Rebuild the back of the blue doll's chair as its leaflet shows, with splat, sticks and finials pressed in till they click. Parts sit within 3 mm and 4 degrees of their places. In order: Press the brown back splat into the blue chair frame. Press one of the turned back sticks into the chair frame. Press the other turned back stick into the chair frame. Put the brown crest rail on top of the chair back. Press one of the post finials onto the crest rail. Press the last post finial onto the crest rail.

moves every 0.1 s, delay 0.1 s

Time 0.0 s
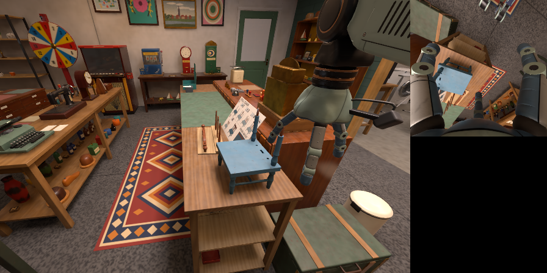C531 R555550322501600500400501492142t500418647i571541647m429541647e550511239 E495530

hold
R500498500
R500493500e500494500
R500487500e500486499
R500481500e500481499
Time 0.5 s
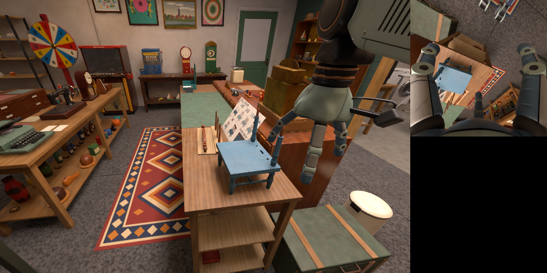C531 R555549322500600500400501492142t500418647i571541647m429541647e550511239 E495530

R500477500e500480501
R500474500e500480502
R500476501e500480501
R500477501e500480501
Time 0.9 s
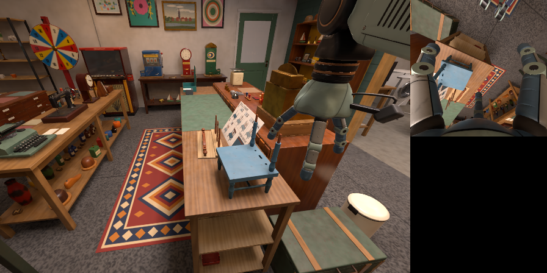C531 R554548323500600501400501492142t500418647i571541647m429541647e551511241 E495530

R500478500e500480500
R500479500e500479499
R500480501e500478499
R500479501501500500500e500477499
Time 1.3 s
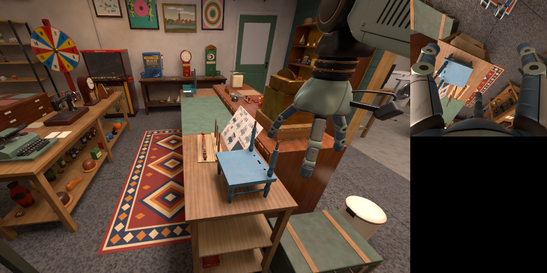C531 R554547323500600500400501492142t500418647i571541647m429541647e551512241 E495530

R500479500e500477498
R500478499e500477499
R500480500e500477500
R500482501e500477500
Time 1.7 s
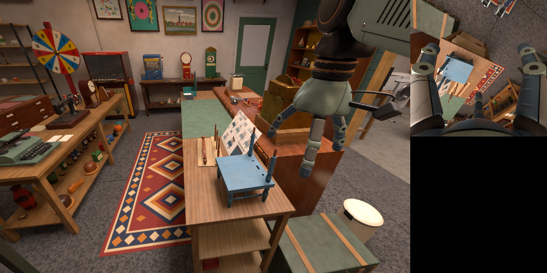C531 R554547324500600501400501492142t500418647i571541647m429541647e551511241 E495530

R500483501e500477499
R500488500e500478498
R500495500499500500500e500485499
hold
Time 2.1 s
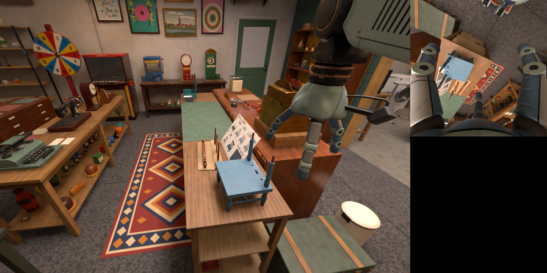C531 R554550325500600501400500492142t500418647i571541647m429541647e551510241 E495530

hold
hold
hold
R500499501
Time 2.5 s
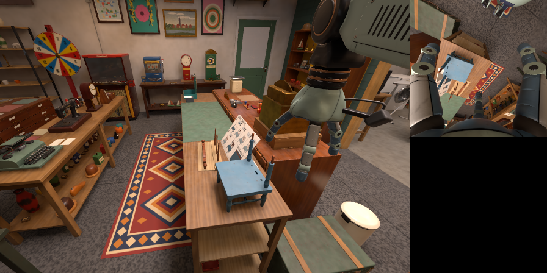C530 R554551325500600501400500492142t500418647i571541647m429541647e551510242 E495530

E500507
E500528
E500556
E500573
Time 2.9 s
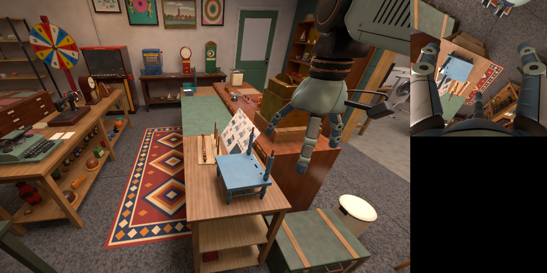C536 R554548326500600500400500492142t500418647i571541647m429541647e551508242 E495536

E500569
E500546
hold
hold
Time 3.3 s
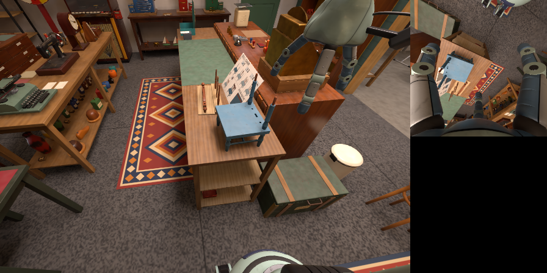C550 R554543329500600500400500492142t500418647i571541647m429541647e551503245 E495549

hold
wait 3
E497499
E480496
E450489
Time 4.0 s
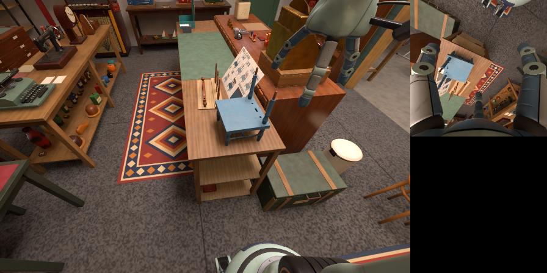C550 R554543329500600500400500491142t500418647i571541647m429541647e551503246 E495550

E415481
E389475
E377473
E382474
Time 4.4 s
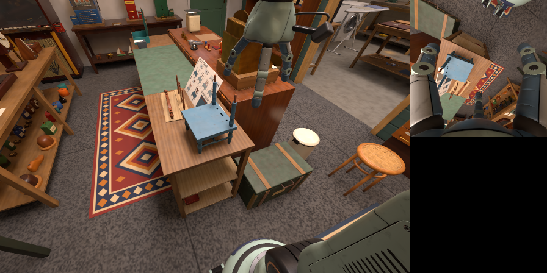C546 R515545341500600501410500456142t500418647i571541647m429541647e542504262 E474545

E405479
E440486
hold
hold
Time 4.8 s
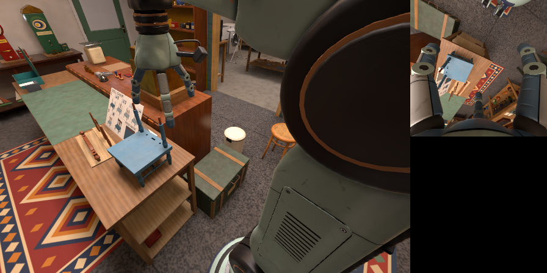C541 R471547337500600501434500425142t500418647i571541647m429541647e526506274 E451540

hold
hold
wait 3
B501501500
B503504500
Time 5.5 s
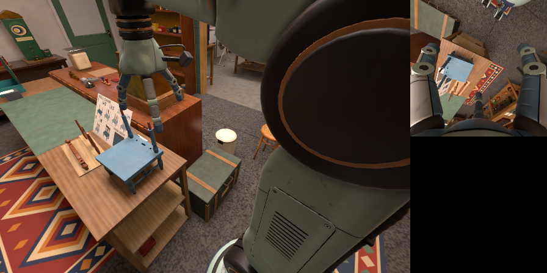C540 R469547336500600501435500424142t500418647i571541647m429541647e525506275 E450540

B505507500
B507510500
B509512500
B511515500
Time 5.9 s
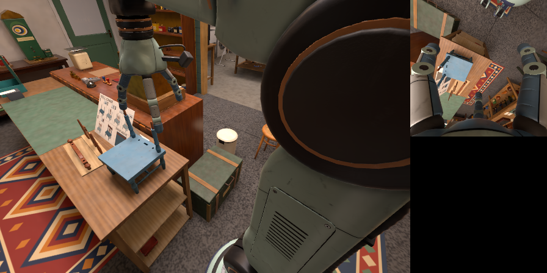C540 R469547336500600501435500424142t500418647i571541647m429541647e525506275 E450540

B513518500
B514521500
R498500499 B516523501
B518525501
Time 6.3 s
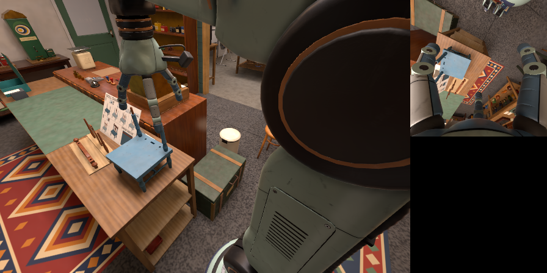C540 R469547336500600501435500424142t500418647i571541647m429541647e525506275 E450540

B520527500
B521529500
B522531500
B524533500
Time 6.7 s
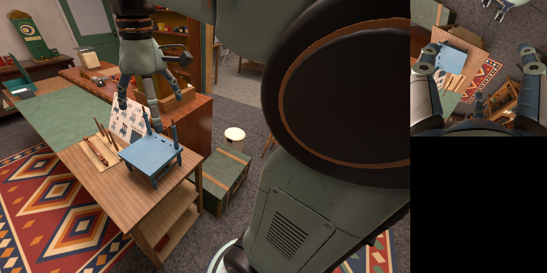C540 R469547336500600501435500424142t500418647i571541647m429541647e525506275 E450540

B525534500
B525535501
B526537501
B527538500
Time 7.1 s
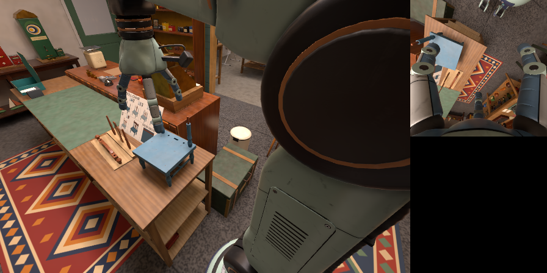C540 R469547336500600501435500424142t500418647i571541647m429541647e528506275 E450540

B528538500
B528538501
B528539501
B528540500
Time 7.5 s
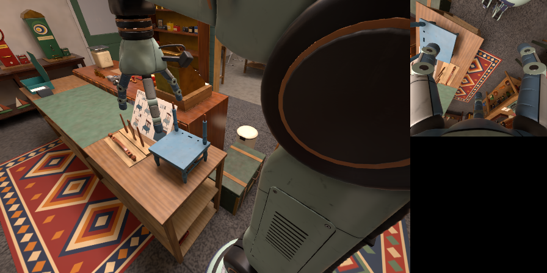C540 R469547336500600501435500424142t500418647i571541647m429541647e525506274 E450540

B528539500
B528539500
B527538501
B527537501
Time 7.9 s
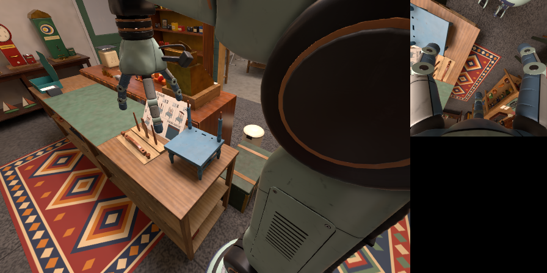C540 R469547336500600501435500424142t500418647i571541647m429541647e526506275 E450540

B526536500
B525536500
B524534500
B523532501
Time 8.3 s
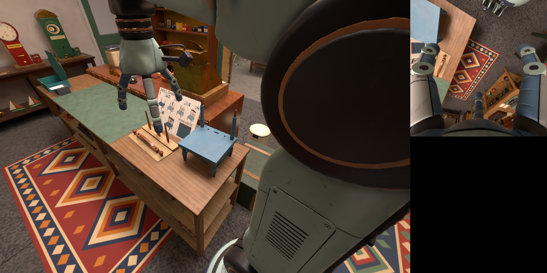C540 R469547336500600501435500424142t500418647i571541647m429541647e526506275 E450540

B522530501
B521528500
B519526500
B517524500
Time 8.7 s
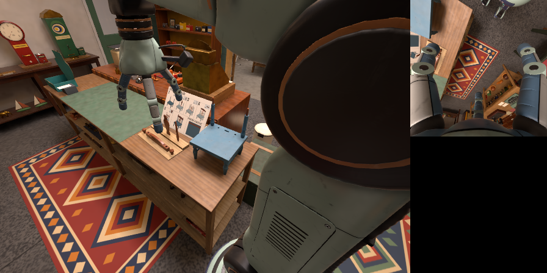C540 R469547336500600501435501424142t500418647i571541647m429541647e526506275 E450540

B515522500
B514519500
B512517500
B510514500
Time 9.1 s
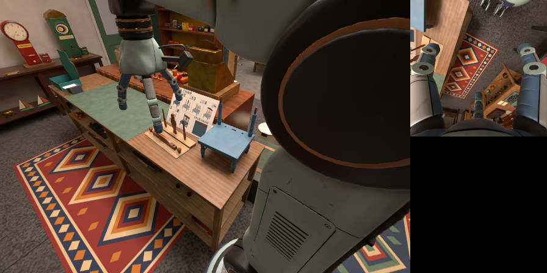C540 R469547336500600501435501424142t500418647i571541647m429541647e526506275 E450540

B508511500
B506508500
B504506500
hold
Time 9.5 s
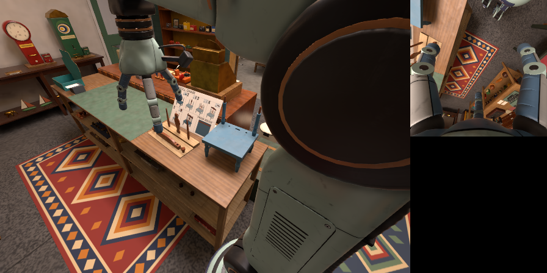C540 R469547336500600501435501424142t500418647i571541647m429541647e526506275 E450540

B503502498
B509504491
B518509481
B528514472
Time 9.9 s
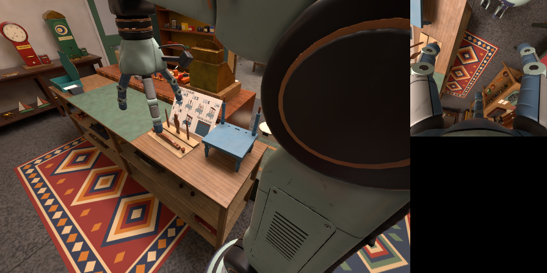C540 R469546336499600501435500424142t500418647i571541647m429541647e524507275 E450540

B536518464
B543520457
B549523451
B553525447
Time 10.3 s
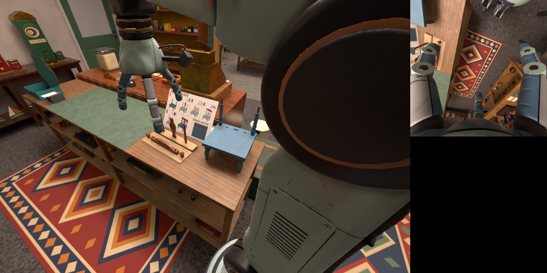C540 R469547336500600501435500424142t500418647i571541647m429541647e525506275 E450540

B557526443
B560527439
B561528438
B561528438
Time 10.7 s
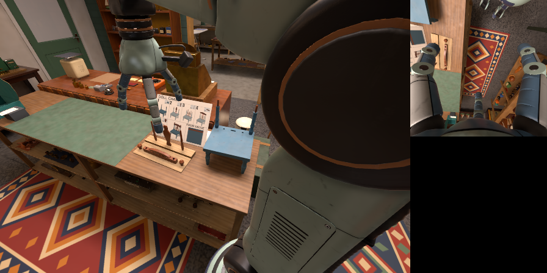C540 R469547336500600501435500424142t500418647i571541647m429541647e526506275 E450540

B560527439
B558526442
B554525446
B549523450
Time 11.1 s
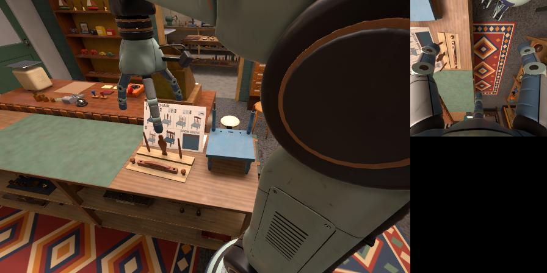C540 R469547336500600501435500424142t500418647i571541647m429541647e529506274 E450540

B542520457
B535517464
B527513472
B519510480
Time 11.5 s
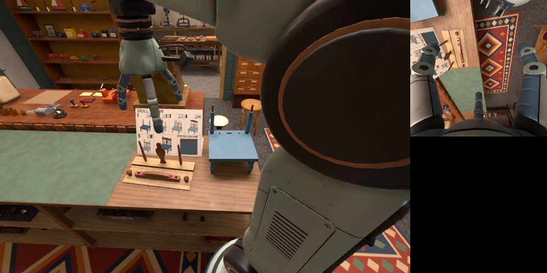C540 R469547336500600500435500424142t500418647i571541647m429541647e526506275 E450540

B510505489
hold
hold
hold
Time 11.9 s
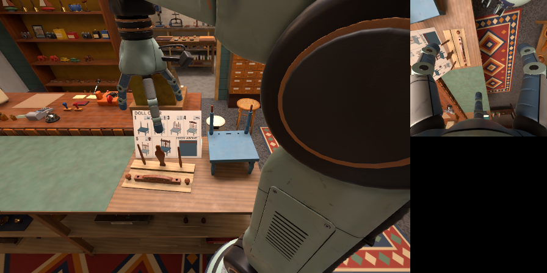C540 R469547336500600501435500424142t500418647i571541647m429541647e525506275 E450540

hold
hold
hold
hold
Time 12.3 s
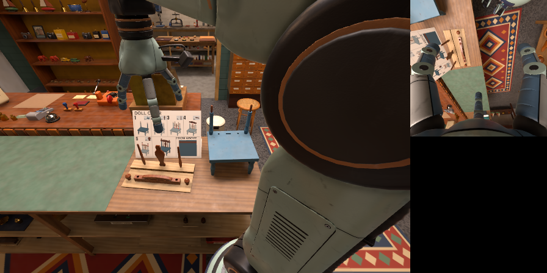C540 R469547336500600501435500424142t500418647i571541647m429541647e526506275 E450540

R498499506t500504500i496498500m504498500
R494499513500502500500t500512500i490494500m510494500
R490501523500506500500i490494500m510494500
R487505531500511501500t500510499i491495499m509495499
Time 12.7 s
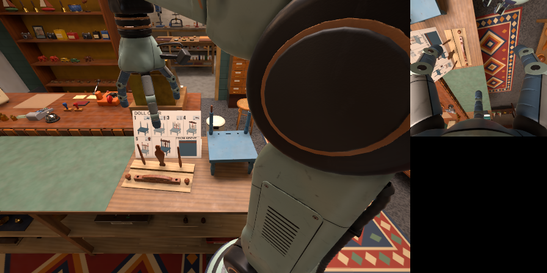C540 R467546342500600501432500427127t500428647i562536647m438536647e521507279 E450540

R487509531501515501500t500506500i491495500m509495500
R489512527501517501500t500505500i490495500m510495500
R490515523501518502500t500505500i490494500m510494500
R491517521501519502500t500507500i490494500m510494500
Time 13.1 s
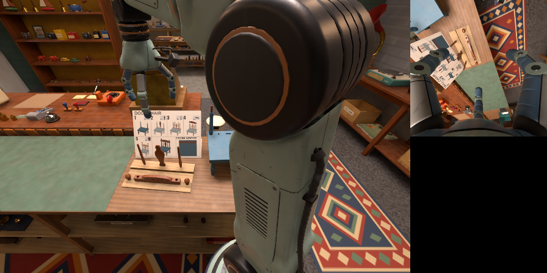C540 R462550353499600501418500443108t500435647i552531647m448531647e516508286 E450540

R492518519501519502500t500508500i490494500m510494500
R492519518501518502500t500508500i490494500m510494500
R492520517501518501500t500508500i490494500m510494500
R493521517501518501500t500508500i490494500m510494500
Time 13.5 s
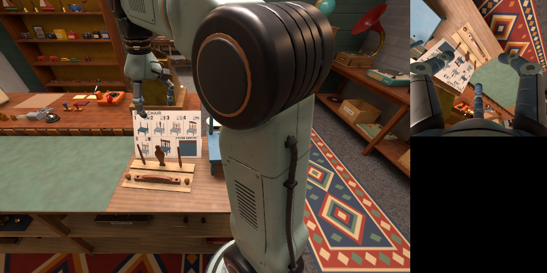C540 R458560363497600503404498472081t500446647i539523647m461523647e511510293 E450540

R493522516501518502500t500509500i489494500m511494500
R493522515501518502500t500511500i489494500m511494500
R494523515501518501500t500512500i489494500m511494500
R494523515501519501500t500512500i490494500m510494500
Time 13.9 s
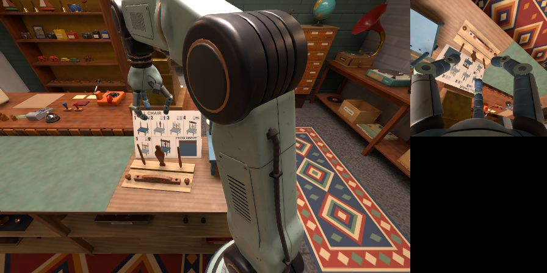C540 R455570370496600505400496499053t500458647i527516647m473516647e509512297 E450540

R493523515501519502500t500512500i495497500m505497500
R494523514501518502500t500512500i496498500m504498500
R494523514501518501500t500504500i498499499m502499499
R494523514501518501500t500507497i489493495m511493495
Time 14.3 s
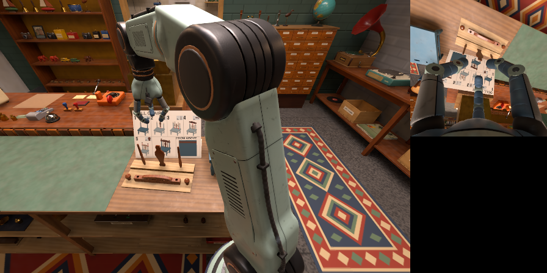C540 R452579375495600507403494524036t500471647i521512647m479512647e506514301 E450540

R493523514501518502500t500505500i500499500m501500500
R494523515501518502500t500509497i491495496m509495496
R494523515501518501500t500516494i483491491m517490491
R493523515501518501500t500500501i504503502m496502502
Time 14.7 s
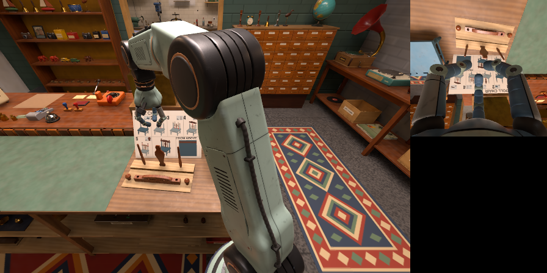C540 R449590383496599509415491552012t500482643i511506642m490506642e502517307 E450540

R493523514501518502500t500495503
R494523515501518502500
R494522515501518502500i506503502m494504502
R493522516501519502500
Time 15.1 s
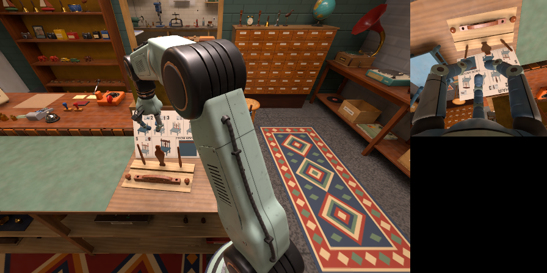C540 R446600389496599512433489574029t500477646i519511647m481511647e498522313 E450540

R493522516501519501500
R493522515501518501500
R493522515501518502500
R493522515501518502500
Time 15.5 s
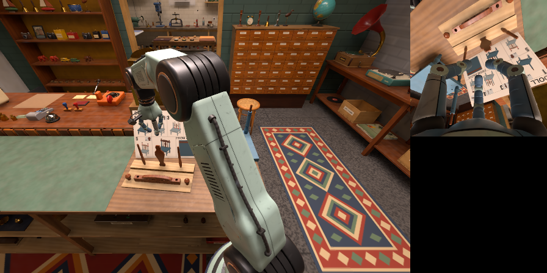C540 R443610396498599513457487589030t500477646i520511647m480512647e493527320 E450540

R493523515501518501500
R493523515501518501500
R493523515501518502500
R494524514501518502500
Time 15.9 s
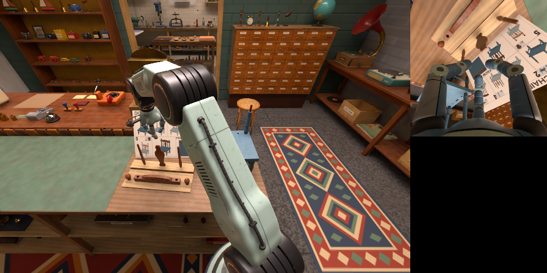C540 R440619402500599514480486597030t500477646i520511647m480512647e490533325 E450540

R494529514501518501500
R493532515501516501500
R494530513501511501500
R497525509501506501500
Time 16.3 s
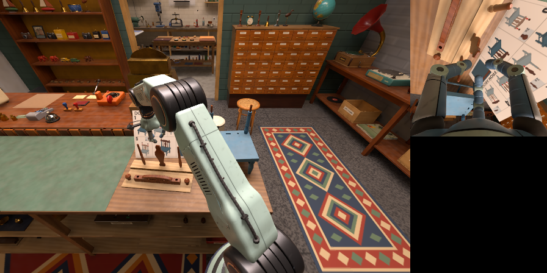C540 R437633409502599515507485599030t500477646i520511647m480512647e484544333 E450540

R499515504
R499506501
hold
R500500500500500500500
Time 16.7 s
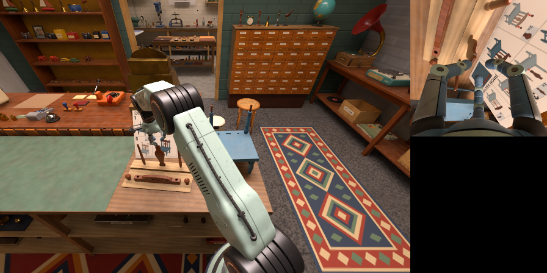C540 R437637411501599516509484598030t500477646i520511647m480512647e483546334 E450540

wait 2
R500504498
R500510497
R500518497
R500525497t500505500i495497500m505497500
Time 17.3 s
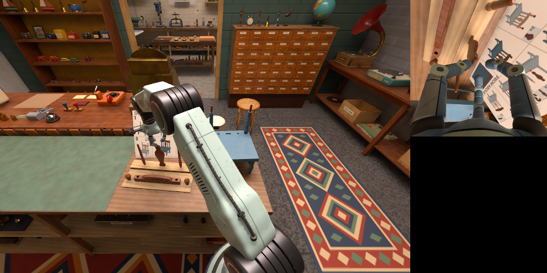C540 R437639410502599516509484598030t500477646i520511647m480512647e483547334 E450540

R501531497
R501531499i495497500m505497500
R500526500t500505500i495497499m505497499
R500519500i495497499m505497499
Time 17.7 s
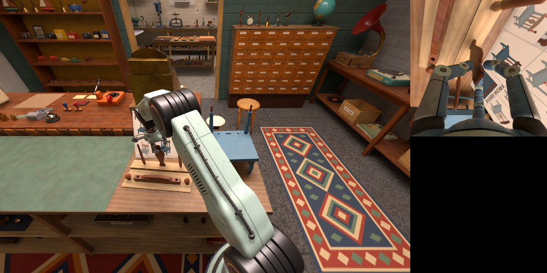C540 R437651409502599515509484598021t500481646i516509647m484509647e481551337 E450540

R500511500t500505500i495497500m505497500
R500505500t500505500i496498500
Rt500499500i496498500m504497500
Ri495497500m505496500
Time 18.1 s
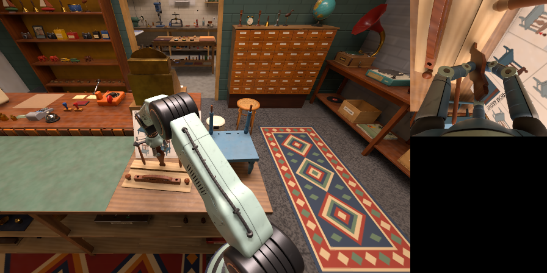C540 R437657409501599516509484598011t500486647i511507647m489507647e480554338 E450540

Ri495496499m505496499
Ri495496499m506496499
Rt500507497i493495495m507495495
Rt500518491i481488485m520488485
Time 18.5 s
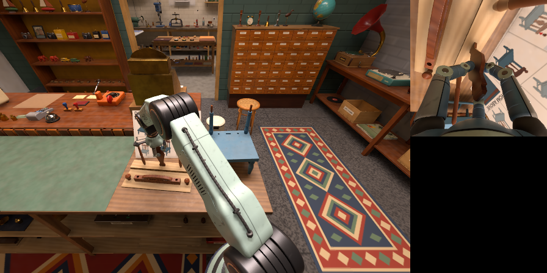C540 R437657409501599516509484598005t500484647i506504646m494504647e480554338 E450540

Rt500527484i471483473m529483472
R500496500t500528482i469482470m531482469
R500491500m531482471
R500484500i470482472m530482471
R500479500
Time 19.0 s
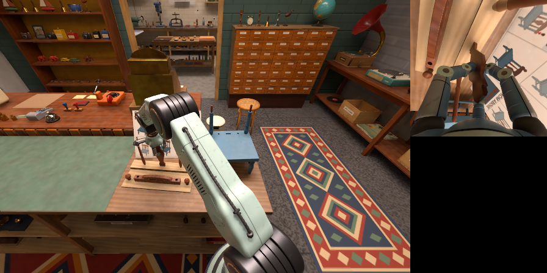C540 R437654409501599515509484598002t500486645i505504645m495504646e481552337 E450540

R500479500
R500483500
R500490500
hold
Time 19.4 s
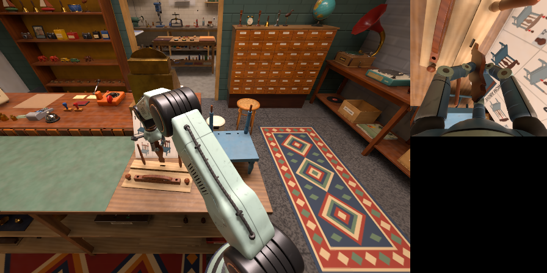C540 R437646409501599516509484598002t500486645i505504645m495504645e482548335 E450540

hold
hold
R503495501
R507490502
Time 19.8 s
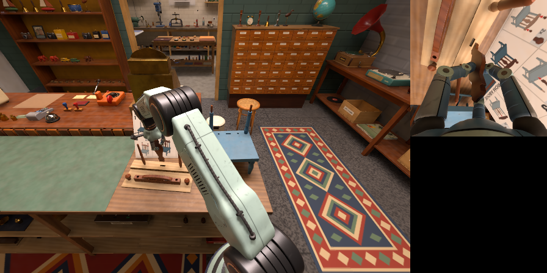C540 R437645409501599516509484598002t500486645i505504645m495504645e482548335 E450540

R514484504
R522479507500499500500
R532476510
R541477512499499500500
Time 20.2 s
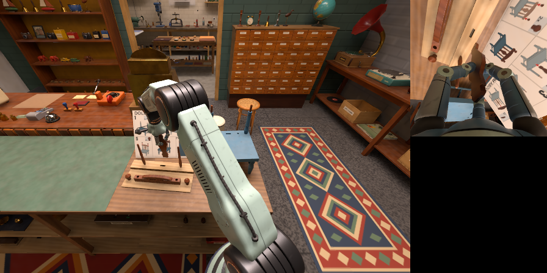C540 R445638411501599516508484598002t500486645i505504645m495504645e486544334 E450540

R547479513498498500500
R549482512
R550484512499499500500
R550485510499498500500
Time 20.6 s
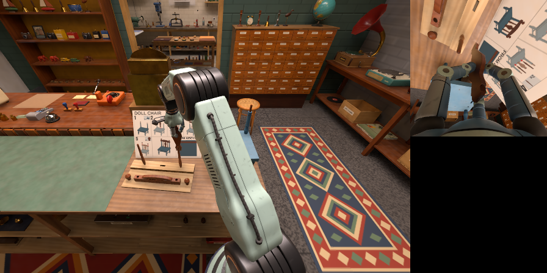C540 R468628417500599514506486599002t500486645i505504645m495504645e499536334 E450540

R550484510499498499500
R550483509499498499500
R550482510
R549482510499499500500
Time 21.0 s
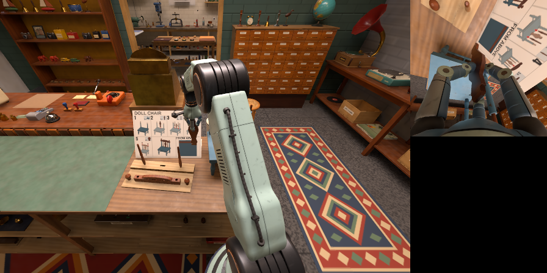C540 R490621421500599513503487599002t500486645i505504645m495504645e510532334 E450540

R549482512499498500500
R548483514
R548485518499499499500
R547489522499498499500
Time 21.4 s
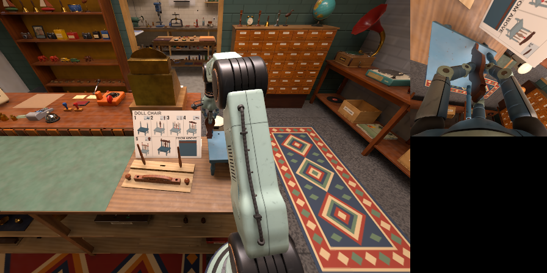C540 R509614426499599512501488599002t500486645i505504645m495504645e517531335 E450540

R546495526499498500500
R543502528499499500500
R538510528499499499500
R531517526
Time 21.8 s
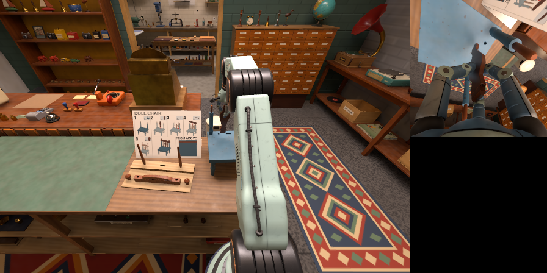C540 R528613438499600509499491600002t500486645i505504645m495504645e526540344 E450540

R521518520
R512515513
R506509507
hold
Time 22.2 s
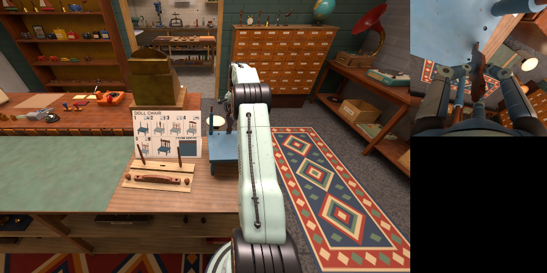C540 R536620445500600509498491600002t500486645i505504645m495504645e531552353 E450540

hold
hold
R499501501500499500500
R498503502
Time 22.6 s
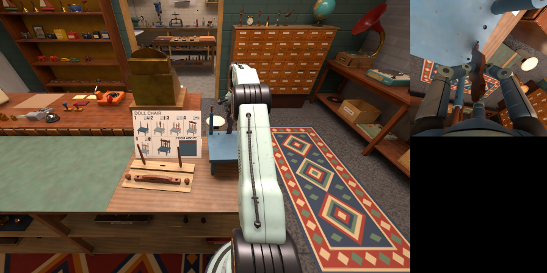C540 R537620446500600509498491600002t500486645i505504645m495504645e531553354 E450540

R498503502500499500500
R499502501
R499502500
R500504500
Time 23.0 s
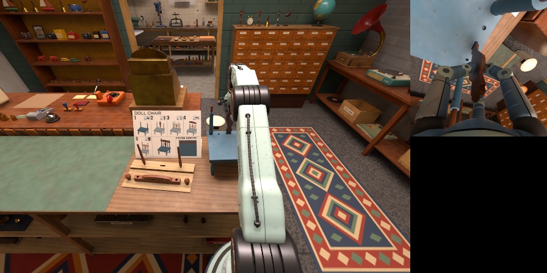C540 R536622446500600509496491600002t500486645i505504645m495504645e531554354 E450540

R500505500
R500505500
R500507501t500526484
R500510501
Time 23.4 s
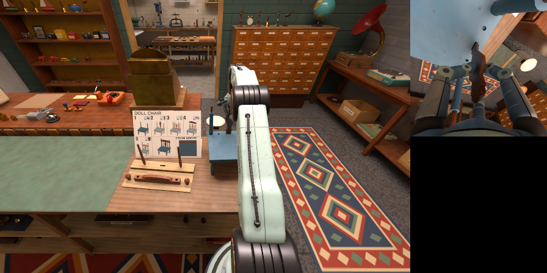C540 R536622447500600510496490599001t500486645i505504645m495504645e531554355 E450540

R500512501
R500514501
R500501502500500500500
hold
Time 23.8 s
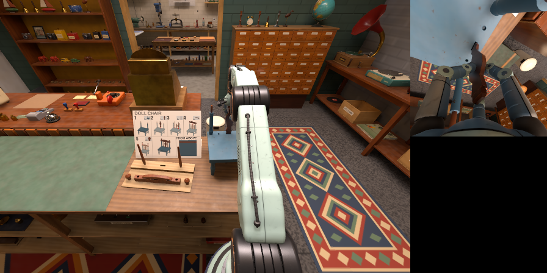C540 R536622447500600510496490599001t500487645i505504645m495504645e531554355 E450540

hold
R500502499
hold
hold
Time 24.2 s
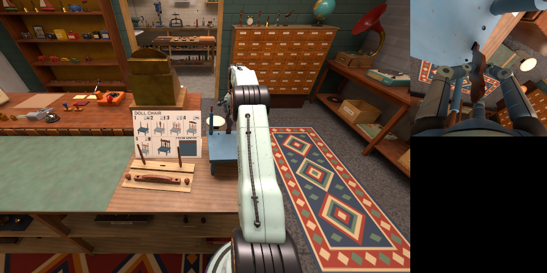C540 R536622447500599510496490599001t500487645i505504645m495504645e531554354 E450540

R500501500
R500500500
R500499500
R500498500
R500497500
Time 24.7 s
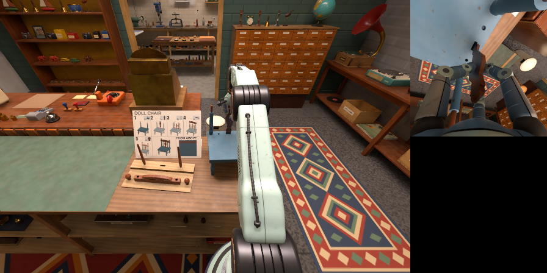C540 R536622446500600510496490599001t500486645i505504645m495504645e531554354 E450540

hold
hold
hold
R500499500499500500500
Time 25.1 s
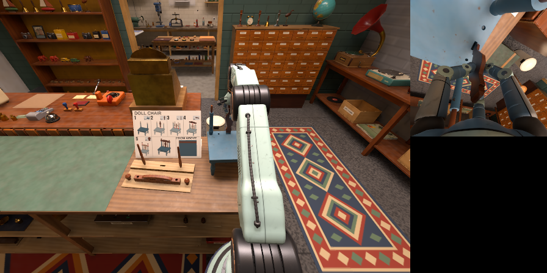C540 R536621446500600510496490599001t500486645i505504645m495504645e531554354 E450540

R500498499498500500500
R500497499497500500500
R499496499497500500500
R499498499498500500500
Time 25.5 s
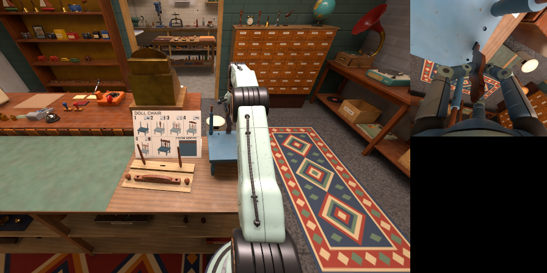C540 R536620446500600506496494600001t500486645i505504645m495504645e531557356 E450540

hold
R500499500499500500500
hold
hold
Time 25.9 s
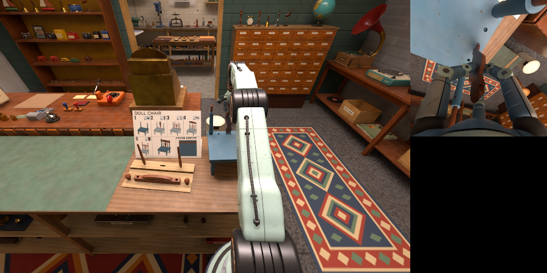C540 R536620446500600505496495600001t500486645i505504645m495504645e531558356 E450540

R500501500
R500503500
R501505500
R501506500
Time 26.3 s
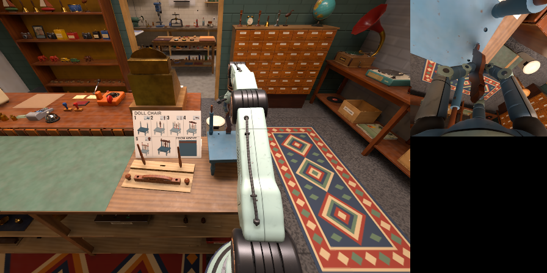C540 R536621446500600505496495600001t500486645i505504645m495504645e531558356 E450540

R500505500
R500505500
R500506500
R500506500
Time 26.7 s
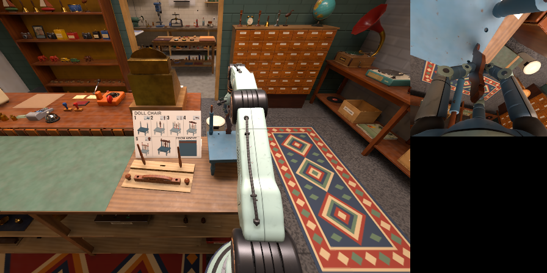C540 R536623446500600505496495600001t500486645i505504645m495504645e531558357 E450540

R499505500
R499505500
R500506500
R500506500
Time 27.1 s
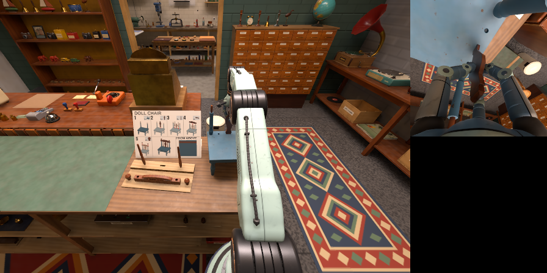C540 R536626446500600505496495600001t500486645i505504645m495504645e531559357 E450540

R500505500
R500507500
R500500500
hold
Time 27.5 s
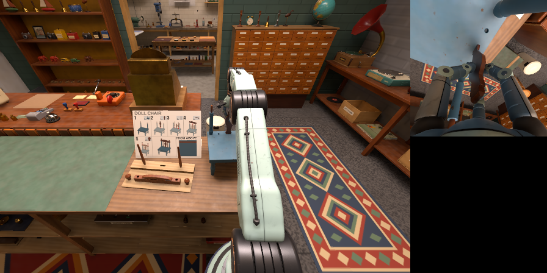C540 R536626446500600505496495600001t500486645i505504645m495504645e531558357 E450540

hold
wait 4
R500499500
R500500500
R500503500
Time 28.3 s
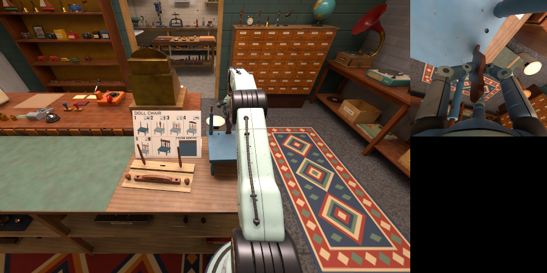C540 R536626446500600505496495600001t500486645i505504645m495504645e531558357 E450540

R500505500
R500507500
R500510500
R500512500
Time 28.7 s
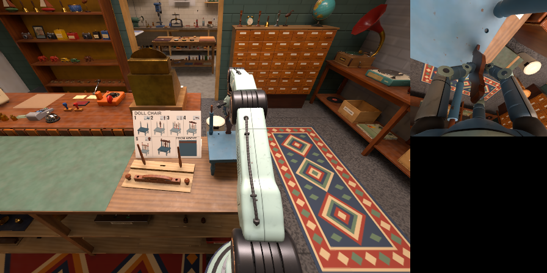C540 R536626446500600505496495600001t500487645i505504645m495504645e531558357 E450540

R500514500
R500515500
R500501501500500500500
hold
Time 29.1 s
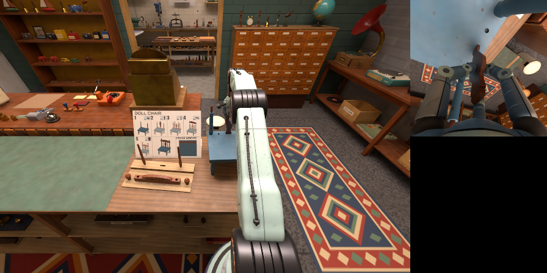C540 R536626446500600506496494600001t500487645i505505645m495505645e531558357 E450540

hold
hold
hold
hold
R500501499t500518490i478486482m523486482
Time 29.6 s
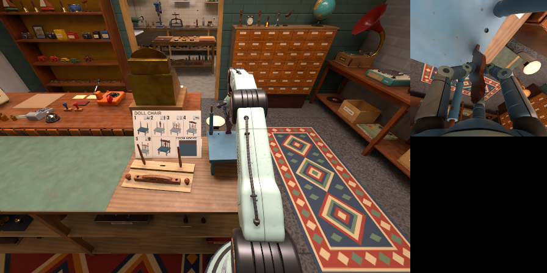C540 R536626446500600506496494600001t500487645i505505645m495505645e531558356 E450540

Rt500506498i493495496m507495496
R500500500t500499500i501500500m499500500
R500501500499500500500t500497500i503501500m497501500
Rt500495499i505502499m495502499
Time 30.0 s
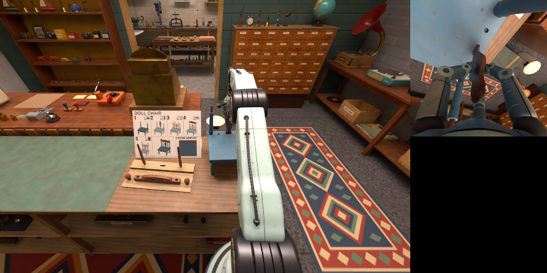C540 R536626446500600505496495600006t500485646i506506646m494506646e531558356 E450540

Rt500488500i512506500m487506500
Rt500489501i514506500m485506500
Rt500496501i510504501m489504501
R500499500m495502501
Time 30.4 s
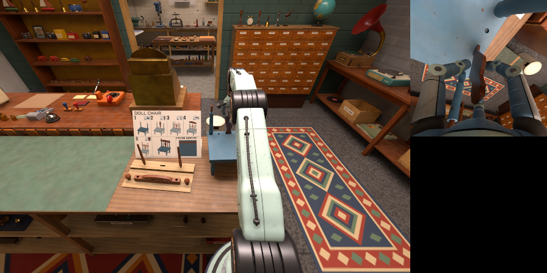C540 R536627446500600505496495600029t500474646i518511646m482511646e531559357 E450540

R500494500m499500501
R500486500
R500472500
R499461500
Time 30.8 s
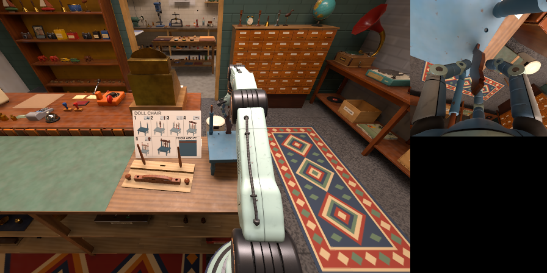C540 R536622446500600505496495600032t500476646i520512646m479512647e531558356 E450540

R493456498500499500500
R485457496500496500500
R473463492501493500500
R463472489501492500500
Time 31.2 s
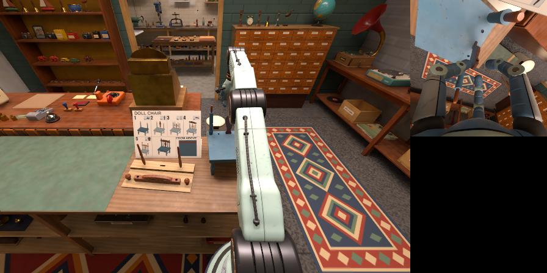C540 R529602444500600506491494599032t500476646i520512646m479512647e528556355 E450540

R454481486500491500500
R449491485500489500500
R448498485501489500500
R448503485501490500500
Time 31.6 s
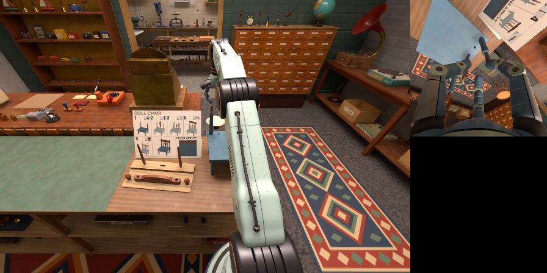C540 R508596438499600507476493597032t500476646i520512646m479512647e518546348 E450540

R448508485501489500500
R448511485501489500500
R449512485501489500500
R449514485501489500500
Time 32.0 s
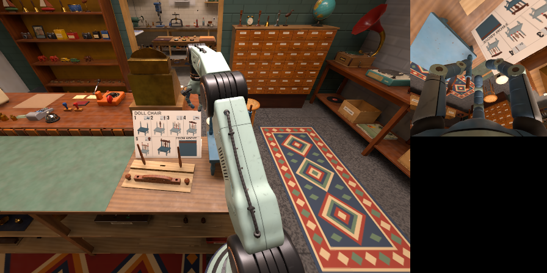C540 R485601431499600508460492591032t500476646i520512646m479512647e508541342 E450540

R450517485501489501500
R451518486501490501500
R451519486501490500500
R451520486501489500500t500504500i497498500m504498499
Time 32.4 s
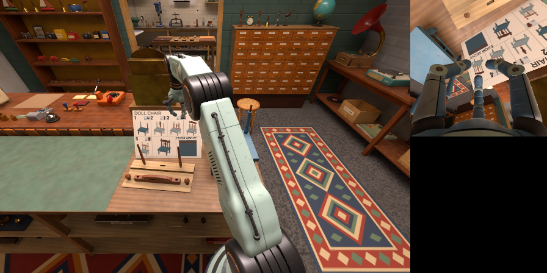C540 R463609425497599510446490584032t500476646i520512646m479512647e498542339 E450540

R451521486501489500500
R451521486501489500500m503498500
R451520487501489501500t500505498i493496497m508495497
R451520488501489501500t500501500i499499500m501500500
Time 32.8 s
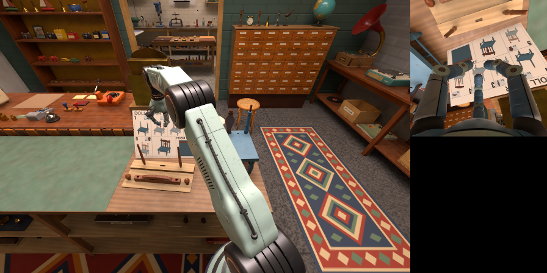C540 R441618419496599510433489573022t500481646i517510646m484509646e488547338 E450540

R451521487501489500500t500506498i492495496m509495496
R451522487501489500500t500498502i502501502m497502502
R454525487501491501500m497502501
R458528488501493501500m495503502
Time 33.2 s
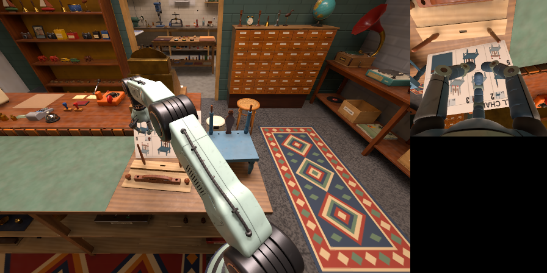C540 R420628413494599511422489561019t500482646i515508646m486508646e477559338 E450540

R468527491501495500500t500499500
R479523494
R489514497500499501500
R496506499
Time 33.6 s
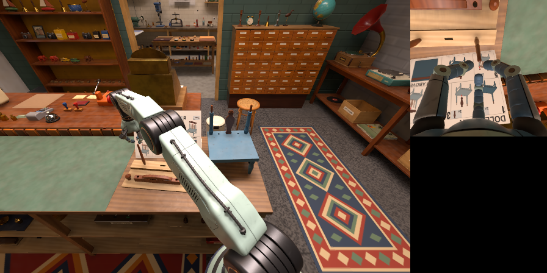C540 R410637410494599511419489558022t500481646i516509647m483510646e471567338 E450540

hold
R500501500
hold
hold
R500503501
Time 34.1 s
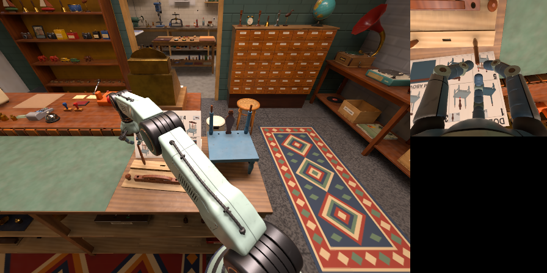C540 R409638410493599511419488557022t500481646i516509647m483510646e470568339 E450540

R501507501
R501514501500500499500
R500519500
R500519500
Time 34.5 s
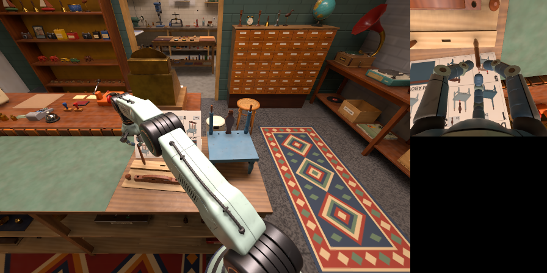C540 R409643411494599511419489557022t500481646i516509647m483510646e470570339 E450540

R500514500t500505500i495497500m504498500
R500508500
R500503500t500505500i495497500m504498500
Rt500505500i495497499m504497500
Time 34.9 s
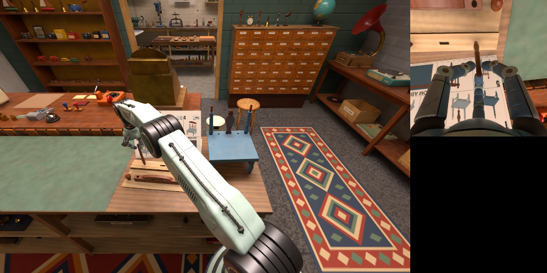C540 R409647411494599511419489557014t500485646i513507647m486508646e469572339 E450540

Rt500505500i497498500m504497500
Rt500501500m501499500
Rt500508495i488493493m512493493
Rt500516490i478487484m521488485
R500497500t500517490i478487483m522488484
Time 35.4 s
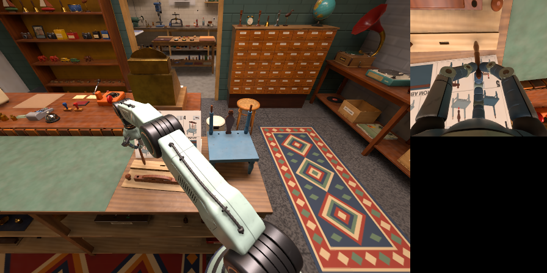C540 R409647411494599511419489557006t500489646i509505646m490506646e469571339 E450540

R500492500t500517489i477487482m523487483
R500484500t500520488i475486480m525485480
R500478500t500520487i474485478m526484479
R500478500t500515491i480489485m521488485
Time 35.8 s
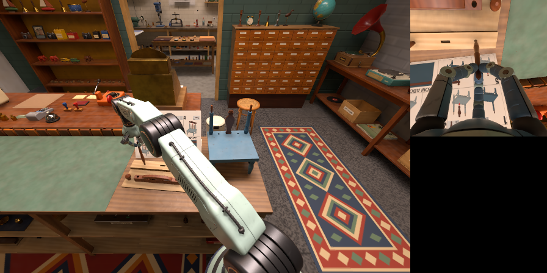C540 R409641411494599511419489557004t500490645i508504645m490506645e470569339 E450540

R500483500t500514492i481489486m519488486
R500491500
R500496500
hold
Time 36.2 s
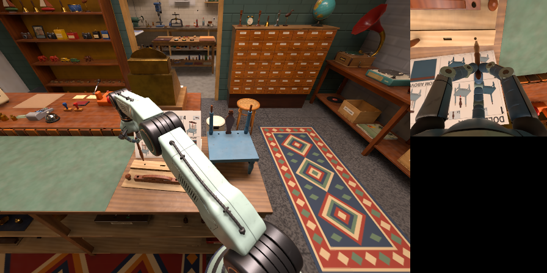C540 R409636411494599511419489557004t500490645i508504645m490506646e470568339 E450540

hold
hold
R503496501
R507491502
R515484503
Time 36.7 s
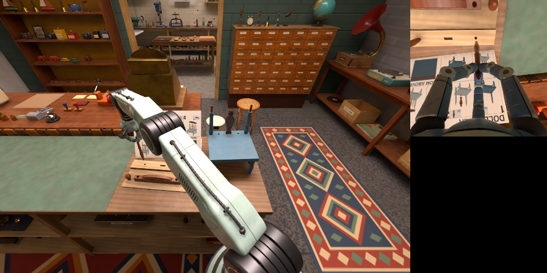C540 R411634411494599511419489557004t500490645i508504645m490506646e471567339 E450540

R524478504
R536476505500499500500
R545477507
R550480507499499499500t500516491i479489485m521487485
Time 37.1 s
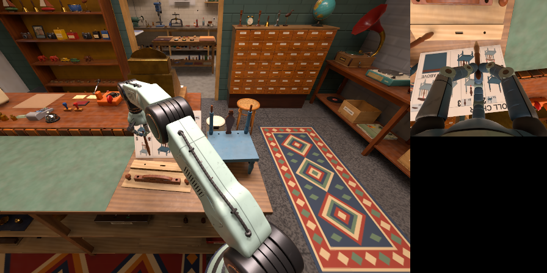C540 R426625413494599512418488557004t500490645i508504645m490506645e480552337 E450540

R551484507499498499500t500518489i476488482m524486482
R552487508t500520487i474486479m526484479
R553488508500499499500t500521486i473485477m527484477
R553489507500498499500
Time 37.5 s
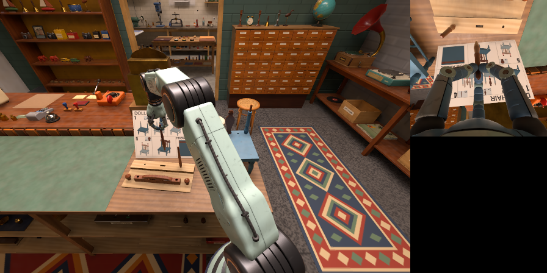C540 R446619416494599511417489555004t500490645i507504645m490506645e490543336 E450540

R553489507
R553488507499499500500
R553488506499498499500
R553488506
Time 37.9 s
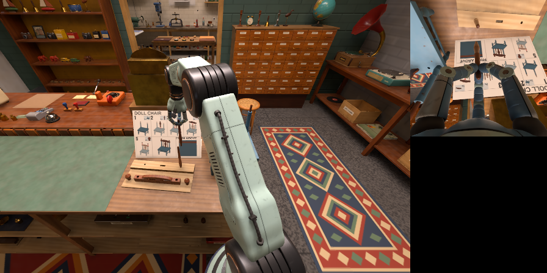C540 R472614419494599510415490552004t500490645i507504645m490506645e504533333 E450540

R552487506500499499500
R553486506500498499500
R553486507
R552486508499499500500
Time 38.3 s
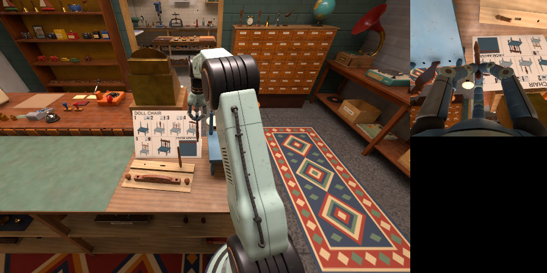C540 R492608422494599510414490550004t500490645i507504645m490506645e512530333 E450540

R552487508499498500500
R552488509500498499500
R553489511
R553492513500499499500
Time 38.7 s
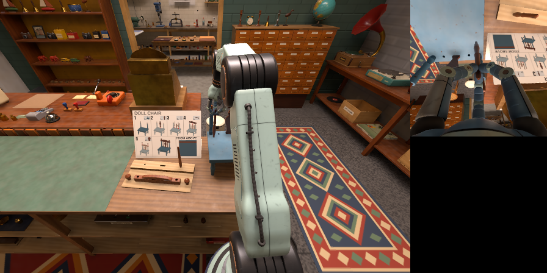C540 R518602426494599509413490548004t500490645i507504645m490506645e524530335 E450540

R552496516500498499500
R550501520
R546506523500499499500t500520487m527483477
R538512525500499499500
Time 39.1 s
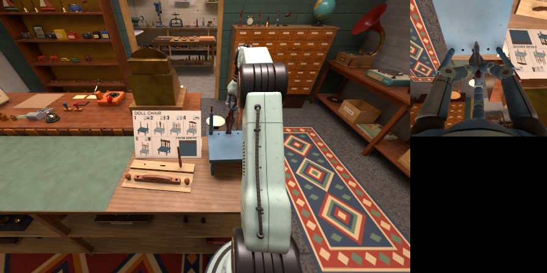C540 R538602433495599509412491547004t500490645i507504645m490506645e531535340 E450540

R530517526500499500500
R520518522
R511515516
R504508509
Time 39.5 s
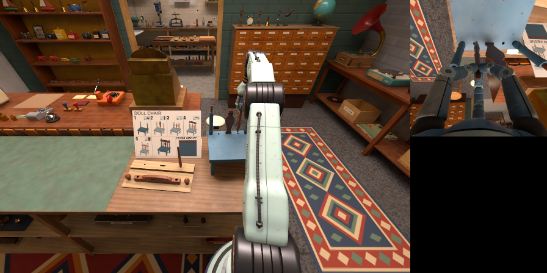C540 R550609444494600508412491546004t500490645i507504645m490506645e539554353 E450540

R501503504
hold
hold
hold
R500501500
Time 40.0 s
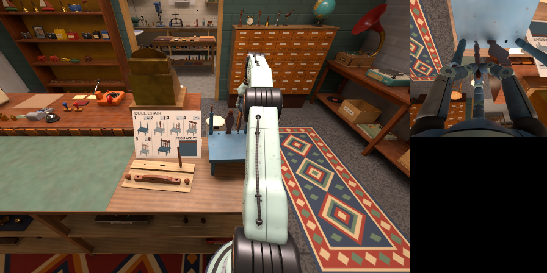C540 R550610445495599509412491546004t500490645i507504645m490506645e540556354 E450540

R501503501
R502505501
R501506500
R500505500
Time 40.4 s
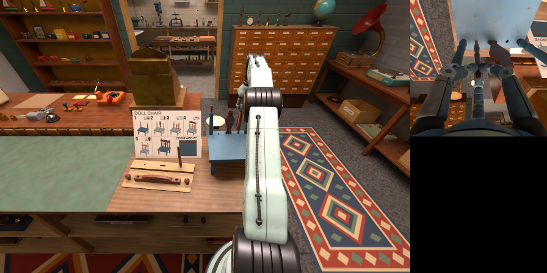C540 R551612445495599508412491546004t500490645i507504645m490506645e540556355 E450540

R500505500
R499506500m526482477
R499505500
R499505500
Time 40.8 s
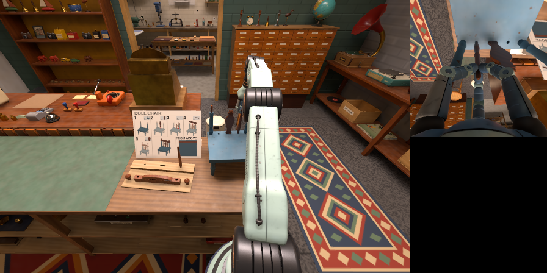C540 R551614445495599509412491546004t500490645i507504645m490505645e540556355 E450540

R499507501
R499508501
R500509501
R500509500
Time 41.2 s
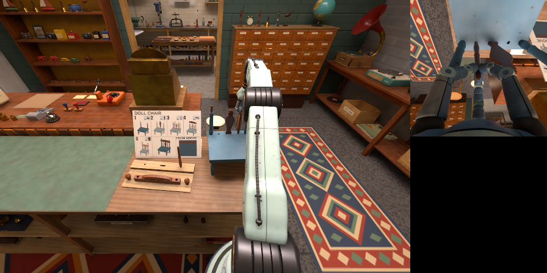C540 R550615446495599509412491546004t500490645i507504645m490505645e540556355 E450540

R500510500
R500512500
R500513501
hold
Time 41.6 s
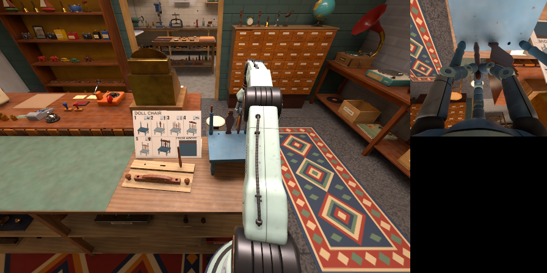C540 R550617446495599509412491546003t500490644i507504645m490505645e540555355 E450540

R500501501
hold
R500502501500500500500
hold
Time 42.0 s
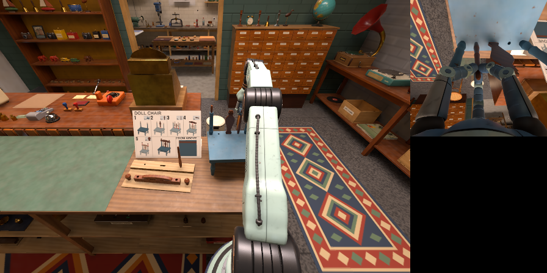C540 R550617445495599509412491546004t500490645i507504645m490505645e540556354 E450540

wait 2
R500501501t500513493i483491488m517489488
R500500500t500502499i497498498m503498498
Rt500498500i501501500m499501500
Rt500496500i503502500m497502500
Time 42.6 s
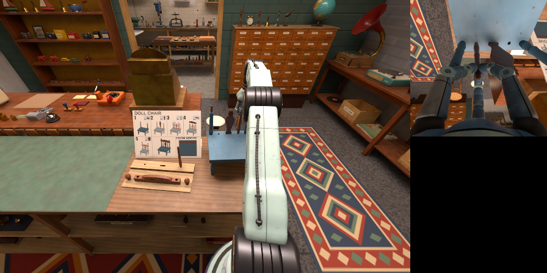C540 R550616445495599509411491546006t500489645i508504645m489506645e540555354 E450540

Rt500496500i503502500m497502500
hold
Ri504502500
R500495500t500498501i505503501m498501501
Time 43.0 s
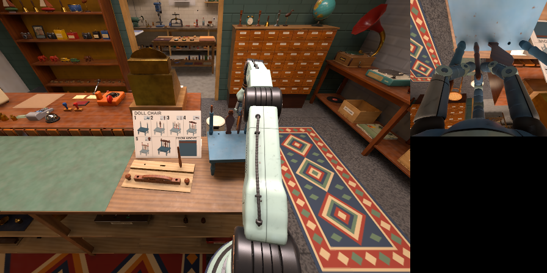C540 R550617445495599509412491546013t500485645i511506645m486508645e540555354 E450540

R500488500t500497501m498501501
R499481500t500497501i503502501
R496478498500501500500i502501501m499501501
R487477494499505500500
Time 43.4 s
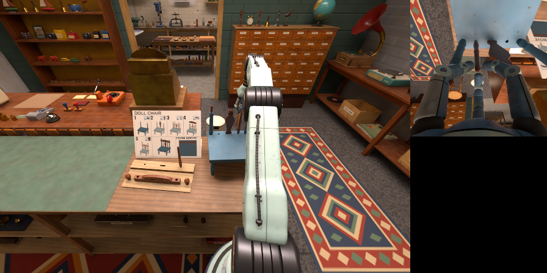C540 R550609445495599509412491546020t500482646i516509646m484509646e539555354 E450540

R478477490499511501500m499501500
R474483488499515501500t500499500
R474489488499517501500
R475494489499518501500
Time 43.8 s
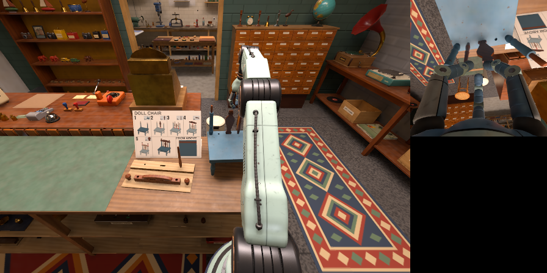C540 R541602441496600509421491561022t500481646i516509647m483510646e535548350 E450540

R476498489499518501500
R476501489500518501500
R475503488499518501500
R475505488499518501500
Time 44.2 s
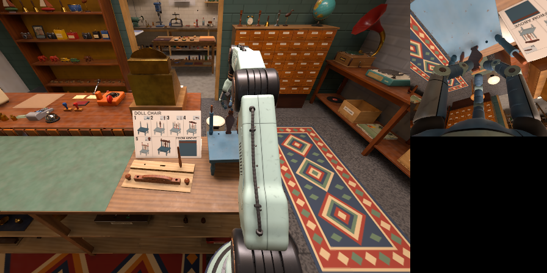C540 R530602436497599510441490580022t500480646i516509647m483510646e529540344 E450540

R476508489499518501500
R477509490499518501500
R477510490499518501500
R477510490499518501500
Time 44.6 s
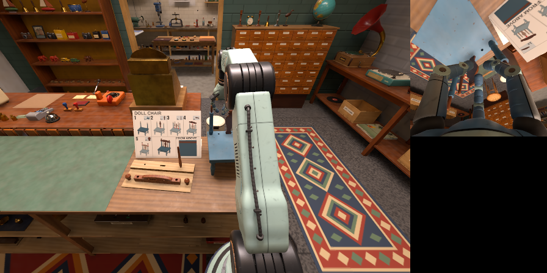C540 R518606431498600509469491595022t500480646i516509647m483510646e522534339 E450540

R478511490500518501500
R478511490500518501500
R478511489499518502500
R478512489499518502500
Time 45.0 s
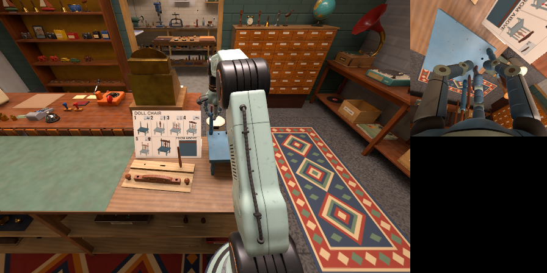C540 R508611426499600509497491600022t500480646i516509647m483510646e518532336 E450540

R477511490499518501500
R477511490499518501500
R477511490500518501500
R478510489500518501500
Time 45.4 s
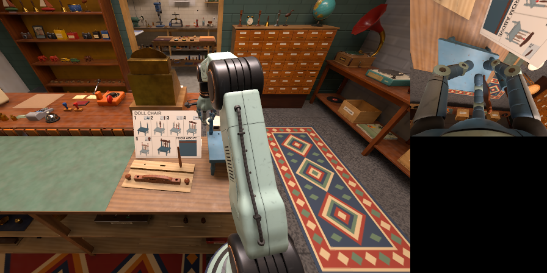C540 R498616421500600509525492597022t500480646i516509647m483510646e513531334 E450540

R478510489499518501500
R477510489499518501500
R477510490499518501500
R477510490499518502500
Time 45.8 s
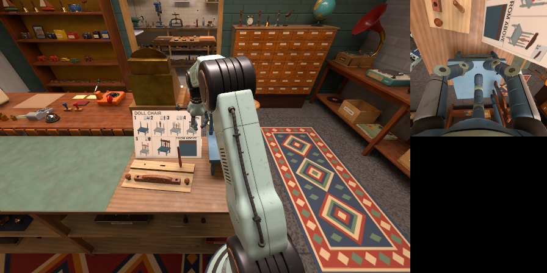C540 R488620417501600508550493586022t500480646i516509647m483510646e509531333 E450540

R477511489499518502500
R477510489499518501500
R477511489500518501500
R478512490500518501500
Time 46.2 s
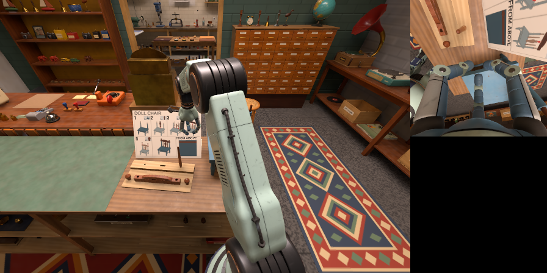C540 R479624413501600506570495571022t500480646i516509647m483510646e506531332 E450540

R479513490499518501500
R478516490499518501500
R478519490500516501500
R481521491500512501500
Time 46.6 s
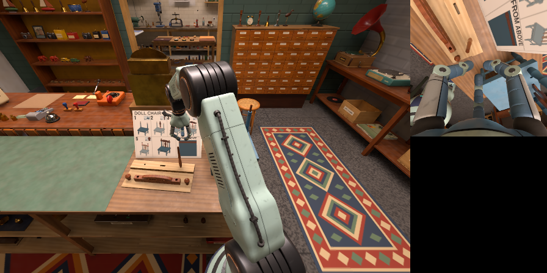C540 R469631408501600506587496550022t500480646i516509647m483510646e501533332 E450540

R485521493500507501500
R491514496
R496506498
hold
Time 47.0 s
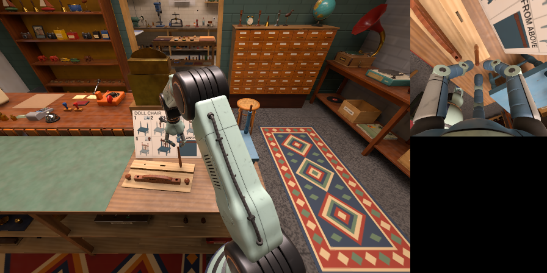C540 R464638406501600506591497542022t500480646i516509647m483510646e497536333 E450540

hold
hold
R500503500500501500500
R501507499
R500513499
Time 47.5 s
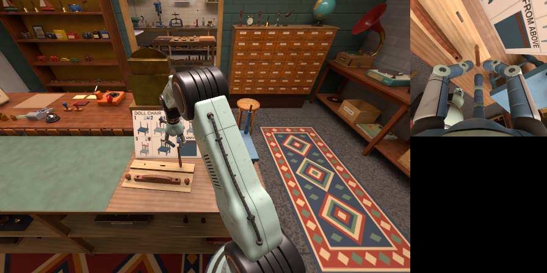C540 R464640405501600506591497541022t500480646i516509647m483510646e496536333 E450540

R500518500
R500518500
R500514500t500504500i496498500m504498500
R500508499
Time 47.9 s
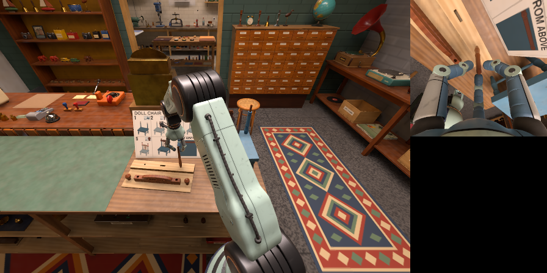C540 R464647405501600506591497541021t500481646i516509647m484509646e495539335 E450540

Rt500504500i496498500m504498500
Rt500504500i495497500m504498500
Rt500504500m504498500
Rt500504500m504497500
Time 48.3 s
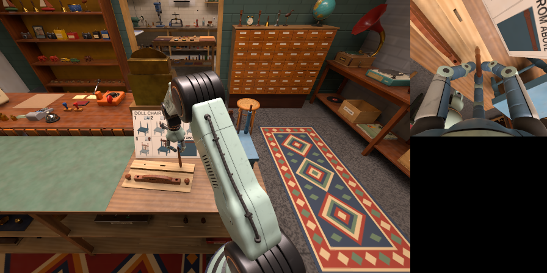C540 R464648405501600506591497541011t500486646i511506647m488507647e495539336 E450540

Rt500502499i496498498m504498498
Rt500510494i485491490m515491490
Rt500518489i475486481m524486482
Rt500521487i474485479m525485480
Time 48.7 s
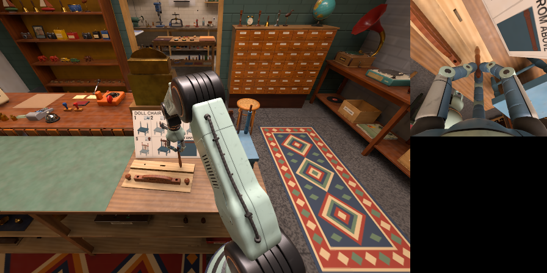C540 R464648405501600506591497541005t500489645i508504646m491505645e495539336 E450540

Rt500521486i473485477m527485478
Rt500522486
Ri473484477m527484478
R500497500
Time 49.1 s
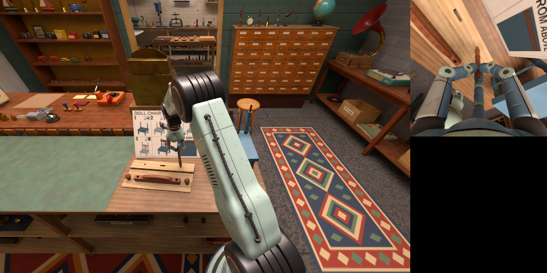C540 R464648405501600506591497541004t500489645i508505645m491505645e495539336 E450540

R500492500
R500485501
R500479501
R500479500
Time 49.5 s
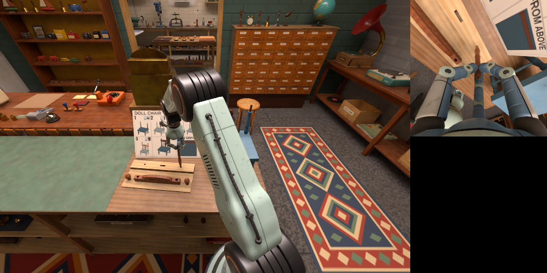C540 R464643405501600506591497541004t500489645i508504645m491505645e496538334 E450540

R500483500
R500489500
R500496500499500500500
hold
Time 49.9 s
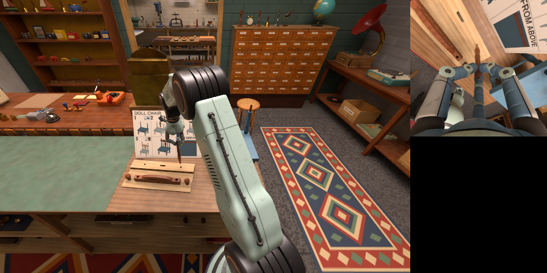C540 R464636405500600506591497541004t500489645i508504645m491505645e497535332 E450540

R500500500
hold
hold
R502496501
R505490503
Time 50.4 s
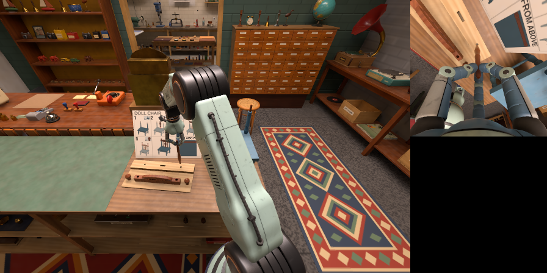C540 R464636405500600505591497541004t500489645i508504645m491505645e497535332 E450540

R511482506
R518476509500499500500
R528472514500498500500
R536471516500497499500
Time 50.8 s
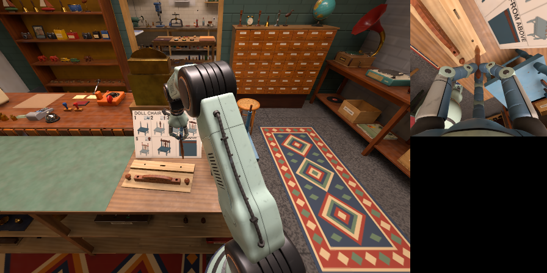C540 R472626409500600505590498543004t500489645i508504645m491505645e502532331 E450540

R541471518499497499500
R543473517499497499500
R544476518
R544477519500498499500
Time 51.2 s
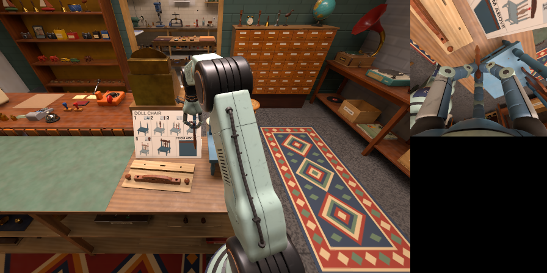C540 R488615416501600505589497546004t500489645i508504645m491505645e508531332 E450540

R544479521500497499500
R543482524499497499500
R541489530499497499500
R536496534500497499500
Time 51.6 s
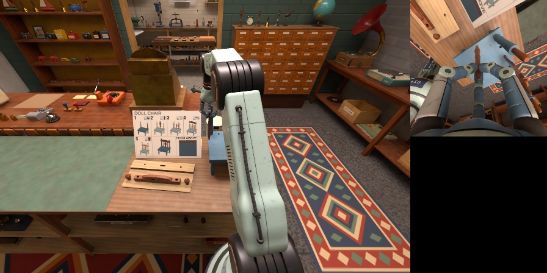C540 R510606428502600503586497550004t500489645i508504645m491505645e518536340 E450540

R529504536
R521510535500498500500
R513513528
R507512520
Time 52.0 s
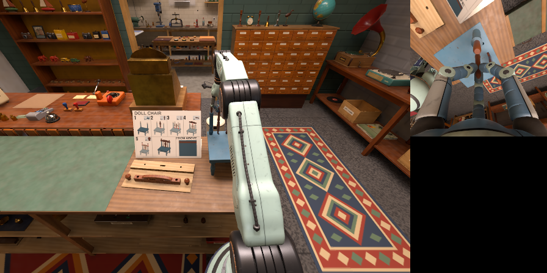C540 R520609442501600503585497553004t500489645i508504645m491505645e523553354 E450540

R503507511
R500503504
R500501501
hold
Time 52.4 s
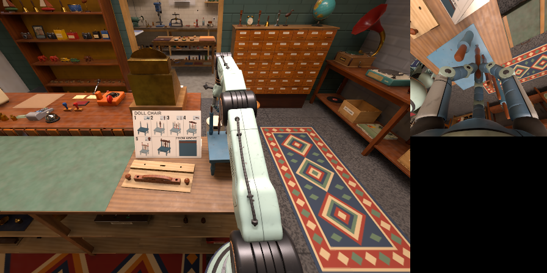C540 R520611445502600503585497553004t500489645i508504645m491505645e523559357 E450540

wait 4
R500501500
R500503499m526483478
R500505499
R500506500
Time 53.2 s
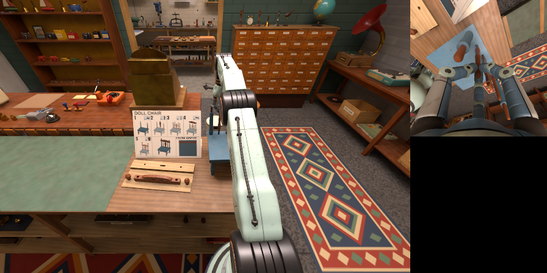C540 R521612445502600503585497553004t500489645i508504645m491505645e523558356 E450540

R500506501
R500506500
R500506500
R500507500
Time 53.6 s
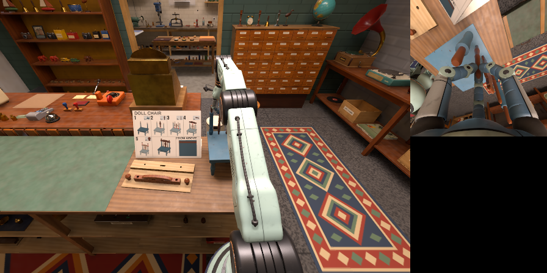C540 R521614445502600503585497553004t500489645i508504645m491505645e523558356 E450540

R500508501
R500508501
R500509500
R500510500i474484478
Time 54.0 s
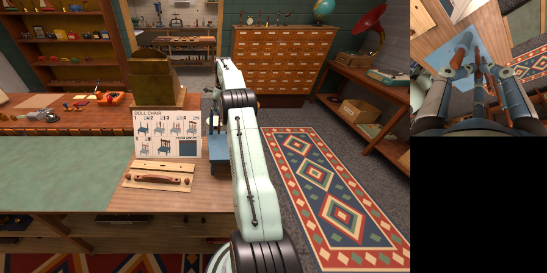C540 R521615445502600504585497553004t500490645i508504645m491505645e523558356 E450540

R500512501
R500513501
R500501501500500500500
Ri473484477m527484478
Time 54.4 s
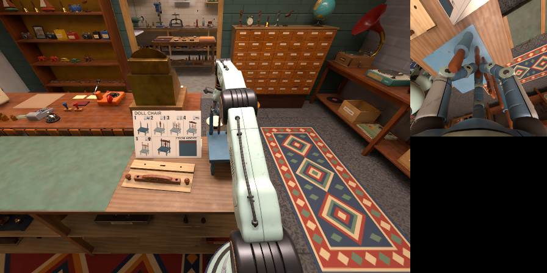C540 R521617445502600504585497553003t500490645i508504645m491505645e523557356 E450540

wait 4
Rt500520487i474485478m526485479
R500501500t500510495i486492492m513492492
R500500500t500499500i500500501m500500501
Rt500498500i502501500m498501500
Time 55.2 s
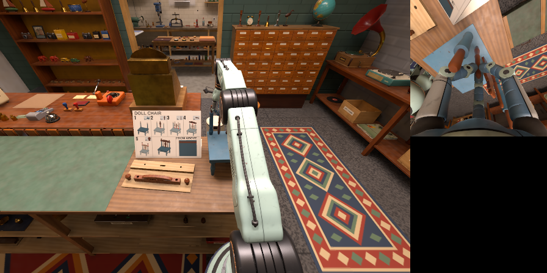C540 R521616445502600504585497553004t500489645i508504645m491505645e523557356 E450540

Rt500496500i503502500m497502500
Rt500496500i503502499m497502499
Rt500497500
Ri504502500m497502500
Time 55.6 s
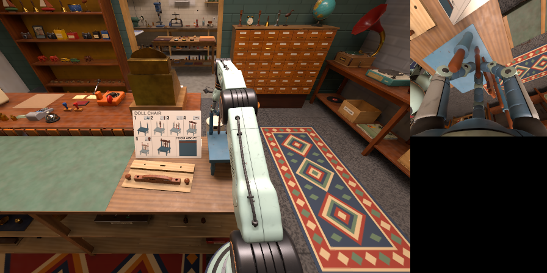C540 R521617445502600504585497553011t500485645i511506646m488507645e523557356 E450540

R500499500t500498501i504502501m497502501
R500494500t500498501i504502501m497501501
R500488500t500498501i503502501m498501501
R500483499m498501501
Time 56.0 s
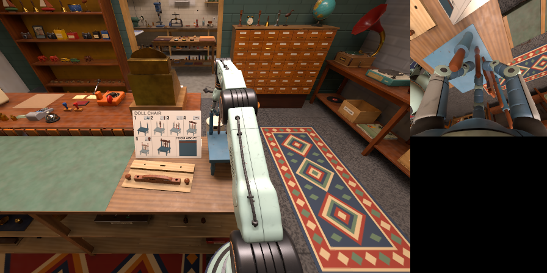C540 R520615445502600504585497553019t500482646i515509646m485509646e523557356 E450540

R499480496
R495478486499498500500t500499500
R491478474499497500500
R483482463500494499500
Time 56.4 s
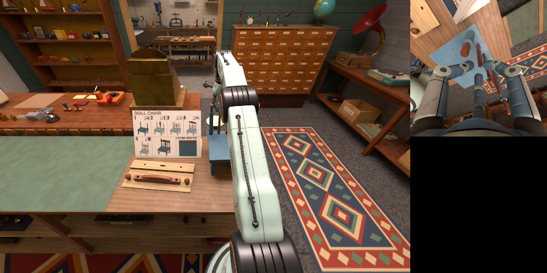C540 R520607442502600503584497554022t500481646i517510647m483510647e523553353 E450540

R475489458500491499500
R468501459499489500500
R463512464499488500500
R461520470499488500500
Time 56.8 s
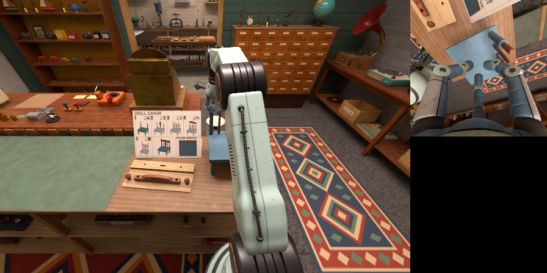C540 R507604423502600504576496565022t500481646i517510647m483510647e516531335 E450540

R460526474498488501500
R460530477498488501500
R460531481499488500500
R460532483500488500500
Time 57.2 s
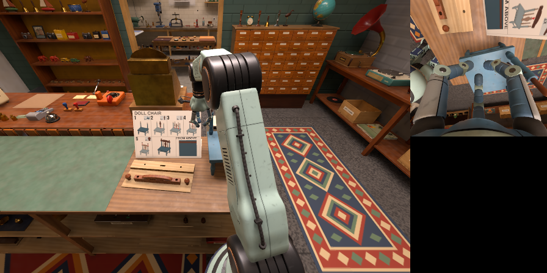C540 R490616412501600502562497578022t500481646i517510647m483510647e509529330 E450540

R461533483499488500500
R461534483499488501500
R461534484500489501500t500495500i505503500m496502500
R461534483500489500500t500487500i511506500m489506500
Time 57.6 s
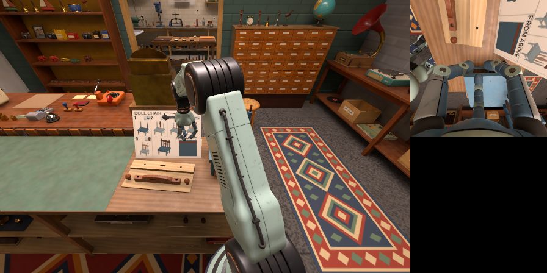C540 R472630405501600502547498588023t500481646i517510647m483510647e500533331 E450540

R461534483499488500500
R462534481499488501500i507504500
R462534480500488501500
R464533480500488501500
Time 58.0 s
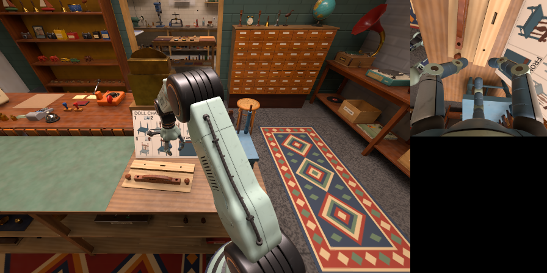C540 R455646397501600501530499595046t500468646i527515647m473515647e490539332 E450540

R464535479499488501500
R467537479499489500500
R471537481500491500500
R478533486500494501500
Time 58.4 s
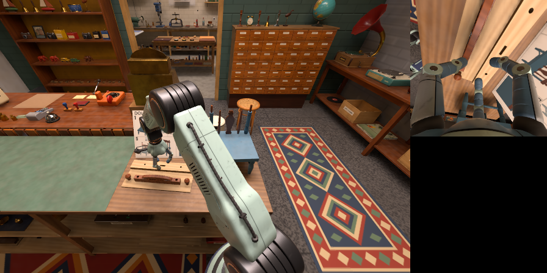C540 R440661388501600500513500599048t500468646i527516647m472516647e480548333 E450540

R486526492
R493516496
R497506499
hold
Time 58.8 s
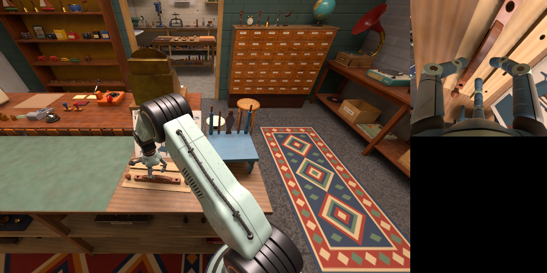C540 R434671384501600500509500600048t500468646i527516647m472516647e476552334 E450540

R500501500
hold
R501500500
R501500500
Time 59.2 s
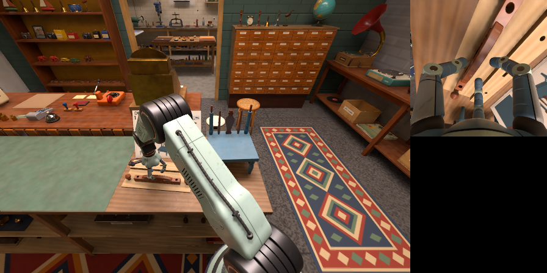C540 R434671384500600500510500600048t500468646i527516647m472516647e476553334 E450540

R501503500
R501508501
R501517501
R500523501501500500500t500504500i496498500m505498500
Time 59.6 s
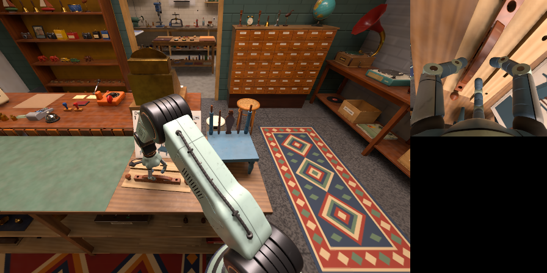C540 R434674385500600500509500600048t500468646i527516647m472516647e475555335 E450540

R500523500i498499500m502499500
R500519500t500504499i494497498m506497498
R501512500t500504500i496498500m505497500
R500504500
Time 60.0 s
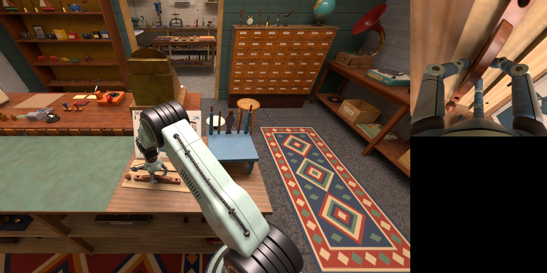C540 R434683385500600501510499600041t500472646i525514646m476514646e474560337 E450540

Rt500503501i498498501
Rt500504500i496498500m503498500
Rt500504500i500499500
R500501500t500502499i497497498m504497498
Rt500505498i493495497m508494496
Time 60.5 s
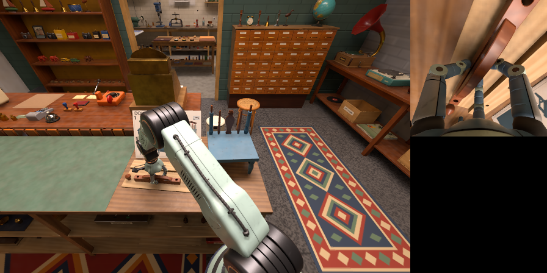C540 R434684385500600501509499600032t500476647i521513647m480513647e473560337 E450540

Rt500508496i489493495m511492494
R500499500i491494496m509493496
R500495500t500510496i494494497m506493497
R500489500i498494498m503493498
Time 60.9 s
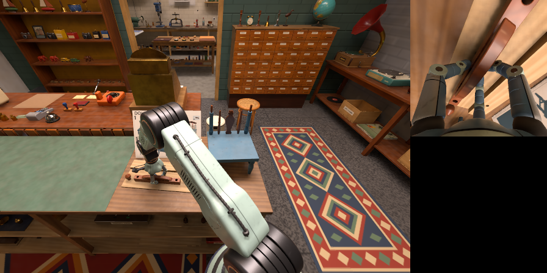C540 R435684385500600501509499600025t500476646i515511644m486511645e473560337 E450540

R500479500t500510497
R501469500
R508460502500503500500t500509497i499493499m502492498
R515454505500507500500
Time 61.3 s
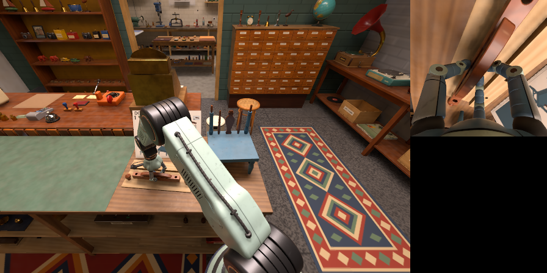C540 R435673385500600501510499599024t500475647i515511644m486511645e477551334 E450540

R523454509499510500500
R529458511499510500500t500510496i499493499m501492499
R534461512499510499500
R536461512500511499500
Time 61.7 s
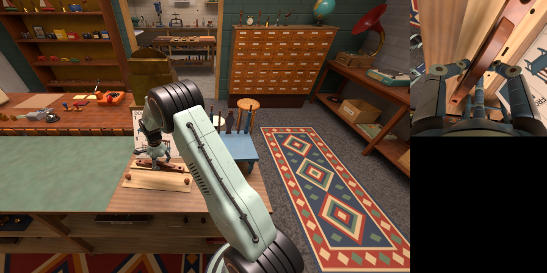C540 R446654389500600501524499597024t500475647i515510645m486510645e487539330 E450540

R537463512500511500500t500511496i501493498m500492498
R538463513500511500500
R535466512499510499500
R531469511499508499500
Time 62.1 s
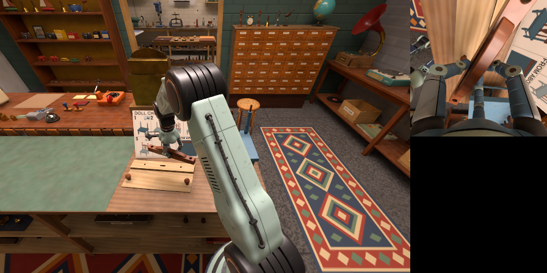C540 R461639393500600501538499593024t500474647i515509645m485509645e496532328 E450540

R524476509500505499500
R518483506500503499500
R510490504
hold
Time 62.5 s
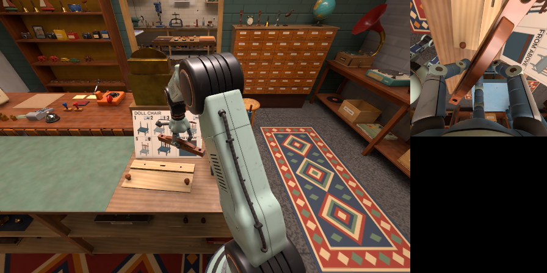C540 R472628397500600501546499589025t500474647i515509645m486509645e502528326 E450540

R500499501500500500500
hold
hold
hold
B497497501
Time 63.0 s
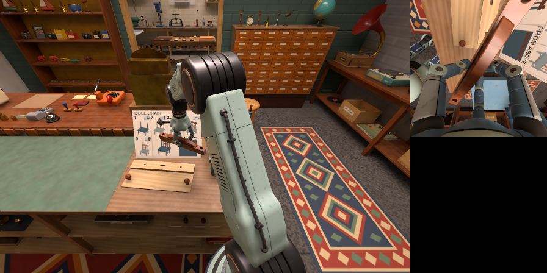C540 R473627398501600500546499589025t500474647i515509645m486509645e503527326 E450540

B490493502
B482487504
B475481505
B469476506
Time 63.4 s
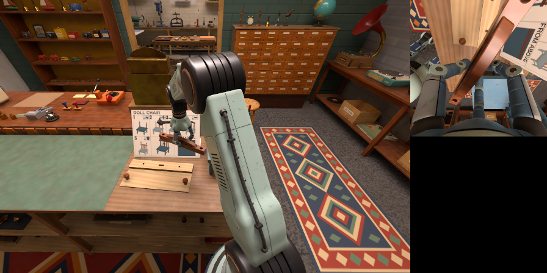C540 R473628398501600500546499589025t500474647i515509645m486509645e505527326 E450540

R502499500 B464472508
B460469509
B457467509
B455465510
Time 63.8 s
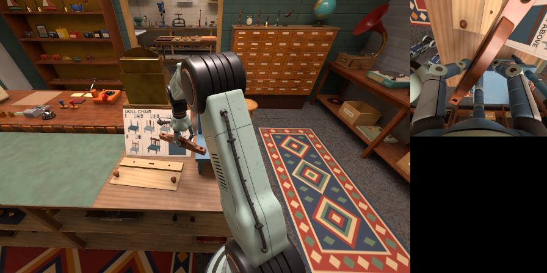C540 R473628398501600500546499589025t500474647i515509645m486509645e506527325 E450540

B454464510
B454464510
B455465510
B458468509
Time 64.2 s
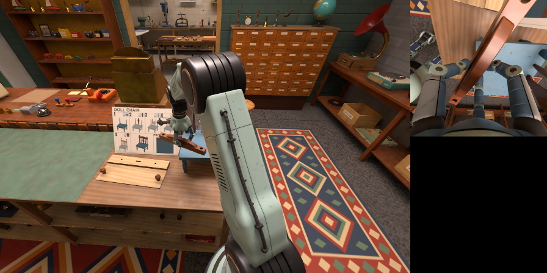C540 R473627398501600500546499589025t500474647i515509645m486509645e505527325 E450540

B462471508
B467475507
B473479506
B480484505
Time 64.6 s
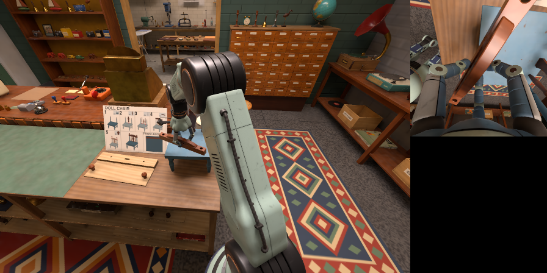C540 R473627398500600500546499589025t500474647i515509645m486509645e504527326 E450540

B487490503
B494495501
B497497504
B495492513
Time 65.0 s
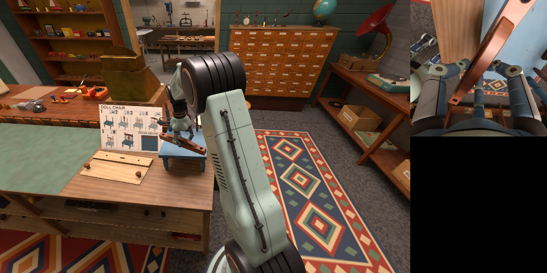C540 R473627398500600501546499589025t500474647i515509645m486509645e502527326 E450540

B490485524
B486478533
B482472541
B480468547
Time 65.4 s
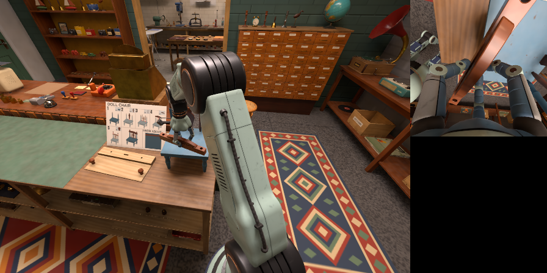C540 R473628398501600500546499589025t500474647i515509645m486509645e503527326 E450540

B479467550
B479466551
B480466551
B481469548
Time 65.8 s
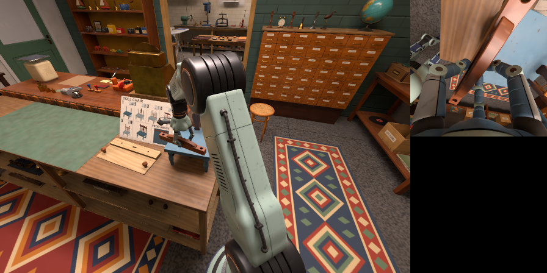C540 R473627398501600501546499589025t500474647i515509645m486509645e504527326 E450540

B483473541
B486478533
B490484524
B495491514
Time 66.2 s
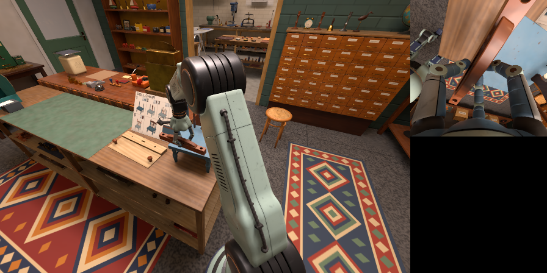C540 R473627398501600500546499589025t500474647i515509645m486509645e503527326 E450540

B499497506
B500497502
B500493504
B499488507
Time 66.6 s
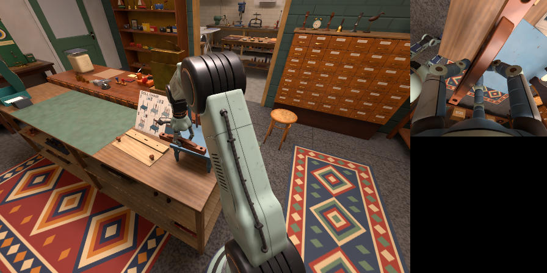C540 R473627398501600501546499589025t500474647i515509645m486509645e503527326 E450540

B499484510
B499480513
B500476516
B500473518
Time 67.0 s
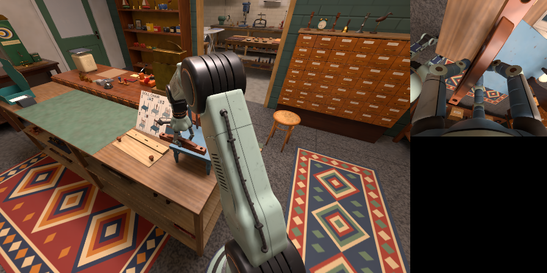C540 R473627398501600501546499589025t500474647i515509645m486509645e504527327 E450540

B500470519
B499468520
B499465522
B500464523
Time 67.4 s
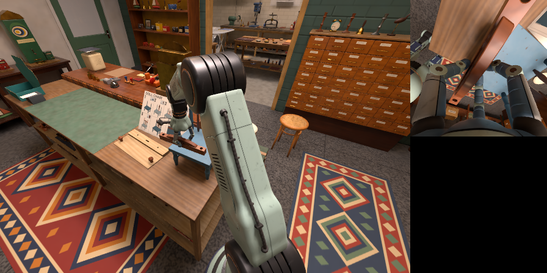C540 R473627398501600501546499589025t500474647i515509645m486509645e504527327 E450540

B500464523
B500463523
B500462524
B500463524
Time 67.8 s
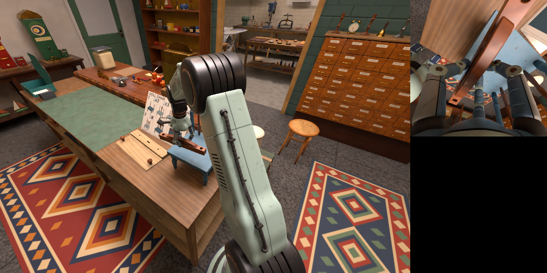C540 R473627398501600501546499589025t500474647i515509645m486509645e504527327 E450540

B499464523
B499466522
B500468521
B500470519
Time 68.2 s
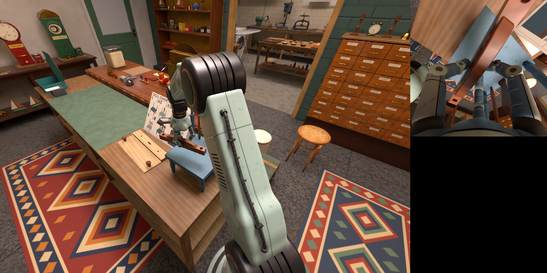C540 R473628398501600500546499589025t500474647i515509645m486509645e503527326 E450540

B500473517
B500476515
B499480513
B499483511
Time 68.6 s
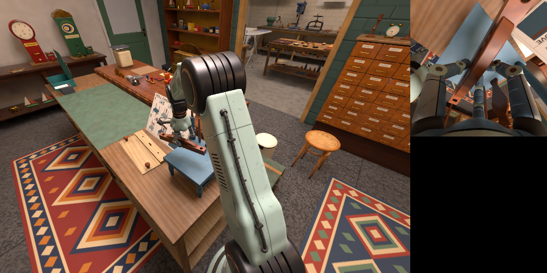C540 R473628398501600500546499589025t500474647i515509645m486509645e502527325 E450540

B500487508
B500492505
B500496502
hold
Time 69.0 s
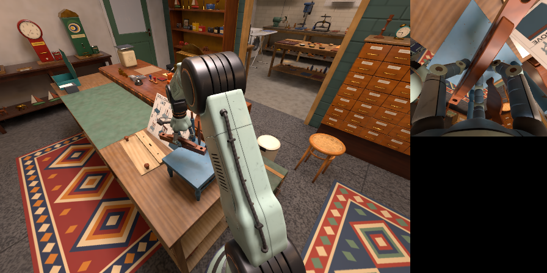C540 R473628397501600500546499589025t500474647i515509645m486509645e503527325 E450540

hold
hold
hold
R501496500
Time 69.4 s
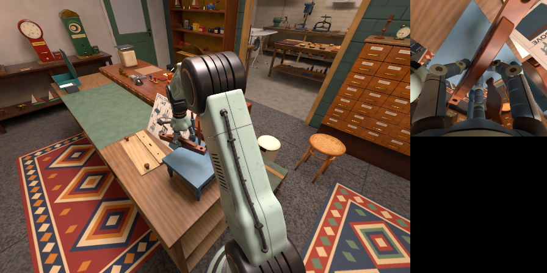C540 R473627398501600500546499589025t500474647i515509645m486509645e503527326 E450540

R503490501
R506482502500502500500
R509475503499504500500
R514467505498505501500
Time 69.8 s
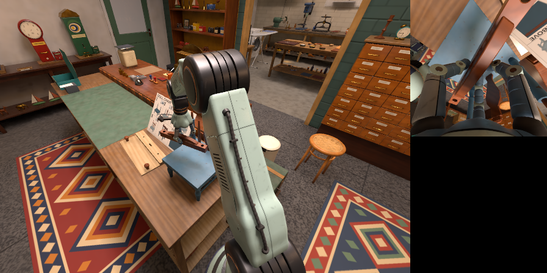C540 R475620398501600500549500587025t500474647i515509645m486509645e505525324 E450540

R519462506498507501500
R525461508498508501500
R528463510498508501500
R532468513498508501500
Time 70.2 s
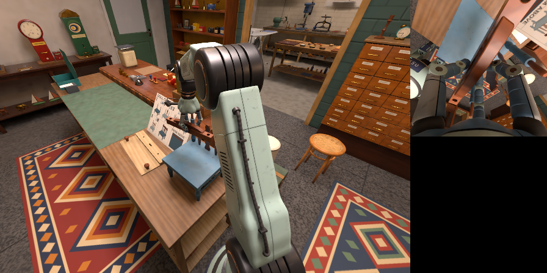C540 R484606401499600498557503582025t500474647i515509645m486509645e509523323 E450540

R534475516498508500500
R535485517498507500500
R531494516498505500500
R524499514499503500500
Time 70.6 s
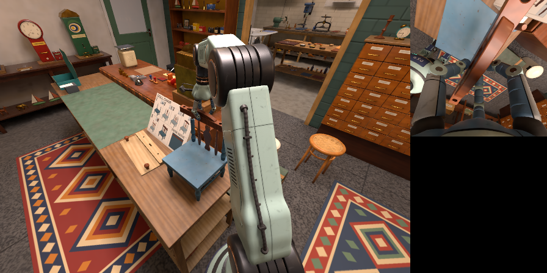C540 R500596409497600495566506575025t500474647i515509645m486509645e516525327 E450540

R516501510500502500500
R509502505
R503501502
hold
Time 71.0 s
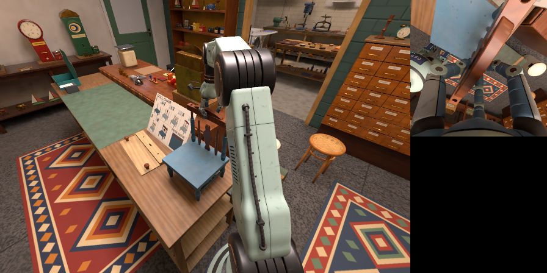C540 R505597411497600494568506573025t500474647i515509645m486509645e518526329 E450540

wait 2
R501501500
R501503500
R501504500499500500500
R501505500
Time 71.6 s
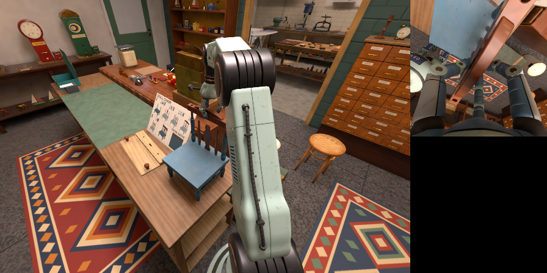C540 R505598412497600494568506573025t500474647i515509645m486509645e518527330 E450540

R501506500
R501505500500500501500
R500505499
R500508499
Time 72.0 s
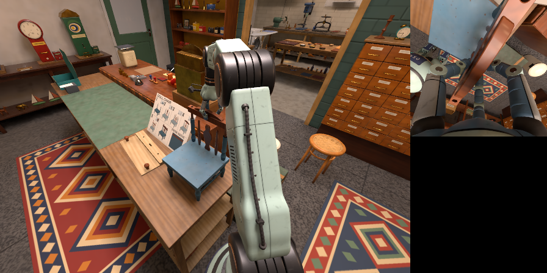C540 R505600412496600494568507573024t500474647i516509644m486509645e518527330 E450540

R500499500
hold
hold
hold
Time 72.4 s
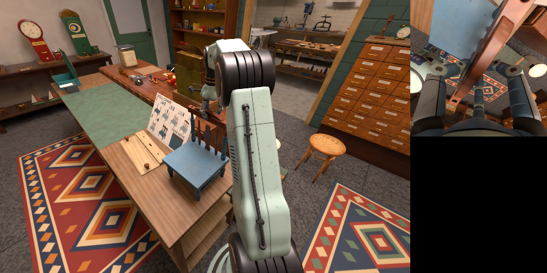C540 R505599412496600494568507573025t500474647i516509644m486509645e518527330 E450540

hold
hold
R500499499
R500498499
R500497500
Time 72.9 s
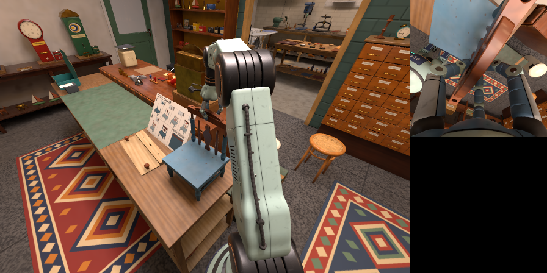C540 R505599411496600494568507573025t500474647i516509644m486509645e518527330 E450540

R500496500
hold
hold
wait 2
R499499500501500499500
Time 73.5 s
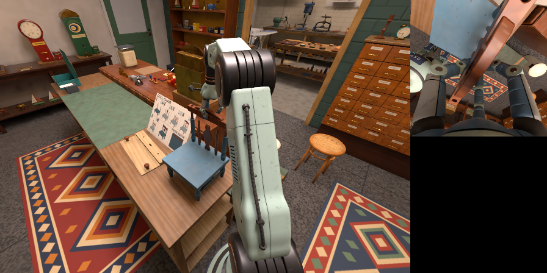C540 R505598411496600494568507573025t500474647i516509644m486509645e518527330 E450540

R499501500
R500503499
R500505500
R500505500501500500500
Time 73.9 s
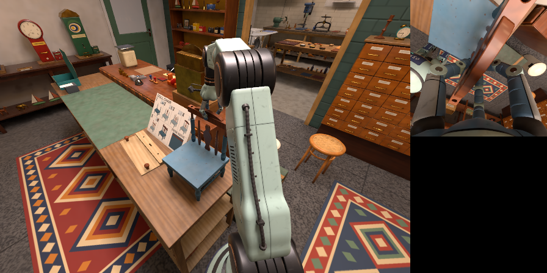C540 R505600411497600495568506573025t500474647i516509644m486509645e518527330 E450540

R500505500
R500505500
R501505500
R501505500
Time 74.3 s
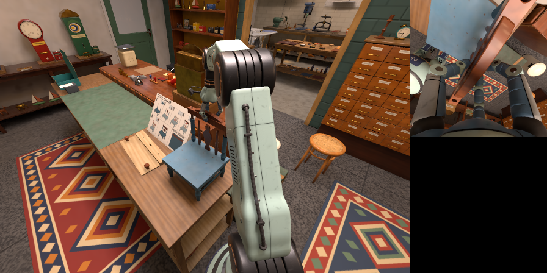C540 R505602411497600495568505573025t500474647i516509644m486509645e518527330 E450540

R500505500
R500506500
R501506500
R501505500
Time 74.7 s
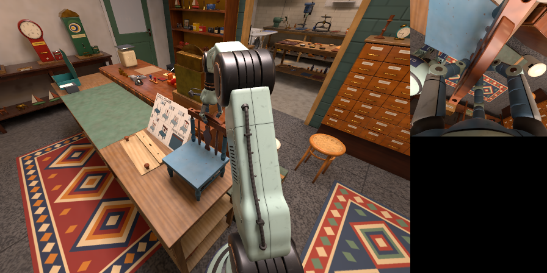C540 R505604411497600495568505573025t500474647i516509644m486509645e518527330 E450540

R500505500
R500506500
R501506500
R500505500
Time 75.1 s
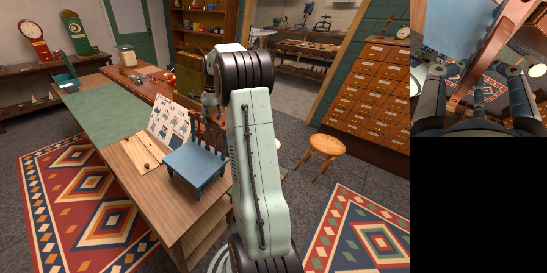C540 R505607411497600495568505573025t500474647i516509644m486509645e517527330 E450540

R500505500
R501505500
R501505499
R500506499
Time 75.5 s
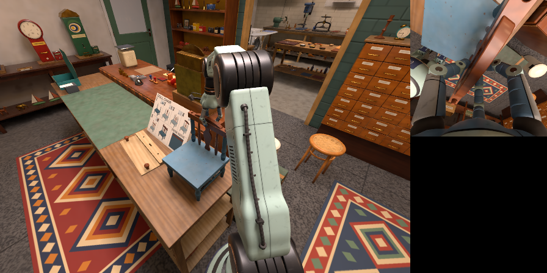C540 R505609411497600495568505573025t500474647i516509644m486509645e518527331 E450540

R500505500
R500499500
hold
hold
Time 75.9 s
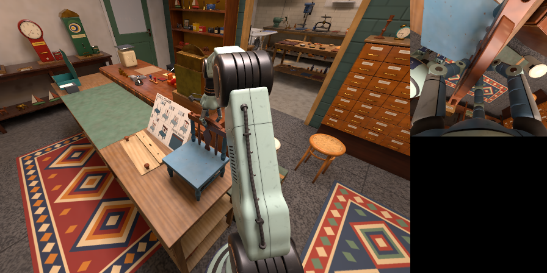C540 R505610411497600495568505573025t500474647i516509644m486509645e517528331 E450540

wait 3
Rt500511496i500496500m500496500
Rt500504499i500498500m500498500
R501499500t500499500i501500500m499500500
Rt500497500i503501500m497501500
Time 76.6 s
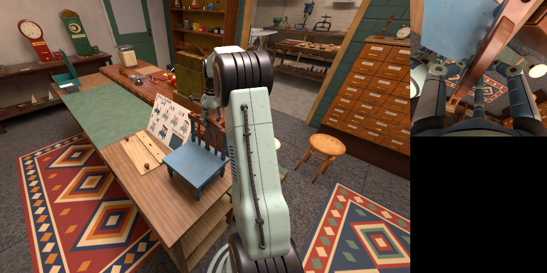C540 R505610411497600495568505573025t500473647i516509645m486510645e517528331 E450540

Rt500496500i505502500m495502500
Rt500493499i510505501m488506501
Rt500495499i509505501
Rt500499499m492504501
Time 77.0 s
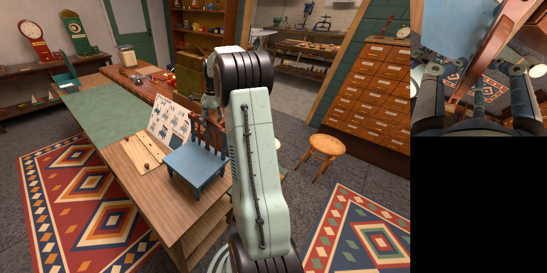C540 R505609411497600495568505574040t500467647i522513645m479513646e517528331 E450540

Ri503502501
R500495500t500502500
R499487500
R497476500m499500500
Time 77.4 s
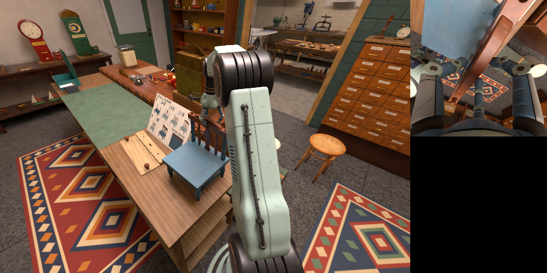C540 R505608411497600496568505574047t500468646i527515646m473516646e517527331 E450540

R494468501500499500500
R487469503
R478476505500499500500
R466488507500498500500
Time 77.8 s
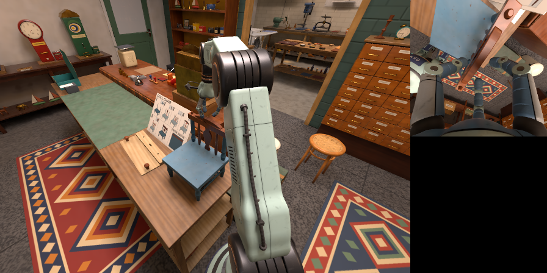C540 R499594413497600496567505574047t500468647i527515646m473516646e515527330 E450540

R458499507500498499500
R454510506500498499500
R453519504501497500500
R455527501501497500500
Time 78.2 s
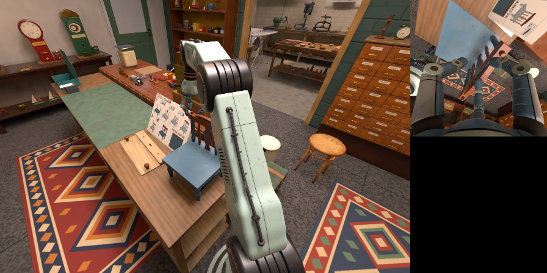C540 R483596415499600496564504576047t500468647i527515646m473516646e509532334 E450540

R457531498501497500500
R460534495501497501500
R462536494501497501500
R464537493501497500500
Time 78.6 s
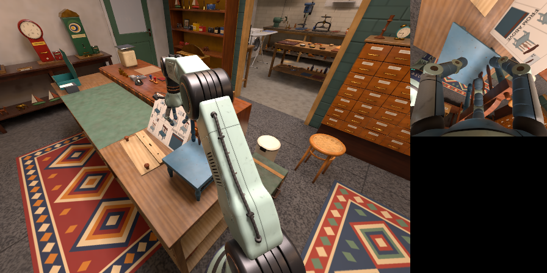C540 R462612414499600497560503580047t500468647i527515646m473516646e498540337 E450540

R465539491501497500500
R466539491501497500500
R466539491501498500500t500503500i498499500m502499500
R466539491501498500500t500503499i496498499m504498499
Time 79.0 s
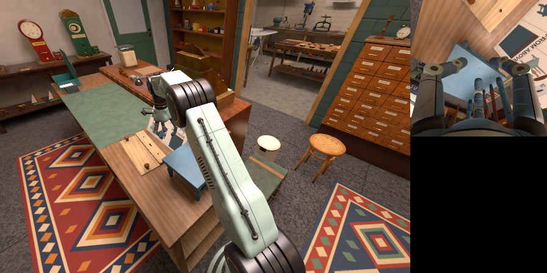C540 R448627410500600498557502582047t500468647i527515646m473516646e491545338 E450540

R466539492501497500500t500502500i498499500m502499500
R465539494501497501500t500503499i496498499m503498499
R465539495501497501500t500500501i500500501m500500501
R465539496501497500500t500502499i497498499m503498499
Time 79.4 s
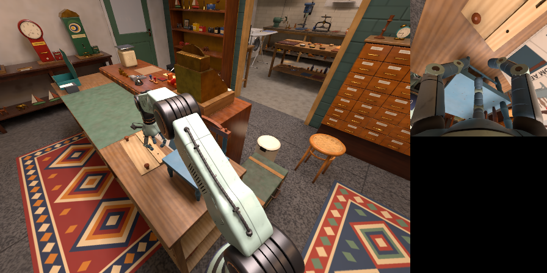C540 R431647407500600499553501585039t500472646i524514646m476514646e479559340 E450540

R466540497501497500500t500499501i502501501m499501501
R469542498501498500500
R473542498501498500500
R480535498
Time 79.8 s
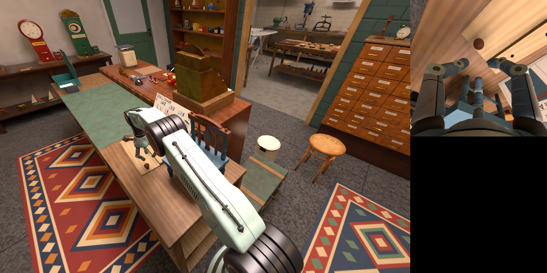C540 R417665406501600500550500587042t500471647i525514647m475514647e470578342 E450540

R488527499
R494516499
R497507500
hold
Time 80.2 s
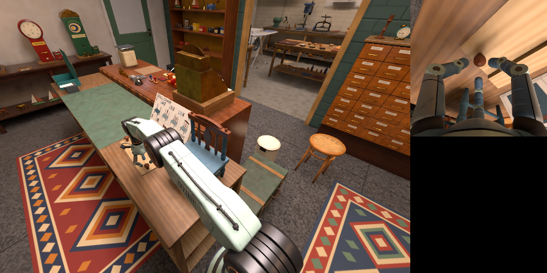C540 R414673406501600500550499587042t500471647i525514647m475515647e468586343 E450540

R500500500
hold
hold
R500505501500499501500
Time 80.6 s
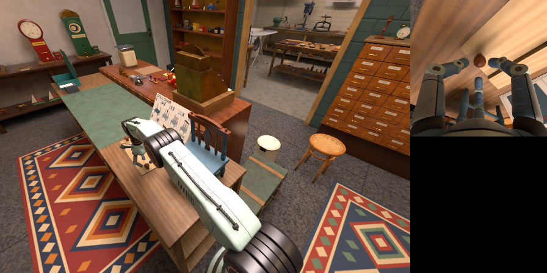C540 R414673405501600500550499587042t500471647i525514647m475515647e468586343 E450540

R500511502t500506500i495497500m505497500
R501517501
R500518500t500506500i495497500
R500512500t500506500i495497500m505497500
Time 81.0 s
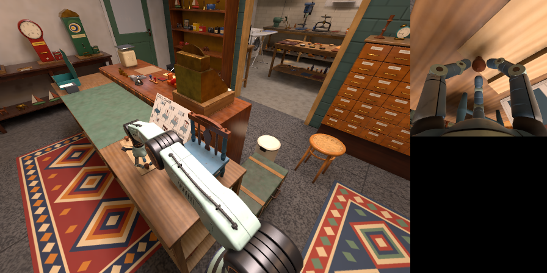C540 R414679406500600500549500587032t500476647i521512647m479512647e468590343 E450540

R500505500t500506500i495497500m505497500
Rt500506500i495497500m505497500
R500501500t500502499i497499499m502499499
Rt500510495i487492493m512493493
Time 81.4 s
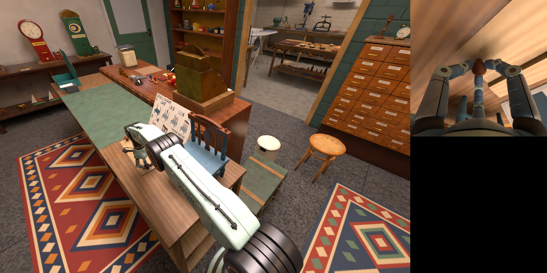C540 R413680406500600500549500587025t500480648i518511648m482511648e467591343 E450540

Rt500518490i476486485m523487486
R500500500t500524486i470483479m529483480
R500496500t500523487i471483480m528484481
R500491500
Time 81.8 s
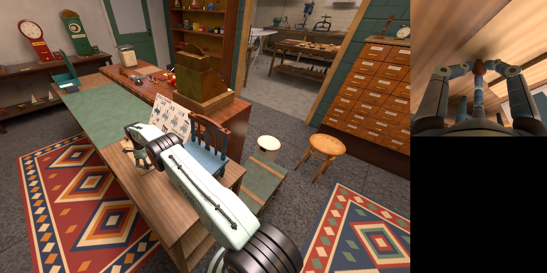C540 R414680406500600500549500587022t500482646i517510647m483510646e467591343 E450540

R500484500
R500479500
R500479500
R500483500
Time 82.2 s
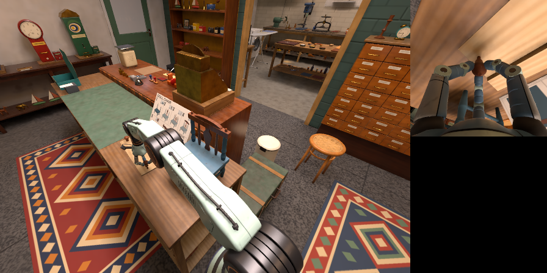C540 R414672406500600500549500587022t500482646i517510647m483510646e468585343 E450540

R500490500
hold
R500499500
hold
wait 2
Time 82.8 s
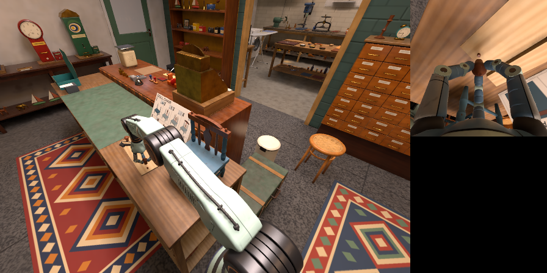C540 R414669406500600500549500587022t500482646i517510647m483510646e468584342 E450540

R501495501
R503489501
R508479502
R513470504
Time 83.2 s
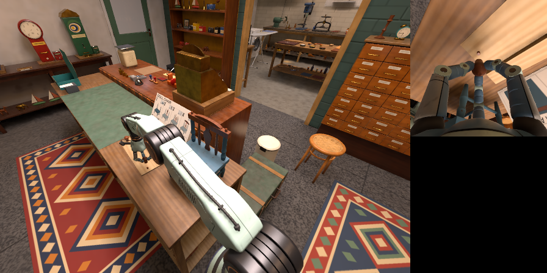C540 R415664406500600500549500587022t500482646i517510647m483510646e470579342 E450540

R521462507500499500500
R527458509500498500500
R530457509500498500500
R531457510500498500500
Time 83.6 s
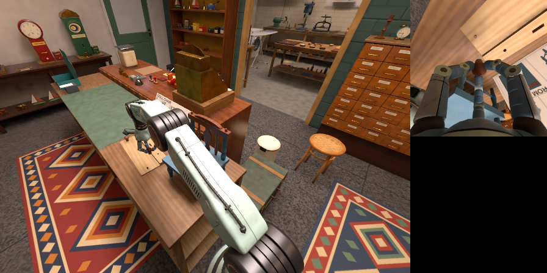C540 R426646410499600501547500588022t500482646i517510647m483510646e477564342 E450540

R531457510500498499500
R532457510500498499500
R531457510500497500500
R530456510
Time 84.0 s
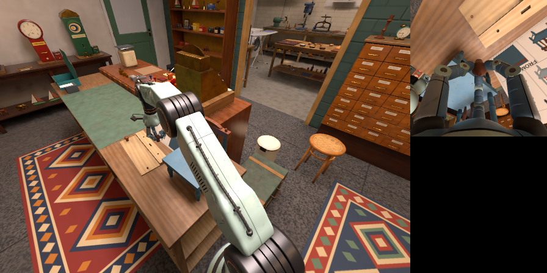C540 R440627414499600501544499590022t500482646i517510647m483510646e485552341 E450540

R530456510500498499500
R531457510501498499500
R532458510500498499500
R534460511500497499500t500521488i471483479m528485481
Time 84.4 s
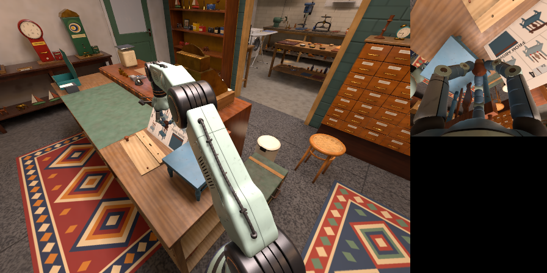C540 R454608419500600502541498591022t500482646i517510647m483510646e493546340 E450540

R538464513
R541469513500498500500
R542478513500498500500
R540487513
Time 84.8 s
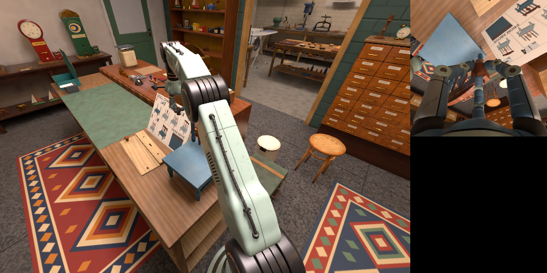C540 R469595423499600502538498592022t500482646i517510646m484510646e499544342 E450540

R533495511500499499500
R523501507
R512502503
R505501501
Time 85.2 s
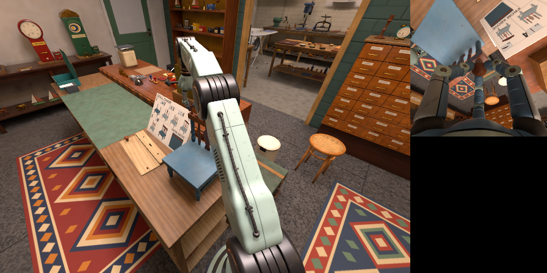C540 R482594427500600502537498593022t500482646i517510646m484510646e506543344 E450540

hold
hold
hold
R500501501
R502503501
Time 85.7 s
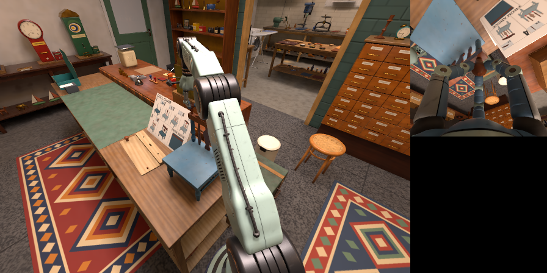C540 R483594428500600502537498593022t500482646i517510646m484510646e506543344 E450540

R503504502500500499500
R502503501
hold
R500502500
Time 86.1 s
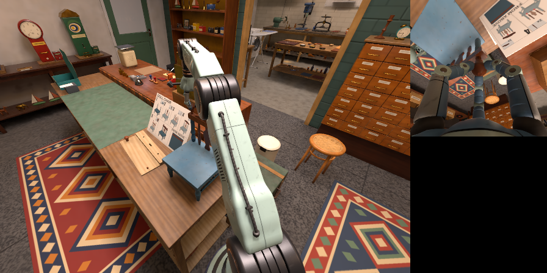C540 R484595428501600502537497593022t500482646i517510646m484510646e506544344 E450540

R500504500
R500506500
R500506500
R501507500
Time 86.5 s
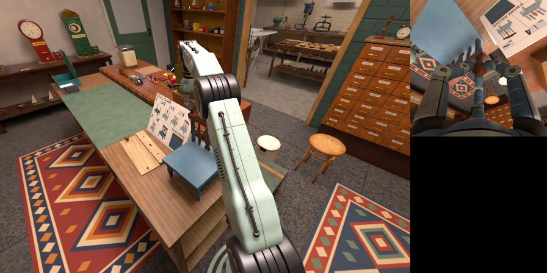C540 R483597428501600502537497593022t500482646i517510646m484510646e506543344 E450540

R501507501
R501506501
R501506501
R501509501
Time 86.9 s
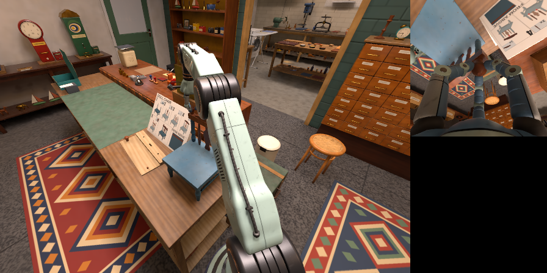C540 R483599428501600503537497593022t500482646i517510646m484510646e506543344 E450540

R501511501
R500501501500500500500t500522488i471484480m527484481
hold
R501500501
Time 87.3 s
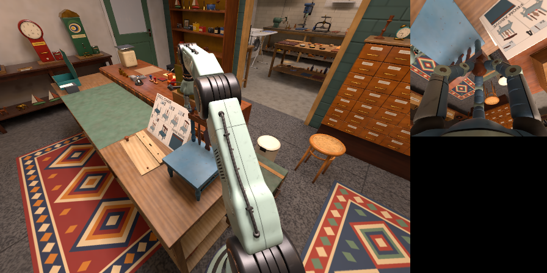C540 R483599428501600503537497593022t500482645i517510646m484510646e507543343 E450540

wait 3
R502500501t500519490i475486484m523486485
R502499501t500508497i489494495m510494495
Rt500499500i501500500m499500500
Rt500497500i502501500m498501500
Rt500496500i503502500m496503500
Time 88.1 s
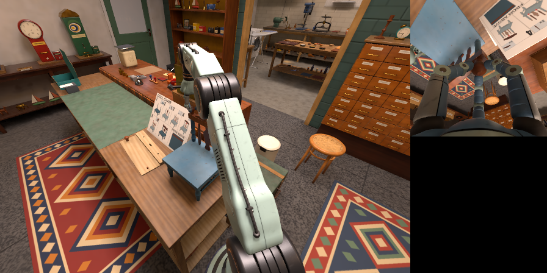C540 R483599428501600503537497593024t500481646i518510647m483510646e507543343 E450540

Rt500492500i506505500m493505500
R500500500t500492500i506505499
Rt500495501i504503500m495502501
Rt500498500
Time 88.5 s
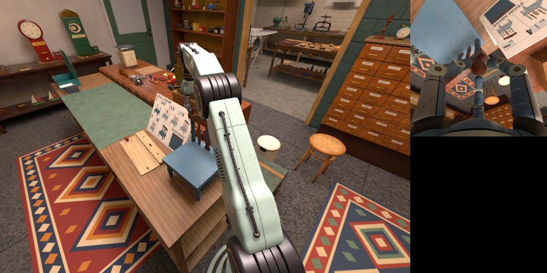C540 R484599428501600503537497593038t500473646i524514647m477514646e507543343 E450540

R500495500
R500489499
R498486495
R495486490499500500500
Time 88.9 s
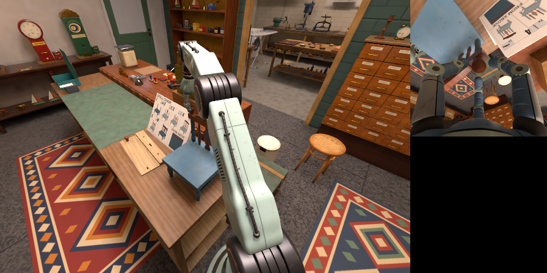C540 R484596428501600503537497593042t500471646i526515647m475514647e507543343 E450540

R491491479
R488499470
R489505469
R491509476
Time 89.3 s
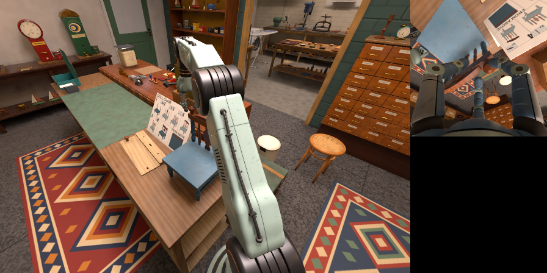C540 R480593419501600502537497593043t500471646i526515647m475514647e506535336 E450540

R495507487
R498504495
hold
R500500500
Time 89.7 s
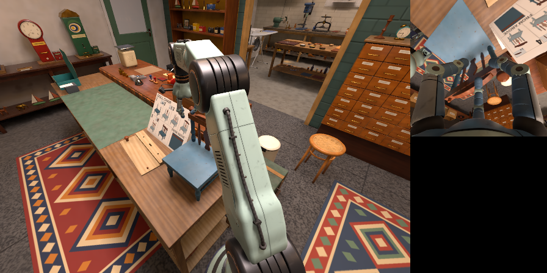C540 R477596413501600502537498593043t500471646i526515647m475514647e506529330 E450540

hold
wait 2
B500502500
B501507499
B501513497
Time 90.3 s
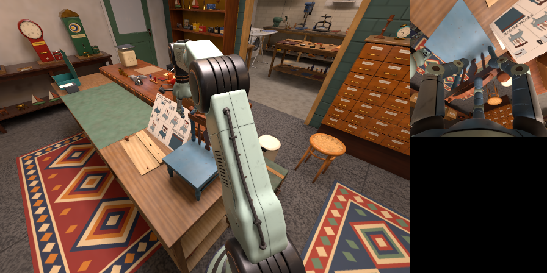C540 R477596413501600502537498593043t500471646i526515647m475514647e506530330 E450540

B501518496
B502523496
B502527495
B503530494
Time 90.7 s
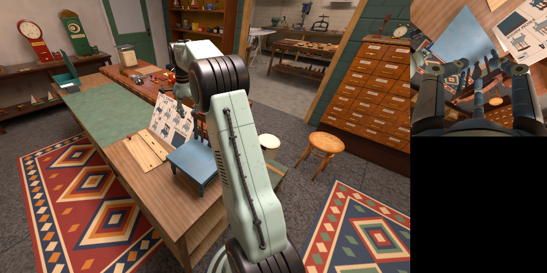C540 R477596413501600502537498593043t500471646i526515647m475514647e506530330 E450540

B503532494
B503534494
B503536493
B503536493
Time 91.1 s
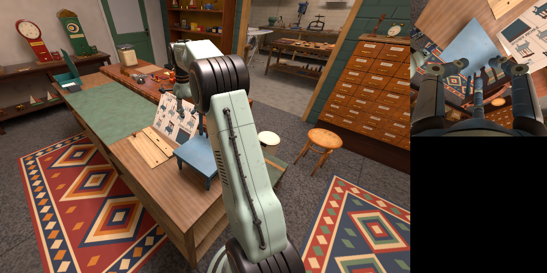C540 R477596413501600502537498593043t500471646i526515647m475514647e507530331 E450540

B503535493
B503534494
B503531494
B502528495
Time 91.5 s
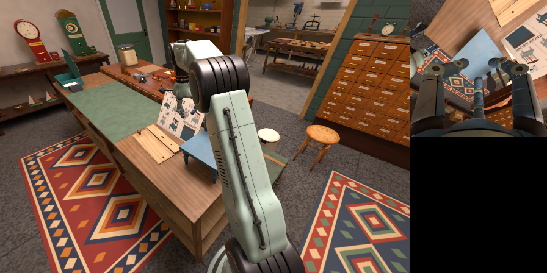C540 R477596413501600502537498593043t500471646i526515647m475514647e507530331 E450540

B502524495
B502520496
B501515497
B500510498
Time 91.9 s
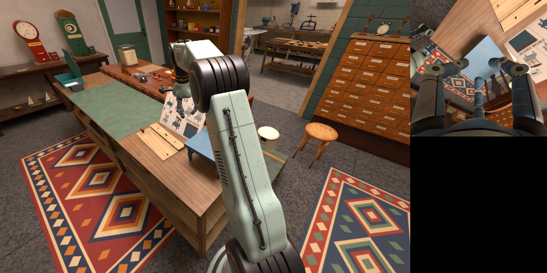C540 R478596413501600502537498593043t500471646i526515647m475514647e506529330 E450540

hold
B502503497
B505507491
B509513483
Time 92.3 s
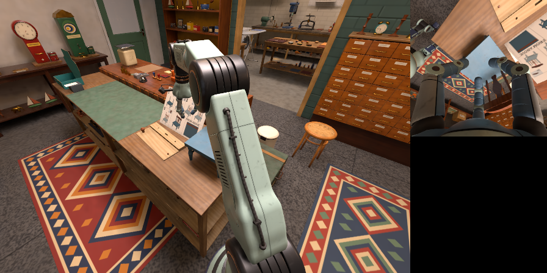C540 R477596412501600502537498593043t500471646i526515647m475514647e505530329 E450540

B512519475
B516523469
B519528463
B521531459
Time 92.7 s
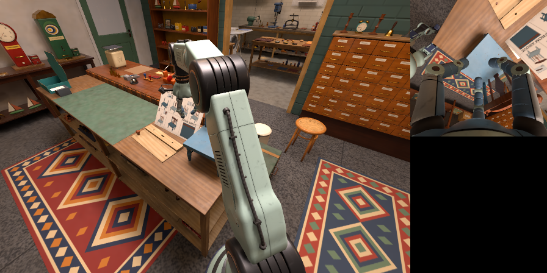C540 R477596413501600502537498593043t500471646i526515647m475514647e505530330 E450540

B523533455
B524533454
B524534453
B524534454
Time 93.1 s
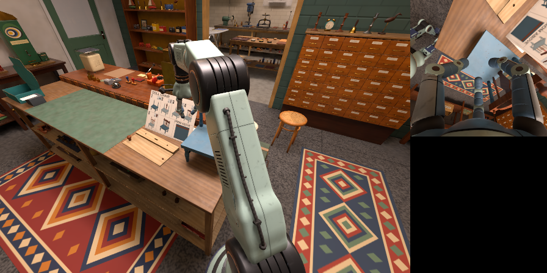C540 R477596413501600502537498593043t500471646i526515647m475514647e506530330 E450540

B522532456
B520529460
B518525465
B515521470
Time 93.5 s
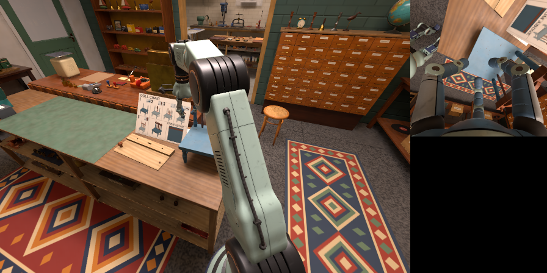C540 R478596413501600502537498593043t500471646i526515647m475514647e506529330 E450540

B511517477
B507512485
B504506492
B504503496
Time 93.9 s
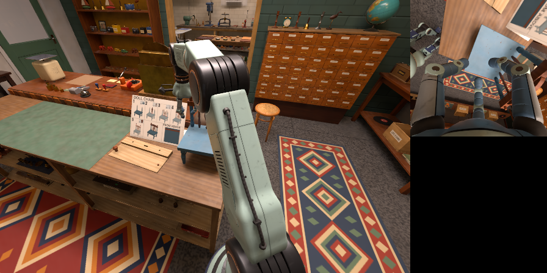C540 R478596413501600502537498593043t500471646i526515647m475514647e506529330 E450540

B509505495
B517510491
R496500500500500499500 B526517486
R496501500 B534522482
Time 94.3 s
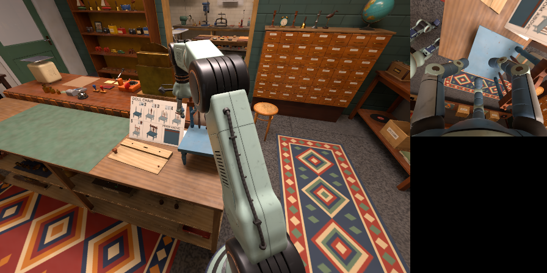C540 R477595413501600502537498593043t500471646i526515647m475514647e505530330 E450540

B541526478
B547529474
B551531472
B554533470
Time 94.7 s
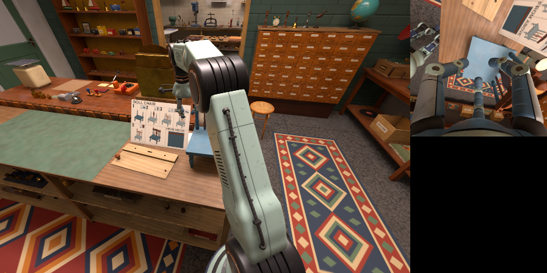C540 R477596413501600502537497593043t500471646i526515647m475514647e508530329 E450540

B556534470
B555534470
B554533470
B552531471
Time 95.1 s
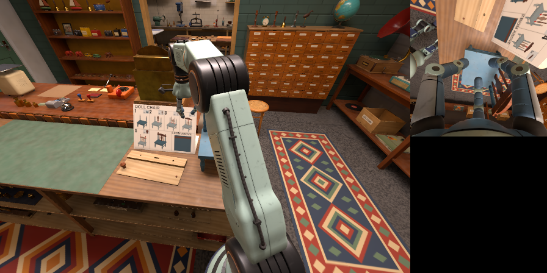C540 R478596413501600502537497593043t500471646i526515647m475514647e506530330 E450540

B548529474
B542526477
B535522481
B527517485
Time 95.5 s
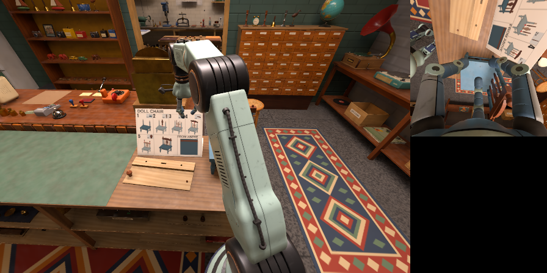C540 R478596413502600502537497593043t500471646i526515647m475514647e506530330 E450540

B519512489
B511507493
hold
hold
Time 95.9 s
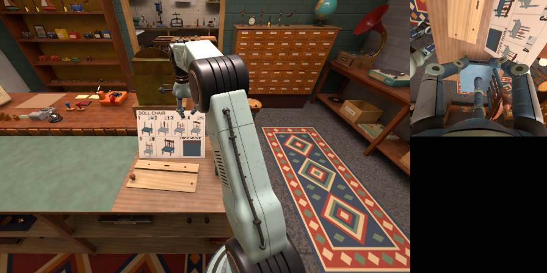C540 R478596413502600502537497593043t500471646i526515647m475514647e506530330 E450540

hold
hold
hold
hold
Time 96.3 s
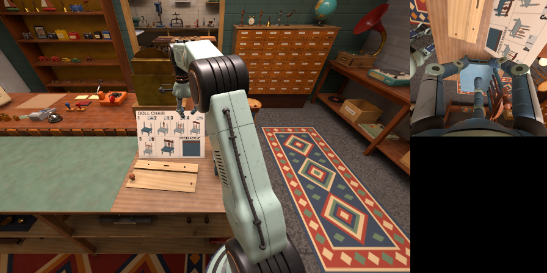C540 R478596413501600502537497593043t500471646i526515647m475514647e506530330 E450540

hold
hold
R494498498
R485497495
R472500491
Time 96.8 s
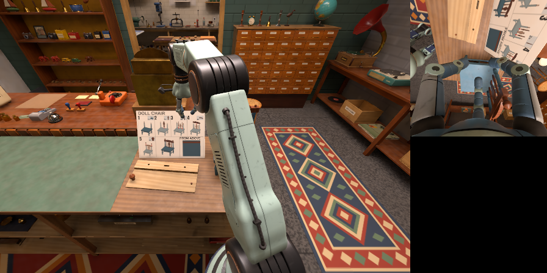C540 R475595412501600502537497593043t500471646i526515647m475514647e504530329 E450540

R462505487
R456514485500501500500
R455523485
R457531486499501501500
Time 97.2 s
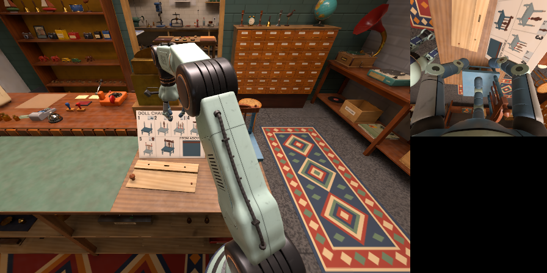C540 R461598407502600502538497593043t500471646i526515647m475514647e499531329 E450540

R460536487
R463538488500501501500
R465540488500501501500
R466541488
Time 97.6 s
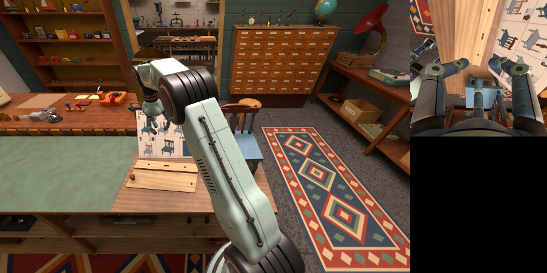C540 R441615401501600501539498592043t500471646i526515647m475514647e487538330 E450540

R467541488500501501500
R466542488
R465542488500501501500
R465541489
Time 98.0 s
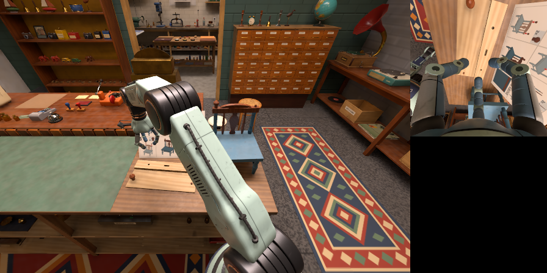C540 R426634395501600501540499592042t500471646i526515647m475514647e477548331 E450540

R465540488500501501500
R465540488500501501500
R465541488499501501500
R468543489
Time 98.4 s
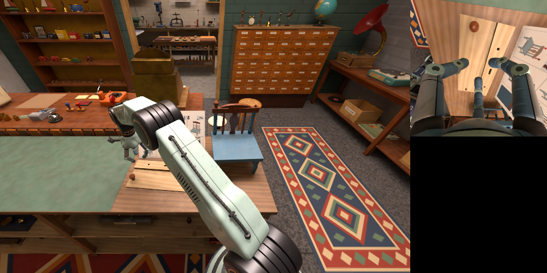C540 R411651390500600500542500591042t500471646i526515647m475514647e467563333 E450540

R472543491
R479536493
R487528496
R494516498
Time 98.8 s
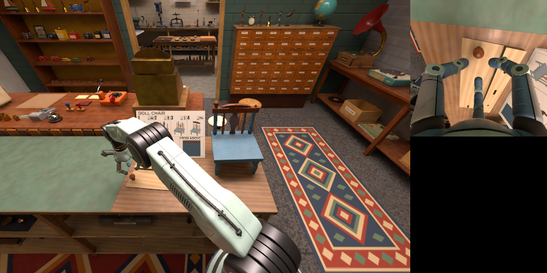C540 R400667387500600499542500591042t500471646i526515647m475514647e461575333 E450540

R499507500
hold
R500500500500501500500
hold
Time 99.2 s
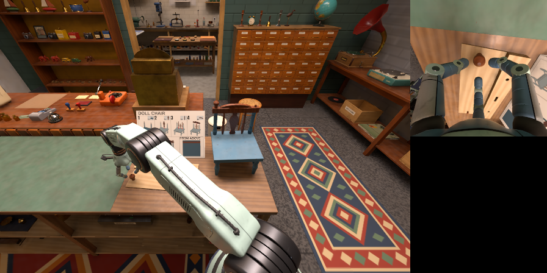C540 R399672386500600500542500591042t500471646i526515647m475514647e460579333 E450540

R500500500
hold
R500503500
R500507500501500500500
R500513500
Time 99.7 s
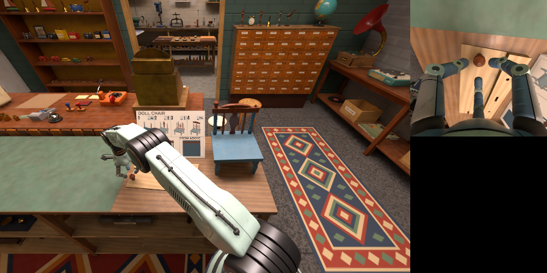C540 R399672386500600500543500590042t500471646i526515647m475514647e460580333 E450540

R501517500500501500500t500504500i496497500m505497500
R500517501
R500513501t500504501i496497500m505497500
R500509500t500504501i495498500m505497500
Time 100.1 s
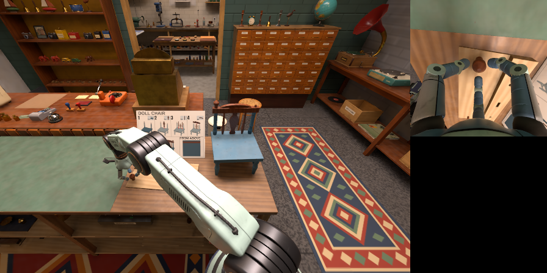C540 R399679387500600500544500590035t500474646i523513647m479512647e459584334 E450540

R500503500t500505500i495498500m505497500
Rt500506500i495498500m505497500
Rt500506500i495497500m503499500
Rt500505498i494496497m507496497
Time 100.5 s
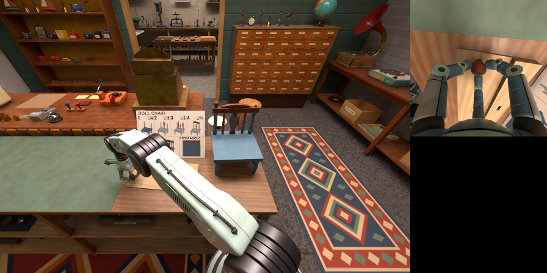C540 R399681387500600500544500590026t500479647i519511647m482510648e459585334 E450540

Rt500513493i483490490m519490489
R500500500t500521488i473484482m528484480
R500495500t500523487i472483480m530483478
R500489500t500522488m529484480
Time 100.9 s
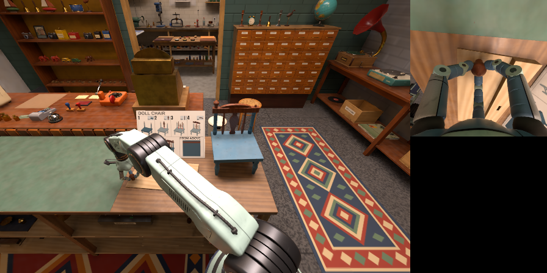C540 R399680387500600500544500590023t500481646i517510646m484509646e459584334 E450540

R500481500
R502475500
R508470503500501500500i472484481
R516467506500502500500
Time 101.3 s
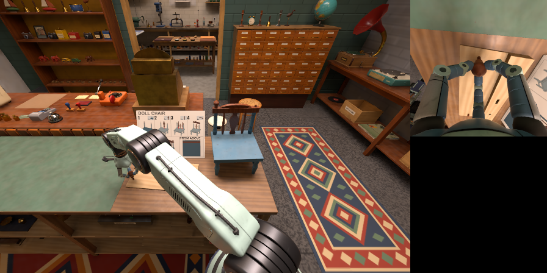C540 R399673387500600500544500590022t500481646i517510646m484509646e460579333 E450540

R527469509500502499500
R536473512500503499500
R544480515500504500500
R547487516499504500500
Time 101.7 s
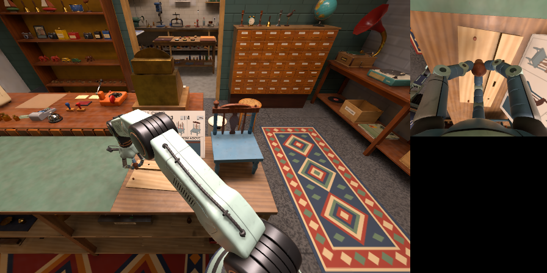C540 R413659391500600501547499588022t500481646i517510646m484509646e470560334 E450540

R546491516499503499500
R543493515500503499500
R533495511
R523497508500501500500
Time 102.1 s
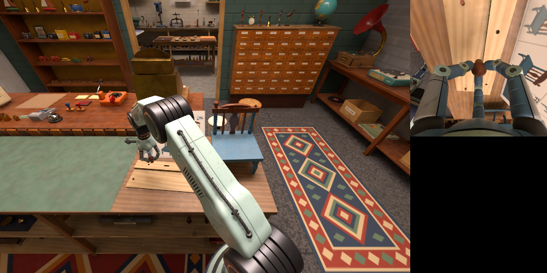C540 R430655397500600500551500586022t500481646i517510646m484509646e478553336 E450540

R513499504
R505499502
R501500500500500499500
hold
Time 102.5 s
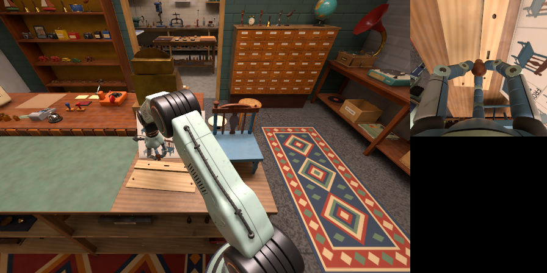C540 R437654400499600500552500585022t500481646i517511646m484509646e481551337 E450540

R499500500
hold
R500499500
R502496501
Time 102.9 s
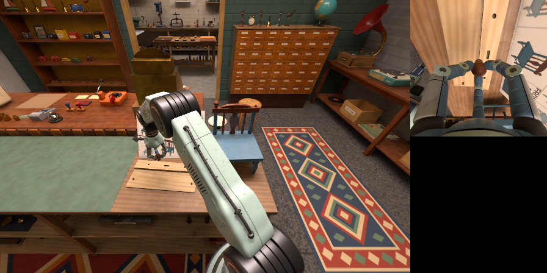C540 R437654400500600500552500585022t500481646i517511646m484509646e481551337 E450540

R504492502
R509486504500501500500
R515481507500502500500
R524477510500502500500
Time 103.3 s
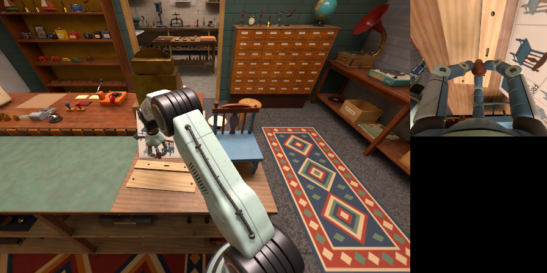C540 R440650401500600501553499585022t500481646i517511646m484509646e484548336 E450540

R532474513500502500500
R536475516500503500500i472483480m529486480
R538478517500503500500
R535482516500502500500
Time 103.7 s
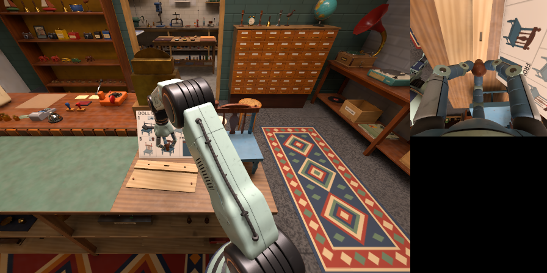C540 R452640406500600501556499583022t500481646i517510646m484509646e491543337 E450540

R530485513500502500500
R523488510
R516491507
R509495504
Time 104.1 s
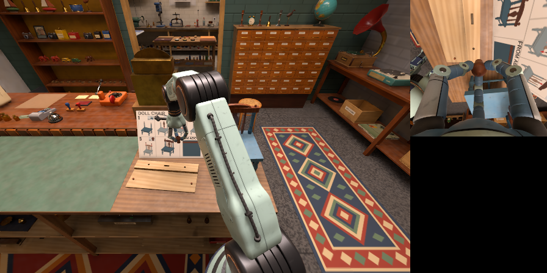C540 R466633412499600501558500581022t500481646i517510646m484509646e498539337 E450540

hold
R500500501
hold
R500500500
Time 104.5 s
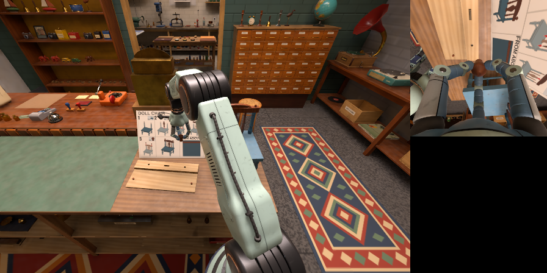C540 R468632413500600501558500581022t500481646i517510646m484509646e499539338 E450540

hold
B499500500
B496497501
B489492504
B481486506
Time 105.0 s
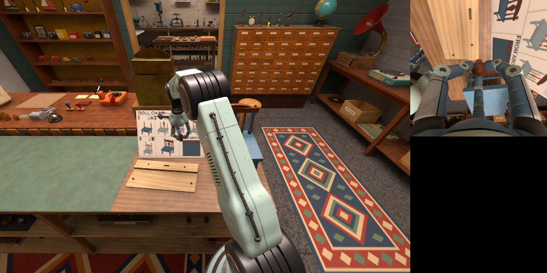C540 R468632413500600501558499581022t500481646i517510646m484509646e500539338 E450540

B474481508
B467476511
B461472513
B457468514
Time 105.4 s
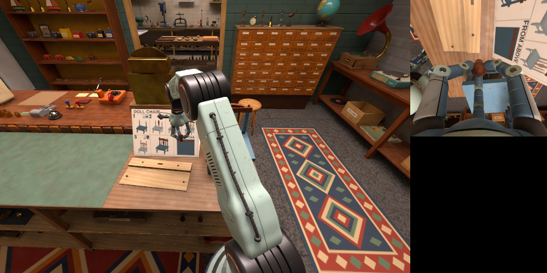C540 R468632413500600501558499581022t500481646i517510646m484509646e499539338 E450540

B454466514
B452465515
B451464516
B451464516
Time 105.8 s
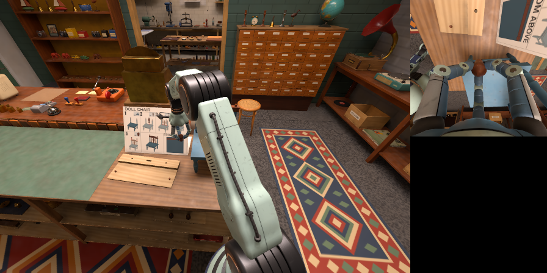C540 R468632413500600501558499581022t500481646i517510646m484509646e499539338 E450540

B454465515
B457467514
B460471513
B466476511
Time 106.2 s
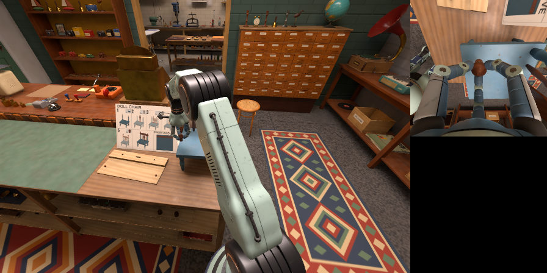C540 R468632413500600501558500581022t500481646i517510646m484509646e498539337 E450540

B472480509
Rt500521489i471484480 B478484507
B486489505
B494495502
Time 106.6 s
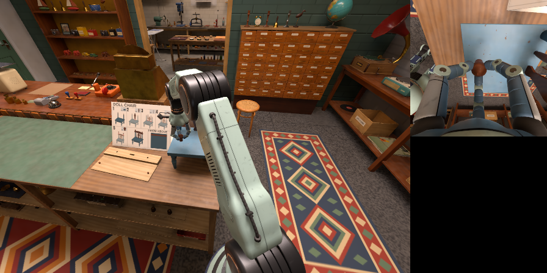C540 R468632413499600501558500581022t500481646i517511646m484509646e497539338 E450540

B498497503
B496493509
B493486517
B489480523
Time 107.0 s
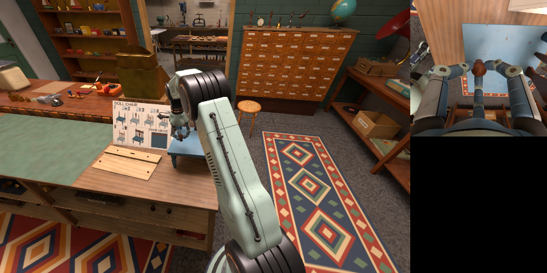C540 R468632413500600501558499581022t500481646i517511646m484509646e500539338 E450540

B487474529
B485470534
B484467538
B483465540
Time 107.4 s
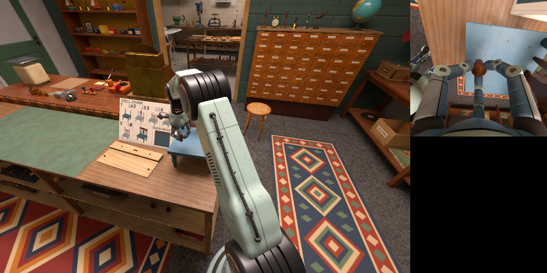C540 R468632413500600501558499581022t500481646i517511646m484509646e499539338 E450540

B483465540
B484466539
B485468537
B486472533
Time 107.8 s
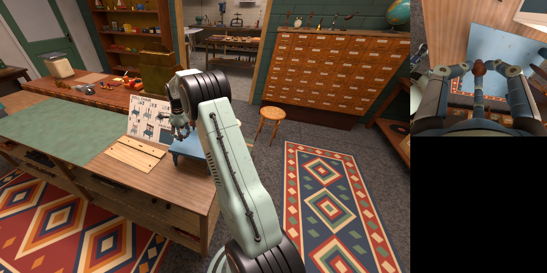C540 R468632413500600501558499581022t500481646i517511646m484509646e498539337 E450540

B488476528
B491481522
B494487515
B497494508
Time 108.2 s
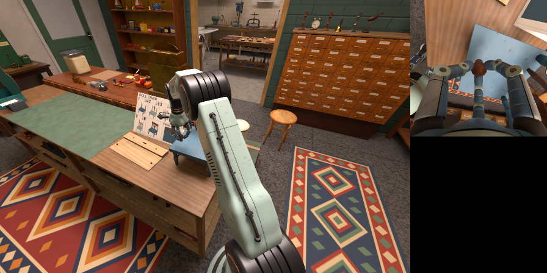C540 R468632413500600501558500581022t500481646i517511646m484509646e498539337 E450540

hold
hold
hold
hold
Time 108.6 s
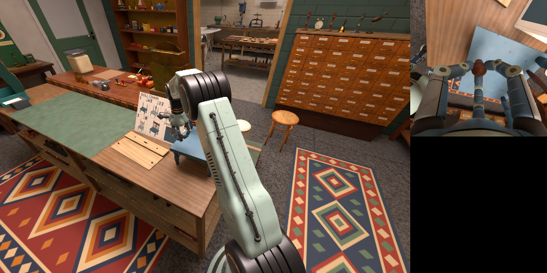C540 R468632413500600501558499581022t500481646i517511646m484509646e499539338 E450540

hold
hold
R500499500
R502496501
R504491502
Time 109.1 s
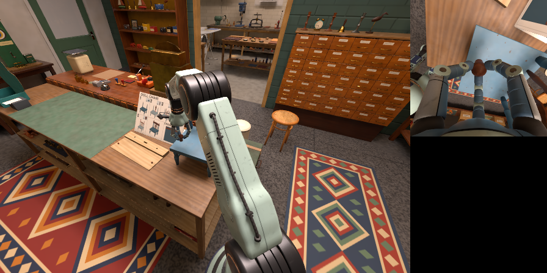C540 R468632413500600501558500581022t500481646i517511646m484509646e499539338 E450540

R509483504500501500500
R515476506
R523471509500502500500
R530468513500503500500
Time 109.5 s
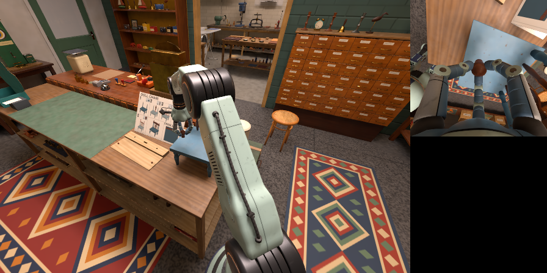C540 R473623415500600501559499581022t500481646i517511646m484509646e503537337 E450540

R535467514500503500500
R537468515500503500500
R537469515500504500500
R537470515499504500500i471484479m529487481
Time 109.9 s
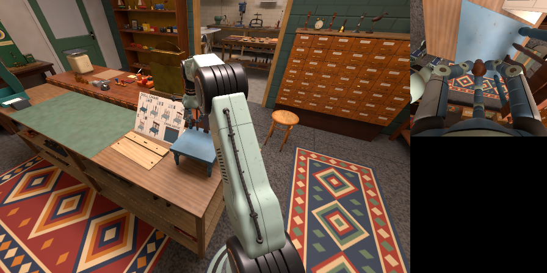C540 R488609421499600501563500578022t500481646i517511646m484509646e511535338 E450540

R538471515499503500500
R539474515500503500500
R541477516501504500500
R543483516500503500500
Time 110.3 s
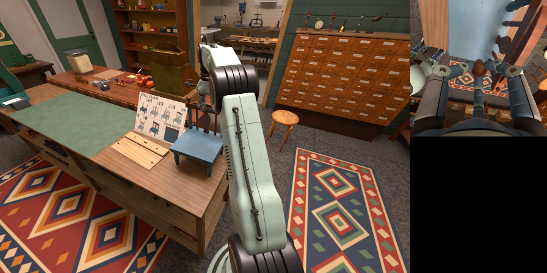C540 R503597427499600501567500575022t500481646i517511646m484509646e516537341 E450540

R541492516500503500500
R536500515
R528505511500501500500
R519506507
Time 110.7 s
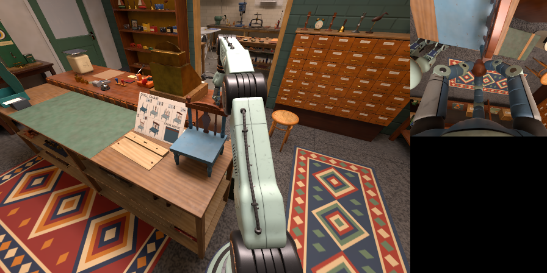C540 R521593434498600501570500571022t500481646i517511646m484509646e524544348 E450540

R510504504
R503502502
hold
R500500500
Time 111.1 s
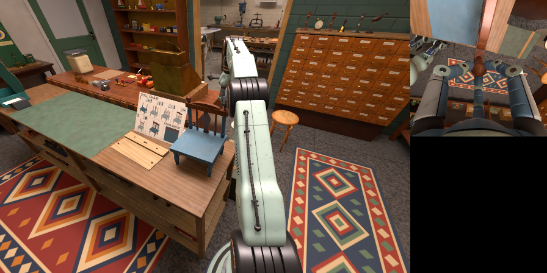C540 R526595436498600501570501571022t500481646i517511646m484509646e527547350 E450540

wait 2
R499500500
R498500500499501499500
R498502500
R499505500
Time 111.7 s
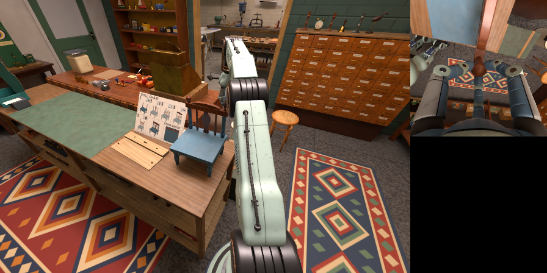C540 R526595436499600500571501571022t500481646i517511646m484509646e527548351 E450540

R500505500
R500505500
R500506500
R500506500
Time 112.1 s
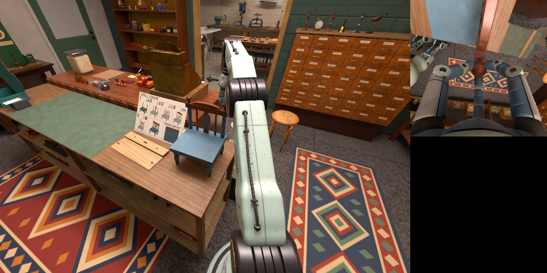C540 R526597436499600500571501571022t500481646i517511646m484509646e527548350 E450540

R500506500
R500505500
R500505500
R500507500
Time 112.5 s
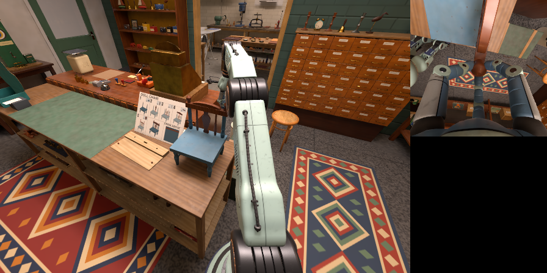C540 R526599436499600500571500571022t500481646i517511646m484509646e527547350 E450540

R500509500
R500511501
R500511501
R500500501t500521488i473483482m528483480
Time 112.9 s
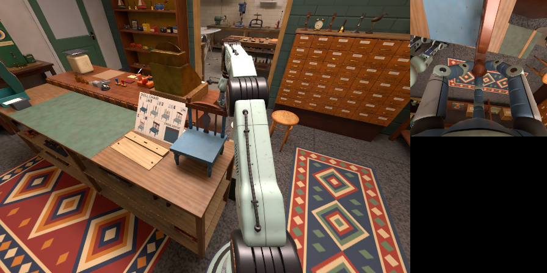C540 R526600436499600501571500571022t500482646i517511645m484510646e527547350 E450540

hold
hold
hold
hold
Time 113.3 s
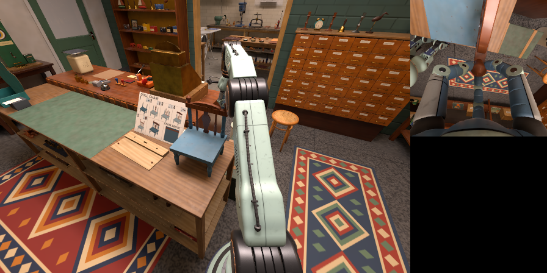C540 R526599436499600500571501571022t500481646i517510645m484509646e526547350 E450540

hold
Rt500513494i483490491m518490490
R500500500t500502499i497498499m503498499
Rt500498500i501501500m499501500
Rt500497500i503502500m497502500
Rt500493500i506503500m493504500
Rt500492500i507504500m492505500
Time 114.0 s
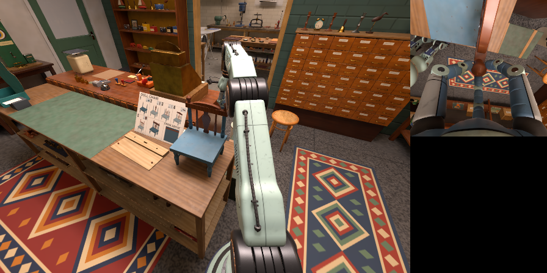C540 R526599436499600500571501571028t500478646i520512646m481510646e527547350 E450540

Ri505502501m494504500
R500496500t500498501
R500490500
R500481499
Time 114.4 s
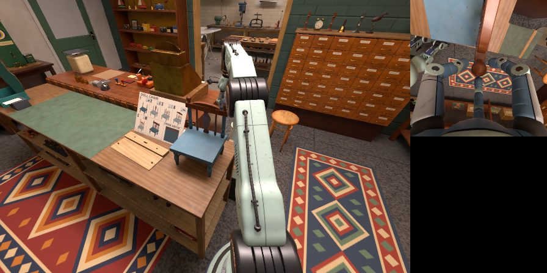C540 R526598436499600500571501571043t500471646i526515647m475515647e527548350 E450540

R500472496i499500500
R500465489
R500462482
R501466474
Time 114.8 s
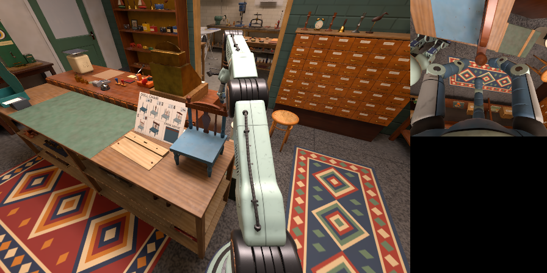C540 R526585433499600501571500571042t500471647i525515647m474515647e527544348 E450540

R501474469
R500483472
R500490479
R501496488
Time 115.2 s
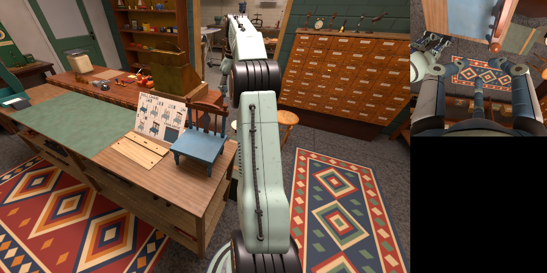C540 R526575421499600501571500571042t500471647i525515647m474515647e526530335 E450540

hold
R500500499
hold
hold
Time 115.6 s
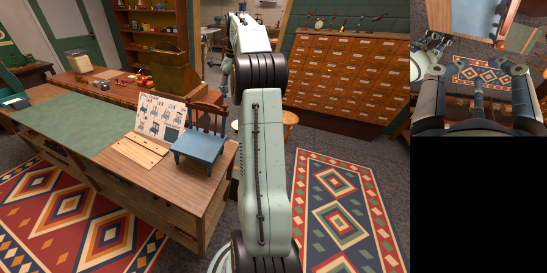C540 R526574419499600500571501571042t500471647i525515647m474515647e526529334 E450540

hold
hold
hold
hold
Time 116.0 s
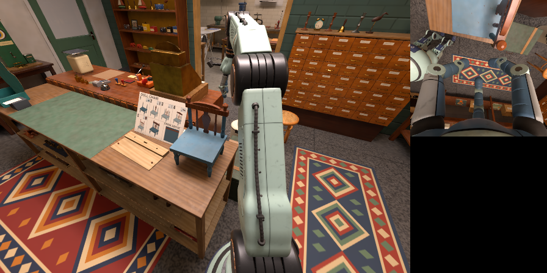C540 R526574419499600500571501571042t500471647i525515647m474515647e526529334 E450540

hold
hold
hold
hold
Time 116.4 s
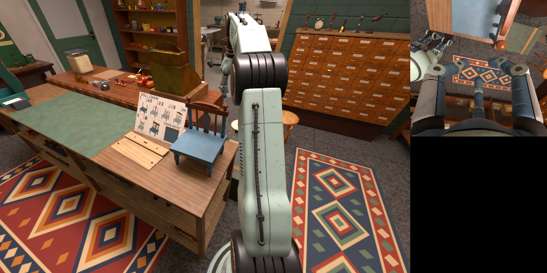C540 R526574419499600500571501571042t500471647i525515647m474515647e526529334 E450540

done
